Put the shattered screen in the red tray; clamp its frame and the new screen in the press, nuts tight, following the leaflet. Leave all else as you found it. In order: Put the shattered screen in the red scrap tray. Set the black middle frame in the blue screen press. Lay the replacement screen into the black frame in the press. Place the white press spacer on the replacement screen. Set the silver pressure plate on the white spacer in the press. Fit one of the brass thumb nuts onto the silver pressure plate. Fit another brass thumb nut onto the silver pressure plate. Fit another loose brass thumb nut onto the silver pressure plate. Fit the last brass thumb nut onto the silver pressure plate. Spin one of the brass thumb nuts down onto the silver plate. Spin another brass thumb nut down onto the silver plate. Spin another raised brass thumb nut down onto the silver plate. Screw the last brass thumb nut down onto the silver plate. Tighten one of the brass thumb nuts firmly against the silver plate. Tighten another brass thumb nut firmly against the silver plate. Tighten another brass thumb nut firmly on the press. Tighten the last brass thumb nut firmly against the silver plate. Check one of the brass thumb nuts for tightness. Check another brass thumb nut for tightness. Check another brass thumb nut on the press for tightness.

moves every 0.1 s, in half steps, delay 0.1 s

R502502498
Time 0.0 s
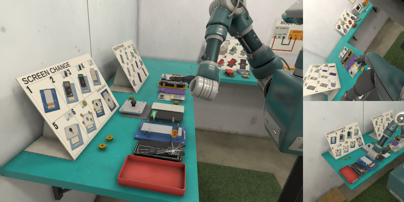C525 R538568451439515578579524557096t515488623i521606624m504606625r487607622l472604602e569496442

B503504500
B511515500
B520528500
B525535500
B523532501
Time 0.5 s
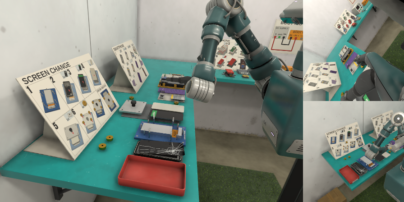C525 R529568443439516578579523557096t515488623i521606624m504606625r487607622l472604602e560496434

B515522500
hold
hold
R505500503
hold
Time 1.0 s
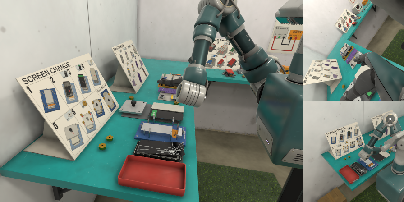C525 R525568439439515578579524557096t515488623i521606624m504606625r487607622l472604602e556496430

hold
hold
hold
hold
Ri499500500m500495500r500499500
Ri497500500m500471496r500482501l500495503
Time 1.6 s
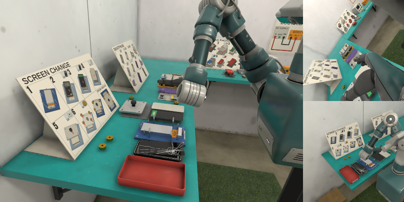C525 R525568439439515578579524557096t515488623i521606624m504605625r487606622l472604602e556496430

Ri495500500m501447477r501452490l503467506
Rm502448460r502438461l507440489
Ri497500500m502470456r502458450l507444460
Rr501484463l502472455
Rm500499489r501498482
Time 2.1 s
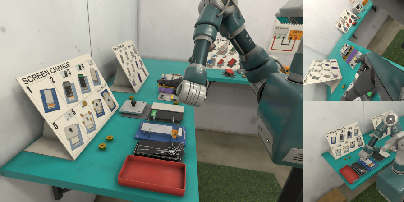C525 R525568439439515578579524557072t515488623i515605624m506544577r490541574l479537571e556496430

Rm500500497l501501492
Rt500502501i500494502r500500495l501500496
R500504498494502501500t500507501i500488501
R497504494488504504500t500512501i500486501
R494504491481508507500t500514501i500496500
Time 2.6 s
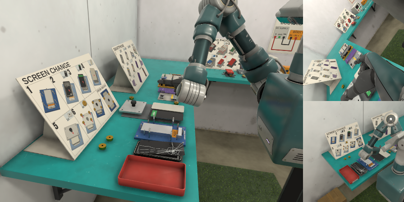C525 R525568438440518578579527555060t515493624i515593626m506544575r490540566l479539560e556496431

R494504489475510508500i500497500
R493506483467514511500t500501500i500493500m500500499r500500499l500500499
R493506479460516514500t500491498i500500499r500501500
R490506477456518515500t500498499i500501500
R491506479454518515500t500501499
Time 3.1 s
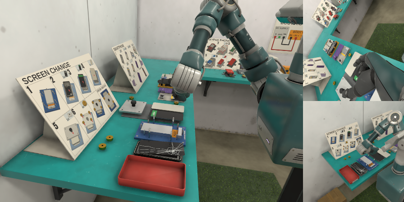C525 R523570433448536577581549532054t515498625i515591625m506544574r490540566l478539559e560495440

R491508479454518515500m500500501
R491508479454516515500t500503500i500495500
R491508479454516515500t500514501i500485500m500500498r500500498l500501498
R491508479454518515500t500502500i500499500m500499500r500499500l501500500
R493508479454518515500i500506500e526510549
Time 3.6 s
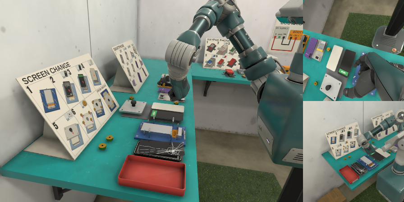C525 R521572426453559566575566494039t515509625i515581626m506544573r490540565l479539558e565498453

R493508481456518515500m500500501r500500501l500500501e528512550
R493508481456518515500e528518552
R491510481454518513500e527524556
R491510481454516515500
R493510481454516515500
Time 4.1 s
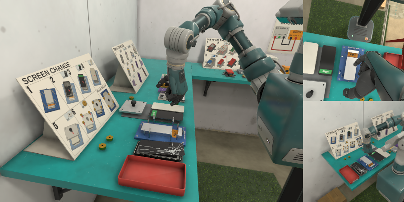C525 R519574419453575546561566455048t515503624i515590626m506544574r490540566l478539559e572503467

R493510481454518515500
R493510481454518515500
R493510481454518515500
R493510481454518515500
R493512483454518515500
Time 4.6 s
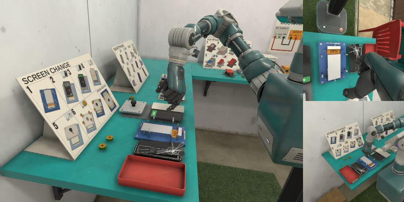C525 R517577413447582522542547423048t515503624i515590626m506544574r490540566l478539559e579514481

R493512483454516515500
R493512481454516515500e539544540
R493514481454518515500e536544535
R495514479454518515500
R495516481456518515500
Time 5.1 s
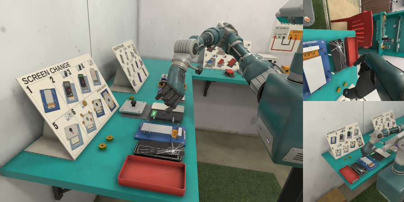C525 R514579406438578498523515404048t515503624i515590626m506544574r490540566l478539559e588526491

R493514483460516514500
R496512485466514513500
R496510488475510510500
R499508492483506507500
R497506496490502504500
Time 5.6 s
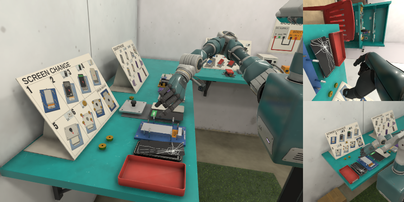C525 R513581402429569485511490401048t515503624i515590626m506544574r490540566l478539559e593533495

R500504498
R500502498498500500500
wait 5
R498504500
hold
R500504500
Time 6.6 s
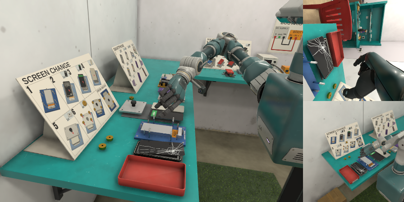C525 R513582402429568484511488401048t515503624i515590626m506544574r490540566l478539559e593534496

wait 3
R500502498
R499500496498498500500
R501498492496496501500
R502494488494496501500
R501492484492494503500e496500499
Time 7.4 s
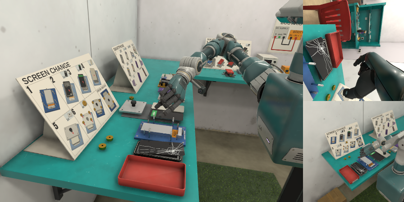C525 R513581400429567481513486402048t515503624i515590626m506544574r490540566l478539559e592535496

R501488480490494504500e494500499
R501486478486494504500e494502499
R500482476485494504500e491504497
R496480476485494506500e492504499
R492476477485496506500e490504500
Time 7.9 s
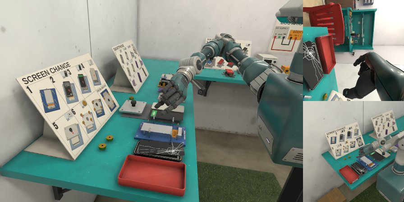C525 R513575394427561470519476405048t515503624i515590626m506544574r490540566l478539559e590536495

R491476479483500507500e490506500
R487474482483502509500e490508500
R483474484483504509500e488508498
R478476489483506509500e487506496
R475480494485510506500
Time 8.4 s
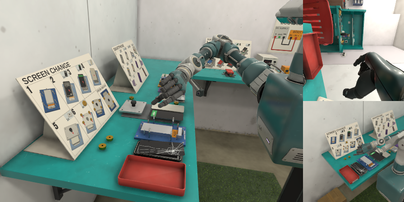C525 R510568389423552463519464409048t515503624i515590626m506544574r490540566l478539559e586538495

R469484499489514506500
R470492503493516505500
R473498506496518503500e488508498
R473506508498518498500e486512498
R474518512503516493500e485510496
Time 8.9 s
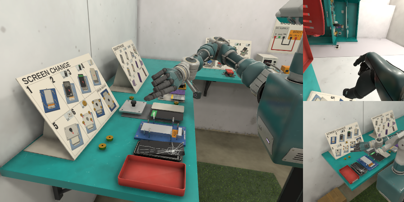C525 R502566390417548472507459409048t515503624i515590626m506544574r490540566l478539559e582541494

R478526514507516493500e485510494
R486532512511514490500e487508496
R491538509514510488500e488506498
R497542509516506483500e488510498
R505546507518502483500e487508494
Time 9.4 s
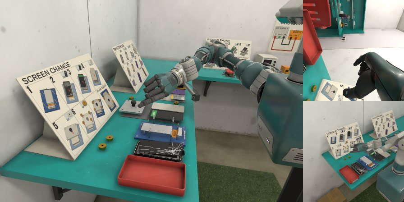C525 R498574393420558486493468405048t515503624i515590626m506544574r490540566l478539559e579544494

R513546504517498481500e489504496
R518546499517494481500e487504494
R524544496517492481500e487508496
R528540496515488481500e489510496
R531536493513486482500e492510499
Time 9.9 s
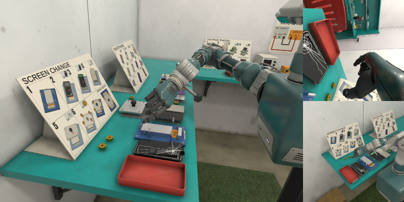C525 R504586393431572492495484401048t515503624i515590626m506544574r490540566l478539559e576547493

R533532493511484482500e491504495
R533528491510482484500e491504495
R531522491508482487500e494506499
R529518491506484487500
R527516492504486489500
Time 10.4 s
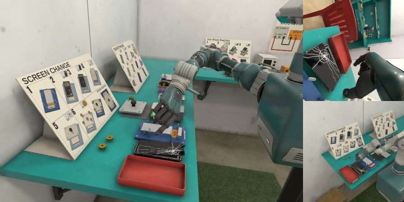C525 R513592391443582489508492401048t515503624i515590626m506544574r490540566l478539559e574550492

R521512493501488492500
R517508495501492494500
R510506496501494496500
R506504497
hold
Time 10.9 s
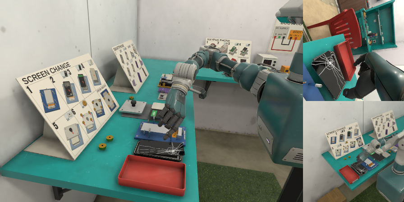C525 R517594389448584486515493401048t515503624i515590626m506544574r490540566l478539559e573550492

hold
R501514504500500498500
R503528506
R503544508500498498500
R505550507500498498500
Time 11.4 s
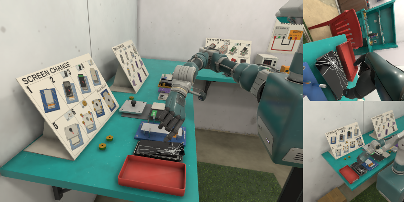C525 R518599390449585486516493402048t515503624i515590626m506544574r490540566l478539559e573553492

R503544508
R503530506500500498500
R502516502
hold
hold
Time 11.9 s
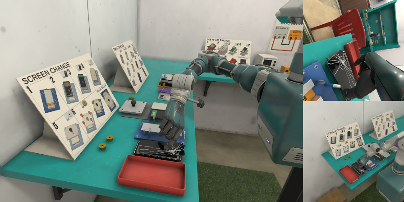C525 R518605391450586485516492402048t515503624i515590626m506544574r490540566l478539559e574556493

hold
R500510500
R500520500
R500526502
R500524502
R500518500
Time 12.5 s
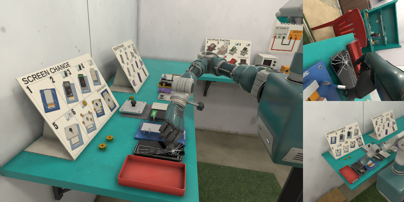C525 R519609391451586485516492402048t515503624i515590626m506544574r490540566l478539559e574558493

R500512500
R500508500
hold
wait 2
Rt500505500i500501500
hold
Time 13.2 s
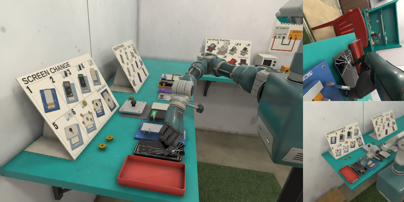C525 R519611391451586485516492402048t515504624i515590626m506544574r490540566l478539559e574559493

Rt500505500
Rt500504500i500501500
Rt500504500
Rt500502500i500498500
Rt500504500i500494500m500500497r500500497l501500498
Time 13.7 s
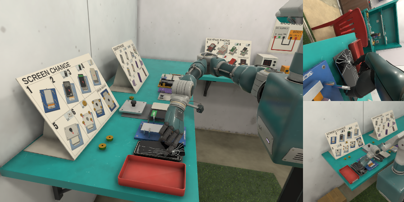C525 R519611391451586485516492402043t515510624i515592626m506544574r490540566l478539559e574559493

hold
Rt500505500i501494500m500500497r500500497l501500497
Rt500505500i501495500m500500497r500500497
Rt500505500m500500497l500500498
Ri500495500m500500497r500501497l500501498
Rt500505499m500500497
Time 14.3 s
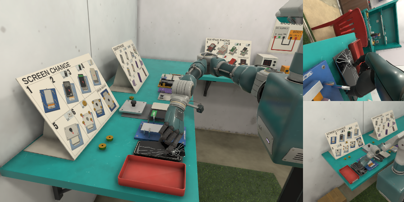C525 R519611391451586485516492402039t515512625i515587625m506544569r490540561l479540555e574559493

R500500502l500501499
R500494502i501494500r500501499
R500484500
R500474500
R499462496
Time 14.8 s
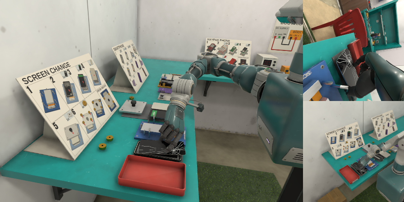C525 R519608391450586485516492402039t515512624i515587625m506544566r490542559l478541554e574557493

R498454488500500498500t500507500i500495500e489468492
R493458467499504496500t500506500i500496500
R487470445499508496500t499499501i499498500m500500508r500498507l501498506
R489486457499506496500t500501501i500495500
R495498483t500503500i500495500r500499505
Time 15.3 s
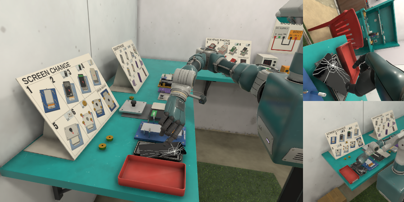C525 R517598383452587487513492401028t515518624i515579625m506543571r490540563l479539557e565551487

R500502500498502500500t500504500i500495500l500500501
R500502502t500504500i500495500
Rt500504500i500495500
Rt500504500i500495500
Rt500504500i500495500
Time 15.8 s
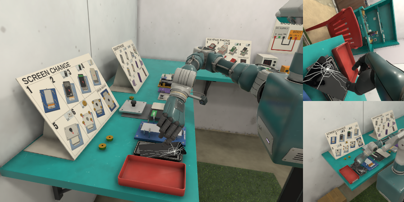C525 R516598382452587487512491401019t515524624i516571625m506544574r490540566l479539560e565551488

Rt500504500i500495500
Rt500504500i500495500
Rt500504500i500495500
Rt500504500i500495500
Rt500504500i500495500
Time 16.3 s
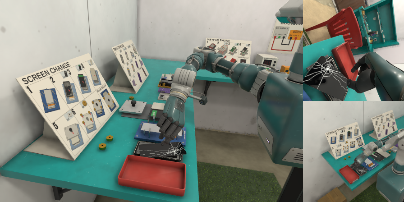C525 R516598382452587487512491401009t515530625i516564626m506544574r490540566l479539560e565551488

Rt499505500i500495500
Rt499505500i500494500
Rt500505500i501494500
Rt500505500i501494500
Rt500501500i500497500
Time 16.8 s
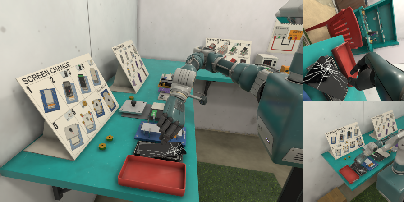C525 R516598382452587487512491401000t515537625i516555626m506544574r490540566l479539560e565551488

R500504502501500496500t500493500i499508500
R501504504503498491500t500487500i498518501
R501506504504496487500t500483500i499520500
R501508506505496481500t500482500i499518499
R499510508508496474500t500482500i500517499
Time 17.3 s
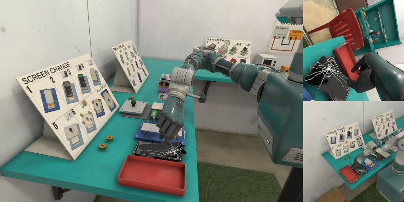C525 R517599383459590488513493401019t515524625i515571626m506544574r490540566l479539560e564551486

R500512510511494468500t500485499i500514499
R500514510511494466500t500491500
R500514510511494466500t500496500
R502512510509494470500
R501510508508494474500e477496479
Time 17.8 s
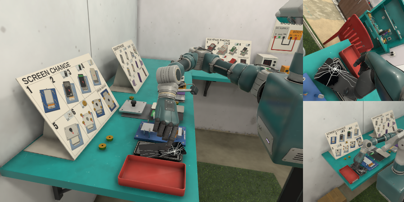C525 R518602386487599495516497401045t515506625i515588625m506544574r490540566l479539560e557552481

R501510506507496481500e481494483
R499508504506498487500e486492486
R501506504503500491500
hold
hold
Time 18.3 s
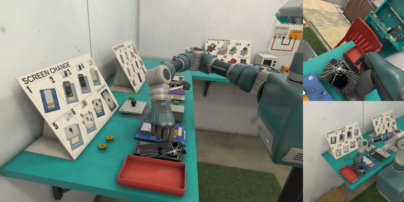C525 R518603387501600499519499402045t515506625i515588625m506544574r490540566l479539560e554551479

R498512502
R498522502
R500528502
R500526502
R500520502
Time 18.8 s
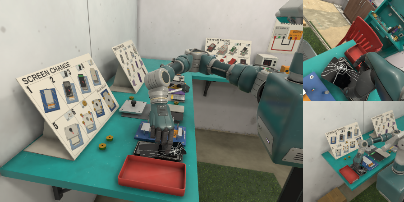C525 R518607387501600499518499402045t515506625i515588625m506544574r490540566l479539560e554554479

R500514502
hold
hold
hold
Rt500499500i500494500
hold
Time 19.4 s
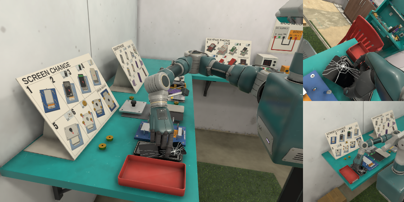C525 R518610387500600500519499402045t515506625i515588625m506544574r490540566l479539560e554554479

Ri500494500
Rt500499500i500494500
hold
Ri500495500
Ri500499500
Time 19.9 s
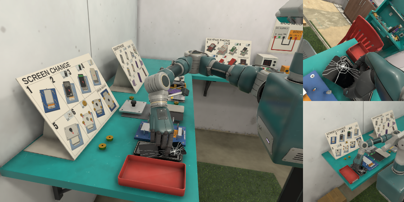C525 R518609387500600499519499402042t515504625i515579625m506544574r490540566l479539560e554554479

Rt500504500i500496500
Rt501509500i501492499m500500497r500500498l500500498
Rt501510500i501490499r500500497l501500497
Ri501492499m500500497r500500497
Rm500500497r500500497l501501497
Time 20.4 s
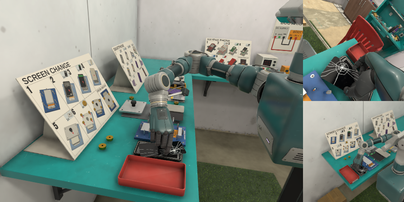C525 R518609387500600500518499402037t515508625i515575625m506544571r490540563l479539557e554554479

Rm500500497r500500497
Rm500500497r500500497l500500498
Rm500500497r500500497l500500498
R500500502
R500494502m500500497r500501498l500501498
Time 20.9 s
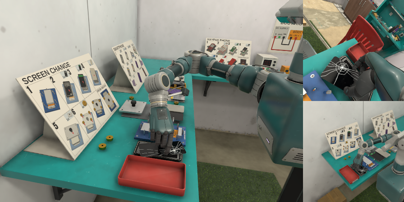C525 R518609387501600500519500402037t515508625i515575625m506544566r491540559l479540554e554554479

R500484500
R500472500m500500497r499501498l500501498
R499462496500502500500e499472496
R498454488500506500500t500509499i500492499m500501499r500501499l500501499e497466492
R494458475500512498500t499502500i499502501m500499511r500499509l500498508e487468482
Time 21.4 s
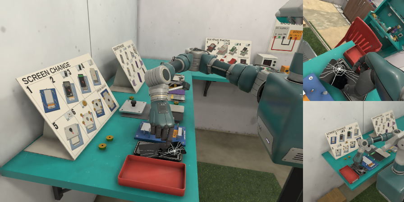C525 R518601386500600500517500401025t516516624i516567624m506544563r490541557l478541551e553550478

R494476477500510498500t499505500i499500501
R496494488500506498500t499504500i499499501m500500509
Rt500505500
R502502502500500500500t500505500i500496500
R502502502t500505500i500495500
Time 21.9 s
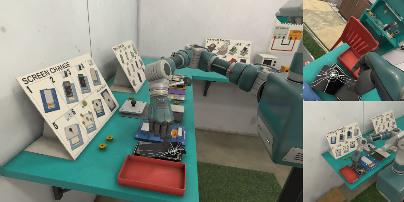C525 R517598383502600500512500401017t515523624i515565625m506544574r490540566l478539559e552548476

R500502502t500505500
Rt500505500i501495500
Rt500505500i501495500
Rt500505500i501495500
Rt500505500i500495500
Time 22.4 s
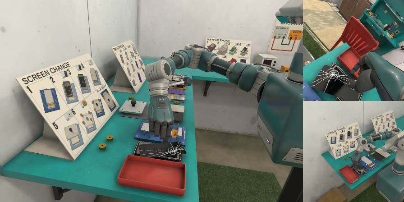C525 R517598383502600500512500401005t515530624i516558625m506544574r490540566l478539559e552548476

Rt500505500i500495500
Rt500505500i501495500
Rt500505500i501496500
Rt500498500i499506500
R500504502499504504500t500491500i498516501
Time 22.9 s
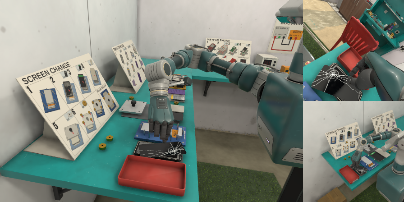C525 R517598383502600500512500401000t515536624i517553626m506544574r490540566l478539559e552548476

R501506504500506510500t499485500i498518500
R503508506501510516500t500483500i499519499
R503512506501514520500t500482500i500518499
R501514508502516526500t500482500i500518500
R502516510503518530500t500482500i500517500
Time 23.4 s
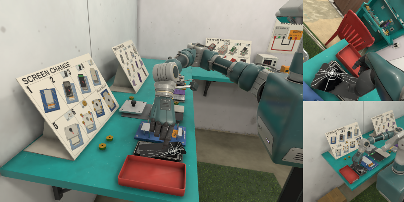C525 R516600384486599501502502400037t515511625i515583626m506544575r490540566l478539559e556545480

R502516510501520532500t500486500i500514500
R503518508501518532500
R503518508501518532500
R503518508501518530500e511498506
R501514506500516526500
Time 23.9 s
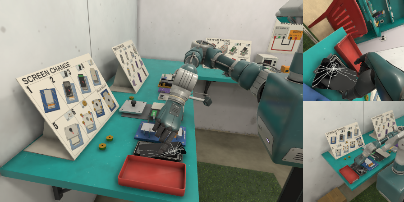C525 R516604386460591507484501401058t515497625i515597626m506544575r490540566l478539559e561544484

R501512504499512520500
R499510504500508514500
R499506504502506510500
R500504502
hold
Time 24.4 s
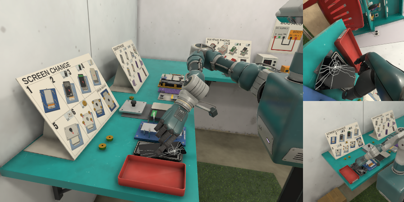C525 R516605387450586511477499403058t515497625i515597626m506544575r490540566l478539559e561548484

hold
R498512502498500500500
R498522502
R500530502
R500528502
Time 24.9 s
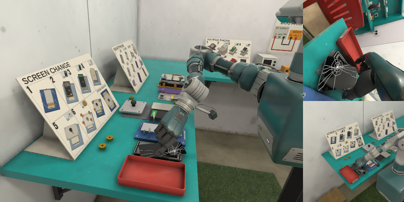C525 R516608387450586510477498403058t515497625i515597626m506544575r490540566l478539559e561551485

R500524502
R500516500
R500508500
hold
hold
hold
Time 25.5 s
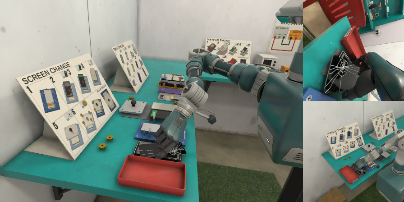C525 R516611387450586510477498403058t515497625i515597626m506544575r490540566l478539559e561553485

R500502500500500502500t500503500i500496500
hold
Rt500503500i500496500
Rt500503500i500496500
Rt500499500i500501500
Rt500504500i500497500m500500499r500501499l501500499
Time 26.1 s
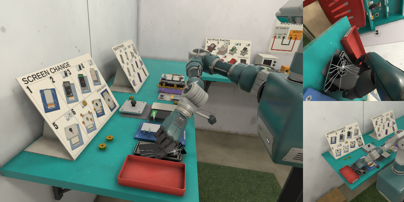C525 R516611387449585510477498403052t515500625i515592626m506544575r490540566l478539559e560553484

Rt500507501i500493501m500500497r500500497l501501497
Rt500508501
Rt500507500i500493500m500500497r500500497l501500497
Rm500500497r500500497l500500498
Rm500500497l500500498
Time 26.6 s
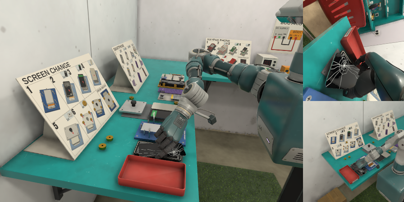C525 R516611387449585510477498403049t515503625i515590625m506544570r490540561l479539555e560553484

Rt500507500i500492500m500500497r500500497l500501498
Rt500508500m500500497l501501498
hold
Rm500500497r500501498l500501498
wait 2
R500500500m500501499r500501499
R500498500
R500496500
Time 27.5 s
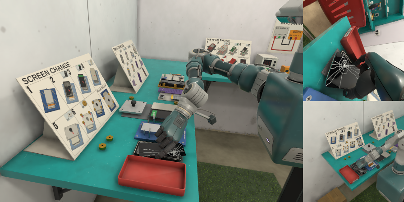C525 R516611387449585510477498403049t515503624i514590625m506545564r490541557l478541552e560553484

R500494502t500509500i501491500r499501500
R500494502
R500494502
R500496500
hold
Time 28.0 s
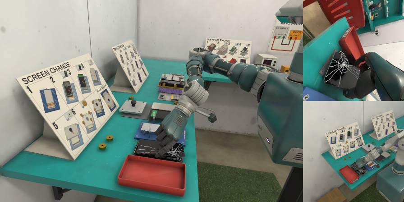C525 R516609387449585510477498403048t515504624i515589625m506545564r490542557l478541552e561552484

hold
hold
R502494502
R502482502
R500468500
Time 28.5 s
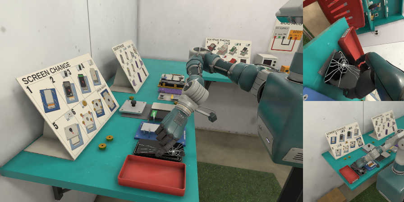C525 R516608387449586510477498403048t515504624i515589625m506545564r490542557l478541552e561550485

R499460496498502500500e503460495
R495458479498508500500
R489462457498516500500
R484476434498526500500
R481490420498532500500
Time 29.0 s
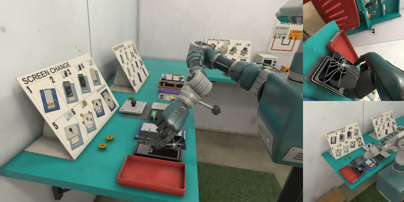C525 R514598381450585514469497405048t515504624i515589625m506545564r490542557l478541552e552543476

R481504418498530502500
R485512428499524504500e432496401
R487518443499514506500e453500420
R492522459499506506500
R494522473501502506500
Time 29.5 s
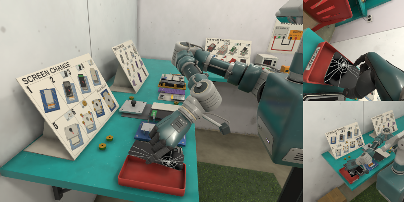C525 R509599363451584523450495413048t515504624i515589625m506545564r490542557l478541552e536544453

R497518482
R498510490
R500506498500498502500
hold
hold
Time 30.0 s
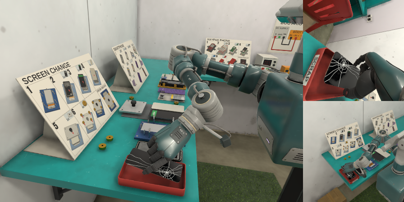C525 R508602359449583524451495413048t515504624i515589625m506545564r490542557l478541552e534546450

hold
hold
hold
R501500504
hold
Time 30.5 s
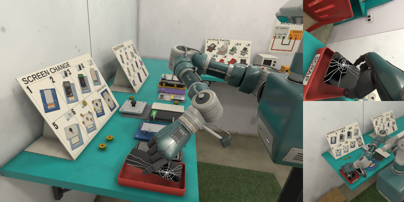C525 R508602359449583524451495413048t515504624i515589625m506545564r490542557l478541552e534546450

hold
hold
R500510502498500502500
R500520502499500504500
R500528502501498506500
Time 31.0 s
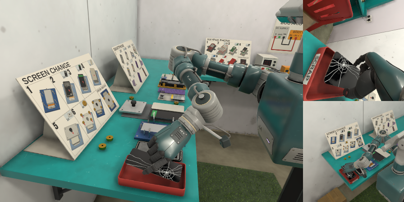C525 R508604359448582523451494413048t515504624i515589625m506545564r490542557l478541552e534548450

R500530502501498508500
R500530502501498506500
R500526502501498504500
R500520502
R500514502498500502500
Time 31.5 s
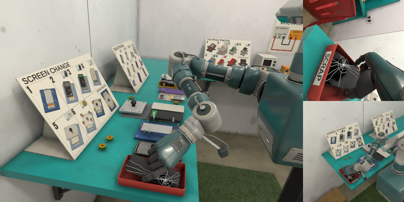C525 R508610359444580523453492412048t515504624i515589625m506545564r490542557l478541552e533553449

R500508502
hold
hold
Rt500504500i501496500
Rt499500500i500499500
Rt500499500i500501500
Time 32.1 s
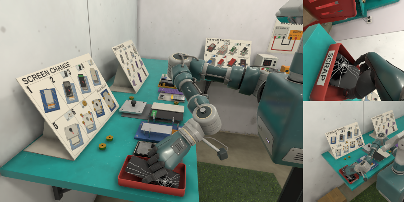C525 R508611359443579523453491412049t515503624i515589625m506545564r490542557l478541552e533554450

Rt500499500i500502500
Rt500498500i500502500
hold
Ri500502500
hold
Rt500497500i500503500
R500500500
hold
Rt500496500i500504500
Ri500504499
Rt499496499
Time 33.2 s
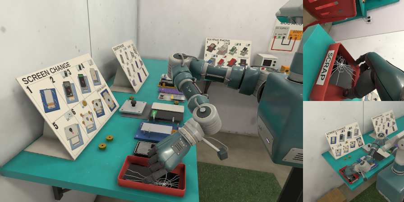C525 R508611359444579523453492412050t516503625i515590626m506545564r490542557l478541552e533554449

Rt499498499i500503499m500499510r500498509l501498508
Rt500499500i500498500
Rt500505500i500492500m500499506r500499506l500499505
Rt500508500i500490500m500500497r500501498l500501498
Rt500509500m500500497r500500497l501500497
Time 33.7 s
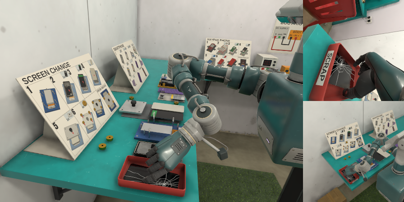C525 R508611359443579523453492412042t516507625i515583625m506543572r490541564l479539558e533554449

R500498502t500498500i500506500m500500503r500500502l500500501
R500494502i500508500r500499503l500499503
Rr500500502l500500502
Rr500500501l500500501
Ri500501500
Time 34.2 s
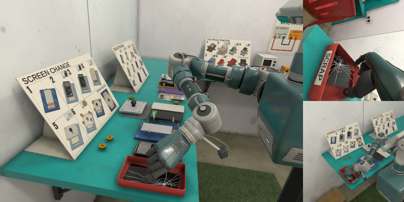C525 R508610359443579523453492412046t516505625i515589625m506543575r490540566l478539559e533553450

R500490502t500494500i500505500
R500472502i500505500
R504460515500496498500
R507458533501490496500
R507470560503482491500
R510488577504474489500e571464602
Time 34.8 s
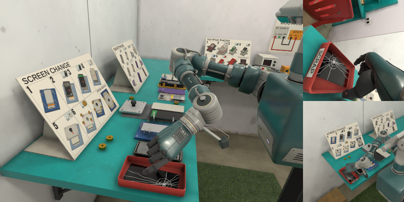C525 R509601364444580521457493410054t516499625i515594625m506543575r490540566l478539560e539546459

R512498587504472487500
R512500587504472485500
R510506577502474488500
R508514562503480491500
R504524538501488494500
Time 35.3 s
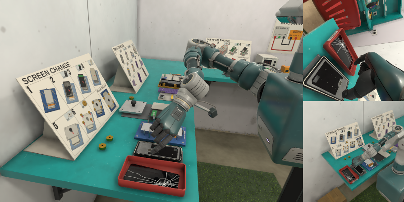C525 R512601384449586510479499402054t516499625i515594625m506543575r490540566l478539560e560542482

R501528516
R501522504
hold
hold
hold
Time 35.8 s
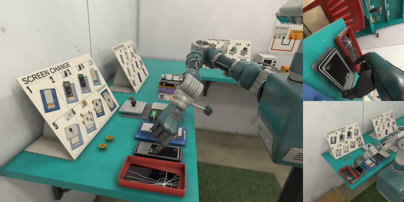C525 R513605387451587509483500402054t516499625i515594625m506543575r490540566l478539560e561544484

R498512500
R498524500
R498534500e493510497
R500536500
R500528500
R500518502
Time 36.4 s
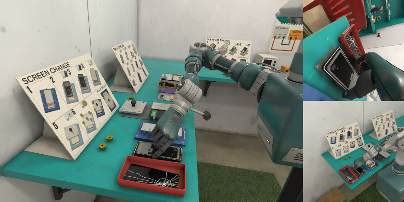C525 R513612387451587509483500402054t516499625i515594625m506543575r490540566l478539560e559548483

hold
hold
hold
Rt500504500i500494500
hold
Ri500494500
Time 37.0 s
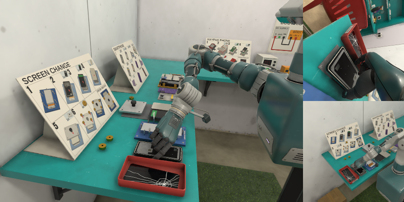C525 R512613387451587509483500402051t516501625i515590625m506543575r490540566l478539560e559548483

hold
Rt499509501i500491501m500500498r500500498l501500499
Rt500516500i501485500m500500497r500500497l501500497
R500498502t500517500i501484500m500500497
R500486502t501517500i501484499m500500497r500500497l501500497
R502468500i501483499m500500497r500500497
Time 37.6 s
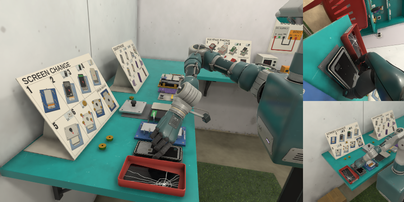C525 R512612387451587509483500402048t516503625i515588625m506544571r490540563l479539556e560547483

R502448500m500500497l501501498
R503440518m500500497r500500497l500500498
R505440546
R510458575t500517500m500500497r500501497l500500498
R513480595e603496553
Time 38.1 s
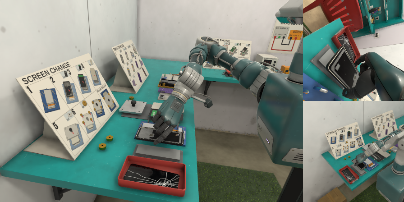C525 R514598395451586509483500402048t516502625i515588625m506544567r490540559l479539553e572539489

R514498603m500500497r500501498l500501498
R514504603502498500500
R511516585
R507532558m500501499r500501499l500501499
R501540530
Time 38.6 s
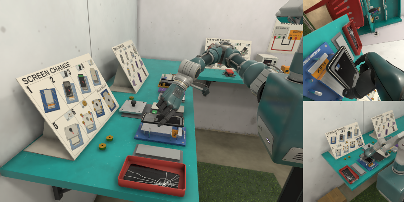C525 R517600418451587508484500401048t516502625i515588625m506544563r490541557l478541551e595547499

R498534511
R498522500r499502499l500501500
hold
R500504500
hold
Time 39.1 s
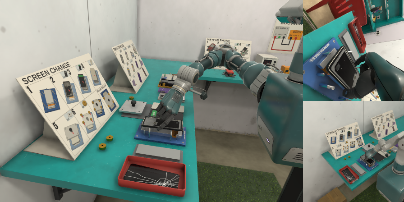C525 R517604419451587509484501401049t516502625i515588625m506545563r489543556l478542551e596548499

hold
hold
hold
R498502498
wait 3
R500504500
R500504498498500502500
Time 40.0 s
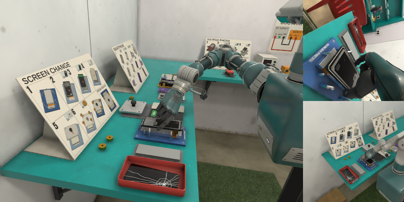C525 R517604419451587509484501401049t516502625i515588625m506545563r489543556l478542551e595548499

R500508498
R498510498
R498512500500500502500
R500514500
R500514500500500500500
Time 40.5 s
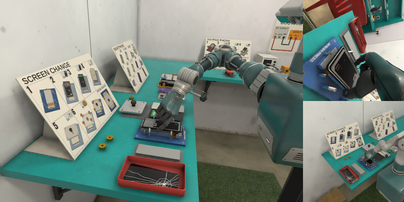C525 R517607419449586508484500401049t516502625i515588625m506545563r489543556l478542551e595549499

R500512500e498494498
R498512500
R500512500
R500514500
R500510500
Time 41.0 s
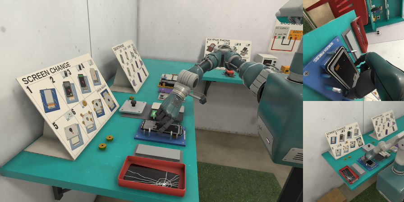C525 R517609419449586508484500401049t516502625i515588625m506545563r489543556l478542551e595549499

R498508500
hold
R500504500
R500502500
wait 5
Rt500510500i501490500
Rt500502500i500498500
Rt500499500i500501500
Rt500499500i500501500
Rt500498500i500502500
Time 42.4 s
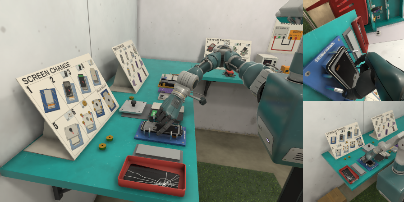C525 R517610419449586508484500401053t516499624i515591625m506545563r489543556l478542551e594549499

Rt500498500i500502500
Rt500496500i500506500m500499503r500498502l501499502
R500500500t500499500i500503500m500500506r500499504l500499503
R500490500t500498500i500504500m500500506r500498507l501498506
R500476500t499500500m500500506l500499503
R500458502m500499505r500500504l501498503
R501444506r500500502l501499503
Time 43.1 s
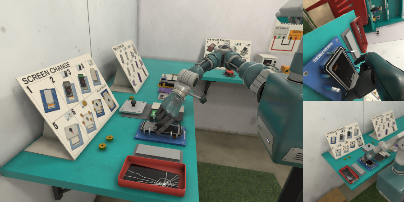C525 R517606419449586508484500401059t515497624i515597625m506544571r490541563l478540556e596548499

R509444533m500500502r500500502
R518454564500500498500
R525474585497500496500m500500501r500500501l500500501
R527492593r500499501
R525506597499500496500
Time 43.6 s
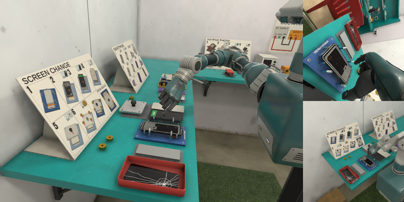C525 R521594432450586507484499401058t515497624i515597625m506543574r490541565l479539559e614554501

R524514591
R517530568500500498500
R509544543500502498500
R503544520
R501536506
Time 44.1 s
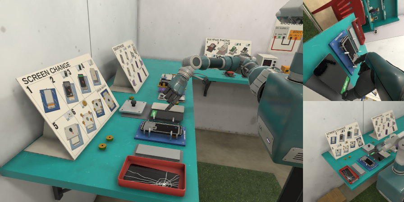C525 R526601450452587507483498401058t515497624i515597625m506543574r490540566l478539559e626560500

R498522500
hold
hold
hold
R498512498t501503500i500497500
R498524498t500507501i500492501m500500498r500500499l501500499
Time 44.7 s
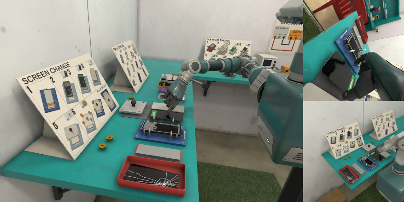C525 R526604451452587507483499401058t515497624i515597625m506543574r490540566l478539559e626560500

R498534498t500503500i500497500m500501500r501500500l501500500
R498534498t500499500i500502500m500500501
R498528500m500500501r500500501l500500501
R498518500498500500500
R500510500
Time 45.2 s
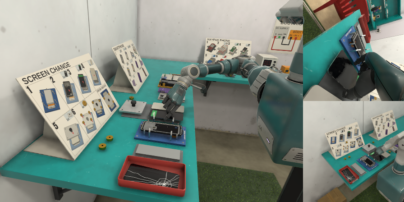C525 R526611450452587507483499401055t515499625i515595626m506543574r490540566l479539560e625560500

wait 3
Rt500504500i500496500
hold
Rt500504500i500496500
Rt500504500i500496500
Rt500504500i500496500
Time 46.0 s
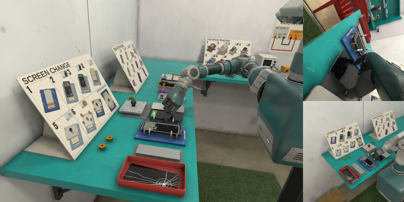C525 R526612450452587506483498401048t515504625i515590626m506544574r490540566l479539560e625560500

Rt500504500i500496500
Rt500501500i500498500
Rt500506500i500494500m500500498r500501498l500501498
Rt500507500i500492500m500500497r500500497l501500497
Rt500509500i500492500m500500497r500500497l501500497
Ri500491500m500500497r500500497l501500497
Rm500500497r500500497
Rm500500497r500500497l500500498
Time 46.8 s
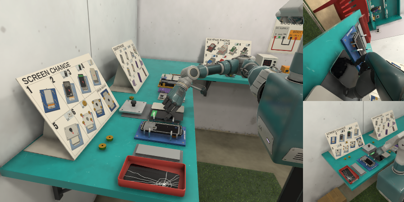C525 R526612450452587506483498401045t515505624i515588625m506544570r490540562l479539556e625560500

Rm500500497r500500497l500500498
hold
R498496498m500500497r500501498l500501498
R498486498
R500468498
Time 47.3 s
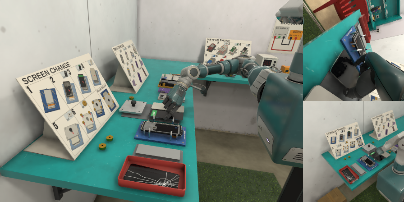C525 R526610450452587506483498401045t515505624i515588625m506544565r490541558l479540553e625560500

R500450500m500501498r500501499l500501499
R495440483
R489442453
R484458426t499509500r499501499
R479482408e432462503
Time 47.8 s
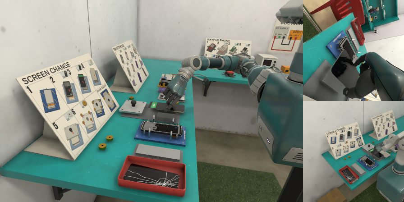C525 R524596442452587507483498401046t515505624i515588625m506545563r490542557l478541552e620557501

R478500398e417454501
R478506396e408450494
R483520416e420462490
R488536447
R494542475
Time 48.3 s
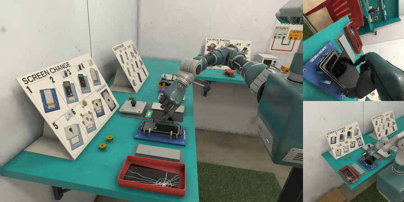C525 R519599420452587507483498401046t514506624i515588625m506545563r490542557l478541552e599547500

R499536492
R500524498
hold
hold
hold
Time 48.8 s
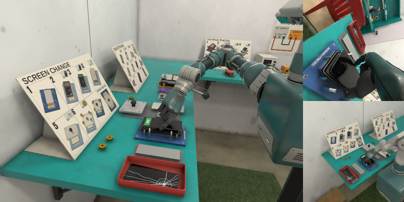C525 R519604419452587507483498401046t514506624i515588625m506545563r490542557l478541552e598549500

hold
R500504502
R500508502500500502500
R500512500
R498512500
R498512500
R500512500
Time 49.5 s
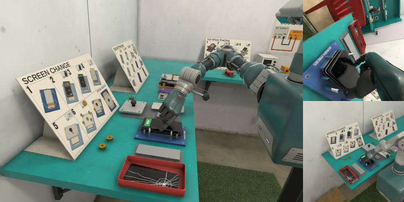C525 R519606419451587507483498401046t514506624i515588625m506545563r490542557l478541552e598549500

R500512500t501509500
R500510500
R498508500
R500508498
hold
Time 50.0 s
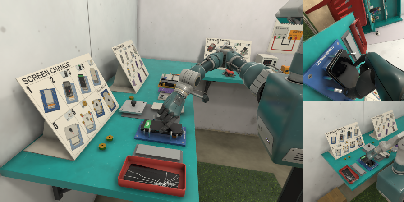C525 R519608419451587507483498401046t515506624i515588625m506545563r490542557l478541552e597550500

R500506500
R498502500
hold
hold
hold
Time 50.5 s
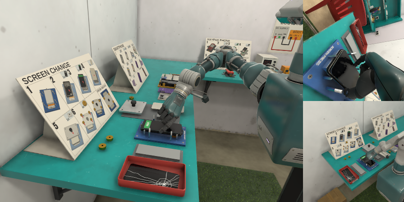C525 R519608419451587507483498401046t514505624i515587625m506545563r490542557l478541552e597550500

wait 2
R500502500t501504500i501496500
Rt499500500i500499500
Rt500499500i500501500
Rt500498500i500502500
Rt500498500i500502500
Rt500497500i500503500
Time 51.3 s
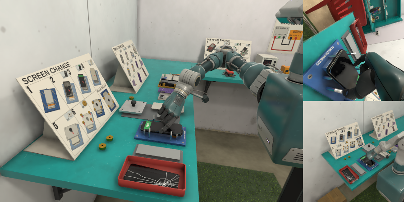C525 R519608419451587507483498401049t514503624i515590625m506545563r490542557l478541552e597550500

Rt500498500i500503500m500499503r500500502l500499502
Rm500500506r500500504
Rm500500506r500499503l501498505
Rt501500500m500500506r501497504l500499503
Rm500499505r500498504l500500503
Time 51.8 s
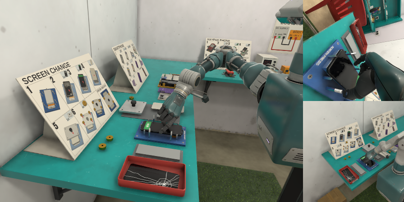C525 R519608419451587507483498401052t514501624i515592625m506544570r490541561l478539556e597550500

Rl500500503
Rm500500502r500500502l501499502
Rt500503500i500497500r500500502l501500502
R498500498502500502500t500505500i500494500
R498500498505500503500t500505500
R498500498t500505500i500494500
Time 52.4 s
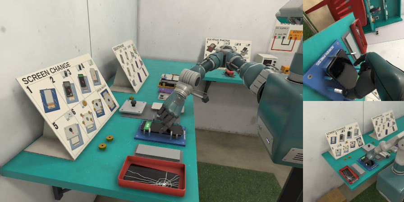C525 R519607419450586508483499401046t515504624i515588625m506544574r490540566l479539559e597550500

Rt500505500i500494500
Rt500505500i500494500
Rt500504500i500495500
Rt500504500i500495500
Rt500504500i501500500
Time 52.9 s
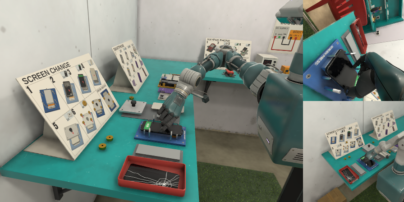C525 R519607419450586508483500401036t515511624i515581625m506544573r490540565l479539559e597549500

Rt501500500i500499500
Rt501504500i501495500m500500499r500501499l500500499
Rm500500497r500501498l500500498
R498506500502498500500r500500497l500500497
R498508500m500500497r500500497
R498508498m500500497l500501498
R500508498500502500500r500501498
R502506500
R502506502500498498500
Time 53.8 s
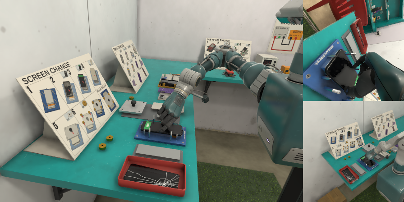C525 R519607418449586509483500401037t514510624i515580625m506544569r490541561l478540556e596549500

R500506502500498498500
R499506504500502500500
R496506503500502500500
R496506501500498500500
hold
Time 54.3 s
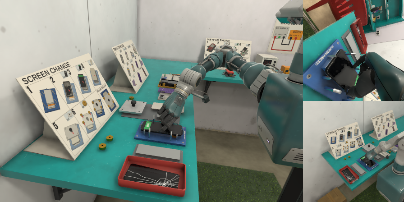C525 R519607419449586509483500401036t515511624i515581625m506544569r490541561l478540555e597550500

R500506500500500500500
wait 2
Rl501500499
Rt500499501i500501501m500500501r500500501l501499500
R500504500t500490501i500511501m500500504r500500502l501499503
Rt500485500i500518500m500500505r500501503l500499504
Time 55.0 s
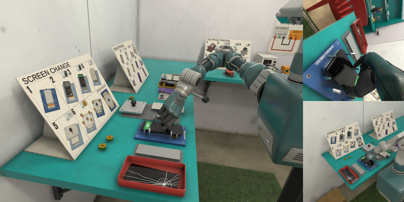C525 R519607418449586508484500401040t514509625i515583626m506544570r490541562l479540556e597550500

Rt501485499i501517499m500500504r500500503
Rl500500502
Rt500497499i500502499
Rr500499501
R498498500
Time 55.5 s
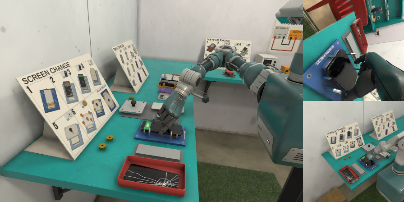C525 R519607419449586508484500401062t515494624i515599625m506544574r490541565l479539560e597550500

R498488500
R500474500r500500501
R503458506
R503446520
R508456551500500498500
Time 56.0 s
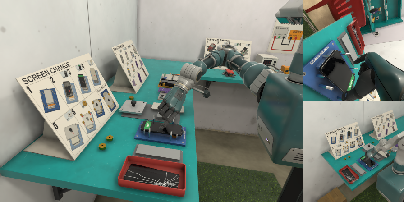C525 R519598420449586508484500401062t515494624i515599625m506544574r490540566l479539560e600548500

R515474583
R519490598
R518498602
R518502602500502498500
R518504602
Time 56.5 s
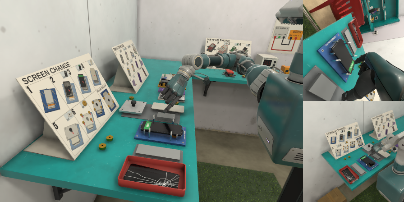C525 R524594444450586508483499401062t515494624i515599625m506544574r490540566l479539560e621558501

R518504602500500498500
R518504600
R516510599e535524490
R515520593e527524492
R510536565
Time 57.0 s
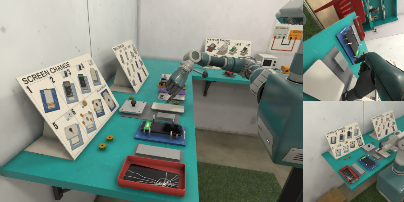C525 R529596470450586507484499401062t515494624i515599625m506544574r490540566l479539560e633565498

R505550534
R500550512
R498538502
R498522498
hold
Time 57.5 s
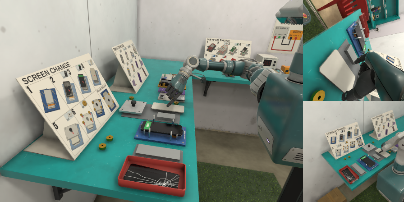C525 R530606475451587507484499401062t515494624i515599625m506544574r490540566l479539560e635565498

hold
hold
R498512500t500502500i500498500
R496522499500500498500
R496532499
R495536497
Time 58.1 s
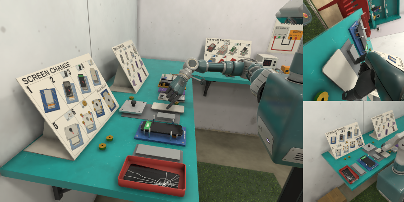C525 R530609475451587507484499401059t515496624i515597625m506544574r490540566l479539560e634565498

R498530498
R498518498498500500500
hold
hold
hold
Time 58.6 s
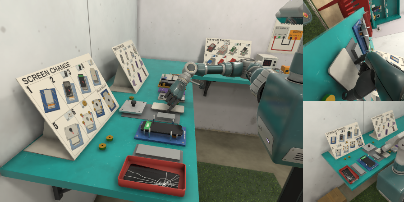C525 R530613474451587507483498401059t515496624i515597625m506544574r490540566l479539560e634565498

Rt500507500i500493500
hold
Rt500507500i500494500
Rt500507500i500494500
Rt500505501i500495501r500500499
Rt500509501i500491501m500500498r500500497l500500498
Rt501511501i501489501m500500497l501500497
Rm500500497r500500497
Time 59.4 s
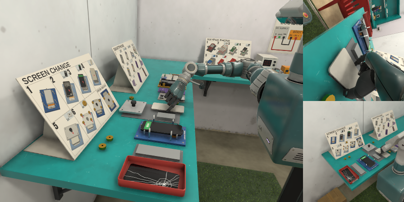C525 R530613474451587507483498401048t515504624i515590625m506544572r490540564l479539558e634565498

Rm500500497r500500497l501501497
Rt500510500m500500497r500500497
Ri500489500m500500497r500500497l500500498
Rm500500497r500500497l500500498
hold
R500498500m500500497r500501498l500501498
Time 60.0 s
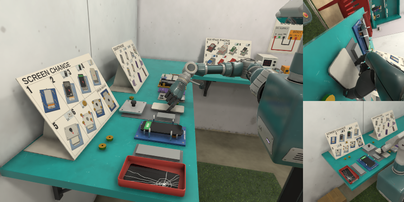C525 R530613474451587507483498401048t515503624i515589625m506544567r491540559l479540554e634565498

R500488500
R498472500
R498454498i501490500m500501498r499501499l500501498
R496444486
R493440467
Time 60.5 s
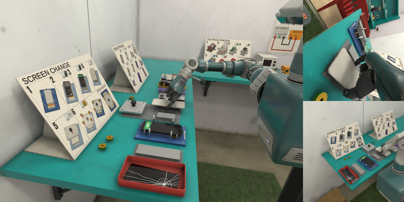C525 R530604474451587507483498401049t515503624i515589625m506545563r490541557l478542551e634565498

R487454441r500501499
R484478422
R482496410
R481502406
R479504406
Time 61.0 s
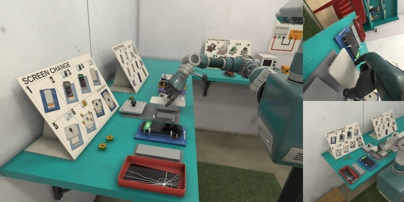C525 R526598454451587507483499401049t515503624i515589625m506545563r490542556l478542551e627560500

R480504408
R481502408
R481502408e431462501
R481504408
R482506410
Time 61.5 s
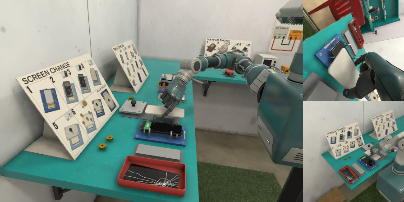C525 R521598430451587507483499401049t515503624i515589625m506545563r490542556l478542551e609552501

R486518425
R491532453
R495538481
R499532494
R500520500
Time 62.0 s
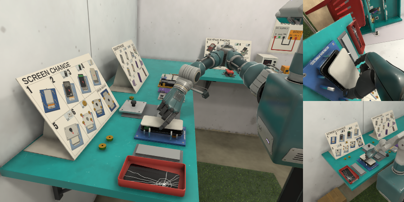C525 R519604419451587507483499401049t515503624i515589625m506545563r490542556l478542551e597549500

hold
hold
hold
R500504500
R498506500500502500500
R498508500
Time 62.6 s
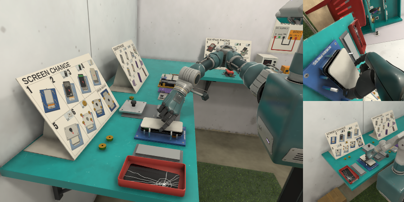C525 R519605419451587507483498401049t515503624i515589625m506545563r490542556l478542551e597549500

R500510500
R500512500
R500512500t502511500r500501499e498492498
R498510500
R498508500
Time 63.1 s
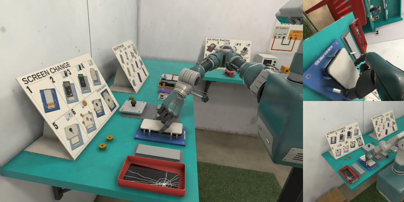C525 R519608419451587507483498402049t516503624i515590625m506545563r490543556l478542551e596549499

hold
R500506500
hold
hold
R500502500
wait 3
Rt500511500
hold
Rt500508500i500493500
Rt500503500i500498500
Rt500499500i500501500
R500500500t500499500i500501500
Rt500498500i500502500
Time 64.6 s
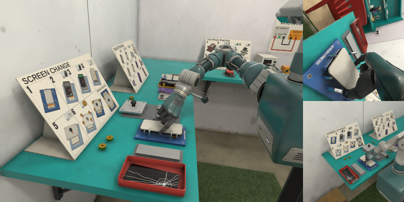C525 R519608419451587507483498402051t515502624i515591625m506545563r490543556l478542550e597549500

Rt500498500i500502500
Rt500495500i500505500m500500502r500499501l500499501
Rt500496500m500499506r500499502l501497503
Rt500500501i500501500m500500506r500498506l500499504
R500492500t500499500i500501500m500500506r500499504l500499503
R498476500m500500505r500497504l500500506
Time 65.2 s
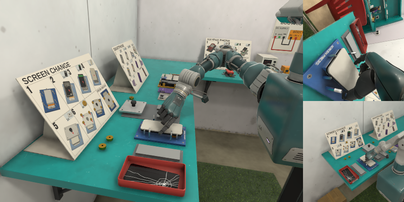C525 R519608419451587507482498402057t515498625i515596625m506544569r490541560l478540554e597549500

R496456503m500499504r500498503l501499504
R492444511r500499503l501500504
R477452536m500500501
R457466563502500502500m500500501r500500502l500500501
R446484581r500501502
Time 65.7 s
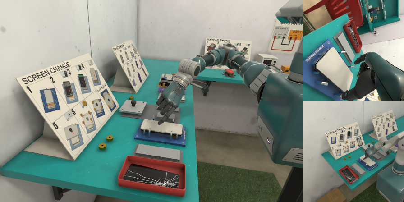C525 R516596424451587507483499402059t515496624i515597625m506544574r490539564l479539559e600548500

R445496588503500504500
R445502588
R443502588501500504500e491498497
R443502586
R443502586503500504500
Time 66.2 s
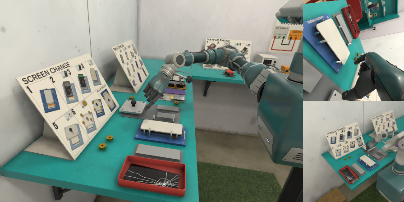C525 R501595447449585508483499401059t515496624i515597625m506543574r490540566l479539559e600549500

R445502586503500504500
R446504583503500504500
R453508572503500504500
R461514559
R477520536
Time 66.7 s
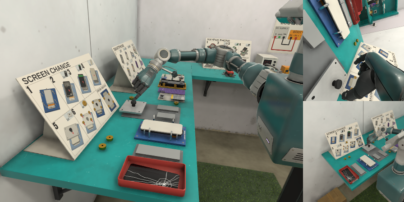C525 R488595468447584509483500401059t515496624i515597625m506543574r490540566l479539559e593551499

R490524514e496498499
R498520502
hold
hold
hold
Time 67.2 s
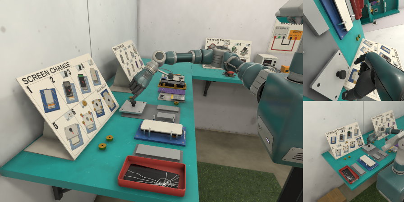C525 R486599471446584510483500401059t515496624i515597625m506543574r490540566l479539559e592551499

hold
R500512500t500504500i500496500
R500524500t500509500i500491500
R500534498500500502500t500513500i500487500
R500536498t500513500i500487500
R500530498t500512500i500487500
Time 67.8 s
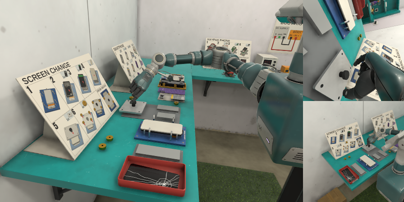C525 R486604471446583510483500401042t515507624i515585625m506543574r490540566l479539559e592553499

R500518500t500502500i500497500
R500508500t500506500i500494500m500500498r500500498l500500498
Rt500502500i500498500m499500500r499500500l501500500
Rt500503500m500500501r500500501l500500501
Ri500498500m500500501r500500501l500500501
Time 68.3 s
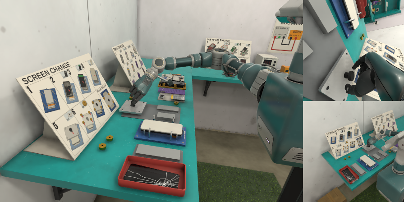C525 R486607471446583510483500401028t515516624i515575625m506543574r490540566l479539559e592554499

Rt500501500
Rt500504500i500496500
Rt500505500i500496500
Ri500496500
Rt500504500i500496500
Rt500504500i500496500
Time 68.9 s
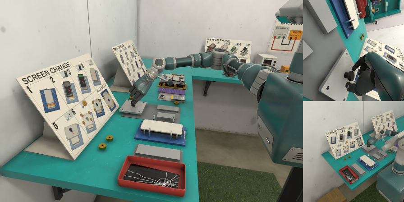C525 R486607471446583510483500401021t515521624i515570625m506543574r490540566l478539560e592554499

Rt500504500i500496500
Rt500504500i500496500
Rt500504500i500496500
Rt500504500i500495500
Rt500505499i500494499
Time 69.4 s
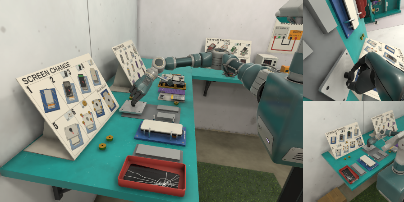C525 R486607471446583510483500401013t515526625i515565626m506543574r490540566l478539560e592554499

Rt501515496i502485495m500500497r500500497l500500498
Rt502524492i504477491l501500497
Rt502525491i504477490m500500497r500500497
Rt502526491i504475490m500500497r500500497l501501497
R502492498m500500497r500500497
R502478498m500500497r500500497l500500498
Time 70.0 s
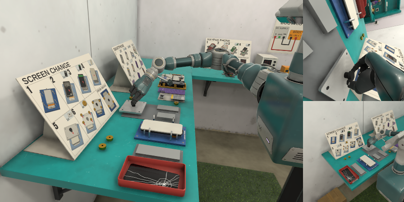C525 R486607471446584510483500401011t515528624i516564625m506544569r490540561l479540555e592553499

R500456500m500500497r500500497l500500498
R502440498e506476499
R511430482m500500497r500501498l500501498e512472500
R524432462
R539456439
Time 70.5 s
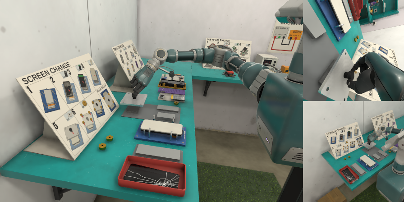C525 R488592467446583510483500401011t515528624i517564625m506544565r490541558l479541552e595549499

R549486424t503525491m500501498r499501499l500501499
R554500417
R554502417
R554502417r500501499
R554502417e514490500
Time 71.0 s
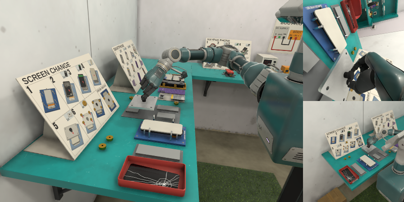C525 R501590446445583510483501401011t516528624i517564625m506545563r490542557l478542551e602549500

R554502417
R554500417
R554502417500500498500
R550504421
R541512437
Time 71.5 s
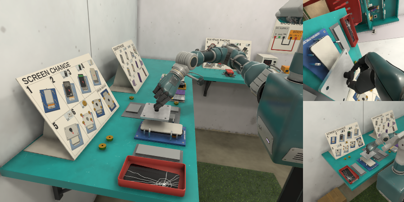C525 R515590425446583510483501402011t516528624i517564625m506545563r490542556l478542551e602547500

R529518455
R514522475
R505522491
hold
R500506500
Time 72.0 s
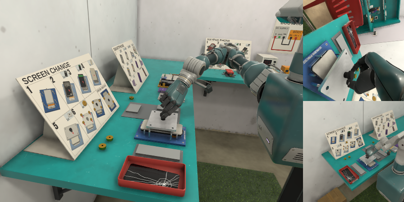C525 R519595419446584510483501401011t516528624i517564625m506545563r490542556l478542551e599547500

hold
hold
hold
R498502500
R496504501498502502500
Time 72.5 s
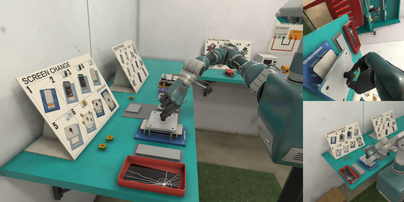C525 R519595419446584510483500401011t516528624i517564625m506545563r490542556l478542551e599547500

R498508500
R500512500
R500512500
R500512500
R500512500
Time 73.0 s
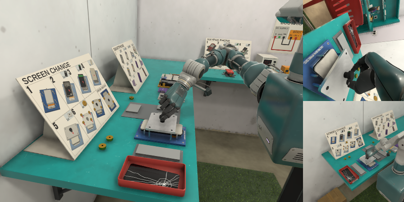C525 R518597419445583510482500402011t516528624i517564625m506545563r490542556l478542551e599548500

R500512500
R500512500e497492496
R500512500
R500510500
R500508500
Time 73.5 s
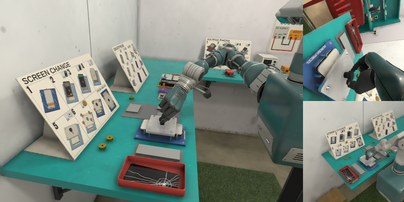C525 R518600419445583510482500402011t516528624i517564625m506545563r490542556l478542551e599548500

hold
R500504500
hold
R500500500
hold
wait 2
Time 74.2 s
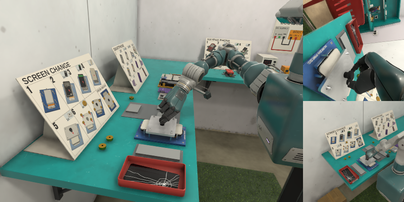C525 R519600419445583510482500402011t516528624i517564625m506545563r490542556l478542551e599548500

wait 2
Rt502523493i502477492r500501499
Rt501510497i501489497
Rt500499500i501500500r500499500
Rt500499500i501501500r500499500
Rt500499500i501502500
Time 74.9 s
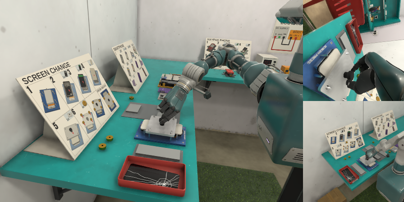C525 R518600419445583510482500402014t516526624i516566626m506545563r490542556l478542551e599548500

Rt500499500i501502500
Rt500497500i501503500
Rt499493500i499507500m500499505r500498503l500499501
Rt499494500m500498507r500499506l501498505
Rt499497500i498504500m500499507r500499504l500499504
R498502500m500500506r500500503
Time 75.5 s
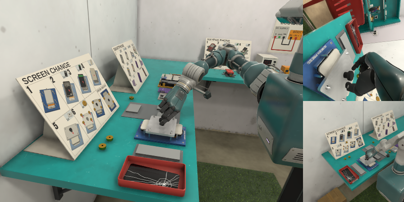C525 R519600419445583510482500402024t516519624i516573626m506543570r490540561l478540555e599548500

R498490500t499497500i499504500m500501504r500501504l500500502
R496478499t500497500
R478474491m500500501r500500502
R453476485500500498500t500499500m500500501r500500502l500500502
R423484476499500496500
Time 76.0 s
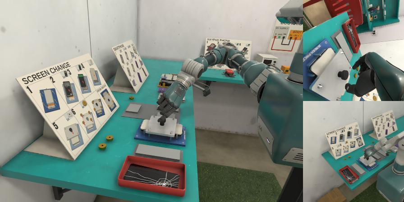C525 R514595417446583510482500402028t515517624i515577626m506543574r490541565l478540558e594544498

R404494470499500496500r500500501e405460464
R395500466499498496500l501500501e400466455
R393502466e403476450
R391502466500500498500l501499501
R393504466499500496500
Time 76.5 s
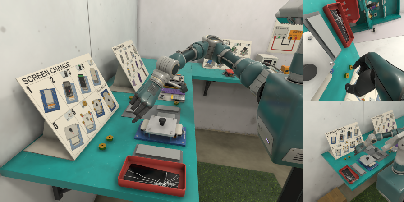C525 R487594409449585509483500402029t515517624i515577626m506544574r490541566l479539559e569537487

R400514469
R411530473500500498500e429518448
R441548483e452520463
R473558494e475524484
R494554503e491520497
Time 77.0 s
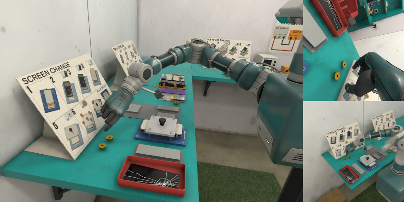C525 R468603403451587509483501402029t515517624i515577626m506544574r490541566l479539560e553543476

R501538504e496510499
R502522502
hold
hold
hold
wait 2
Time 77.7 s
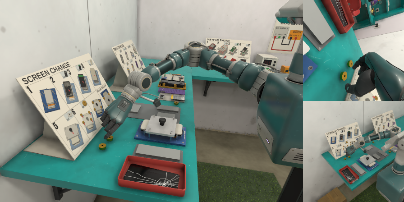C525 R468608404451586509483501402029t515517624i515577626m506544574r490541566l479539560e552545476

R500500502
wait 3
R502510502t500501500i500499500
R502520502t500507499i501493499m500500499l500500499
R502530502t500502500i500497500m499500500l500501500
R502532502t500505499i500495499l500500499
R503526504t501511498i501488498m500500498r500500498l500500498
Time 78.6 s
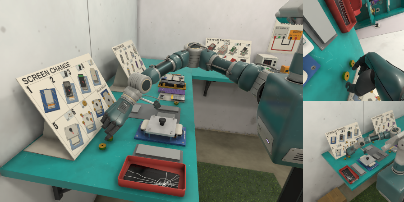C525 R468612404451587509483501402023t515520624i515573625m506543574r490541566l479539559e552547476

R500516502t500501500i500498500m501500500r500499500l500499500
R500508502t499497501i499504501m500500501l500500501
Rt499494501i499507501m500500502r500500501
hold
hold
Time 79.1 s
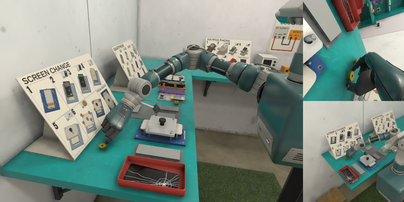C525 R468615404451586509483501402022t515521624i515573625m506543574r490540566l479539560e552548476

Rt500503500i500497500
Rt500505500i500495500
Ri500495500
Rt500504500i500495500
Rt500503500i500495500
Rt500503500i500495500
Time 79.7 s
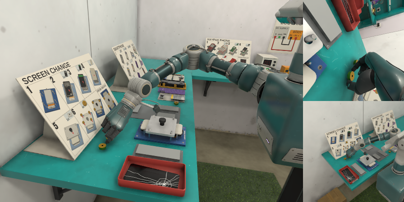C525 R468614404451586509483501402014t515526624i515567625m506543574r490540566l479539560e552548476

Rt500503500i500495500
Rt500501500i500497499
Rt501507498i501492497m500500498r500500499l500500499
Rt501513496i502487495m500500497r500500497l501500497
Rt501516496i502486496m500500497
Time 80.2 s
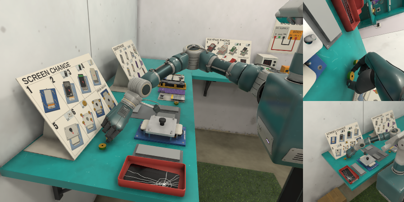C525 R468614404451586509483501402011t515527624i515563625m506544573r490540565l479539559e552548476

R502490500m500500497r500500497l501501497
R502478500t501515496m500500497r500500497l501500497
R502456502i502486495m500500497l500500498e509474503
R504442501m500500497r500500497l500500498e513470506
R518424501500498500500e522466513
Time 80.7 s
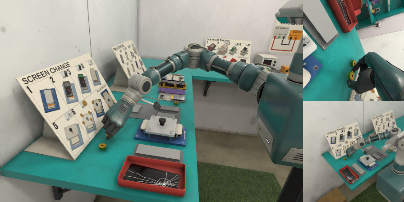C525 R469608404451586509483501402010t515529624i515563625m507544569r491540561l479539555e553544477

R541422502500494500500m500500497r500501497l500501498e534464521
R577446502500488500500e550472535
R606478504500484500500m500500497r499501498l500501498e564488547
R620498503500482500500e571498550
R620502503500480500500e572504547
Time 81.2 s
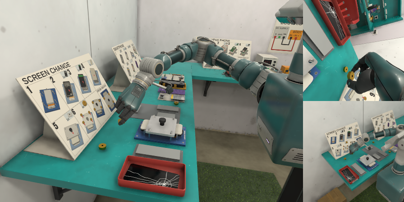C525 R486594404450586505492500400010t515529624i515563625m507544564r490541557l479541552e567539486

R622504503500480498500m500501499r500501499l500501499e574508543
R620506503500482498500e573512537
R614506502500482498500e572516535
R602508502500484498500e565518528
R579514502500488498500e552516520
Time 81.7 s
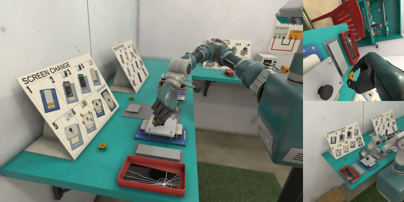C525 R517594404449586496508500400010t515529624i515563625m507545563r490542556l478542551e585543496

R557524499500490498500
R528528500
R508524501
R500516502
hold
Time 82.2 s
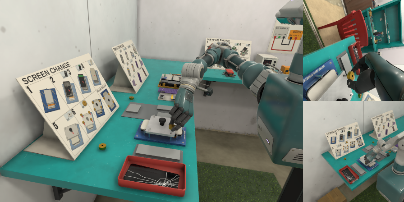C525 R527599404450586493514500401010t515529624i515563625m507545563r490542556l478542551e590546498

hold
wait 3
R498502498
hold
hold
hold
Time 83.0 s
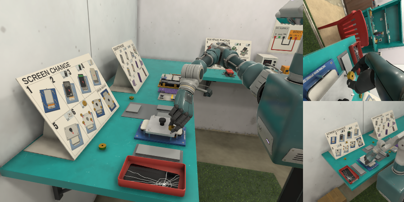C525 R527599404451587493514500401010t515529624i515563625m507545563r490542556l478542551e590546498

R498504500
R498506502
R500508502
R500508502
R500508500
R498510500
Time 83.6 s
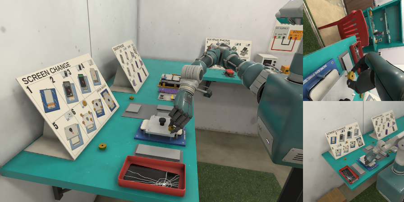C525 R527601404451587493514500401010t515529624i515563625m507545563r490542556l478542551e590547498

R500510500
R500508500
R500508500
hold
R500506500
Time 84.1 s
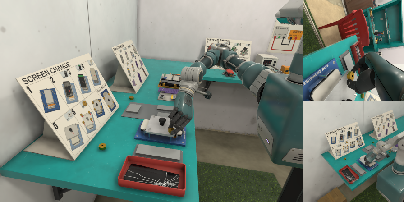C525 R527602404450587493514500401010t515528624i515563625m507545563r490542556l478542551e589547498

R500502500
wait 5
Rt501511497i502491497r500501500
Rt500503499i500497499
Rt500499500i500501500r500499500
Rt500499500i500501500r500499500
Rt500498500i500502500
Rt500498500i500502500
Rt500494500i500506500m500499502r500500502l500499501
Ri500506500m500499506l500499503
Rm500498507r500499506l501498506
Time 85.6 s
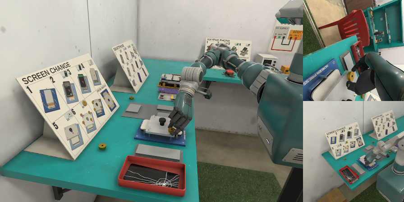C525 R527602404450587493514500401020t515522624i515570625m507544566r490541558l478541552e589547498

Ri500503500m500500506r500499504
Rm500500505l500500502
Rr500500502l500500502
R498502500
Rr500500502
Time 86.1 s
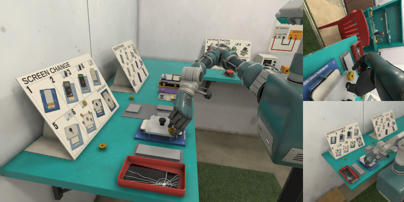C525 R527602404451587493514500401023t515520624i515573625m507543573r490540563l478540557e589547498

Rm499500501r500500502l500500502
Rr500500502
R500502500r500500502
R500498500t501496500i500504500
R500486500
R496474501t500497500
R479466495500504502500
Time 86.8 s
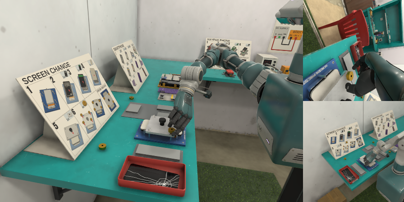C525 R527600404451587493514500401028t515517624i515577625m506543574r490540566l478540559e590547498

R456466489500508502500
R424478482500514500500
R403490477500518500500e423464463
R391498475500520502500e418464454
R389500475500520502500e419470448
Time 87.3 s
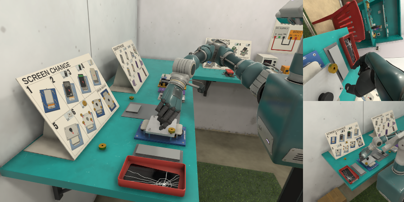C525 R510593400450586499503500400029t515517624i515577625m506543574r490540566l478540559e574539490

R389502475498520502500e425476447
R388500473498522502500e426482443
R389500475498522502500e430488440
R391504475500520502500e434490438
R397518478501520504500
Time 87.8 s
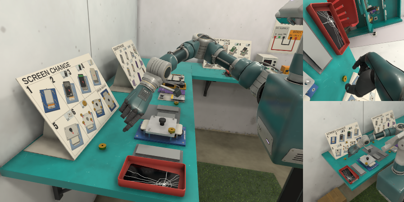C525 R480593394450586508484500401029t515517624i515577625m506543574r490540566l478540559e554536475

R410532480501518504500
R444552491
R475560498498504502500
R496552503
R500536502e495506497
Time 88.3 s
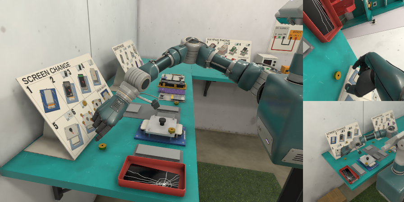C525 R464604391450586513474500403029t515517624i515577625m506543574r490540566l478540559e545541467

R502520502
hold
hold
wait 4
R503500504
hold
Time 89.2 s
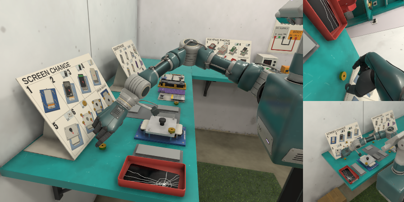C525 R464607391449585513474500403029t515517624i515577625m506543574r490540566l478540559e545541467

hold
hold
R502510502t500504500i500498500
R502520502i500496500
R500532502t500501500i500500501
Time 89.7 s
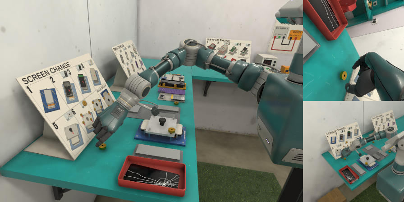C525 R465609391449585513474500403025t515519624i515575625m506543574r490540566l478540559e545542467

R500534502t500505500i500496500m500500499r500500499
R500526502t500501500i500499500m500501500r499500500
R500516502t500504499i500495499
Rt500499500i500499500r500500501
hold
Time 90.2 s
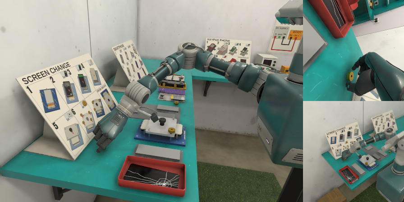C525 R464614391450585513474500403020t515523624i516572625m506544574r490540566l478540559e544545467

hold
Rt500504500i500496500
Ri499496500
Ri499496500
Rt500503500i500496500
Rt500503500i500495500
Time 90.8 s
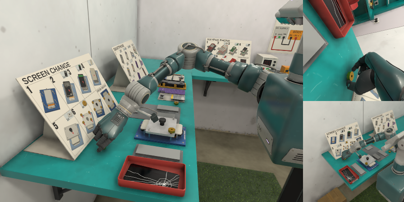C525 R464614391449585513474500403016t515526624i515569625m506544574r490540566l478540559e544545467

Rt500503500i500495500
Rt500504500i500495500
Rt500499500i500495500
Rt500504499i500495498r500500499
Rt501510497i502490496m500500497r500500497l501500498
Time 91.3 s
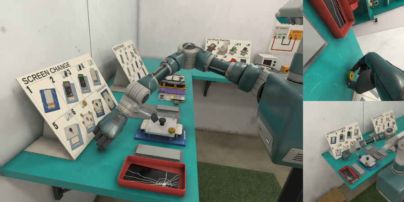C525 R464614391449585513474500403012t515527624i515564626m506544574r490540566l478540559e544545467

Rt501517495i502486495
Ri502487496m500500497r500500497l501500497
R502496502t501515496m500500497r500500497
R502486502m500500497r500500497l501500498
R502468502m500500497r500500497l500500498
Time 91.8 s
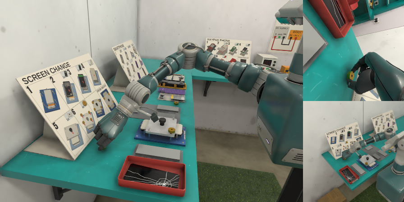C525 R464613391449585513474500403010t515529624i515563625m506544569r490540561l479540556e544545467

R502450500e508466499
R511434504m500500497r500500497l500500498
R526420510
R554432522500498500500m500500497r500501498l500501498
R584462533502494500500e561470553
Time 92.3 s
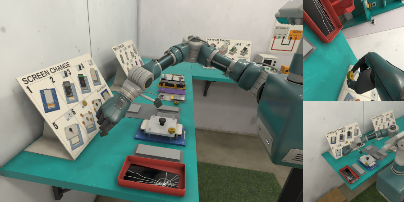C525 R470596393449585513475500403010t515529624i515563625m506544565r491540558l479540553e550536471

R604490542502494498500m500501497r499501499l500501498e573482564
R610500545500494498500e581494566
R606504544500494500500r500501499l500501499e583504562
R600506541500494500500e582510556
R585512535500494498500
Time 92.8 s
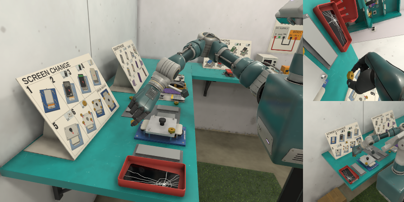C525 R497594403448585510480500402011t515529624i515563625m506545562r490542556l478542551e571535487

R565520526t502514496r499502499
R539526516
R517526507
R504520501
hold
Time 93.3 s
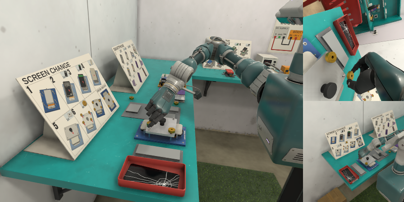C525 R506599407449585509482500402011t516529624i515563625m506545562r489543556l478542551e579540492

hold
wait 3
R498502500
hold
hold
hold
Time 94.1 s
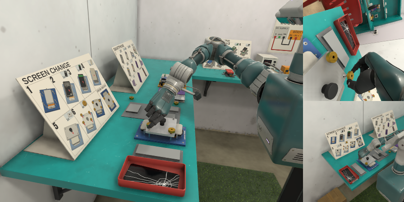C525 R506599407449585509482500402011t516529624i515563625m506545562r489543556l478542551e578540492

R500504500
R498508502
R498510502
R498510502
R500510500
R500510500
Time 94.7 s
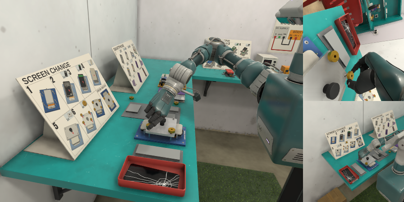C525 R506601407449585509482500402011t516529624i515563625m506545562r489543556l478542551e578540492

R502510500
R500500500
hold
hold
hold
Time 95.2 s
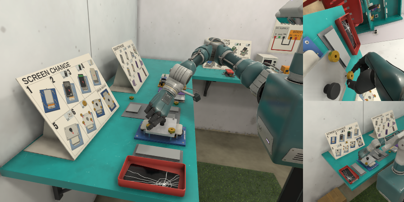C525 R506601407449585509482500402011t516529624i515563625m506545562r489543556l478542551e578541492

hold
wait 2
R498502500500498500500
hold
R500504498
R502504498
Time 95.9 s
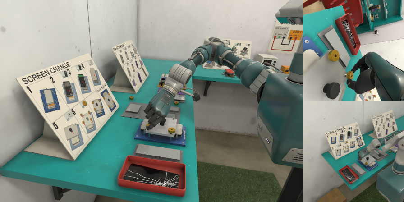C525 R506601407449586509483500401011t516529624i515563625m506545562r489543556l478542551e578541492

R504502497
R504502499
R502502502
hold
R500502502
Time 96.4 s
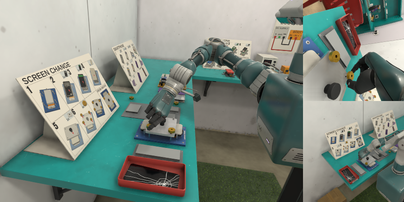C525 R506601407449585509483500401011t516529624i515563625m506545562r489543556l478542551e578541493

R498502502
R496502503
R496502501
hold
R500504498
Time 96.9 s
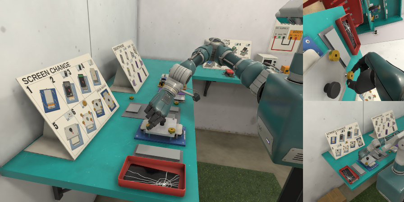C525 R506601408449585509483500401011t516529624i515563625m506545562r489543556l478542551e578541492

R502504500
R502504500
hold
hold
hold
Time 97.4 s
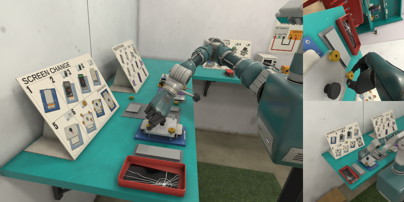C525 R506601407449585509483500401011t516529624i515563625m506545562r489543556l478542551e578541492

R500504500
R500506500
R500506500
R500506500
R500506500
R500508500t500515496
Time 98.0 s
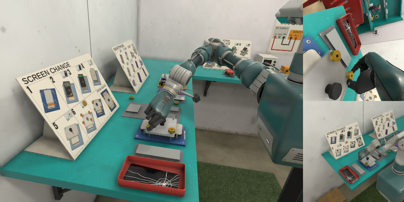C525 R506602407449586509483500401011t516528624i515563625m506545562r489543556l478542551e578541493

R500502500
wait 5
Rt501513496i502488496
Rt500506499i501495499
R500500500t500499500i500501500
hold
Rt500499500i500502500
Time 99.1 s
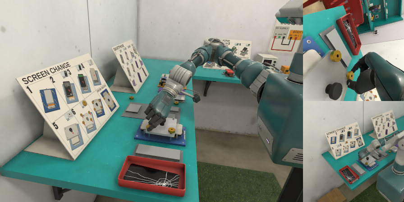C525 R506602407449585509483500401013t516527624i515565625m506545562r489543556l478542551e578541493

Rt500498500i500502500
Rt500496500i500504500
R500502500t500498500i500502500m500499503r500498502l500499502
R500490500t500494500i500507500m500499505r500498503l501498503
R498474502t500493500i500509500m500500506r501497504l501498505
R494466523502502500500m500500506r500499506
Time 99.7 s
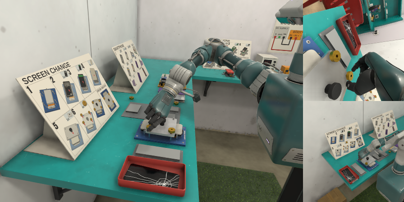C525 R506600407449585509483500401021t515521624i515571625m506544566r490541558l478540553e579540493

R487468549500506500500m500500506r500500504
R478480580500508500500m500499505r500499503l500500502
R472492604500508500500r500500502
R468500618500508500500r500500502l500500502e556526522
R466502621500510502500r500500502e547520515
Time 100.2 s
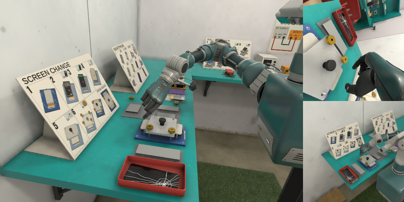C525 R501594426449585512478500403029t515517624i515577625m506544574r490540564l478539557e591544498

R466502621500510502500r500500502l500500502e540518512
R466502621502510500500l501500501
R466502621502510500500
R466500621502510502500
R466502621500510502500
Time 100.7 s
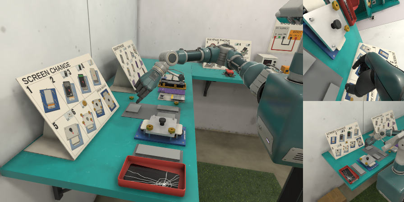C525 R492594458450585516469500405029t515517624i515577625m506544574r490540566l479539559e598549500

R466500621500510500500e494500499
R466500619500510500500e483494497
R466502619502510502500
R467514614502510502500
R470524604502510502500
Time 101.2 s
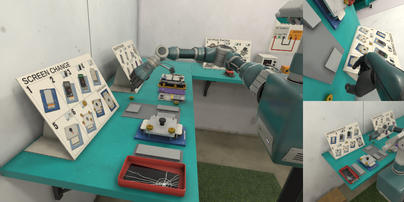C525 R484594490451585521461500408029t515517624i515577625m506544574r490540566l479539559e594551499

R479544570
R489560534500504500500
R496556511e494512499
R498542502e498502498
R500524498
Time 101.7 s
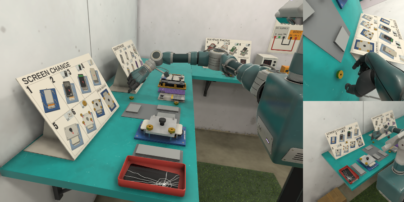C525 R480605503452585523457500410029t515517624i515577625m506544574r490540566l479539559e589554498

hold
hold
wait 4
R502500498
hold
hold
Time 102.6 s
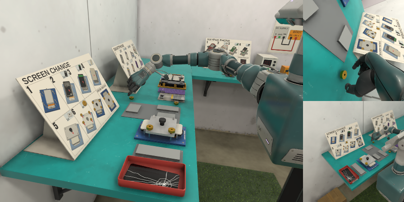C525 R481607503452585523457500410029t515517624i515577625m506544574r490540566l479539559e590554498

hold
R500510498t500504500i500496500
R498520498i500497500r500500499
R498530498t500501500i500499500r500500499
R498534498t500502500i500498500
R500528500t500508499i500492499m500500498r500500499l500500499
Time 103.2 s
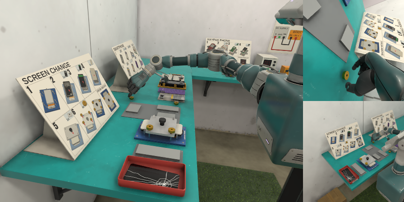C525 R480611502452585523457500410025t515519624i515575625m506544574r490540566l479539559e589556498

R500516500t500501500i500499500m500500501r500500501l500499500
Rt500506499i500495499m500500499r500500499l500500499
Rt499497501i499503501m500500501r500500501l500500501
R500502498
hold
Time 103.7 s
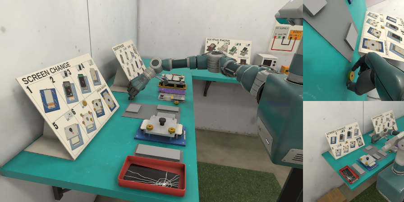C525 R480614502452585523457500410020t515522624i515572625m506543574r490540566l479539559e589557498

Rt500503500i500497500
Rt500507500i500494500
Ri500494500
Rt500505500i500494500
Rt500505500i500494500
Rt500501499i500497499
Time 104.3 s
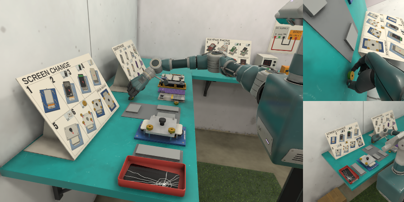C525 R480614502452585523457500410012t515528625i515567626m506543574r490540566l479539560e589557498

Rt501507498i501492498m500500499r500500499l500500499
Rt501513496i502487496m500500497r500500497l500500497
R500500500t502517495i503485495l501500497
R500490500i502485495m500500497r500500497
R500476498t502517495m500500497r500500497l501501498
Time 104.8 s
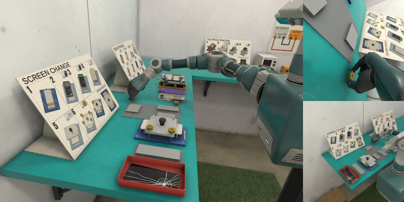C525 R480614502452585523457500410010t515529624i516564625m506543571r490540564l479539557e589557498

R502454498m500500497r500500497l501500498
R503438495m500500497r500500497l500500498
R509424480500498500500m500500497r500500497l500500498
R520424458502496500500e525466504
R535448426502492500500m500500497r500501498l500501498
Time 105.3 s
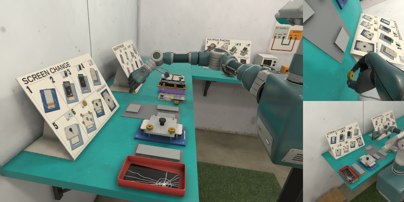C525 R481599500451584523458500409010t515529624i515564625m506544566r490540559l479540554e593552499

R545480400500488500500
R551500389500486500500
R553502386500486500500m500501499r500501499l500501499
R553502386500488498500
R553504386498488498500
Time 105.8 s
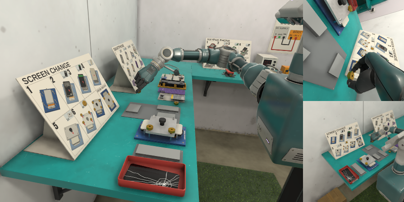C525 R494594473449584518468501405010t515529624i515564625m507544563r490541557l478541552e604552501

R551504385498486500500m500501499r499501499e518494501
R551504387500486500500
R548504393500488498500
R544506404500490498500
R535512424498490500500
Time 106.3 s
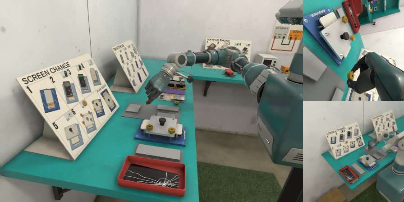C525 R507595444448584512478501402011t515529624i515564625m507545562r490542556l478542551e605551501

R526520443498492500500
R511524470
R502522490
R500516500
hold
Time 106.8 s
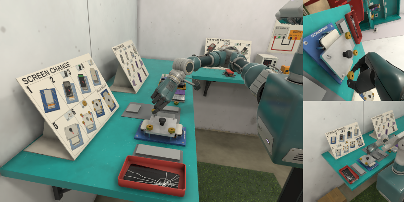C525 R511599434447584510482500402011t515529624i515564625m507545562r490542556l478542551e604552501

hold
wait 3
R498502502
hold
R498504500
hold
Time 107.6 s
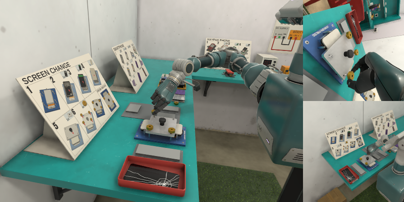C525 R511599434447584510482500402011t515529624i515564625m507545562r490542556l478542551e604552501

hold
hold
R500506500
R500510500
R498510500
R498510500
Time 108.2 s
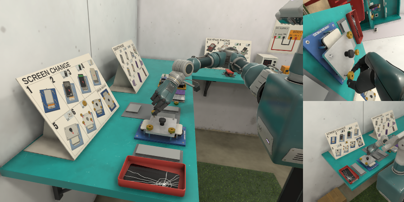C525 R511600434447584510482500402011t515529624i515564625m507545562r490542556l478542551e604552501

R498510500
R500508500
R500508500
R500508500
R500508500
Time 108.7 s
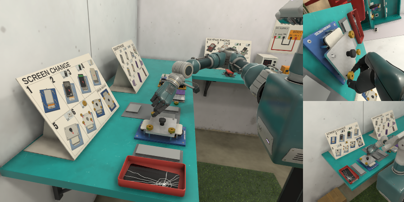C525 R511602434447584510482500402011t515529624i515564625m507545562r490542556l478542551e604552501

hold
R500502500
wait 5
Rt502515496i502487497r500501499
R498500500t501507499i501494499
Rt500499500i500500499r500499500
Ri500501500r500499500
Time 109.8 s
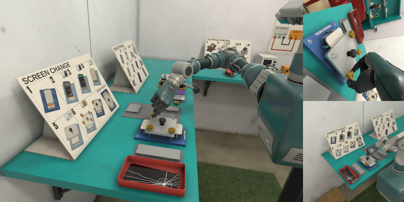C525 R511602434447584510482500402012t515528625i515565625m507545562r490542556l478542551e604552501

Rt500498500i500501500
Rt500498500i500502500
Rt500496500i500503500
Rt500499500i500501500m500499504r500499502l500499501
R500494500t500495500i500505500m500499506r500499506l500499503
R500480500t500492500i500508500m500500506r500500505l500499503
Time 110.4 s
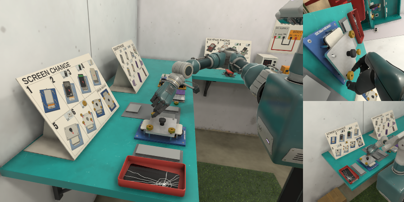C525 R511601434447584510482500402018t515524625i515569625m507544566r490540559l478541553e604552501

R508468513500504500500i500508500m500500506r500500503l501498504
R517464532500512498500m500499505r500500502l501499505
R531474558500522498500m500499504r500500502
R543488580500528498500r500500502l500500502
R553498595500534498500r500500502l500500501
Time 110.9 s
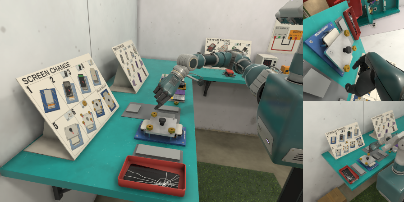C525 R517594445450585517469500405029t515517624i515577625m507543573r490541564l479539559e617556501

R554502599500536498500m500500501r500500502
R552502599498536498500
R552502599498536498500r500500501e587548474
R552502601500536498500e579548471
R552504599499536496500e568542471
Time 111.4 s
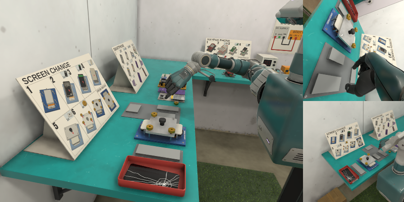C525 R532594472458585530440499420029t515516624i515577625m507543574r490541566l478539559e642569495

R549512595499534496500e560530470
R544524588499532496500e552526472
R530544562502522498500e539520476
R515560532502512498500
R502556510
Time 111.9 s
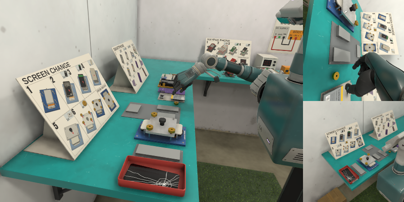C525 R542601491468586539424500436029t515516624i515577625m507543574r490541566l478539559e654575488

R498544502
R498526498
hold
R498504498
hold
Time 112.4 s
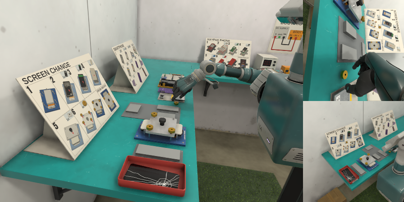C525 R543607491468586539423501436029t515516624i515577625m507543574r490541566l478539559e655574488

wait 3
R498502498
hold
hold
R496512499t500501500i500499500
R496520499t500502500
R496528499t501506499i501494499m500500499r500500499
R496530499t500502500i500498500m499500500r500500501e502504500
R498526498t500503500i500497500r500500501e502510498
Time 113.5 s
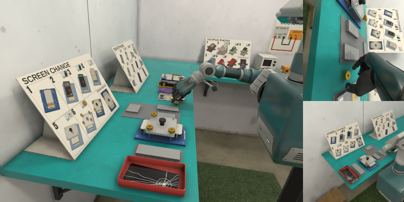C525 R542612491468587539423501436023t515520624i516573625m506543574r490540565l478539559e655574488

R498516498t500508499i500493499m500500498r500500499l501500499e502508498
Rt500501500i500499500m501500500r500499500l501500500e502500500
Rt500498500m500500501r500499500
Rr500500501l500500501
hold
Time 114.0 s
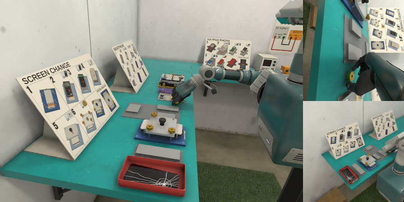C525 R542614490468586539423501436022t515521624i515573625m506543574r490540566l479539560e655575488

Rt500502500i500498500
Rt500505500i499496500
hold
Rt500504500i500496500
Rt500503500i500495500
Rt500503500
Rt500504500i500495500
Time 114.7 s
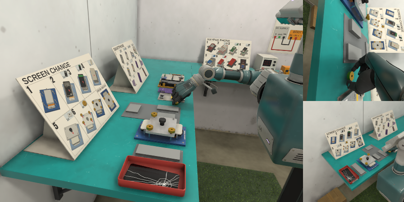C525 R542614490468586539423501436013t515527624i515567625m506543574r490540566l479539560e655575488

Rt500499500i500499500
Rt500505499i501494499m500500499r500500499l500500499
Rt501511497i502488496m500500497r500500497l500500497
R498502500t501516496i502485495l501500497
R498492500m500500497r500500497
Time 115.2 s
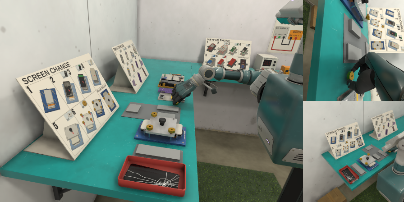C525 R542614490468586539423501436011t515528624i516564625m506543572r490540564l479539558e655575488

R498478498t502516495m500500497r500500497l501501498
R498458498i502487496m500500497r500500497l500500498
R497440494500498500500m500500497r500500497l500500498
R496426476500492500500t502515496m500500497r500500497l500500498
R493426453500482500500e472498515
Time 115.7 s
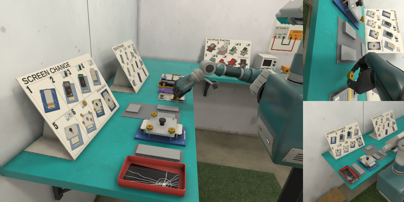C525 R542603490468586538424500435010t515529624i516564625m506543568r490540560l479540554e653574489

R486452421500470500500m500500497r500501497l500501498
R479482394500458500500
R479502380500454498500
R479504380500454498500m500501498r499501499l500501499e444474527
R477504380500454500500e434472529
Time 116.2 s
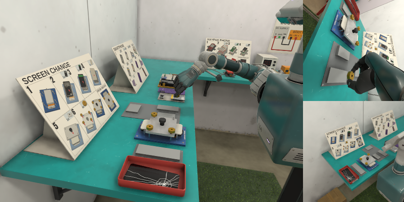C525 R538594465457587526449501414010t515529624i516564625m506543564r490541557l479541552e643569495

R477502382498454500500
R480504388498456500500m500501500r500502499
R482506398498460500500
R485514417500468500500
R487522441500476500500
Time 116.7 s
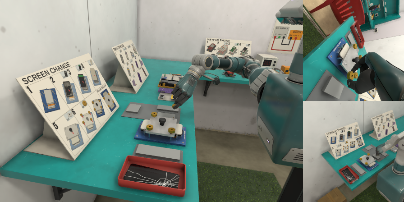C525 R533595436451587508485501401011t515529624i516564625m506545563r490543556l478542551e623559501

R491524469498486500500
R496522490
R500514500
hold
R498504500
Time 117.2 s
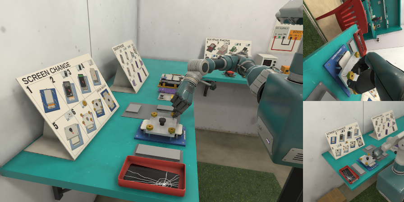C525 R531599430450586503493500400011t515529624i516564625m506545563r490543556l478542551e619557501

hold
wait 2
Rt503515496
R498504502
R499508504
R498510502
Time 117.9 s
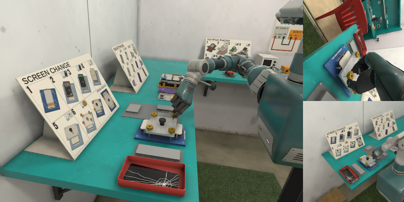C525 R531599430450586503493500400011t516529624i516564625m506545563r490543556l478542551e619557501

R500510500
R500508500
R498508500
R498508500
R498508498
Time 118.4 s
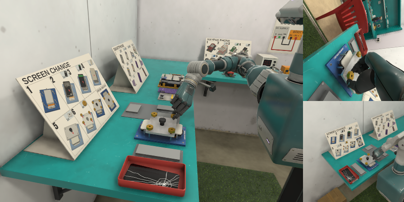C525 R531601430450587503493500400011t516529624i516564625m506545563r490543556l478542551e619558501

R500508500
hold
R498502500
hold
hold
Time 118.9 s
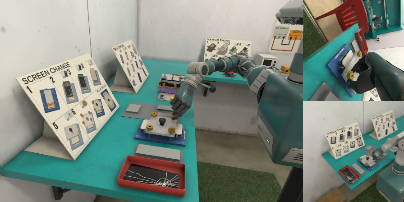C525 R531602430450586503493500400011t516529624i516564625m506545563r490543556l478542551e619558501

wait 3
Rt501510498i501491498
R498500498t500502500i500498500
Rt500499500i500501500
Rt500499500i500501500
Rt500499500i500502500
Rt500498500i500503500
Rt499494500i500506500m500499503r500499502l500499501
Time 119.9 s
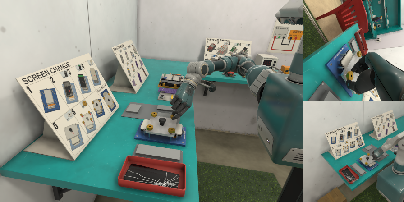C525 R531601430450586503493500400015t516526625i516567625m506545563r490543556l478542551e619558501

R500496500m500499507r500497503l500499504
R500482500i499504500m500498507r500498506l500499503
R500472500m500500506r500499504l501499505
R498472500i500501500m500500502l501499504
R498480500m500500502r500500502l501499504
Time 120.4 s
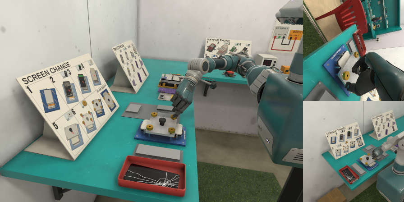C525 R531596430450586503493500400023t515520625i515573625m506544571r490540562l479540557e619557501

R500492500m500500502r500500502l500500502
Rm500500502r500500502
Rm500500502r500500502l500500501
Rr500500502
Ri500501500
Rt499494501i500509502m500501508r500499504
Rt499482501i500520501m498512532r499500523l502496510
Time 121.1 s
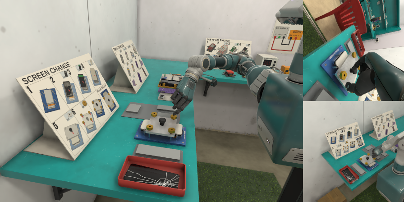C525 R532595430450586503493500400024t515520625i515574626m506543574r490540566l478539560e619557501

Rt500473499i502526499m497541547r497524549l500507536
Rt500475497i506522497m498554538r497551551l495538547
Rm500545517r498562529l491566529
Ri503505499m501526503r500543506l493551508
R498502500m500512500l499525495
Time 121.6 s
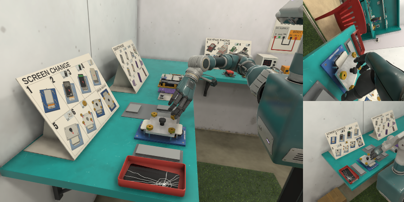C525 R532595430450586503493500400096t515489623i521605624m504598625r487594624l473588609e619557501

Rr500507499l500510495
R498502500500502498500t501510502i500492501m500494500r500496499l501497502
R498502498499506496500t500516502i500489501m500488500r500489500l500491504
R496502499497510492500t500516501i500488500m500488500r500489500l500492504
R496502499494514491500t500512500i500488500m500488500r500488500l500493503
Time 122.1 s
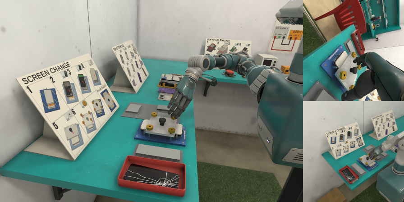C525 R531595430452587504490500400081t515500625i521596625m504596625r488597622l472594607e618556501

R496502501494516489500t500511500i500488500m500488500r500489500l500490501
R498502500494516489500t500513500i500487500m500488500r500489500l500488501
R498504500496516486500t500506500i500488500m500488500r500488500l500489500
R498504498496516486500t500503500i500495500m500495500r500494500l500496500
R496502499494516489500t500502500i500496500m500495500r500495500l500497500
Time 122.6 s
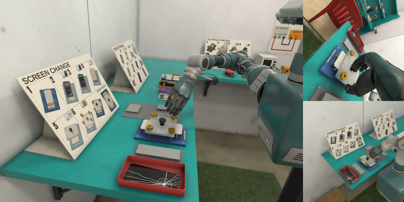C525 R531595430462592506476497403046t515516625i521576625m504578625r488579622l472579609e616555501

R496502501494516489500t500503500m500497500r500497500
R496502501494516489500t500499500i500499500m500499500
R496502499494516489500t500505499i500497499m500498499
R496502501494518489500t500501500i500499500m500499500
R496504501496518488500t500505499i500498500m500498500
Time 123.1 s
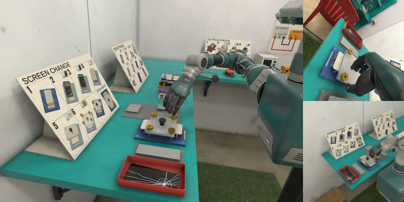C525 R531595430473596506461495408040t515519624i521573625m504574625r488575622l472577609e614554501

R496504501496516488500t500500501i500501500m500500501
R498502498494516487500t500499500
R498502500494516487500t500499500m500501500
R496502501494516489500
R496502501494516489500
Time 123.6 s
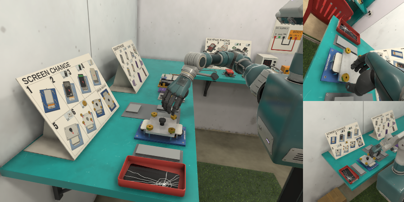C525 R531595430485599505447496415039t515520624i521574625m504574626r488575622l472577609e611553501

R496502501494516489500
R496504501496516488500
R496504501496516488500
R498502500494516489500
R498502500494516489500
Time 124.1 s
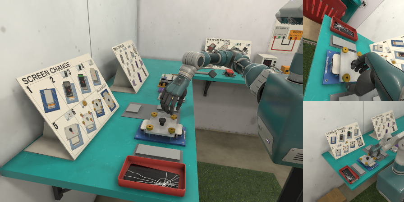C525 R531595430495600502435499424039t515520624i521574625m504574625r488575622l472577609e609552501

R496504501494516489500
R496504501496514488500
R498506500497512492500
R498510500497506496500e498494498
R498520500e502492500
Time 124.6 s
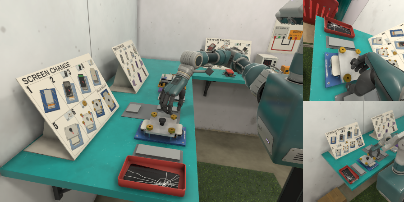C525 R531596430504600498426502433039t515520624i521574625m504574625r488575622l472577609e608552501

R498530500
R500536500
R500530500
R498518500
R498508500
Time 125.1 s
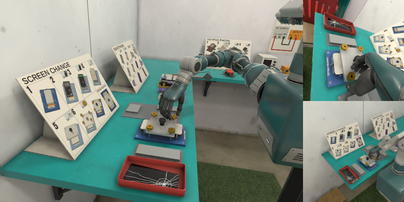C525 R531602430504600497426501433039t515520624i521574625m504574625r488575622l472577609e608552501

hold
R500504500
hold
R511502490
R537500464
R554500455
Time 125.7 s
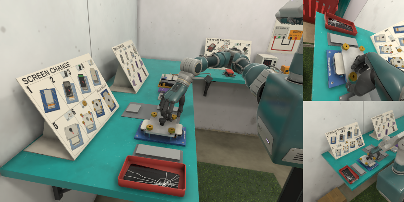C525 R534602427504600497426501433039t515520624i521574625m504574625r488575622l472577609e609552501

R544502481
R517502518
R486502539
R463504548
R450506554r499495499
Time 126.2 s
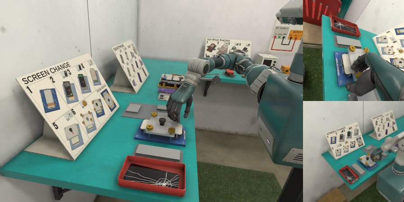C525 R536602430504600497426501432041t515520624i521574625m505577626r488578622l472577609e614555501

R456506543
R471504507i500498500m499495499r500499500
R497502468i500495500m500498500
R534502436i500497500
R557502436i500499500
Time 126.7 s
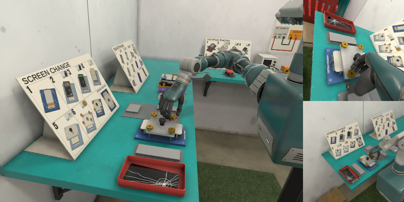C525 R533602428505600497426502433039t515520624i521574625m504574625r487574622l472577609e609553501

R549502474m500501500
R519502515i500501500
R486502539
R461504549
R450506556
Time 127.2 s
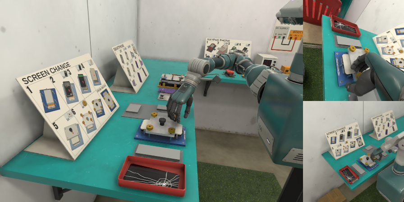C525 R536602430504600497426501432041t515520624i521574625m504577626r488578622l472577609e613555501

R454506544r500496499
R471504507m500495499r500499500e475480498
R495502468i499494500e473478498
R534500436r500501500
R557502436i500499500
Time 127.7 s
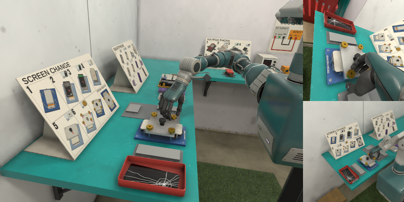C525 R533602428505600497426502433039t515520624i521573626m504574625r488574622l472577609e609552501

R549502474i500501500
R521502515i500501500
R486504539
R461504549
R450506556r499495500
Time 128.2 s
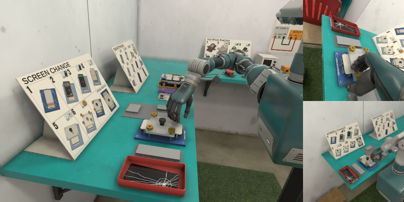C525 R536602430504600497426501432040t515520624i521574625m505577626r488578622l472577609e613555501

R456506543
R471504507r500499500
R495502468i499495499
R534502436
R557502436
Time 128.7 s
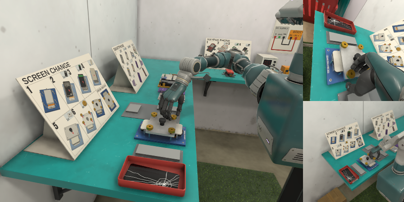C525 R533602428504600497426502433039t515520624i521574625m504574625r487574622l472577609e609553501

R549502474
R521502515
R486504539
R461504549
R450506556
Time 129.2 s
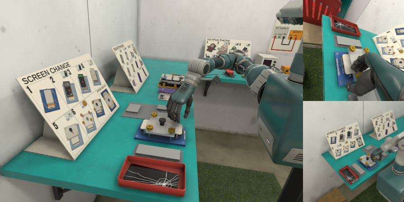C525 R536602430504600497426501432040t515520624i521573625m505576626r488577622l472577609e613555501

R456504543r500496499
R469504509i500499500m499495499r500499500
R495504468i499495500m500499500e473480498
R534502436r500501500
R557500436i500499500m500501500
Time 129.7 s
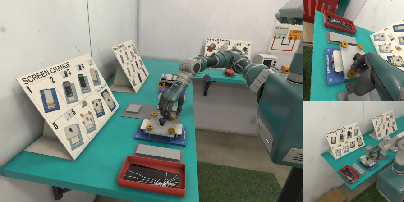C525 R533602428504600497426502433039t515520624i521574625m504574625r488574622l472577609e609552501

R549502474
R519502515i500501500
R486502539
R461504549
R452506556r499496500
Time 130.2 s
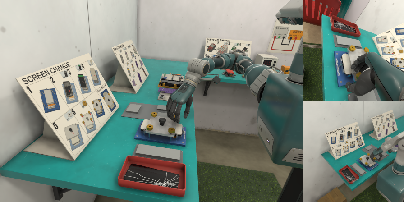C525 R536602430504600497426501432041t515520624i521574625m504577626r488577622l472577609e613555501

R456506543r500496500
R471504507i500498500m500495499r500499500
R495502468i499494499m500498500
R534502436i500498500
R557502436m500501500
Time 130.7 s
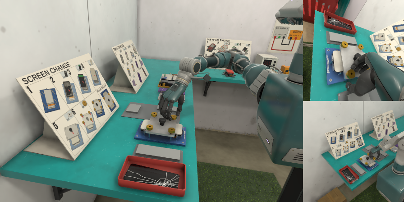C525 R533602428504600497426502433038t515520624i521573625m504573625r487574622l472577609e609553501

R549502474m500501500
R521502515
R486504539
R461504549
R448506557
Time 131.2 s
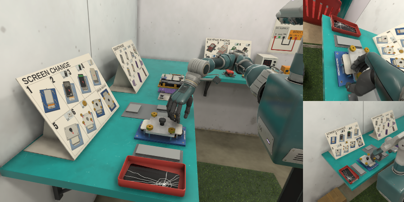C525 R536602430504600497426501432040t515520624i521574626m505577626r488577622l472577609e613555501

R456504543r500496500
R471504507m499495499r500499500e475482498
R495504468i499495499m500498500
R535500438r500501500
R557500438
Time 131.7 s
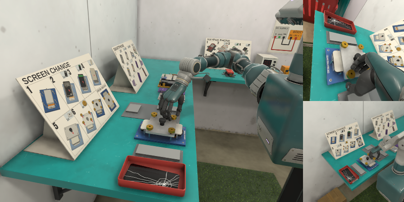C525 R533603428505600497426502433038t515520624i521573625m504574625r488574622l472577609e609552501

R549502474i500501500m500501500
R518504513
R486504539
R461504549
R452506554r499496499
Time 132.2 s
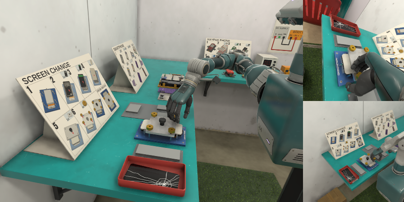C525 R536602430504600497426501432041t515520624i521574625m505577626r488577622l472577609e613555501

R456506541r500496499
R471504507m500495499r500499500
R483502482i499495500m500498500
R493502481i500498500
hold
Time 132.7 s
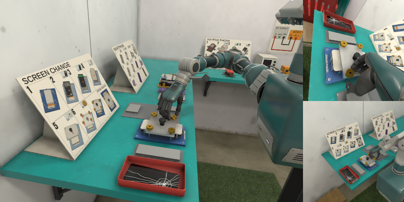C525 R530603432504600497426502433039t515520624i521574625m504574625r487574622l472577609e608553501

Rm500501500
hold
R512502488
R542500455
R558500444
R549502474
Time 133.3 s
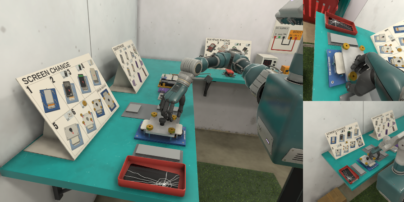C525 R535602426504600497426501433039t515520624i521574625m504574625r487574622l472577609e609553501

R519504515
R486504539
R461504549
R452504554e496488499
R456504543r500496499e488488500
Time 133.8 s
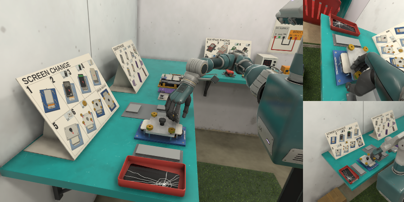C525 R535603431504600497426501432041t515520624i521574625m505579626r488576622l472577609e613554501

R469504507m499495499r500499500e476486500
R497504468m500498500
R534500436r500501500
R557500438
R549502474m500501500
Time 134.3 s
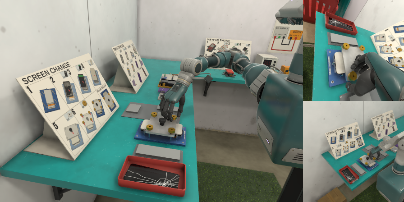C525 R535602426504600497426502433039t515520624i521574625m504574625r488574621l472577609e609553501

R519502515
R486504539
R461506549
R452506554r500496500
R456504543m499497499r500496500
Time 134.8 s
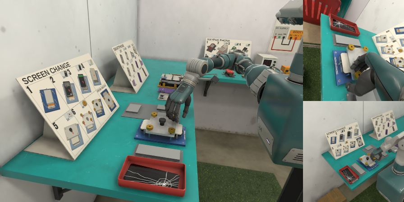C525 R535602431504600497426501432041t515520624i521574625m505579626r488576621l472577609e613555501

R471504507m500495499r500499500
R495504468m500498500
R534502436
R557500436m500501500
R549502474
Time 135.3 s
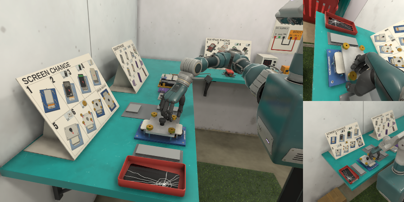C525 R535603426504600497426502433039t515520624i521574625m504573625r488574622l472577609e609553501

R521504515
R486504539
R461504549
R450506556e491492497
R456504543m499497500r499496500e486488498
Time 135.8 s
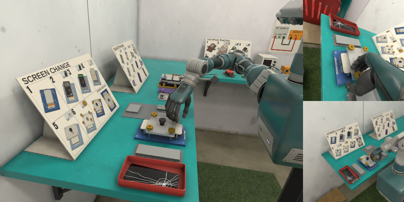C525 R535603431504600497426501432041t515520624i521574625m505579626r488576622l472577609e613555501

R469504507r500499500e473482498
R495504468
R534500436r500501500
R559500438
R549502474
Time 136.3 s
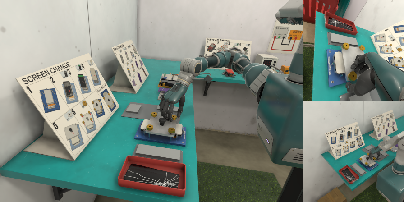C525 R535603426504600497426501433039t515520624i521574625m504574625r488574622l472577609e609552501

R519504515
R484504539
R461504549
R452504554r500496499
R456504543m500497499
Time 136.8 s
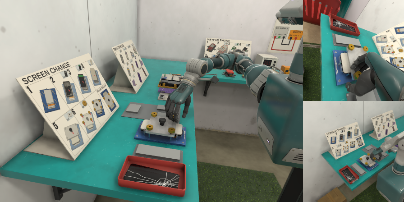C525 R535603431504600497426501432041t515520624i521574625m504578626r487576622l472577609e613554501

R471504507m500496499r500499500
R495504468
R534502436
R557500438
R549500474
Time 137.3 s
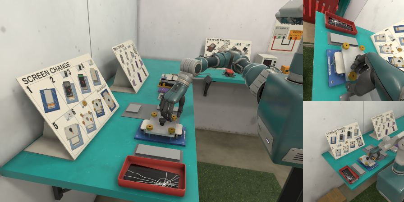C525 R535603426504600497426502433039t515520624i521574625m504574625r487574622l472577609e609553501

R519502515
R486504539
R461506549
R452506554
R456504543e486490498
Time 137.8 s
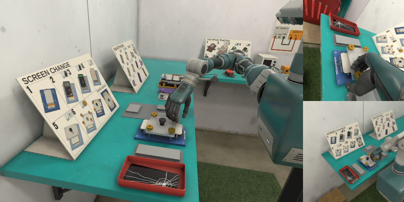C525 R535603431504600497426501432041t515520624i521574625m504578626r487575622l472577609e613555501

R471504507e471480496
R483504480
R493502481
hold
R500502500
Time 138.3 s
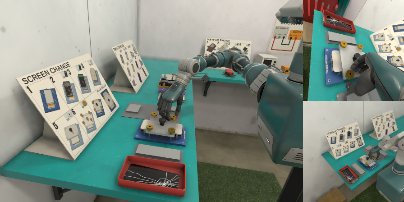C525 R530603432504600497426501433039t515520624i521574625m504574625r487574622l472577609e608552501

hold
hold
R531502467
R561502438
R558502458502500500500
R529502504
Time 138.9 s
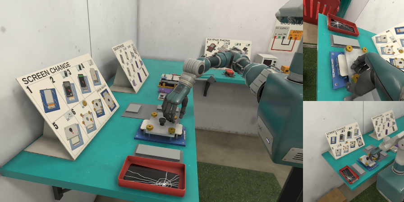C525 R538603424504600498426501433039t515520624i521574625m504574625r487574622l472577609e610553501

R493502535
R467504546
R452506554
R453506550m500499500
R467504519
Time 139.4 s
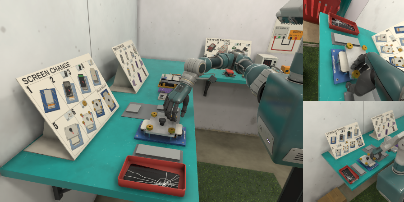C525 R533603433505600498426502432042t515520624i522576626m504577626r487575622l472577609e612554501

R480504487
R490502477i499496500
R496502488i500499500
hold
Ri500501500
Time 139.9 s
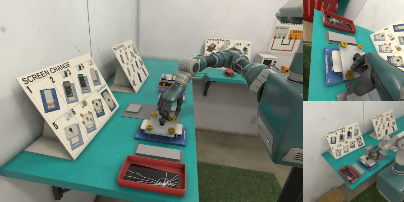C525 R530603432505600498426502433039t515520624i521573625m504574625r487574622l472577609e608552501

R500502500
R500490500
R498478498
R488466490e483478497
R478464477e467468495
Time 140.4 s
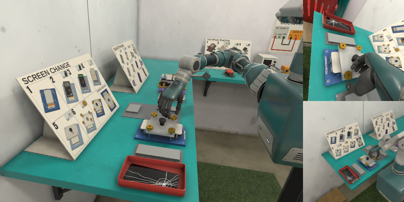C525 R529599431504600498426502433039t515520624i521574625m504574625r487574622l472577609e607551501

R459476460e437458488
R442492442e412454479
R435502433e403456473
R435502431498500500500e406462466
R435504435e411468461
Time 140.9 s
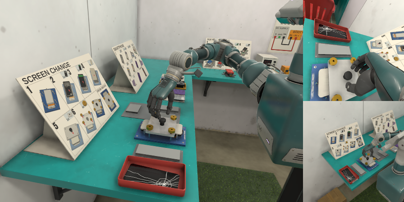C525 R515595417505600498426502433039t515520624i521574625m504574625r487574622l472577609e585540495

R440508439e419474460
R459522456
R476536475
R491538493
R498528500
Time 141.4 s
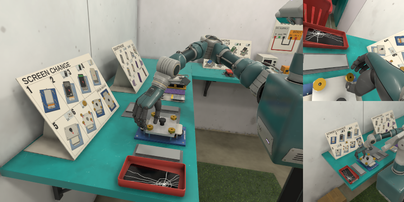C525 R505601407505600498426502433039t515520624i521574625m504574625r487574622l472577609e571538488

R500516502
hold
hold
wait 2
R502502500
R502502502
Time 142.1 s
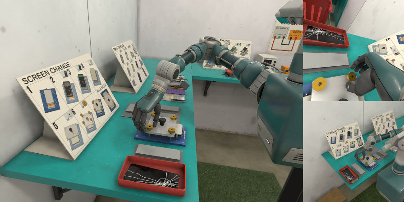C525 R505603407504600498426502433039t515520624i521574625m504574625r487574622l472577609e571539488

R502502502
hold
hold
hold
R528500473
R553500453e497478492
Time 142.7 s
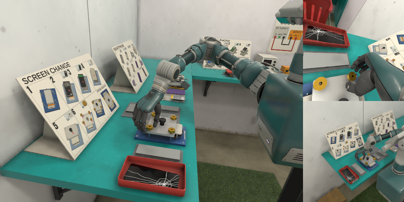C525 R507602406505600498426502433039t515520624i521574625m504574625r487574622l472577609e571539488

R552500470
R530502508
R496504537
R469504547
R452504554
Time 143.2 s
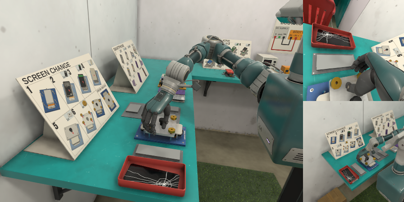C525 R511602406504600498426501432040t515520624i521574625m504575626r488578622l472577609e574539490

R453506552r500495499
R467504519r500499500
R487502480e480488487
R525500441i500496499e477476481
R556500430i500499500e485472484
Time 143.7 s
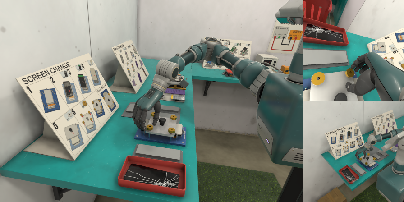C525 R507602407505600498426502433039t515520624i521574625m504574626r487574622l472577609e571539489

R557500461e504482497
R533504503e522496513
R496504537
R467504548
R452504556
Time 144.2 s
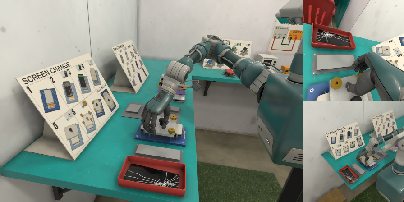C525 R511602406504600498426501432039t515520624i521574625m504575626r488578622l472577609e574538490

R453506552
R467504519
R487504480
R526500443i500496499e479474483
R556500432i500499500e485470482
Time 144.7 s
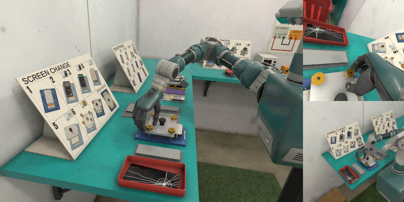C525 R507603407505600498426502433039t515520624i521574625m504574626r487574622l472577609e571538489

R555500461e504482497
R531502503i500501500e520498511
R495504535e525508516
R469504547e518514513
R454506556e514512510
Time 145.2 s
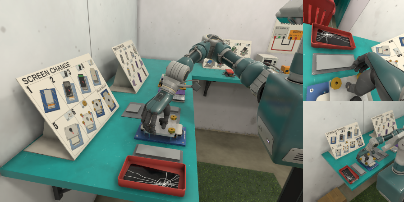C525 R511602406504600498426501432039t515520624i521574625m504575626r488578622l472577609e574538490

R453504552
R467504519
R487502480i499495500
R526502443
R556500432i500499500
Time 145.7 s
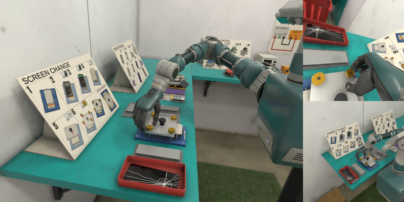C525 R507603407505600498426502433039t515520624i521574625m504574626r487574622l472577609e571538488

R555500463e506480497
R531502503
R495504535
R469504547
R452504556
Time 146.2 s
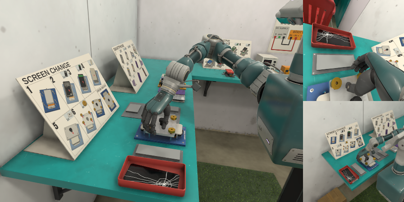C525 R511602406504600498426501432039t515520624i521573625m504575626r488578622l472577609e574538490

R453506552
R467504519
R487502480e477486485
R526502443e477474479
R556502432e485472482
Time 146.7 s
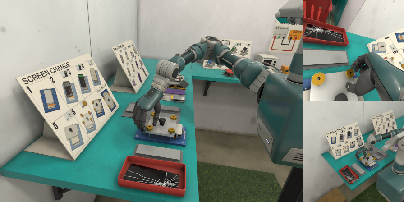C525 R507603407505600498426502433039t515520624i521574625m504574626r487574622l472577609e571537488

R555500463e503484495
R531502503
R495502535
R469504547
R452504556
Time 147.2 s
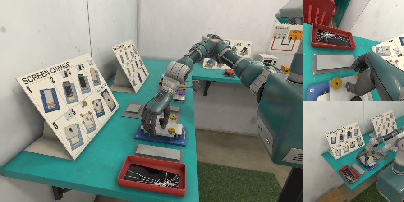C525 R511602406504600498426501432039t515520624i521574625m504575626r488578622l472577609e574537490

R453506552
R467504519
R487502480e477484483
R526500443i499497500e477472479
R556500432e485472482
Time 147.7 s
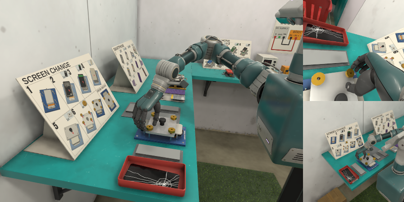C525 R507603407505600498426502433039t515520624i521574625m504574626r487574622l472577609e571537488

R555502463e503484495
R531504503
R495502535i501501500
R469504547
R452504556
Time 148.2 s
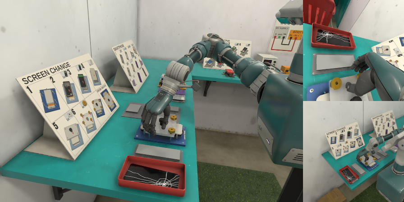C525 R511602406504600497426501432039t515520624i521574626m504575626r488578622l472577609e574537490

R453504552
R469504519
R487504480i499495499e477486485
R526502443i499496499e477472479
R556500430i499499500
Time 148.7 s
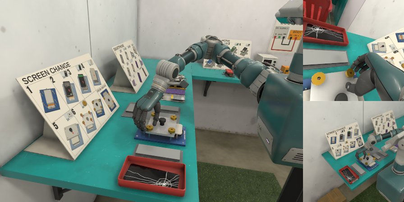C525 R507603407505600498426502433039t515520624i521573625m504574626r487574622l472577609e571536488

R555500461
R531502503i500501500
R496504537
R469504547
R452504556
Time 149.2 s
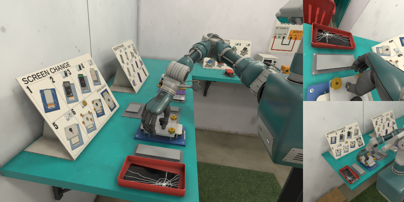C525 R511602406504600497426501432040t515520624i521574625m504575626r488578622l472577609e574537490

R453504552
R467504519e493496495
R481504485i499495500
R492502477
Ri500499500
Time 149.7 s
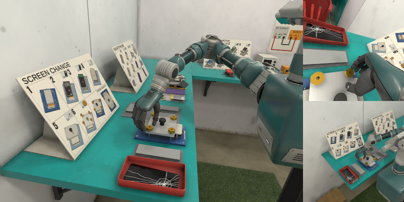C525 R504603409505600498426502433039t515520624i521574625m504574626r487574622l472577609e572537488

hold
hold
R533502466
R563502439
R558500458
R531502503
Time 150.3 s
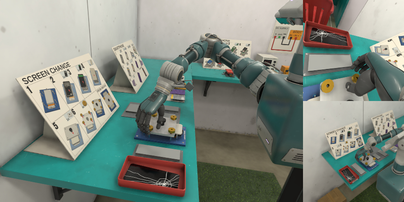C525 R512603401504600498426502433039t515520624i521574625m504574626r487574622l472577609e571535487

R495504535e527502518
R469504547
R452504556500500500500
R453506552
R469504519
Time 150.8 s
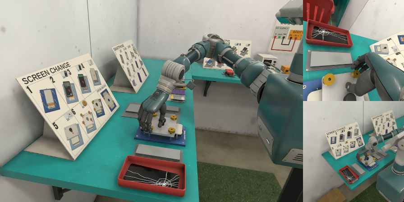C525 R508603410504600497427501432042t515520624i521576625m504577626r488575622l472577609e575538490

R487504480
R526500443i500497500e476472477
R556500430
R557500461
R531502503i500501500
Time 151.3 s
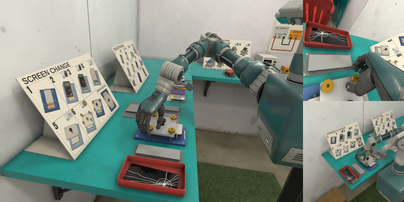C525 R512603401504600498426501432039t515520624i521573625m504574626r487574622l472577609e571534487

R496502537
R467504548
R452506556
R453506552
R469504519e491496493
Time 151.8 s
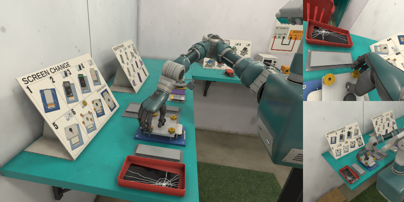C525 R508603410504600497427501432041t515520624i522577626m504577626r488575622l472577609e575538490

R487504480i499495499e477482483
R526500443i500496500e477474479
R556500432i500499500e485472480
R555500461
R531502503i500501500
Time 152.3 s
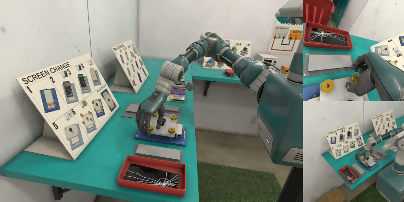C525 R512603401504600498426501432039t515520624i521573625m504574626r487574622l472577609e571533487

R495504535
R469506547
R452506556
R455504552r500496499
R469504519r500499500
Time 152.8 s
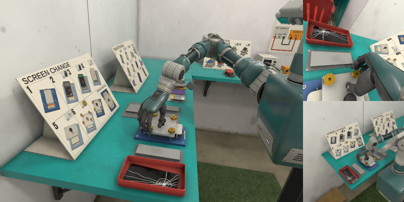C525 R508603410504600497427501432041t515520624i522576626m504577626r487575622l472577609e575537490

R487502480e477484483
R526500443i499496500e476470477
R556500430i500499500e485468480
R555502461
R531502503
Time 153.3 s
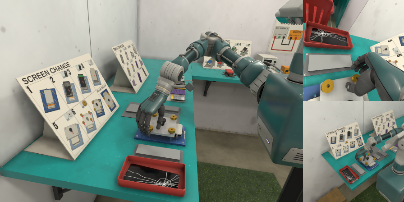C525 R512603401504600498426501432039t515520624i521574625m504574626r488574622l472577609e571533486

R495502535
R469504547
R452506556
R453506552
R467504519
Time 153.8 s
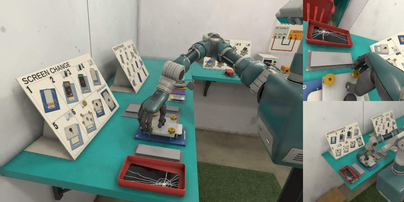C525 R508603410504600497427501432041t515520624i522576626m504577626r488575622l472577609e575537490

R487502482e479484483
R526500443i499497500e478470477
R556500430i500499500e485468480
R555500461
R531500503
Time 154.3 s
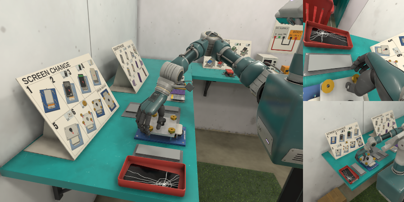C525 R512603401504600498426501432039t515520624i521574626m504574626r488574622l472577609e571532486

R495504535i500501500
R469504547
R452506556
R455506552r500496499
R467504519e491494493
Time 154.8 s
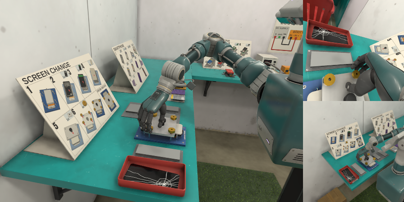C525 R508603410504600497426501432041t515520624i521577626m504576626r488575622l472577609e575536490

R487502480i499495499r500501500e477482481
R526500443r500501500
R556500432i500499500
R555500461
R531502503
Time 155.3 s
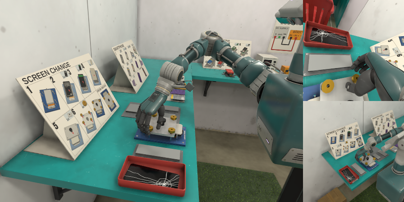C525 R512603401504600498426501432039t515520624i521574625m504574626r488575621l472577609e571532486

R495504535
R469504547e518508513
R454504554
R453504552r500496500
R467506519
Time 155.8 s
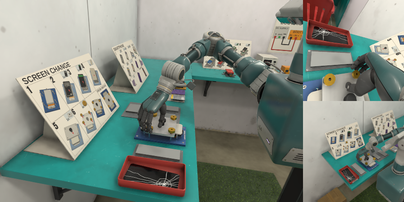C525 R508603410504600497426501432041t515520624i521576626m504576626r488575621l472577609e575535489

R482504487
R494502477
R498502490
hold
hold
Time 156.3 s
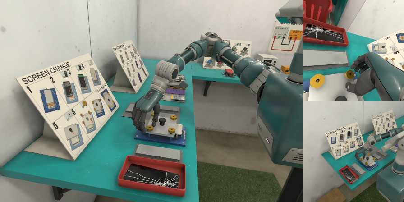C525 R504603409504600498426502433039t515520624i521574625m504574626r488574622l472577609e571535488

R500488500
R500472500500498500500
R506460499500490500500
R512460498500480500500e512490502
R522474497500466500500e509502505
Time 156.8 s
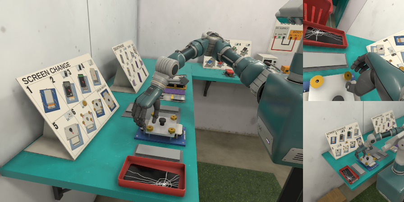C525 R505597409504600498429501429039t515520624i521574625m504574626r488574622l472577609e573533488

R527492494500452500500e501520508
R529502493498446500500e493528505
R529504493498446500500
R531504493500446500500
R531504493500446498500
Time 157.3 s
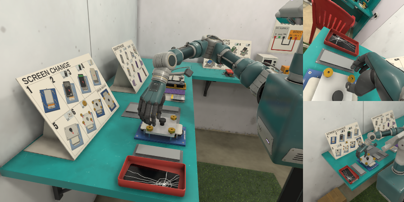C525 R512594407504600499466501406039t515520624i521574625m504574626r488574622l472577609e572540489

R531502491500446498500
R529502493500446500500e478508489
R531502493498446500500e478504487
R531504491498446500500e475504486
R529504493500448500500e473502482
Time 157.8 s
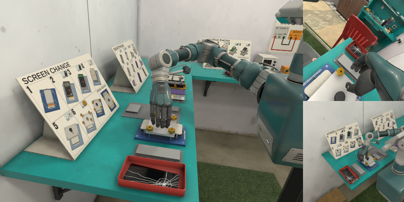C525 R520594405505600500515499401039t515520624i521574625m504574626r488574622l472577609e566543487

R529506493500452498500
R521520495500462498500
R514536496500474500500
R506538499
R504532501500496500500
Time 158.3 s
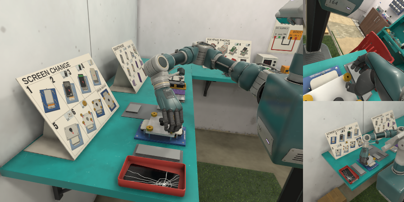C525 R526599403505600502547499412039t515520624i521574625m504574626r488574622l472577609e561546484

R500518502
hold
R500502500
hold
R507502505
R536502525e536492525
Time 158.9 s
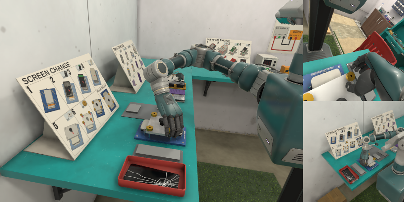C525 R526602404505600502548499412039t515520624i521574625m504574626r488574622l472577609e561548484

R560502545
R542500546
R503502532
R466504501
R446504480
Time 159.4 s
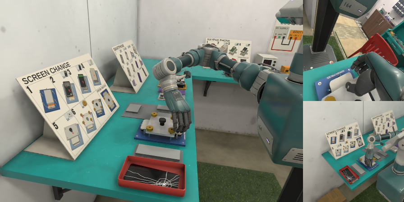C525 R533602412505600501548499412039t515520624i521574625m504574626r488575622l472577609e569548489

R436504468
R440504469r499496499e447490460
R476504473
R516502483
R561500513
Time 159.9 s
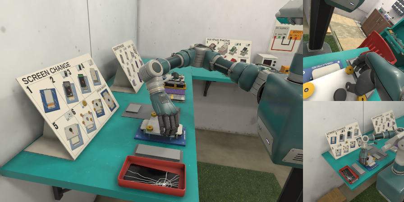C525 R523602404505600502548499412039t515520624i521575625m504574626r487574621l472577609e560547483

R581500540r500501500
R554500546500502500500e558496535
R505502532
R464504504
R446504480
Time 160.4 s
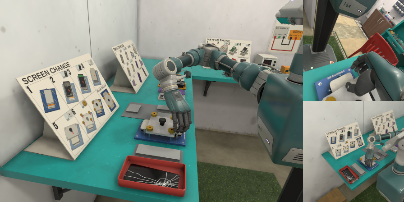C525 R533602412505600502547499412039t515520624i521574625m504574626r487576621l472577609e569548489

R436504468r500497500
R440504467r500495500
R474504474
R516502483r500499500e502488500
R563500512r500501500e541490528
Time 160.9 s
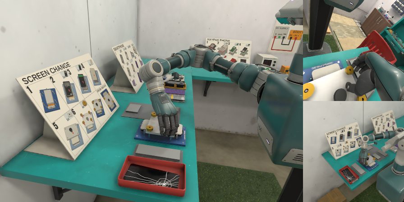C525 R522602404505600502547499412039t515520624i521575625m504574626r487574622l472577609e560547483

R581500540r500501500e570498548
R552502547e558502537
R505502532
R466502503
R446504480
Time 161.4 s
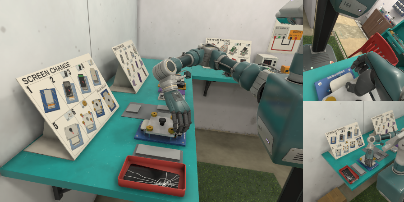C525 R533602412505600502547499412039t515520624i521574625m504574626r488575622l472577609e569548489

R436504468
R440504467r499495499
R474504474r500499500
R516504483e502488500
R563502512e543488530
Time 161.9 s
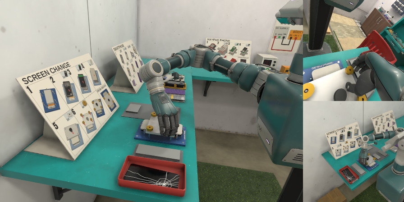C525 R522603404505600502547499412039t515520624i521575625m504574626r487574622l472577609e560547483

R581500540
R552500547
R505500532
R466502503
R446504480
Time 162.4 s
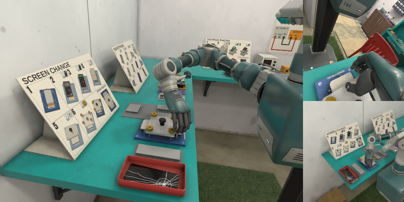C525 R533602412505600502547499412039t515520624i521574625m504574626r488575622l472577609e569548489

R436506468
R440506467r499495499e447488460
R474504474r500499500e470488474
R516502483e500492498
R563500512e541498530
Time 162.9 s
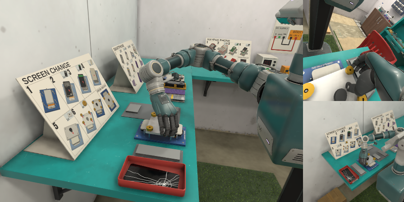C525 R523603404506600502547499412039t515520624i521575625m504574626r487574622l472577609e560547483

R581498540e570500548
R552500547e558502537
R505502532e522500513
R466504503
R446504480
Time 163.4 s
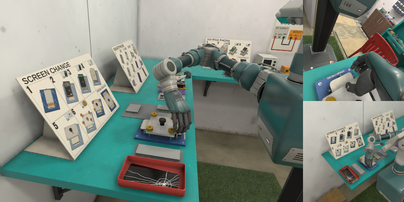C525 R533602412505600502547499412039t515520624i521574625m504574626r488575622l472577609e569547489

R436504468
R440506467r499495499
R474504474r500499499
R516502485e502490500
R563500512r500501500e543488530
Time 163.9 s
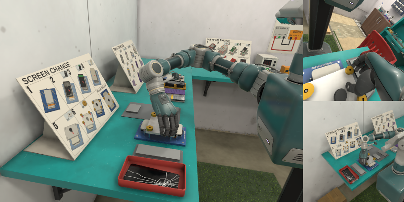C525 R522603404505600502547499412039t515520624i521574625m504574626r487574621l472577609e560547483

R581500540
R552500547
R505502532
R466504501
R448504478
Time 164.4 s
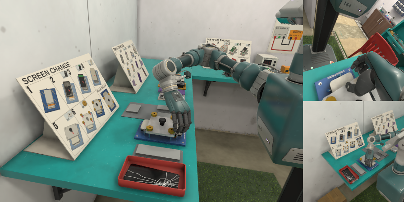C525 R533602412505600502547499412039t515520624i521574625m504574626r488576621l472577609e569548489

R436504468e443490460
R440504469r500496500
R474504474
R516502485
R563500512
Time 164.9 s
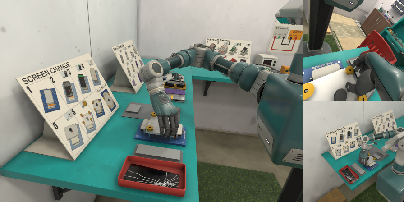C525 R523603404506600502547499412039t515520624i521574625m504574626r488574622l472577609e560547483

R581500540e570498548
R552502547e558500537
R505502532e522498513
R466504503e482496489
R446504478
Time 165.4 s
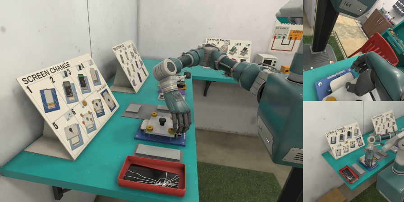C525 R533602412505600502547499412039t515520624i521574625m504574626r488575622l472577609e569547489

R436504468
R440504469r499496499
R476504473
R509504480
R521502491r500501500
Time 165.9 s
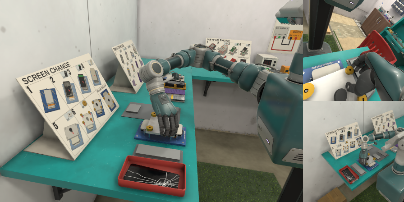C525 R523603404505600502547499412039t515520624i521574625m504574626r487574621l472577609e559548483

hold
R502502500
hold
hold
hold
R542500524e539492526
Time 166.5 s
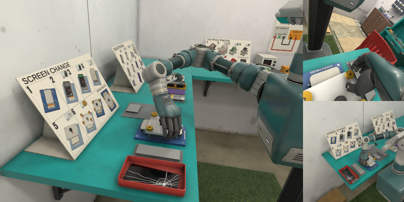C525 R525603403505600502547499412039t515520624i521574625m504574626r487575621l472577609e560548483

R574500547e570494546
R554500550
R507502531
R466504501
R446504478
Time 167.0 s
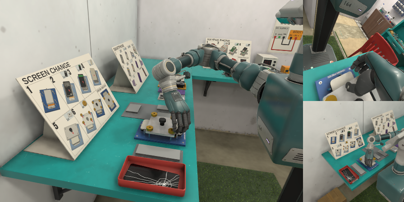C525 R532603411505600502547499412039t515520624i521574625m504574626r488577622l472577609e569548489

R434504468r500498500
R440504469r500496500e450494463
R476504473e475490480
R518502485e502490500
R563500514e541494528
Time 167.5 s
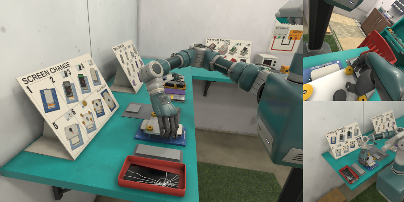C525 R524603404505600502547499412039t515520624i521574625m504574626r488574622l472577609e560547483

R581500540e572498549
R551500545
R505502532
R464504504
R446504480
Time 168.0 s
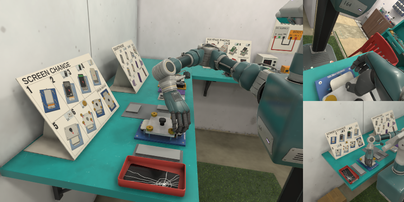C525 R532603411505600502547499412039t515520624i521574625m504574626r488577622l472577609e569548489

R436504468500500500500
R440504467
R474504474e472492478
R516504483t500499500e502488500
R563500512e541492528
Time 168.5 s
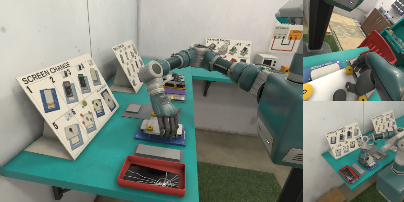C525 R524603404505600502548499412039t515520624i521574625m504574626r488574622l472577609e559547483

R581500540e570500548
R552500547e558502537
R507502531e522500513
R466504503
R446504480
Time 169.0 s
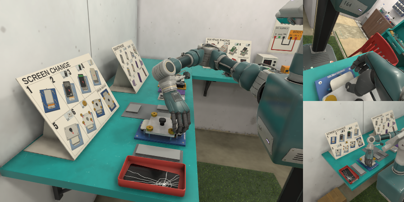C525 R532603411505600501547499412039t515520624i521574625m504574626r488576622l472577609e569548489

R434504468
R440504467
R474504474
R518504485e502490500
R563502514e543490530
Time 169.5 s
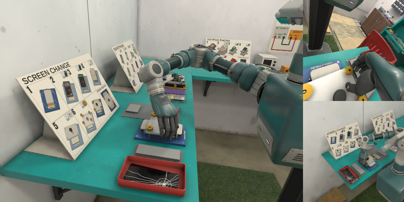C525 R524603404505600502548499412039t515520624i521574625m504574626r488574622l472577609e560547483

R581498540e572496549
R551500545e558500537
R505502532
R466504503
R446502478
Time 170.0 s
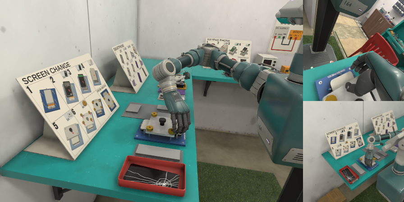C525 R532603411505600501547499412039t515520624i521574625m504574626r488576622l472577609e569547489

R434504468
R440506467
R476504473
R516502485e502490500
R561500515e543488530
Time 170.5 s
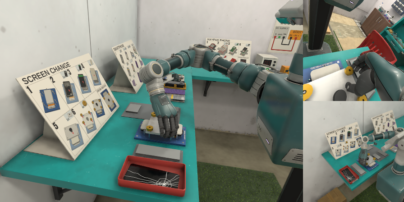C525 R524603404505600502548499412039t515520624i521574625m504574626r488574622l472577609e560547483

R581500540
R553500544
R507502531
R464504504
R446504478
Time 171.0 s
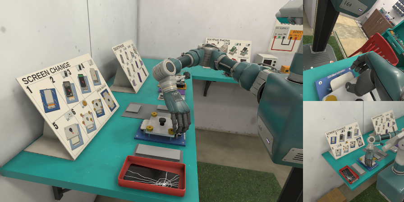C525 R532603411505600501547499412039t515520624i521574625m504574626r488576622l472577609e569548489

R436504466
R440504467e447490460
R476504475
R518502485
R563500514
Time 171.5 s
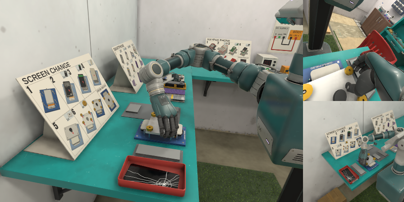C525 R524603404505600502548499412040t515519624i521574625m504574626r488574622l472577609e560547483

R581500540
R552500547e558500537
R505502532e525494514
R466504503
R448504478
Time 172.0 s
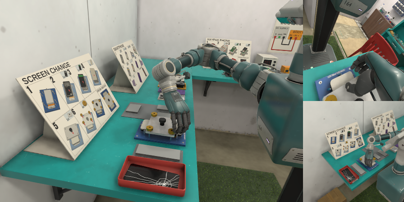C525 R532603411505600502548499412040t515519624i521574625m504574626r488576622l472577609e569547489

R434504466r499499500
R440504467r499497499
R476504473r500499500
R511502482
R523502490e507490503
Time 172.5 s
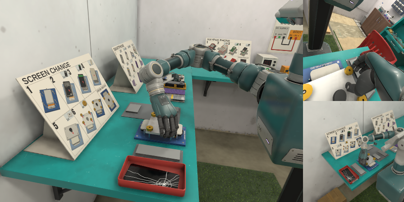C525 R523603404505600502548499412040t515519624i521574625m504574626r487574622l472577609e559548483

hold
hold
hold
R500486500
R499472504
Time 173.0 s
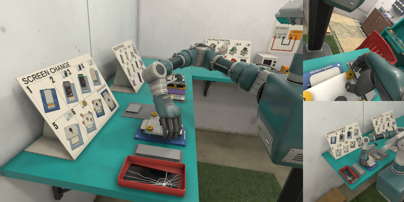C525 R525602403505600502547499412040t515519624i521574625m504574626r487574622l472577609e560546483

R491462522
R481466544
R466478570e520492513
R456492592e518500513
R451500601e516502512
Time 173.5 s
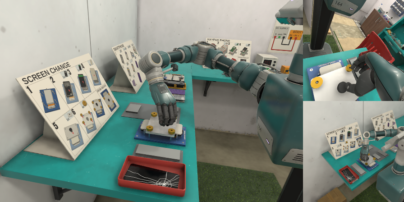C525 R518595417505600501547499412040t515519624i521574625m504574626r487574622l472577609e564545486

R454506596e509502507
R463520575
R477536548
R489540522
R495532507
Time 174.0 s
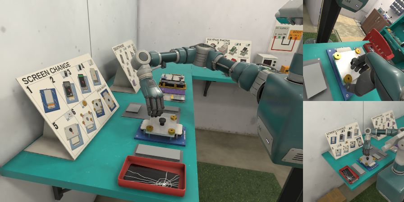C525 R510601434506600501547499412040t515519624i521574625m504574626r487574622l472577609e565548487

R500518500
hold
hold
R500502500
R505502505
R534500525
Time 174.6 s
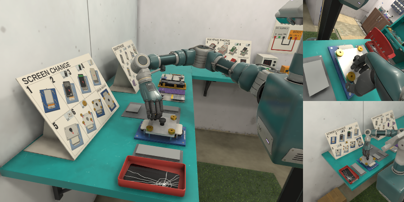C525 R510603434505600502547499412040t515519624i521574625m504574626r487574622l472577609e565549487

R562500545
R544500546
R503502530
R464502502e473488484
R446504478
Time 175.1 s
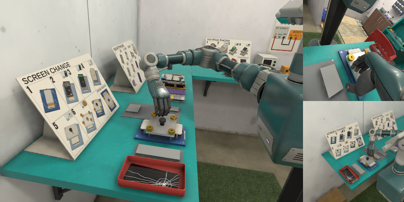C525 R517602442505600501547499412040t515519624i521574625m504574626r488575622l472577609e572550491

R436504468500500502500
R442506469
R476504473
R518502483
R563500512
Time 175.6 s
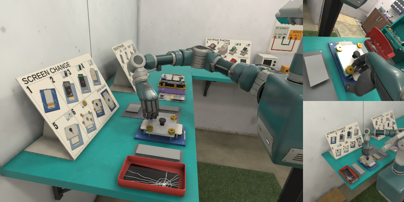C525 R506603434505600502548499412040t515519624i521575625m504574626r488574622l472577609e563550486

R581498540e578496547
R552500547e558494532
R505502532
R466504501
R446504478
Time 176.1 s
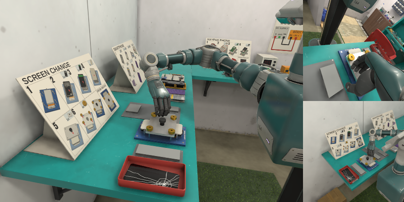C525 R517602442504600501547499412040t515519624i521574625m504574626r488575622l472577609e572550491

R436504468
R440504467
R476504473
R518502483e511490506
R563500514e554490534
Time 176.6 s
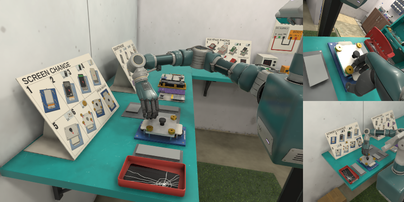C525 R506603435505600502548499412040t515519624i521574625m504574626r488574622l472577609e563549486

R581498540
R553502544
R505502530
R464504502
R446504478
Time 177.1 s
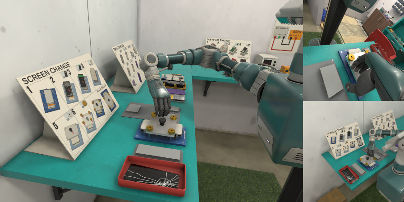C525 R517602442504600501547499412040t515519624i521574625m504574626r488575622l472577609e572550491

R436504468
R440504469e443492462
R476504473e475492482
R518502483e511492506
R563500512e550496533
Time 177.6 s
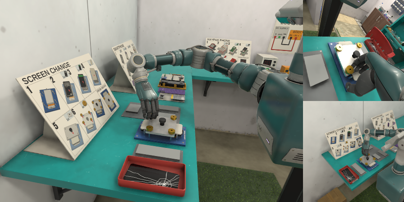C525 R506603434505600502548499412040t515519624i521575625m504574626r488574622l472577609e563549486

R581498540e578496547
R554500546
R507502531
R464504502
R446504478
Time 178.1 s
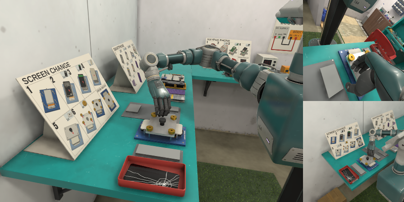C525 R517602442504600501547499412040t515519624i521574625m504574626r488575622l472577609e572550491

R436504468
R440506469
R476504473
R518502483e509490505
R563500512e552490532
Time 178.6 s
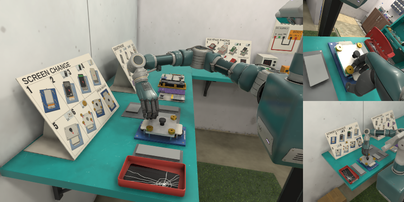C525 R507603434505600502548499412040t515519624i521574625m504574626r488574622l472577609e563549486

R581498540
R554500546
R505502532
R464504502
R446504478
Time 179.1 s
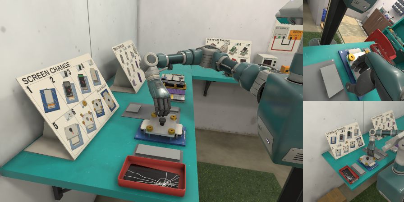C525 R517603442504600501547499412040t515519624i521574625m504574626r488575622l472577609e572550491

R436504468
R442506467e443492462
R475504471
R518502483
R563500514
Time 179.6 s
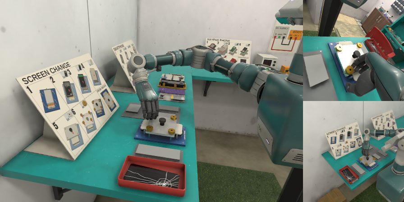C525 R506603434505600502548499412040t515519624i521574625m504574626r488574622l472577609e563549486

R581498542
R552500547
R505502530e513494506
R466504501e471492484
R446504478e447492470
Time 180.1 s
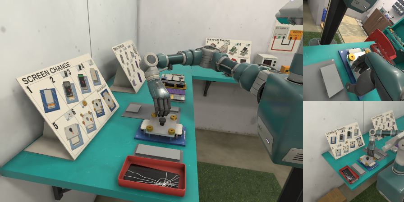C525 R517603442504600501548499412040t515519624i521574625m504574626r488575622l472577609e572550491

R436504468e439494463
R440504467e443494462
R476504473
R518504483
R563502512
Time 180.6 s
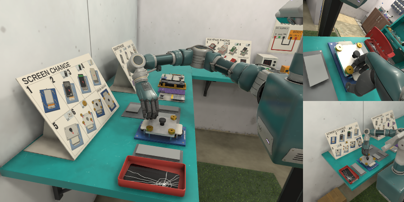C525 R506603434505600502548499412040t515519624i521574625m504574626r488574622l472577609e563549486

R581498540
R554498546
R507502531
R464504502e473488484
R446504478
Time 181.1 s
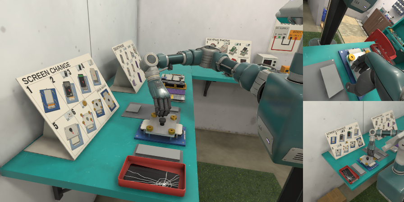C525 R517603442504600501547499412040t515519624i521574625m504574625r488575622l472577609e572550491

R436504468
R440506467
R475504471
R511502480
R523500490
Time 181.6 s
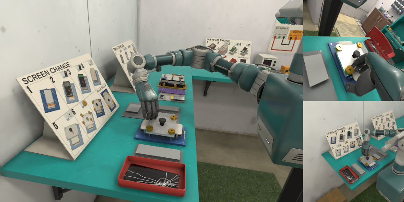C525 R506603434505600502548499412040t515519624i521574625m504574625r488574622l472577609e563549486

hold
hold
hold
R540502524
R574500547e574494543
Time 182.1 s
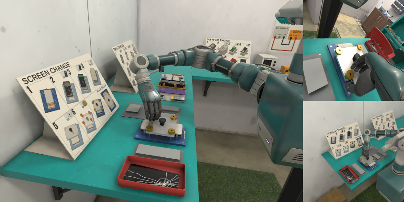C525 R509603434505600502548499412039t515519624i521574625m504574625r488574622l472577609e566550488

R556500550500500500500e560494533
R507502531
R464504502
R446504478
R436504466
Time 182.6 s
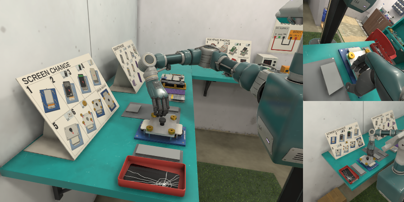C525 R514603441505600501548499412039t515519624i521574625m504574625r488578622l472577609e569550489

R442506467
R476504473
R518502485m500498499
R563500514e554492534
R581500540e578496547
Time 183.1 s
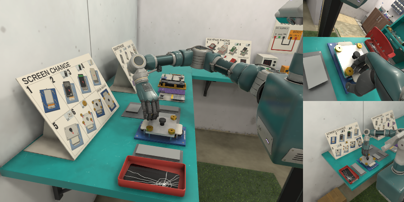C525 R509603434505600502548499412039t515519624i521574625m504573625r488574622l472577609e566549488

R553500544m500501500e553498530
R505502530
R464502502
R446504478
R436504468
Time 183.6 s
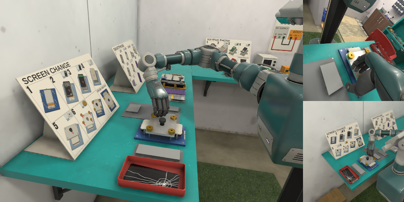C525 R514603441505600501548499412039t515519624i521574625m504574625r488578622l472577609e569550489

R442506469
R476504473m499495500
R518502483m500499500e511490506
R563500512e554490534
R581500540e578496547
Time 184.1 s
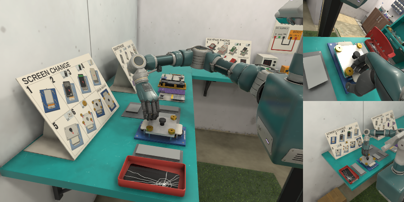C525 R509603434505600502548499412039t515519624i521574625m504573625r488574622l472577609e566549488

R554502546
R505502532
R464502502
R446504478
R436504468
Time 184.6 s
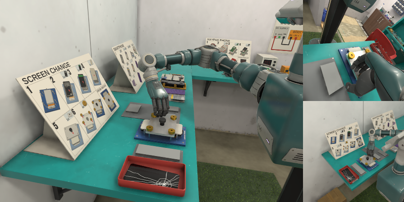C525 R514603441505600501548499412040t515519624i521574625m504574625r488578622l472577609e569550489

R442504467
R475504471m499495499e475492482
R518504483e511490506
R563500514m500500501e556494536
R581500542m500501501e580500548
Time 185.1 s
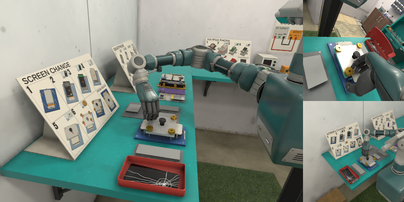C525 R509604434505600502548499412039t515519624i521574625m504573625r488574622l472577609e566549488

R551500545e556502532
R505502530e515498508
R466504501
R448504480
R436504468
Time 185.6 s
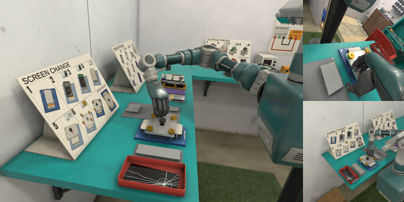C525 R515603441505600501548499412039t515519624i521574625m504574626r488578622l472577609e569549489

R440506467
R475504471m500495499
R518502483
R563502514e554492534
R581500542m500501500e578494547
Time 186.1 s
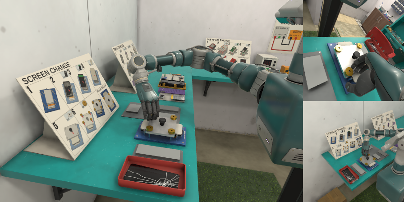C525 R509604434505600502548499412039t515519624i521574625m504572625r488574622l472577609e566549488

R554500546
R505502530m500501500
R464504502
R446504478
R436504466
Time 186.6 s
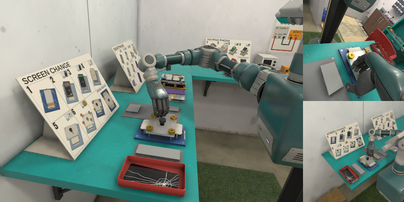C525 R515603441505600501548499412039t515519624i521574625m504574625r488578622l472577609e569550489

R442504467
R476504473e475492482
R518504485m500499500e511490506
R563502512e554492534
R583500540
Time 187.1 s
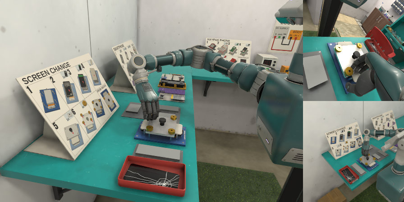C525 R509604434505600502548499412039t515519624i521574625m504573625r488574622l472577609e566549488

R554500546
R505500532
R464504502
R446504478
R438504467m500501500
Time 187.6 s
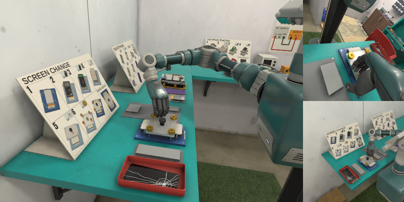C525 R514603441505600501548499412039t515519624i521574625m504573625r488578622l472577609e568550489

R442504469r500497499e443492462
R476504473m499496499e475492482
R511504480e507492503
R523502490r500501500
R512502496m500500501
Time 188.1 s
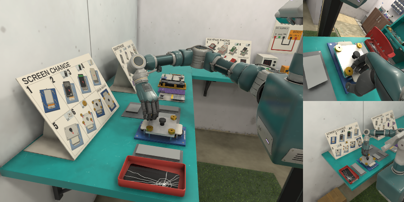C525 R508604434505600502548499412039t515519624i521573625m504573625r488574621l472577609e563549486

hold
Rm500501501
R502504502t500502500i500499500m500499500r500498500l500498500
R509504503498500502500t500504500i500498500
R515504506497500507500t500508499i500496499m500498500
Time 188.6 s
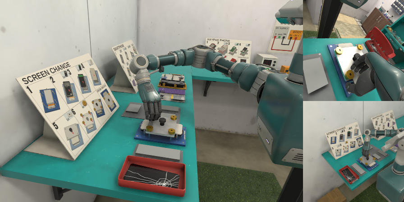C525 R509604434504600501548499412036t515521624i521572625m504572625r488573621l472575609e564549486

Rt501512498i500494499m500497500
R505502503t500498500i500501500m500501500
Rt500496501i500503501
Rt500495501
Rt500501501i500499501m500498501r500498500l500497500
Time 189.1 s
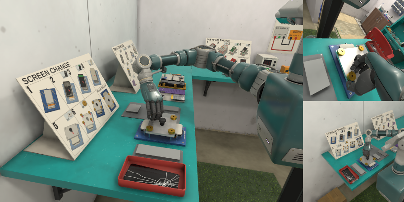C525 R510603434502600500548499412035t515521624i521571625m504572625r488573621l472575609e566549488

Rt500505500i500496500m500496500r500496500l500495500
Rt500506500i500495500m500495500r500496500l500495500
Rt500506500i500494500m500495500r500496500l500495500
Rt500500499i500494500m500495500r500496500l500495500
Ri500494500m500495500r500496500l501494500
Ri500493500m500495500r500496500l501494500
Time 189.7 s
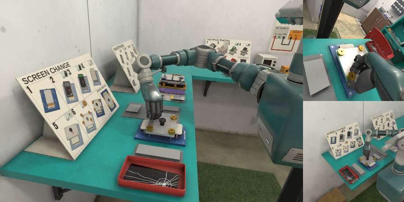C525 R510603434502600500548499412024t515525625i521564626m504564625r488566621l472567609e566549488

Ri500493500m500495500r500496500l500494500
Rt500500501i500498499m500495500r500496500l500495500
Rm500495500r500496500l500495500
Rt500502500i500495499m500499500r500494500l500494500
R500504502t501514496i499488497m501497498r500492500
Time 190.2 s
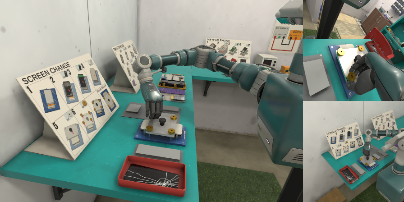C525 R511603434502600500548499412022t515523625i521561626m504559626r488560621l472558609e566549488

Rt502525492i499483495m501494497
Rt503532488i499480492m501492495
R500504502500504500500t504530489m500492496
R500504502500520500500t504531489i498479492m500490496r500498500l500498500
R500504502500536500500
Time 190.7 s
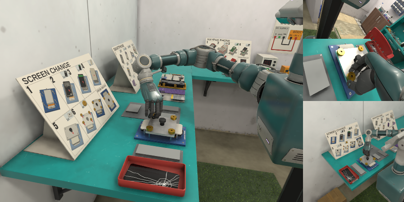C525 R510603434502600500546499411018t514526624i523559626m504559625r488553621l472554609e567550489

R500504502500544502500
R498504502500548502500e540492520
R498504502502548500500m501488495
R496504503502548500500
R496504503500548502500
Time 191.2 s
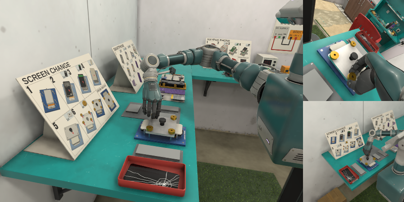C525 R511603434503600500508500400017t514527624i521559626m503560626r488551621l472552609e577549493

R499504504500548502500
R499504504500548500500
R499504504500548500500e534492511
R499504504502548500500
R499504504502548500500
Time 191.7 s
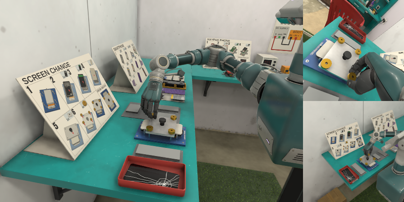C525 R511603434502600499466500406017t514528624i521559626m503560626r488551621l472552609e586548497

R499504504502550500500
R499504504500546502500t505529489m502487494
R501504506500530502500
R501504506
hold
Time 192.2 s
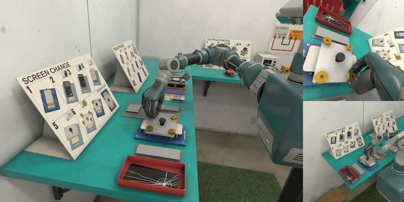C525 R510603433501600499437500422017t514528624i521559626m505561626r488551621l472552609e591548498

Rm500485493
Rt503521494i499484494m500489495
Rt501508498i500495498m500496498
Rt500499500i500501500m501500500r500501500l500501500
Rt500499500i500501500m501501500r500502500l500502500
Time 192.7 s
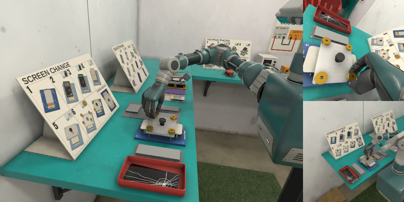C525 R510603434501600500437500423019t514528624i521560627m504562626r488551621l472552609e591548498

R501502504t500498500i499501500m500501500r500503500l500503500
Rt500497500i499501500m500501500r500503500l500503500
Rt500495500i499505499m500505499r500507500l500506500
Rt500492500i500510498m500509499r500513500l500514500
Rt501496500i500512497m499509498r500517500l500517500
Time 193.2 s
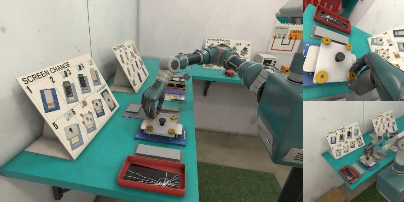C525 R511603434501600500436501423029t514523624i521566626m505567626r488557621l472558609e591548498

Rt501499500i500507499m499504499
Rt501502500i500501500l500507500
Ri500497501m500499500
hold
hold
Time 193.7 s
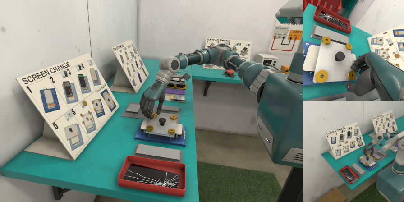C525 R511603434501600500436501423036t515521624i521573625m504573625r488572621l472574610e591548498

R500488500e502484498
R500474498500498498500e497482496
R504462489500490500500
R512464476500478500500
R522478460500462500500
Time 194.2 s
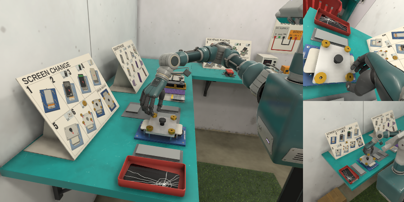C525 R511597433502600500440501420036t515522624i521572625m504573625r488572621l472575610e591545498

R526494449500448498500
R530504445500442498500
R529504443500442498500e451494481
R529504443498442498500e450490479
R529502443498442498500e448490476
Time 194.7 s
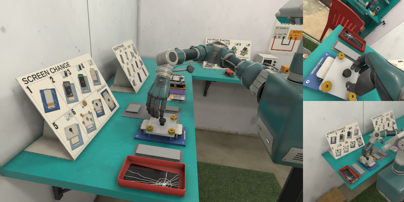C525 R518595419502600501484501401036t515522624i521572625m504573625r488572621l472575610e579544494

R531502442500442500500
R530506445500444500500
R523522456498456498500
R515538469498470498500
R508542487500484500500
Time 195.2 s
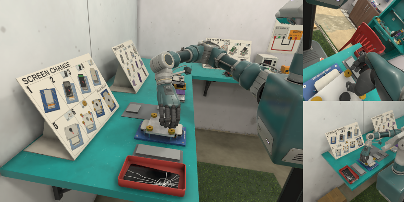C525 R525598406503600500530500405036t515522624i521572625m504573625r488572621l472575610e566546487

R504538497e491506495
R502524502
hold
R500504500
Rt500500501
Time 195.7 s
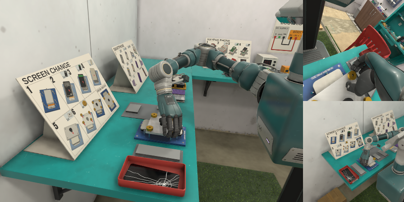C525 R526603405502600501535500406036t515521624i521572625m504573625r488572621l472575610e565547487

Rt500502501i500497500m500498500r500498500l500498500
Rt500504500i500495500m500496500r500496500l500496500
Rt500505500i500495500m500496500r500496500
Rt500506500i500495500m500496500r500496500l500495500
Ri500495500m500496500r500496500l500495500
Rt500506500i500499500m500496501r500496500l500494500
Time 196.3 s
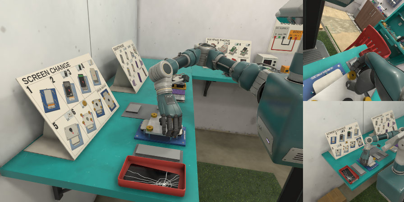C525 R526603405502600501534500406027t515524625i521566626m504567625r488567621l472568610e565547487

Rt500507499m500496500r500496500l501494500
Rt500507499i500500499m500495500r500496500l501494500
Rt500507500m500499500r500496500l500494500
Rt500505499i500496499m500498499r500496500l500498500
Rt501517495i500490498m500496498
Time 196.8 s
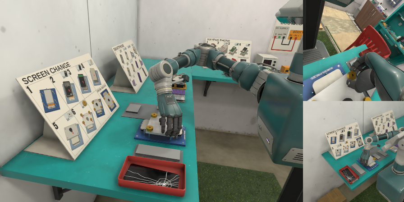C525 R526603405502600501535500406021t516529625i521567625m504564626r488560621l472560610e565547487

Rt502527489i500484495m500492496
Rt503530487i499483494m501491496
Ri499482494m501490496r500499500
R502504498498504498500
R502504498498520498500
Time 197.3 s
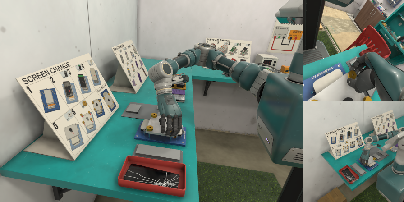C525 R526603405502600501534500406017t516532624i522564625m504563625r488558621l473560610e565547487

R502504498500536500500t503529488
R500504500502544500500
R500504500500548500500e537484518
R498504500500550500500
R498504500500548500500t508529488
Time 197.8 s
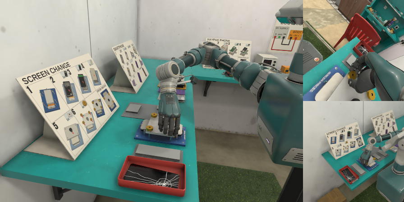C525 R526603405503600501497501400017t511532624i523564625m504563625r488558621l473560610e573545491

R498504500500548500500
R500504500500548502500
R500504500500548502500t511529488e525474504
R498504500500548500500
R498504500502548500500
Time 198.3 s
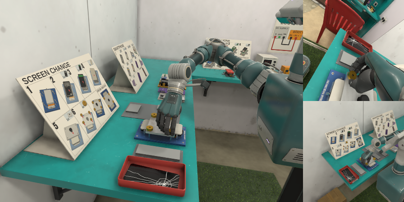C525 R527603404502600500457501410018t510532624i523563625m505565626r488558621l473560610e579540493

R498504500502548500500t513530488i497485495m500486495
R498504502502550500500
R496504503502546500500t514530487m499483493
R495504505502530500500
R495504505502514500500t516531487i500486495m498481492
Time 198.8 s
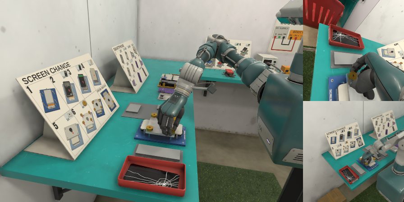C525 R527603404502600499428501431021t510530624i520563625m506569627r488558621l473560610e580537492

hold
hold
Rt511524492i500490497m498487495
R495502509t499508498i500498500m500495499
Rt493498500i500502501m501501500r500501500
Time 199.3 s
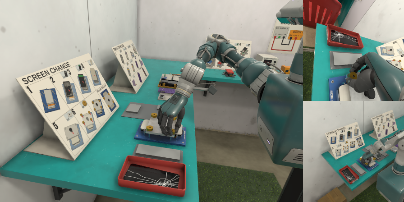C525 R527603403503600499427502432019t519531624i521562625m506569628r488558621l473560610e580537492

Rt493497500i499503500m501501500r500502500l500502500
Rt495497500m500502500r500503500l500503500
Rt498497499i499502499m500502499r500503500l500504500
Rt500493500i500505500m499504499r500507500l500507500
Rt501493500i501508500m499505498r500510500l500512500
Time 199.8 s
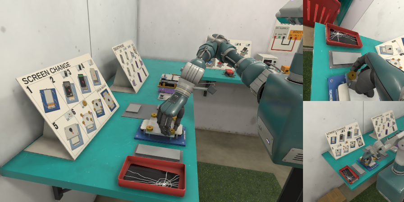C525 R526603404503600500426502433030t512526624i520568625m506573627r488563621l473565610e580536492

Rt502495500i501508500m498503498r500510500l500509500
Rt502499500i501502500m498499499
Ri500498500m499496500
hold
Rm499495499
R500502500m499495499
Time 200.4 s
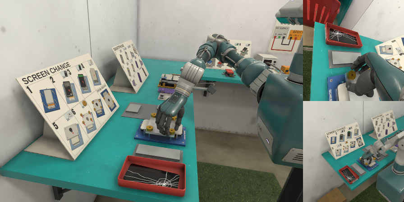C525 R526603404503600500426502433037t515521624i521572625m504575626r488573621l473574610e580536492

R500488500m499494499
R501474504
R502464514500490500500m500498499e527486506
R504464526500478500500m501502500
R505476544500462500500
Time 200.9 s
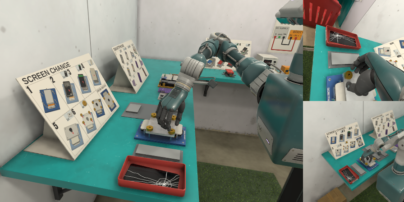C525 R527596407503600501431502427035t515522624i521572625m504570625r488573621l473574610e585535494

R509492559500448500500
R510500565498442500500
R510502565498440500500
R508504566500440500500
R508506564502444500500e507510503
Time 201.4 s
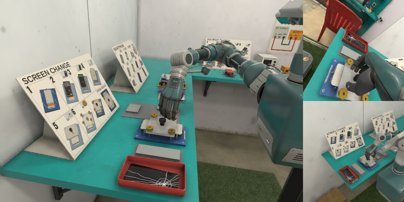C525 R529595423502600500474501403035t515521624i521572625m504572625r488573621l473574610e594545499

R506520550502454500500e498504500
R504536536500468500500
R501544518500482498500
R501540508
R500524500502500500500
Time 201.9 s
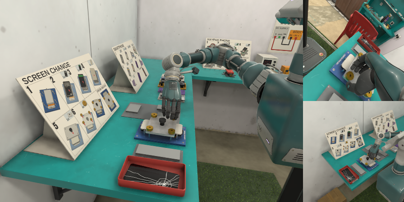C525 R531602431502600500499500400035t515521624i521572625m504572625r488573621l473574610e594548499

R500510500
hold
hold
Rt500505500i500496500m500495500r500496500l500497499
hold
Ri500496500m500495500r500496500l500496500
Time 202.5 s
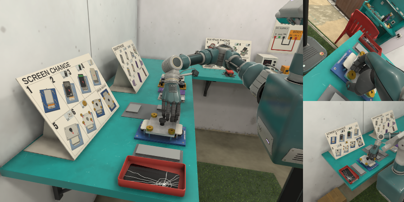C525 R531603431502600501499501400029t515525624i521569625m504568625r488570621l473572609e594548499

Rt500504500i500496500m500495500r500496500l500495500
Rt500504500i500496500m500495500r500496500l500495500
Rt500504500i500501500m500495500r500496500l500495500
Rt500504500i500501500m499500500r500496500l500495500
Rt500504499i500496499m500499499r500494500l500495500
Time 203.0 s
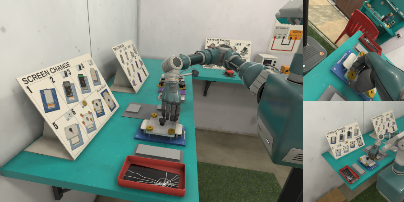C525 R531603431502600501499501400021t515529624i521568625m504563626r488564621l472564609e594548499

Rt501515496i500490498m500495498
Rt502523491i500485496m500492497
Rt503524491m500492497
R500504498500498500500t503524490i499485495m501492497r500499500l500499500
R502504498500508500500t502519493i499487496m501493497
R502504498500526500500t502520493i499486496m501493498
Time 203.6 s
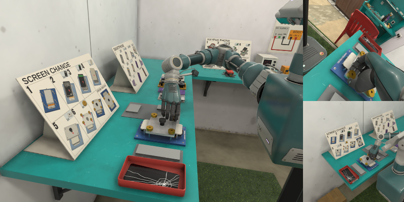C525 R531603431502600501499501400017t515532624i521566625m504562625r488559621l472561609e594548499

R502502500500542500500t503524491i499485496r500499500
R502504500500546500500t504527489i499484495m500492497
R500504500500548500500t505528488i499483494m500491496
R500504500500548500500
R500504500500548500500e533498503
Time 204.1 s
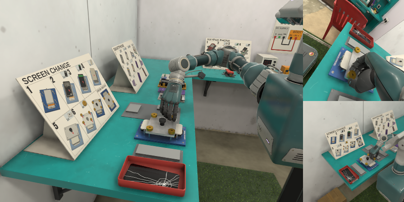C525 R531603431502600501462501407016t513532624i522565625m504562625r488558621l472560609e603551501

R500504500502546502500
R500504500502546502500
R500504500500546500500
R498504500500548500500
R498504500502548500500
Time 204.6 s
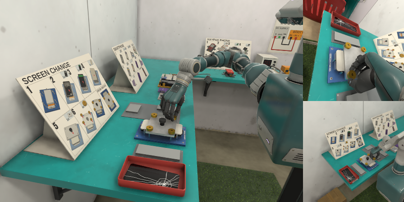C525 R531603431502600500428501431016t514532623i522565625m504562625r488558621l472560609e609552501

R498504500502546500500
R498504500500546500500
R498504500500538500500t506527488
hold
Rt506525491i498484495m501492497
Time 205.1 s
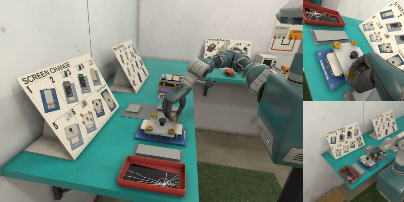C525 R531603431502600500407502462016t514532623i522565625m504562625r488558621l472560609e609551501

Rt506528489i498482494m501492497
hold
Rt502515495i499491497m500496498
R498502498t499500500i501500500m499500500
Rt499499500i500501500m500501500r500501500l500501500
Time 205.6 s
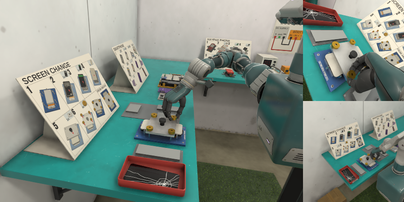C525 R531603431502600501407502463018t515531624i522566625m504562625r488558621l472560609e609551501

Rt500499500i500501500m500502500r500502500l500502500
Rt500499499i500502500m500502500r500503500l500503500
Rt500498499i500503500m500503500r500504500l500504500
Rt500492500i500507500m500508500r500509500l500510500
Ri499505500r500510500l500510500
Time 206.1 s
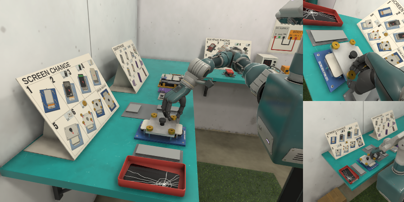C525 R531603431502600501407502463027t515526624i522570626m504567625r488563621l472566609e608551501

Rt500495501i499501500r500509500l500508500
Ri499499500l500504500
hold
hold
R498504500500492500500
R498504498500480500500
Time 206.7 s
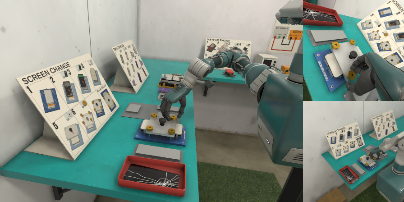C525 R531603431502600501407502462035t515521624i521572626m504572625r488572621l472574609e609551501

R498504500500470500500
R500504500500462500500
R500504500500454498500
R498504498498450498500
R498504498498448498500e481488497
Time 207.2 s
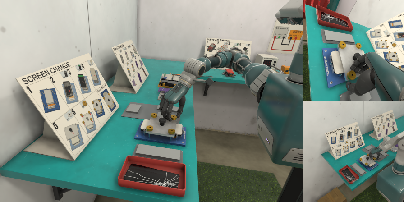C525 R531603431502600501425502434035t515521624i521572625m504572625r488572621l472574609e608552501

R498504498500448500500
R498504498500446500500
R500504498500446500500
R500504500500448500500
R500504500500448500500
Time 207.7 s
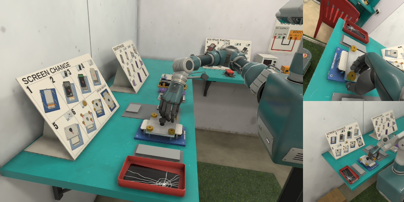C525 R531603430502600501463501407035t515521624i521572625m504572625r488572621l472574609e601550500

R498504498500454498500e460486492
R498504498500462498500
R498504498500472500500r500502501
R500504498500480500500r499503501
R500504500500488500500r500501500
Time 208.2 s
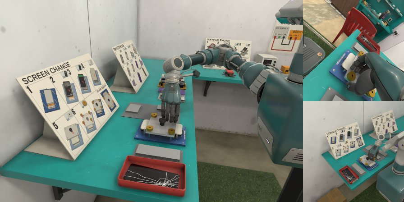C525 R531603430502600500497500400035t515521624i521572625m504572625r488572622l472573609e593548499

Rl500503500
hold
Rl500504500
Rt500503500i500497500m500497500r500497500l500498500
Rt500506500i500495500m500495500r500495500l500496500
Ri500494500m500495500l500495500
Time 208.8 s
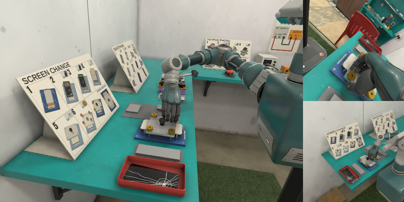C525 R531603430502600500501500400031t515524625i521570626m504569625r488570621l472570609e593548499

Rt500505500i500494500m500495500r500495500l500495500
Rt500500499i500494500m500495500r500495500l500495500
Ri500494500m500495500r500495500l500495500
Ri500493500m500495500r500495500l500495500
Ri500493499m500495500r500495500l500495500
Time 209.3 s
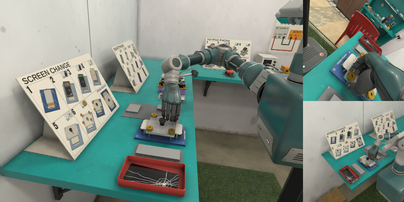C525 R531603430502600500501500400023t515524624i521563626m504561625r488562622l472562609e593548499

Rm500495500r500495500l500495500
Ri500496499m500499500r500494500l500495500
Rt501513497i499491497m500498498r500495500
Rt502525493i499486495m501495497
R498504502500504500500t503531489i499482493m501492496
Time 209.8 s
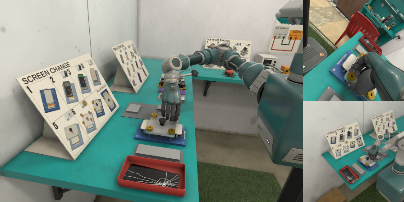C525 R531603430502600500501500400019t515526624i521561626m504559625r488555622l472556609e593548499

R498504502502520500500t503529490i499482493
R500504500502536500500t503529489i498480492m500490496r500498500l500499500
R500504500502544500500t503529490
R498504502500546500500t505529490
R498504502500548502500e535500503
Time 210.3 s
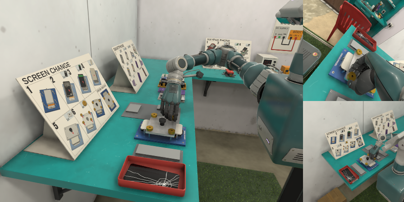C525 R531603430503600500471501404017t513527624i522560626m503559625r488553622l472555609e600549500

R498504502502548502500
R498504502502548502500
R498506502500546500500
R498506502500546500500
R498506502502548500500
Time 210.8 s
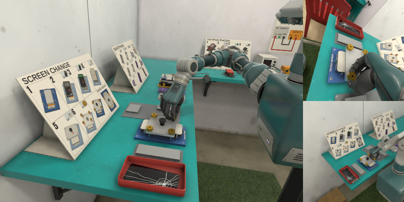C525 R531603430502600500435501424017t513528624i522560626m503559625r488552622l472555609e607551501

R498506502502548500500
R500506502502546500500t507528490
R500506502502546500500
R500506502502544500500
R500506502502530500500
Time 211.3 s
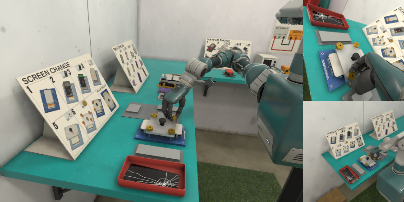C525 R531603430502600500410501457017t513528624i522560626m503559626r488552622l472555609e608551501

hold
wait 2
R500504502t504515496i499490497m501494498
Rt499500500i500499500m500499500
Rt500499500i500501500m500501500r500501500l500501500
Rt500499500i500501500m500502500r500502500l500502500
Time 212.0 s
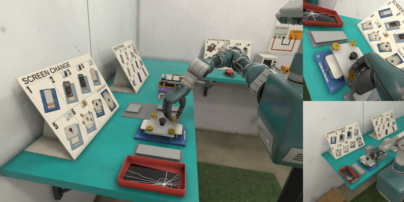C525 R531603430502600500407502462020t513526624i522562626m503561626r488553622l472555609e608551501

Rt500499499i500502499m500502499r500503500l500503500
Rt500498500i500502500m500502500r500504500l500504500
Rt501493500i499510499m500509499r500511500l500509500
Rt501494500i499512499m501511499r500515500l500514500
Rt501498500i499512499m501510499l500511500
Rt501501501i499507500m501503501r500508500l501509500
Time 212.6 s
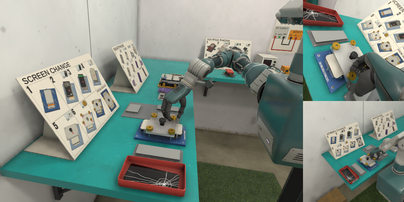C525 R531603430502600501407502462037t514520624i521572625m503571625r488567622l472568609e608551501

Ri499502501m500500501
Ri500498501
Ri500496500m500499500l500501500
R500502500i500495500m500499500
R500490500i500496500
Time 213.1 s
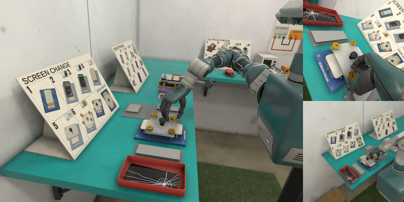C525 R531603430502600501407502462037t515522625i521574625m504573625r488572622l473574609e608551501

R498476498500498500500
R491466493500490500500e491474495
R481466485500478498500i500501500e477470496
R470478474500462498500e458470492
R462494467498450500500e448474490
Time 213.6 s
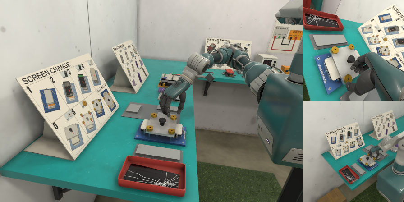C525 R528596428503600501412503452035t515522625i521572625m504572625r488572622l473574609e603546500

R458502464498446500500
R458502464498446500500
R458504464498444500500
R458504464498444500500
R458502464498444500500
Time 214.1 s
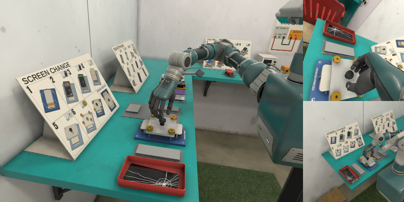C525 R518596419503600500446502416036t515522625i521572625m504572625r488572622l473574609e585542495

R460502464498446500500e422494466
R460502464498446500500
R462506463500446500500
R469522470498456500500
R479538481498472500500
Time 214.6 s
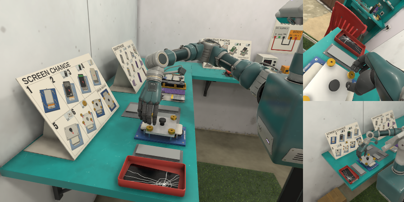C525 R507596409503600501492501400036t515522625i521572625m504572625r488572622l473574609e564544486

R491542493500486500500
R498536498
R500524502
hold
hold
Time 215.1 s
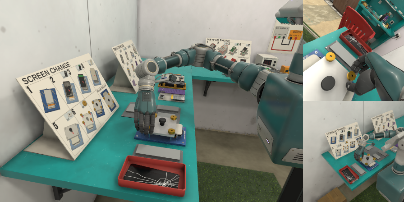C525 R505604408503600501501501400035t515522624i521572625m504572625r488572622l473574609e561547484

Rt500503500i500497500m500497500r500497500l500497500
Rt500505500i500495500m500495500r500495500l500495500
Rt500505500i500495500m500495500r500495500
Rt500506500i500494500m500494500r500495500l500495500
Rt500506500i500495500m500494500r500495500l500495500
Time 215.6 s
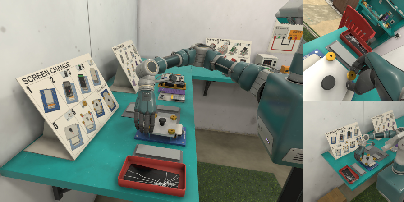C525 R505604408503600501501501400028t515523625i521566626m504566626r488567622l472569609e561547484

R502508500t500507500i500494500m500494500r500495500l500495500
Rt500508500i500499500m500494500r500495500l500495500
Rt500509499m500499499r500495500l500495500
Rt500508499r500495500l500495500
Rt501516496i500490498m501495498r500495500l500495500
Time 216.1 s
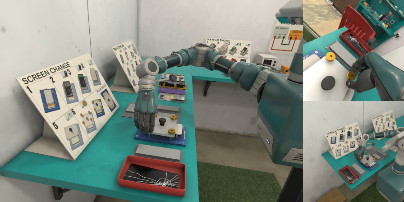C525 R505603408503600501501501400022t515527626i521565626m504562625r488558622l472561609e561547484

Rt502526491i500484495m501491497
R502508500498500500500t504534486i499480493m501488496
hold
Rl500499500
R504508499498504500500i499481493
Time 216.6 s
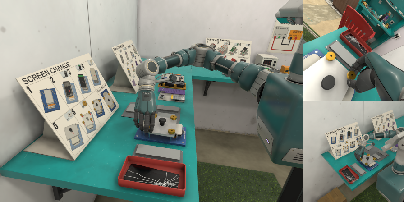C525 R505604408503600501501501400017t515530625i521563626m504560626r488555622l472557609e561547484

R504508499500520500500e515484508
R504508501500536500500
R504508501500544500500
R504506499500548500500
R504506499500548500500
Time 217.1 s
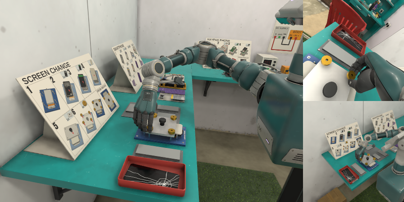C525 R505604408502600500472501404016t511531624i522563626m504561626r488555622l472557609e566543487

R504506499500548500500t509531487m500489495e523468506
R502508502500548498500
R502506502502548498500t512531487m500487494
R502506502502548500500
R502506502502550500500t513531487m501484493e508456489
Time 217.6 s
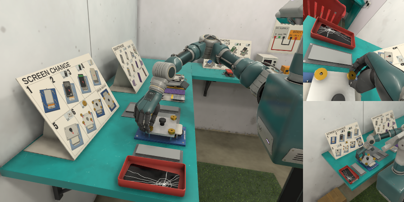C525 R505604408502600500435502424018t510530624i522562626m504564627r488555622l472557609e571535487

R502506502500550500500
R504506497500548500500i498480492m501488494
R504506497502548498500
R504506497500546498500
R504506497500530500500t511531487m501489495
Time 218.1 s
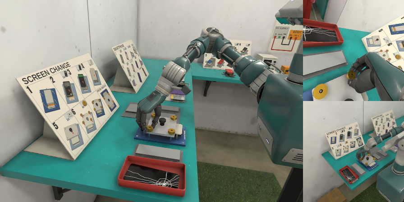C525 R505604408502600500410502457016t513531624i521563626m503561626r488555622l472557609e570529484

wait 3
Rt507516496i499489497m501494498
Rt499500500i500499500m500499500
Rt500499500i500501500m500501500r500501500l500501500
Rt500499500i500502500m500502500r500502500l500502500
R502506500t501498500i500502500m500503500r500503500l500503500
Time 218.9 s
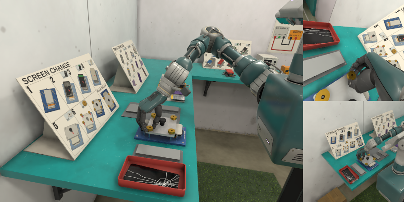C525 R505604408502600500408502462020t511529624i521565626m503562626r488556622l472557609e569528484

Rt501497500i500503500m500503500r500504500l500504500
Rt503491500i500507499m500508499r500511500l501509500
Rt504490500m500508499r500509500l500510500
Rt505490500r500509500l500509500
Rt504493500i500501500m501502500r500507500l500508500
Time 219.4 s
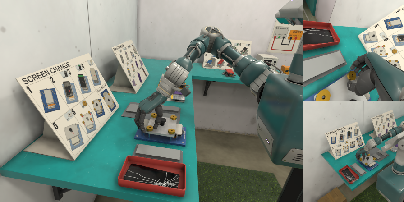C525 R505604408502600500408502462036t514521624i521573625m503572625r488568622l472569609e569528484

hold
Rt502498501
Rt501500501
R500502500500498500500
R500504500500490500500t501501501e504494501
R500504500498478500500e509496505
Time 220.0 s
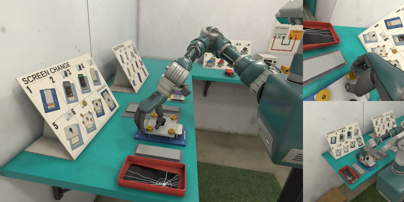C525 R506604408503600500408503460039t516518624i521572625m504572625r488573622l472574609e569528484

R500504502498464500500t500502500
R500504502498454500500t499502500
R500504502498446502500t498502500
R500504502498440502500t497502500
R498504502498438500500
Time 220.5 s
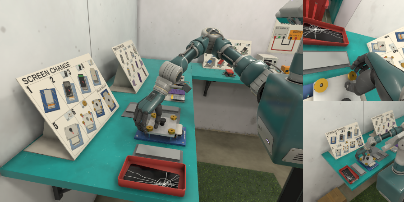C525 R506604408502600500429502429036t518521625i521572625m504572625r488573622l472574609e571533486

R498506500498438500500t497501500
R500506500498438500500t497500500
R500506500498438500500e475534494
R500506500498444500500
R500506500498454500500t497499500
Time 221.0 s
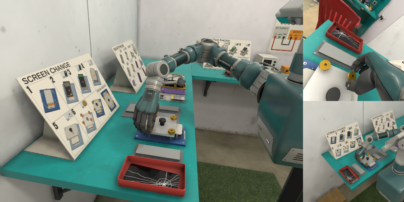C525 R506604407502600500477501403035t515523625i521572625m504572625r488573622l472574609e565543486

R500506502498466500500
R498506502498476500500t497498500
R498506502500486500500
R500506502500494500500
hold
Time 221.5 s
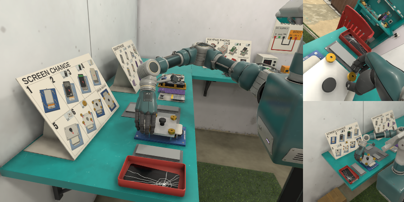C525 R506604407502600500500500400035t515523624i521572625m504572625r488573622l472574609e562546484

Rt498498500
R498506502t500502500i500498500m500497500r500497500l500498500
Rt500505500i500495500m500495500r500495500l500495500
Rt500505500m500495500r500495500
Rt500505500i500495500m500495500r500495500l500495500
R500506500t500506500i500495500m500495500r500495500l500495500
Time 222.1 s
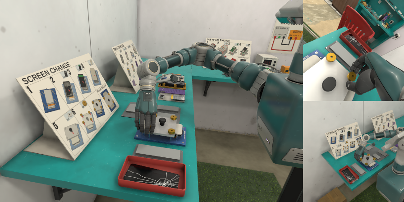C525 R506604408502600500500500400028t515524625i521568625m504567625r488568622l472570609e562546484

Rt500506500i500495500m500495500r500495500l500494500
Rt500507500i500495500m500495500r500495500l500494500
Rt500503499i499500500m500495500r500495500l500494500
Rt501514496i499495498m500497498r500496500
Rt502525491i499489496m500495497
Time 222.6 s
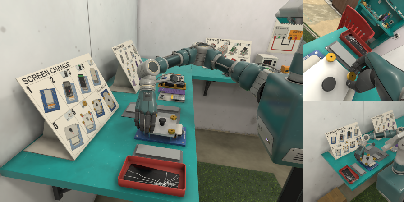C525 R506603408502600500500500400021t515526625i521564626m504561626r488560622l472561610e562546484

R500506500500504500500t503534486i500484494m500493496
R500506500500518500500t503532487e513486506
R500506498500536500500t503531488i499484494m500492497r500499500
R502504498500546500500t504530488
R500504498500548500500t506530488i498484494
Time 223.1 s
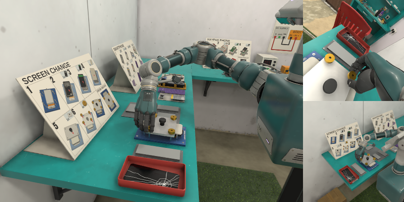C525 R506604408502600501483501401017t512530624i522563625m503561625r488558622l472559609e565543486

R500504498500548500500e524470508
R500504498500548500500
R500506500500548500500
R500506500500548500500t510530488m501489496e515456494
R498504500500548500500
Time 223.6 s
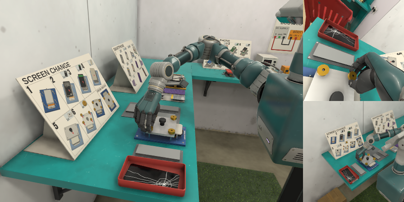C525 R506604408503600500445501417018t509530624i522562625m503564626r488557622l472559609e570535487

R498504500500546500500t513530488m501487494e506464489
R498506500500536500500e503484495
R500506500502526500500
R500504500502520500500t514530488i498486495m500485493e500496498
R498504502502518500500
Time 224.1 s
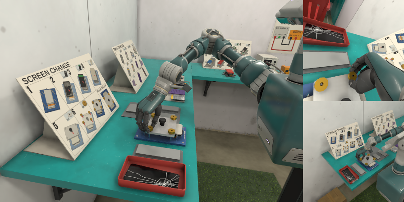C525 R506604407502600500422501438019t509530624i522562625m504566627r488557622l472559609e571530486

R498504502500516500500
R502504498500518500500
R502506498500530500500t511530488i499483494m501492497
R502506498500538500500
R502504498500528500500
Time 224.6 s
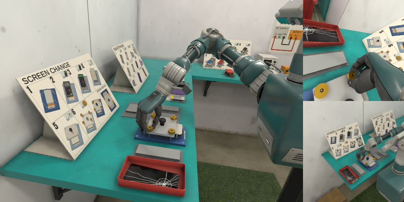C525 R506604408502600500411501455017t513530624i520563625m504561625r488557622l472559609e570529485

hold
hold
hold
Rt506516495i500491497m500496498
Rt499500500i500499500m500499500
Rt500499500i500501500m500501500r500501500l500501500
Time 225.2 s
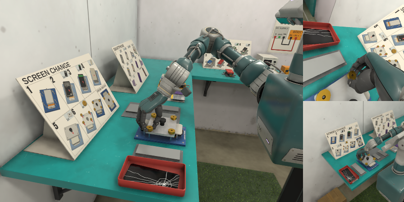C525 R506604408502600500407501462018t513530624i521564625m503562625r488557622l472559609e570529484

Rt500499500i500502500m500502500r500502500l500502500
R502504500t501499500i500502500m500502500r500503500l500503500
Rt501498500i500503500m500503500r500504500l500504500
Rt503491500i500508500m500508500r500509500l500511500
Rt504490500i500505500r500509500l500512500
Rt504491500m501505500r500510500
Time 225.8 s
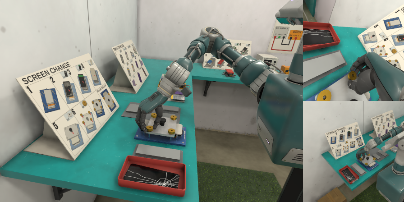C525 R506604408502600500407502462031t513524624i520571625m503569625r488565622l472568610e569529484

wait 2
Rt500499501
Rt500500501
Rt500501501
Rt500502500
R500496500t499502500
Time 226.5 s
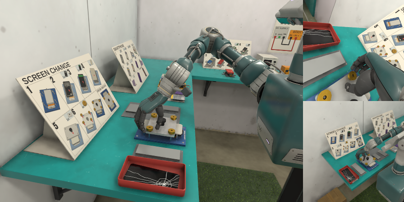C525 R506604408502600500407502462038t516518625i520572625m504572625r488573622l472574609e569529484

R500482500t499503500
R501468504500494500500e516478499
R502462510500484500500
R503468518500470500500
R504484526500454500500
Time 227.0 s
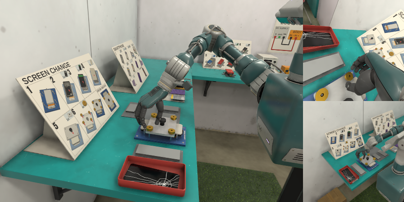C525 R506597409502600500411502455035t515521625i520572625m504572625r488573622l472574609e574527486

R505496532498444500500
R505502534498442500500
R505504534500442500500
R505504534500442500500
R505502534500440500500
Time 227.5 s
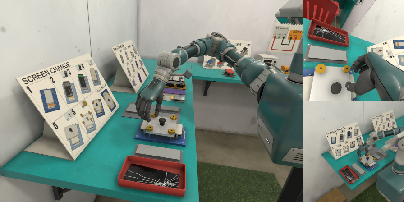C525 R507595417502600500442501418035t515521625i520572625m504572625r488573622l472574609e579538492

R505502532500440500500e490522502
R505502532498442498500e485512496
R505502532498442498500
R505504532500440500500
R505504532500440500500
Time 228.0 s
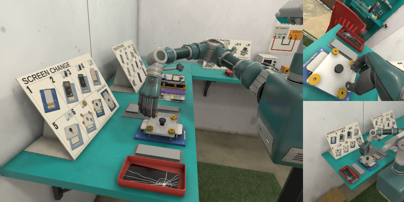C525 R509595425503600500492500400035t515521625i520572625m504572625r488573622l472574609e574544491

R505502532500442500500
R505502532500442500500e471502484
R506512527500448500500e473498484
R503530522500460500500
R502540514502476500500
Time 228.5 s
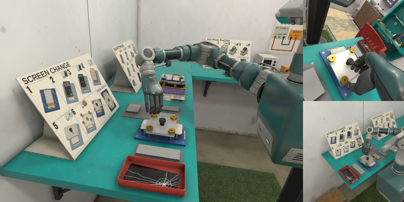C525 R511597433503600500541499409035t515521625i520572625m504572625r488573622l472574609e567546488

R501540506
R500530502
R500516500500500500500
R500506500
hold
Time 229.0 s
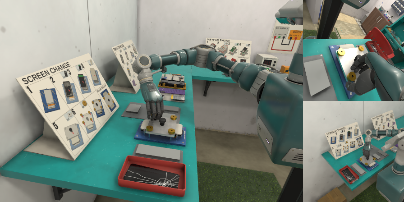C525 R511603434503600500547499412035t515521625i520572625m504572625r488573622l472574609e566549488

hold
Ri501500500
hold
R502500502
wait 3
Rt500506500i500495500m500495500r500495500l501495500
hold
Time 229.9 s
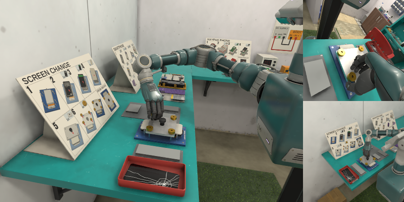C525 R511603434503600500547499412033t515523625i521571625m504571625r488572622l472573610e566548488

Rt500506500i500495500m500495500r500495500l500495500
Rt499500500i500495500m500495500r500495500l500495500
Ri500495500m500495500r500495500l500495500
Rt500500499i500494500m500495500r500495500l500494500
Ri500494500m500495500r500495500l500494500
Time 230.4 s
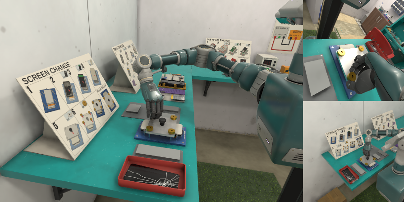C525 R511603434503600500547499412023t515524625i521562626m504562625r488563622l472564610e566548488

Ri500499500m500495500r500495500l500494500
Rt500507499i499496499m500499500r500494500l500495500
Rt501519496i499491497m500497498r500495500
Rt502525493i499487495m500496497
Rt502523493m500495497
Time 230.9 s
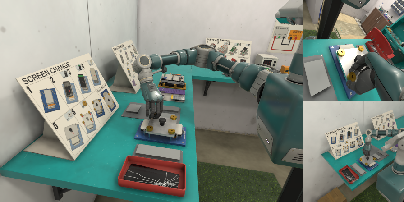C525 R511603434503600500547499412019t515527624i521561626m504560625r488555622l472557610e566548488

R502502500500510500500t502524493i499485495m500492497r500498500l500498500
R502502500500528500500
R500502500500540500500t503525491i499484494e531494517
R500502500500544500500t505526491
R500502500500544500500m501491496
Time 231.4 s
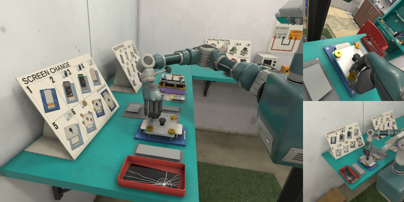C525 R511603434503600500524499403017t514528624i522559625m503561626r488553622l472556610e572548491

R498502500500546502500t504528490i499484494m501489496
R498502500502536502500t504529489i498483494m501488495
Rt503529489
R496502501500504500500i498483493m501487494
hold
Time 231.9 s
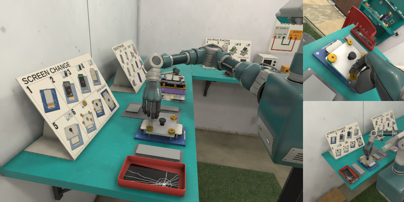C525 R511603434503600500501500400016t515529624i520559626m504561626r488553622l472555610e578548494

hold
R496502501500514502500e513490504
R496502503500530502500
R496502503500536500500
R496502503502536500500
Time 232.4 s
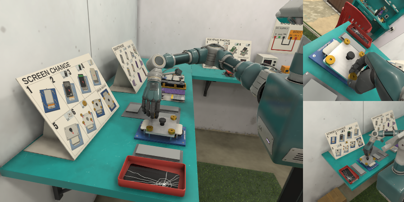C525 R512603434503600500485500401016t513529624i521558625m504562626r488553622l472555610e582548495

R496502503502536500500
R494502503500534502500
R494502503500522502500
hold
Rt507529489i499485494m500485494
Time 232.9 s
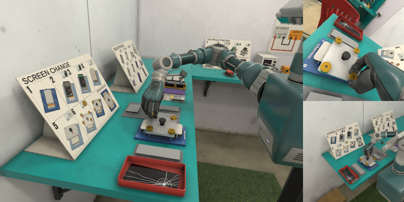C525 R511603434503600500463501407016t513529624i521558625m504563626r488553622l472555610e586548497

hold
R497502505502504500500
R497502505502518500500
R497502505502534500500e521490505
R497502505502542500500
R497502505502542500500
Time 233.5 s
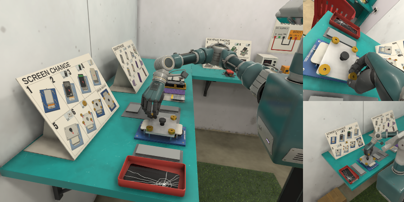C525 R511603433503600500449502414016t515530624i522558626m504562626r488553622l472555610e589546497

R497502507500528502500
hold
hold
Rt504521493i498488495m501488495
Rt501507498i499496498m500496498
Rt500499500i500501500m500501500r500501500l500501500
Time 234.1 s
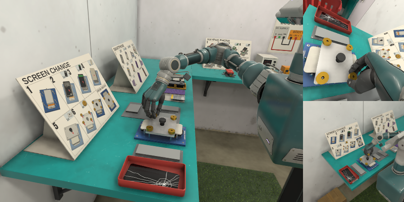C525 R511603433502600500437501423017t515529624i522559626m504563626r488553622l472555610e591546498

Rt500499500m500501500r500502500l500502500
Rt500498500i500501500m500501500r500503500l500503500
R499502504t500498500i500501500m500501500r500503500l500503500
Rt500495500i500506499m500504499r500507500l500507500
Rt500492500i499512499m500509499r500516500l499514500
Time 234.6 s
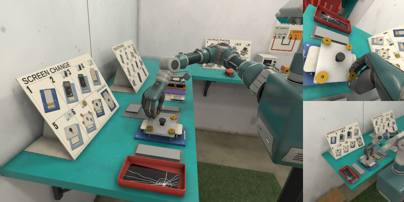C525 R511603434502600500436501423025t515526624i522564626m504567626r488558622l472560610e591546498

Rt500495501i499512499m500507499l500509500
Rt500498500i499506499m500503499l501509500
Ri499500500m500499500l501505500
Ri500497501
hold
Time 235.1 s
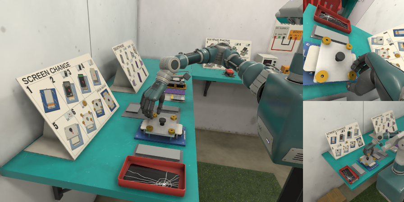C525 R511603434502600500436501423036t515522624i521573625m504573626r488572622l472574610e591546498

R500502500500498498500i500499500
R500502500500490498500
R500502500500478500500e489494496
R498502500500464500500
R498502500500454500500
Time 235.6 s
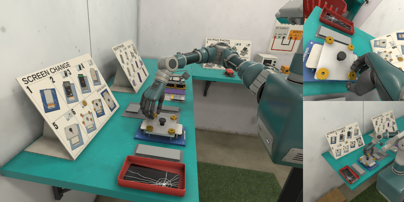C525 R511603434503600500449502414036t515522624i521572625m504572626r488572622l472574610e589546497

R498504502500446500500
R498504502500442500500
R498502502498438500500e453502483
R498502500498438500500
R498502500500438500500
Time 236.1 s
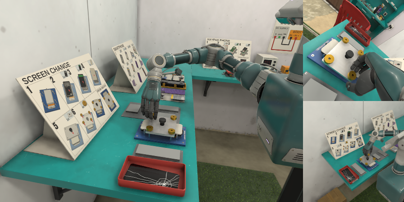C525 R511603435502600500499500400036t515522624i521572625m504572626r488572622l472574610e578548494

R500504500500440500500e450496476
R500504500500446498500
R498502502500456500500
R498502502500466500500
R500502500500476500500
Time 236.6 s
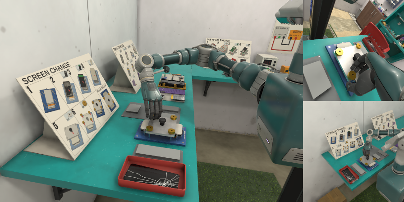C525 R510603435502600501542500409036t515522624i521572625m504572626r488572622l472574610e568548489

R500502500500488500500
hold
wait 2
Rt500504500i500495500m500494499r500495500l500496500
hold
Rt500504500i500495500m500494500r500495500l500496500
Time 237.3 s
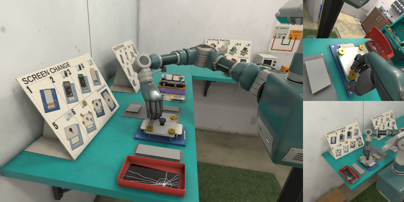C525 R510603435502600501547500412031t515523624i521570625m504569625r488570622l472572610e567548488

Rt500503500i500495500m500496500r500495500l500495500
Rt500503500i500495500m500496500r500495500l500495500
Rt500503500i500499500m500495500r500495500l500494499
Rt500504500i500501499m501500500r500495500l500494499
Rt500504500r500495500l500494500
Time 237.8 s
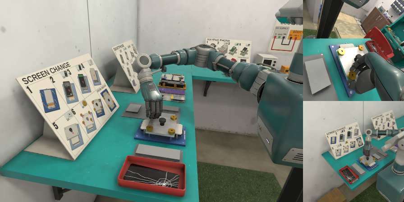C525 R510603435502600501547500412022t515528624i521566626m504564626r488562622l472564609e567548488

Rt501504499i500495499m500497499l500497500
Rt502515496i499488498m500492498
Rt503525490i499482495m500489496
hold
Rt503521492i500486495m500492496
R502502500t503522492i499485495m501491497
R502502500500510500500t504525490i499483494m501491496
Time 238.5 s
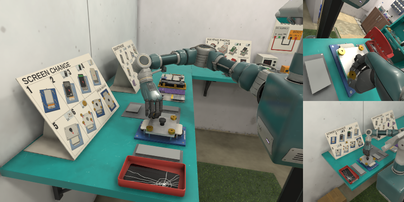C525 R510603435502600501547499412018t514531624i521565625m503563625r488558622l472560609e566548488

R502502500500526500500t503518494i499488497m501493498
R502502500502540500500t504520493i500487496m500492497e533488517
R500502500502544500500t505523491i499486495
R500502500500546500500t506526490i499485495m500490496
R500502502500546502500t507528489m501489495
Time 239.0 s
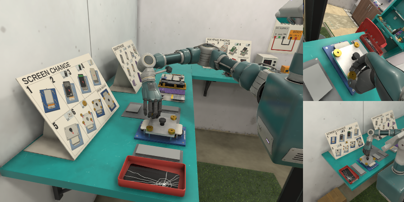C525 R511603435503600501521500402018t514531623i522563625m504564626r488558622l472560609e574548492

R496502501500536502500t505527489m501488495
R496502501m501486494
R496502501500506500500
hold
hold
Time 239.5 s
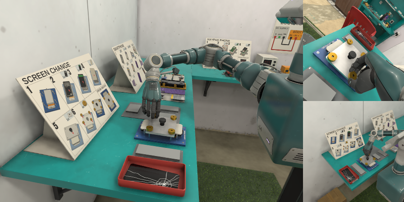C525 R511603435503600500501500400017t514532623i522561625m504565626r488558622l472560609e578548494

Rt503514496i499494498m500493498
R494500501t501500500i500500501m500499500
Rt500499500i500501500m500501500r500501500l500501500
Rt500499500i500501500m500501500r500502500l500502500
Rt500499499i500501499m500502499r500503500l500503500
Rt500498499i500502499m500503499r500504500l500504500
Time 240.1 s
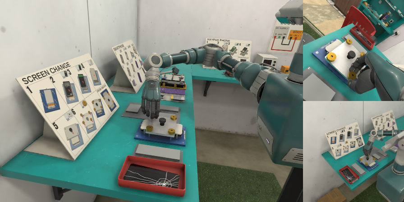C525 R511603435503600501500501400022t514529624i523565626m504567626r488560622l472562609e578548494

Rt500492500i499507499m500506499r500509500l500512500
Rt501493501i499508500m500504500r500509500l500510500
Ri498506500r500509500l500508500
Ri499501501
hold
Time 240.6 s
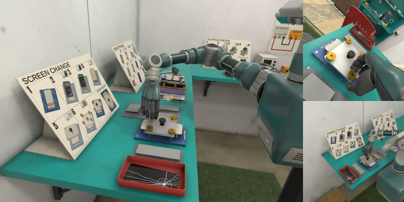C525 R510603435503600501500501400036t515522624i521573625m504572626r488571622l472574609e578548494

Ri500499500
hold
R502500500
R502488500
R502472498
R509464482500494502500
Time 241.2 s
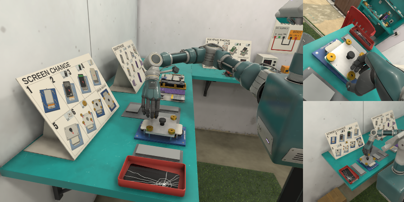C525 R510600435503600501500501400036t515521624i521572625m504572626r488572622l472574609e578547494

R522464460500486502500e495474493
R536478432500478500500
R545494410500472500500
R551504401500468500500
R550506403498468500500e457486474
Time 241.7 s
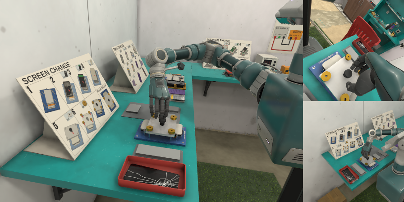C525 R520595417501600501521501402036t515521624i521572625m504572626r488572622l472574609e572543490

R541520423498474500500
R528534445498482500500
R514542474498490498500
R505538491
R500524502
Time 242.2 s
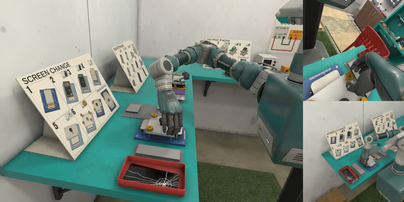C525 R526602404502600500535500406036t515522624i521572625m504572626r488572622l472574609e565545486

R500510502
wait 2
Rt500502500i500498500m500497499r500497500l501497500
Rt500504500i500496500m500494499r500495500l501494500
Rt500504500i500496500m500495500r500495500
Rt500504500i500496500m500496500r500495500l500495500
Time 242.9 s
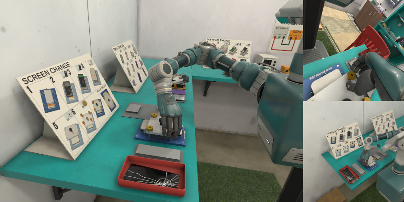C525 R526603404502600500535500406030t515524624i521569625m504568625r488569622l473570609e565545487

Rt500503500i500496500m500496500r500495500l500495500
Rt500503500i500496500m500495500r500495500l500495500
Rt500504500i500496500m500496500r500494500l500495500
Rt500499500i500495500m500496500r500494500l500495500
Ri500501500m500495500r500494500l500495500
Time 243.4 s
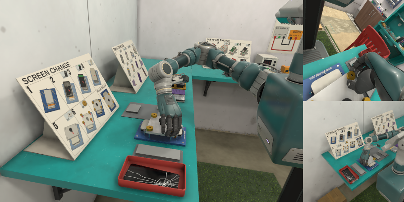C525 R526603404502600500535500406021t515527624i521564626m504562625r488560622l473562609e565545487

Ri500501500r500494500l500495500
Rt501506499i500496499m500499499r500499500l500498500
Rt502516496i499490497m500498498
R498502502500504500500m500497498
R500502502500518500500t502517495i499490497m500496498
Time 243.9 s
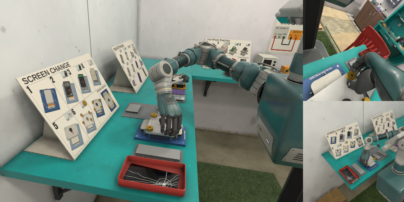C525 R526603404502600500535500406018t515528624i521563625m504560625r488556622l472558609e565545487

R500502502500534502500t502519495i500488497m500495498e528482514
R500502500500544502500t503522493i499486496m500494497
R498502500500546500500t505524492i499485495m500492497
R498502500500546500500t507527490i498483494
R498502500500542500500t509528489m501491496
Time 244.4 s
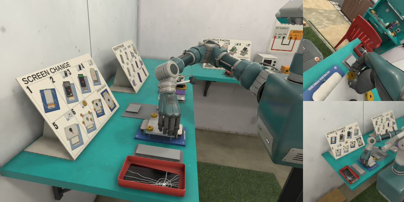C525 R526603404502600500502500400016t510530623i522563626m504559625r488556622l472558609e573542490

R500502500500526500500t511528489i498482493m501493497
hold
hold
Rt514528489
Rt510520493i500486495m500497498
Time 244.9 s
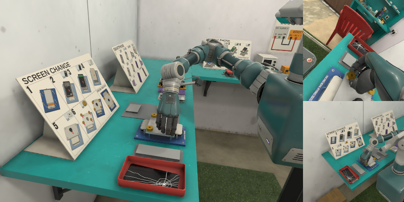C525 R525603404501600500487500401014t510531623i520563626m504557624r488556622l472558609e575542491

R504500499t502507499i500495499m500501500
R506500499500500500500t498499500i500501500m500502501
R506500499t498498500i500501500m500503501r500502500l500502500
Ri500501500m500503501r500503500l500503500
Rt500498500i500502500m500503500r500504500l500503500
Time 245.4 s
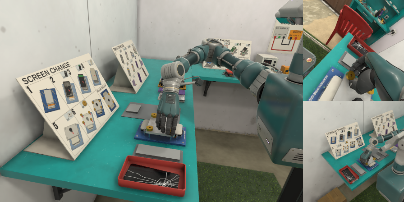C525 R526603404501600500487500401019t508528623i521566626m504560625r488558622l472560609e575542491

Rt502495500i500505500m500508500r500507500l500507500
Rt505491500i500508499m500511500r500510500l500510500
Rt505493501i500505500r500509500l500510500
Rt504497501i500502500m500505501r500508500l500508500
Rt502501501l500505500
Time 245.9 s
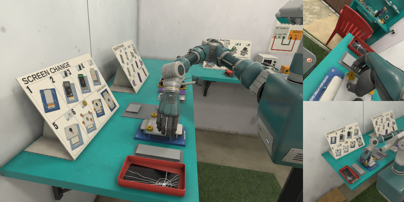C525 R526603404501600500487500401037t513520624i521573626m504571625r488570622l472572609e575542491

R500502502500494500500
R500502502500484500500t501501500
R502502502500474500500
R504502499500466500500e480504491
R504504499500462500500
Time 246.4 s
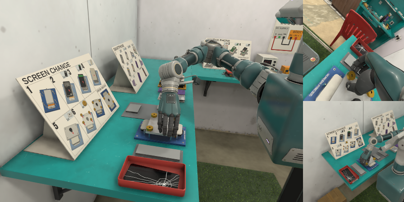C525 R526603404501600500504500400036t515522625i521572626m504572626r488573622l472574609e572543490

R504504501500462498500
R504504501500470498500
R502502500500478500500
R500502500500488500500e493492495
hold
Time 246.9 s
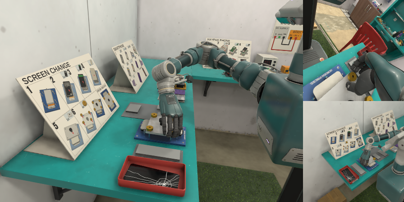C525 R527603404502600500528500404036t515522624i521572626m504572626r488573622l472574609e567545488

hold
hold
Rt500503500i500496500m500497500r500496500l500497500
Rt500505500i500494500m500495500r500494500l500495500
Rt500505500i500494500m500495500r500494500l500495500
Rt500505500i500493500m500494500r500494500l500495500
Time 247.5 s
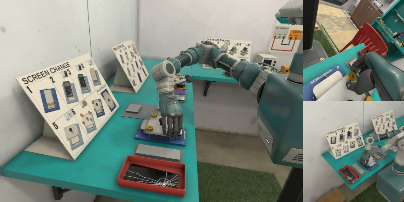C525 R527603404502600500528500404027t515525625i521567626m504568626r488567622l472570609e567544488

Rt500500499i500494500m500494500r500494500l500495500
Rt500499500i500493500m500494500r500494500l500495500
Ri500497500m500494500r500494500l500494500
Rt501507499i500495498m500498499r500495500l500493500
R500502502t502519495i499490496m500496497
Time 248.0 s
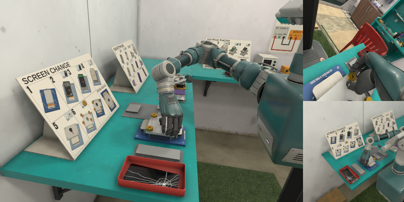C525 R527603404502600500528500404021t515525625i521561626m504562626r488558622l472561609e567544488

Rt503529490i499485494m500493496
R500502502500502500500
R500502500500518500500t500519494i500488495m501494497
R500502500500534500500t499520493i500486495m501493497
R500500500500542502500t499517494i499488495
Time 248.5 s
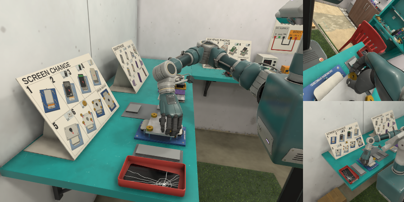C525 R527603404502600500516500401017t516530624i522560625m504562625r488557622l472558609e570544489

R500500500500542502500i499489496
R498502498500542500500e526480508
R496500501500540500500t504519494
R496500501500526500500t505523492i499489496m500490496
Rt506526491i498488496m500489496
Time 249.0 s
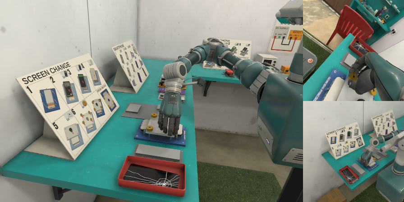C525 R528603404502600500483501402017t512529623i522558624m504564626r488557622l472558609e576541492

Rt507527490i498487495m500488495
R496500501500502502500
Rt508527490
hold
Rt506520493i500490496m501491496
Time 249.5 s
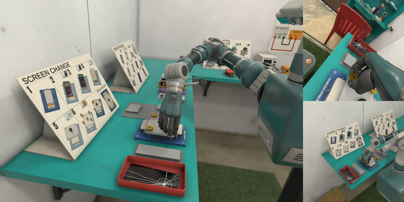C525 R528603404502600500481501402017t512529623i521558625m504564626r488557622l472558609e577541492

Rt502507498i500497499m500497499
Rt499500500i500501500m500501500r500501500l500501500
Rt499499500i499502500r500502500l500502500
Rt500499500i499502500m500502500r500503500l500503500
R496500503t500498500i500502500m500502500r500503500l500503500
Rt500495500i500507500m500505500r500507500l500507500
Rt502493500i500511500m500506500r500512500l500512500
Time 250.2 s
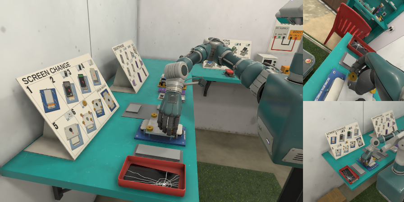C525 R527603404502600500481501402025t512525624i521564625m504568626r488561622l472563609e577540492

Rt503496501i500511500r500511500l500511500
Ri500505500l501507500
hold
Ri500499500
Ri500499500
hold
R500500500
R500490500
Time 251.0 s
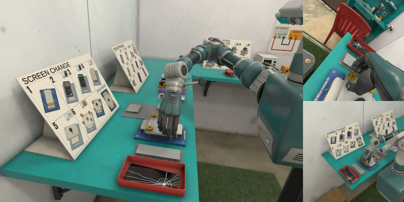C525 R527603404502600500481501402036t514521625i521572625m504572626r488572622l473574609e577540492

R500478502
R502466514500498500500
R505464532500494500500
R509476559500488500500
R511492581500482498500e555520526
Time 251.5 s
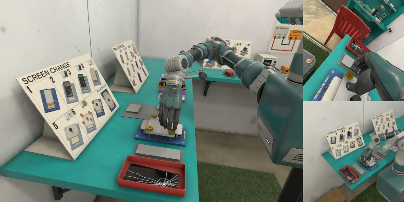C525 R528595408501600500484501401036t514521625i521572625m504572626r488572622l473574609e583541494

R511502593500480498500e556522524
R510506592500480500500e551518518
R509522569500486500500e536520513
R505538544500490500500
R501544520
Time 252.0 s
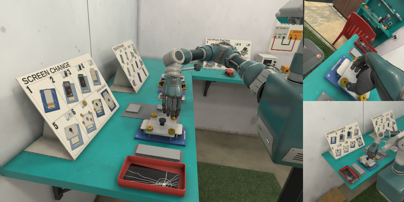C525 R531597429501600499499499400036t514521625i521572625m504572626r488572622l473574609e594547499

R499536506
R498522500
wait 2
Rl499501500
Rt501504499i500498500m500496499r500496500l499498500
Rt501506499i500496500m500494499r500494500l499496500
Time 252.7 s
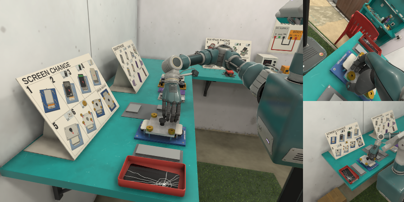C525 R531603431501600500500500400036t514521625i521572625m504572626r488572622l473574609e594549499

Rt500505500i500496500r500494500l500495500
Rt500503500i500495500m500495500r500494500l500495500
R500502500t500498500i500496500m500496500r500494500l500495500
Rt500498500i500495500m500496500r500494500l500495500
Ri500495500m500495500r500494499l500494500
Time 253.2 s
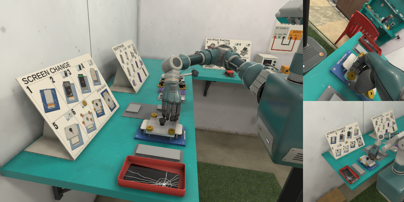C525 R531603431501600500501500400024t515525624i521565625m504564625r488562622l472566609e594549499

Ri500495500r500494499l500494500
Ri500501500m500495500r500494500l500494500
Rt500504499i500497499m501500499r500499500l500497500
Rt501514497i500492498m501498499
Rt502524493i499487496m501495497
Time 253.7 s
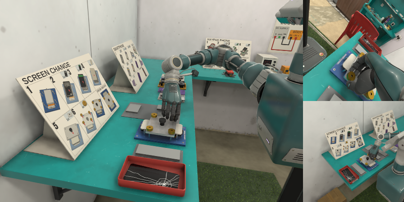C525 R531603430501600500501500400021t515526624i521563625m504561625r488555622l472558609e594549499

Rt502521494
Rt503521493i499486495m500492497r500499500l500498500
R502502500502502498500i500485495
R502502500502518498500t503521493
R502502500500534500500t504523493i499484495m500492497r500499500
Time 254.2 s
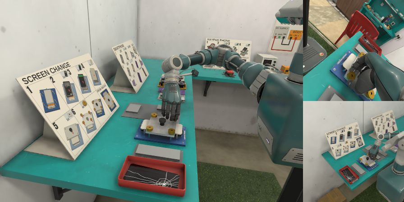C525 R531603430502600501496501400018t513528624i522562626m504560625r488555621l473557609e594549499

R502502500500542502500t505526491i498483494m501491497
R500502500500544500500t507529489i498482493m501490496
R500504500500544500500t509529489m501489495
R498504500500542500500
R498502500500526500500
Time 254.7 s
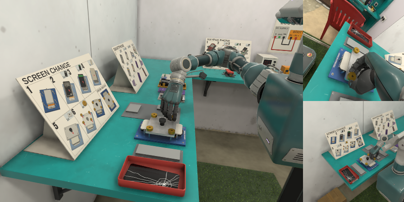C525 R531603430502600500459501409017t513529624i521560625m504562626r488555621l473557609e603551501

Rt508528489i499485494m500487494
hold
R496502503502502502500
hold
R496502501
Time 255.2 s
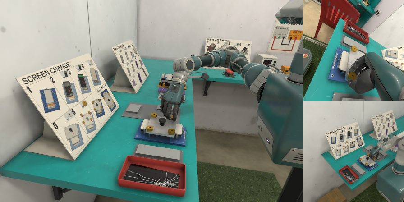C525 R531603430502600500455501410016t514530623i522560625m502561625r488555621l473557609e604551501

Rt506521493i498488496m502491497
Rt502507498i499496499m501497499
R496500501t500499500i500501500m500501500r500501500l500501500
Rt500499500i500501500r500502500l500502500
Rt500499500i500502500m499502500r500503500l500503500
Rt500499500i500502500m499502500r500503500l500503500
Rt500496500i500506500m500506500r500507500l500507500
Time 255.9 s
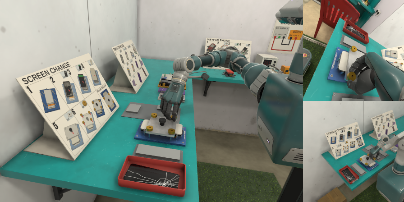C525 R531603430502600501455501411022t514527624i523563626m502564626r488557621l473559609e604551501

Rt501492500i499510499m501508500r500511500l499512500
Rt501495501i499508500l500510500
R500496500t501498501i499503500r500509500l500509500
R500482500e500488498
R493470493500496498500t500501500m501500500e490478498
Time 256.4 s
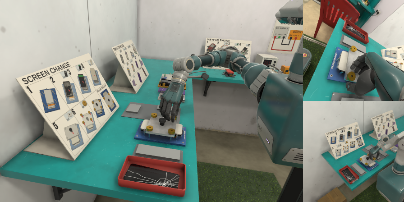C525 R531602430502600501455501411037t515520625i522572626m503572626r488570621l473573610e604550501

R477466479498488498500
R457474460498478500500
R434486442500466500500
R420498430500458500500
R415502424498456500500e365476442
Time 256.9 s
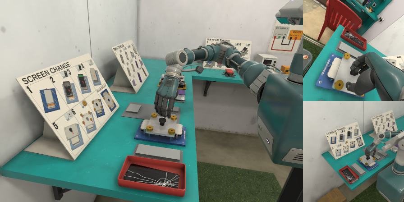C525 R520595421502600500473501404036t515521625i521572625m504572626r488572621l473575610e582543494

R427512433498460500500e385488441
R446526450498470500500
R467538469498482500500
R486540488
R496532499
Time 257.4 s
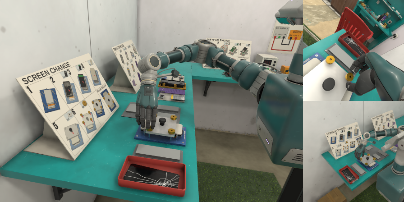C525 R506600408503600500500500400036t515521625i521572625m504572626r488572621l473575610e562544484

hold
R502506502
hold
hold
Rt500506500i500495500m500494500r500495500l500496500
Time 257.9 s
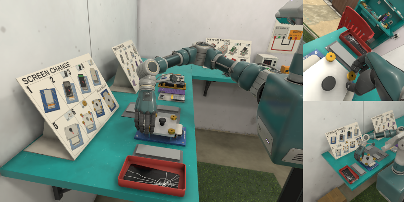C525 R506603408502600499500499400036t515521625i521572625m504572626r488572621l473575610e562545484

hold
Rt500506500i500495500m500494500r500495500l500496500
Rt500505500i500495500m500494500r500495500l500495500
Rt500500499i500495500m500494500r500496500l500495500
Ri500494500m500494500r500495500l500494500
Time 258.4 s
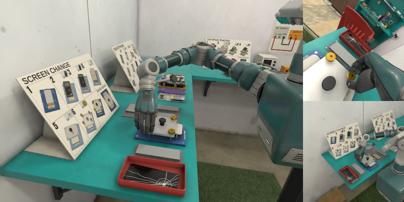C525 R506603408502600499500499400022t515527625i522565626m504563626r488564621l473567610e562545484

Rt501506499i499497499m500498499r500493500l500492500
Rt502519495i499492497m500497497
Rt503530490i499487495m500494496
Rt503532487i499484494m501492496
Rt503530488i499483494
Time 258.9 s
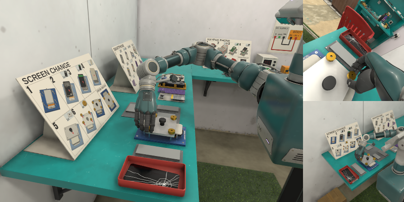C525 R506603408502600500500500400017t515531624i521564625m504562625r488557621l473559610e562545484

Rm501491497
R502502498502506500500
R502502498502524500500
R502502498500538502500e524474510
R500502498500542502500
R500502498500544500500
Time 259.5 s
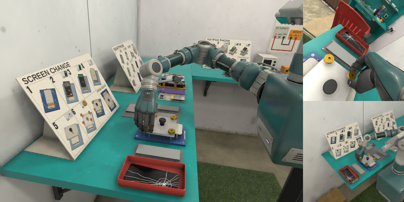C525 R506603408502600500482500402017t512531624i522564625m504562626r488557621l473559610e566541486

R500502498500544500500
R500502498500536500500t509529489m500491496
R500500498500520500500
hold
Rt512529488
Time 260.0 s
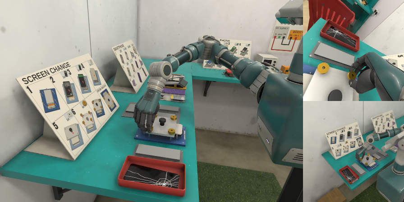C525 R506603408502600500455501411016t510531623i522563625m504562625r488557621l473559610e569538487

hold
Rt507517495i499491497m500495498
Rt500502500i500499500m500499500
Rt500499500i500501500m500501500r500501500l500501500
Rt500499500i500502500m500502500r500502500l500502500
Rt501499500i500502500m500503500r500503500l500503500
Rt501499500i500503500m500503500r500503500l500503500
Rt503493500i500508500m500508500r500512500l501508500
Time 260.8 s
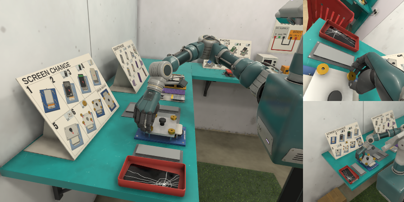C525 R506603408502600500455501411022t509527624i522565625m503564626r488560621l473562610e569538487

R500502500500496500500t505492500i499507500r500512500l501509500
R502502500500490500500t505495500i499504500l500509500
R502502500500480500500t503499500m501502500l499506500
R502502500500472500500
R502502502500466500500e485514494
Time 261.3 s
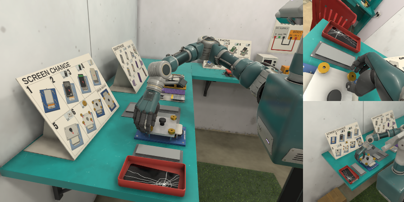C525 R506603407502600500464501407036t515521624i521572625m504572626r488572621l473573610e567540487

R502502500500462500500
R502502500498466500500
R502502500500474500500
R502502502500484500500
R500502500500492500500
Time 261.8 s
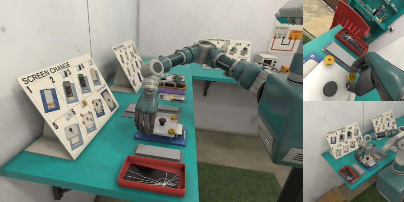C525 R506603407502600501492501400036t515521624i521572625m504572626r488572621l473574610e564544485

hold
hold
hold
Rt500505500i500495500m500494500r500495500l500497500
hold
Rt500505500i500495500m500494500r500495500l500496500
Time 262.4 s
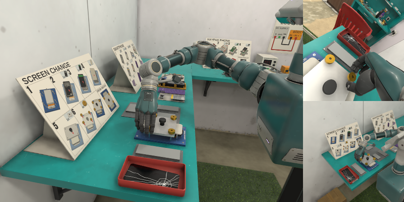C525 R506603407502600500494500400028t515524624i521568626m504568626r488569621l473572610e563544485

Rt500504501i500495500m500494500r500495500l500495500
Rt500499500i500495500m500494500r500495500
Ri500494500m500494500r500495500l500495500
Ri500494500m500499500r500495500l500494500
Ri500494500m500500499r500495500l500494500
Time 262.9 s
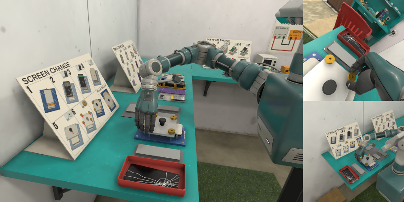C525 R506603407502600500494500400022t515524624i521561626m504562626r488561621l473565610e563544485

Rt501506499i500497499m500496498r500493500l500492499
Rt502516497i499493497m500493498r500495500
Rt502524493i499489495m500491497
Rt502521494l500499500
R500502502500508500500t502522493i499488495
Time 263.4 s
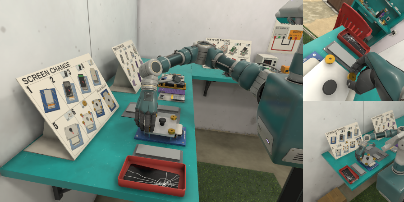C525 R506603407502600500494500400018t515528624i521560625m504561626r488555621l473557609e563544485

R500502500500524500500t502524492i499486495m501490496e515480506
R500502500500538500500t503527490i499485494m501489495
R500502500500544500500t504528489i499484494
R498502500500544500500i499485494m500488495
R498502500500544500500t508528490
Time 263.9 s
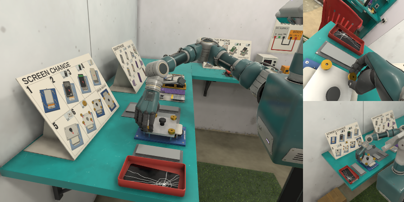C525 R507603407502600500464501407017t510529623i522558625m504562626r488554621l473557609e568539487

R498502500500536502500e514466496
R496502501500520502500t512528490m501487494
hold
Rt515528490i498487495
hold
Rt509516496i499493497m501492497
R496500501t501502500i500499500m500499500
Rt500499500i500501500m500501500r500501500l500501500
Rt500499500i500502500m500502500r500502500l500502500
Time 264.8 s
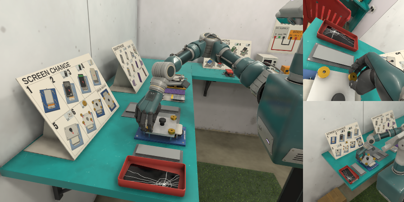C525 R507603407502600500449501414018t507527623i523558625m503563626r488554621l473557609e570535487

Rt501499500i500502500m500502500r500503500l500503500
Rt500499500i500502500m500503500r500503500l500503500
R500502502t503494500i500509500m500508500r500508500l499511500
Rt506493500i499511500m501508499r500513500l500511501
Rt506496501m501505499r500512500l500510500
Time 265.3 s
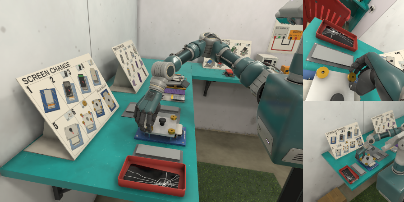C525 R506603407501600500449501414030t508522624i523566625m503569626r488562621l472565609e570535487

Rt504500501i499504500r500508500l500507500
R500500500t503501501i499502500m500501500r500505500l500506500
R502484500t502496500i499506500m500506500r500507500l500508500
R502462502r500506500
R507440507502498502500m500504500
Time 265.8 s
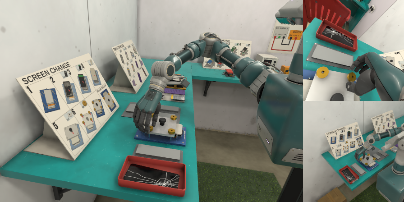C525 R506600407501600500449501414042t515518625i521575625m504576625r487576622l473578609e571534487

R516428514503496506500e534474509
R536428533507492517500e565480524
R555440552510488527500e593498540
R567452566513486530500
R569458568513486530500
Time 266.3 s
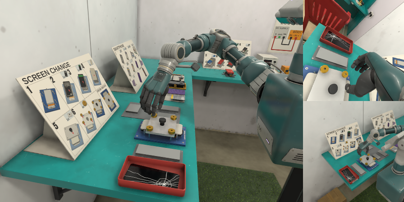C525 R514583415487599505455499411047t515516624i521578625m504578625r487578621l473580609e590533494

R569462568515486532500
R569464566515486532500
R567466564513486530500
R563468563513486528500
R551472555512488524500
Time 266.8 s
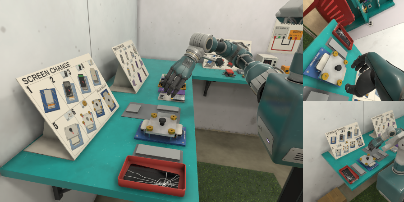C525 R531572433458590513467498406047t515516624i521578625m504578625r487578621l473580609e619552501

R541480542509490519500
R527488528506494511500
R517492520505496507500
hold
R501502504
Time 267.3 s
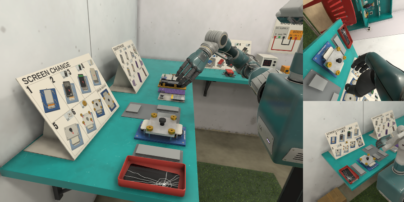C525 R539567441444582515474500404047t515516624i521578625m504578625r487578621l473580609e629562499

hold
R498502500
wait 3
R496502499
hold
R496504501
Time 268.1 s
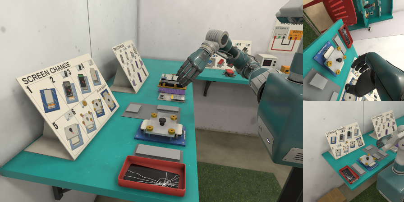C525 R539567441445582516474501404047t515516624i521578625m504578625r487578621l473580609e629562500

hold
hold
hold
hold
hold
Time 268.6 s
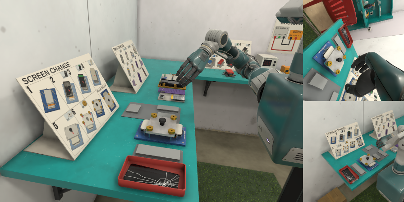C525 R539567441445582516474501404047t515516624i521578625m504578625r487578621l473580609e629562500

hold
hold
hold
hold
hold
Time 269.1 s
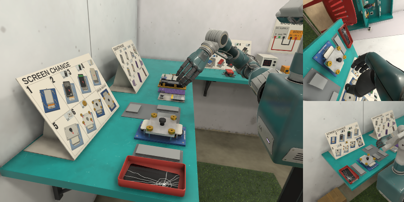C525 R539567441445582516474501404047t515516624i521578625m504578625r487578621l473580609e629562500

done
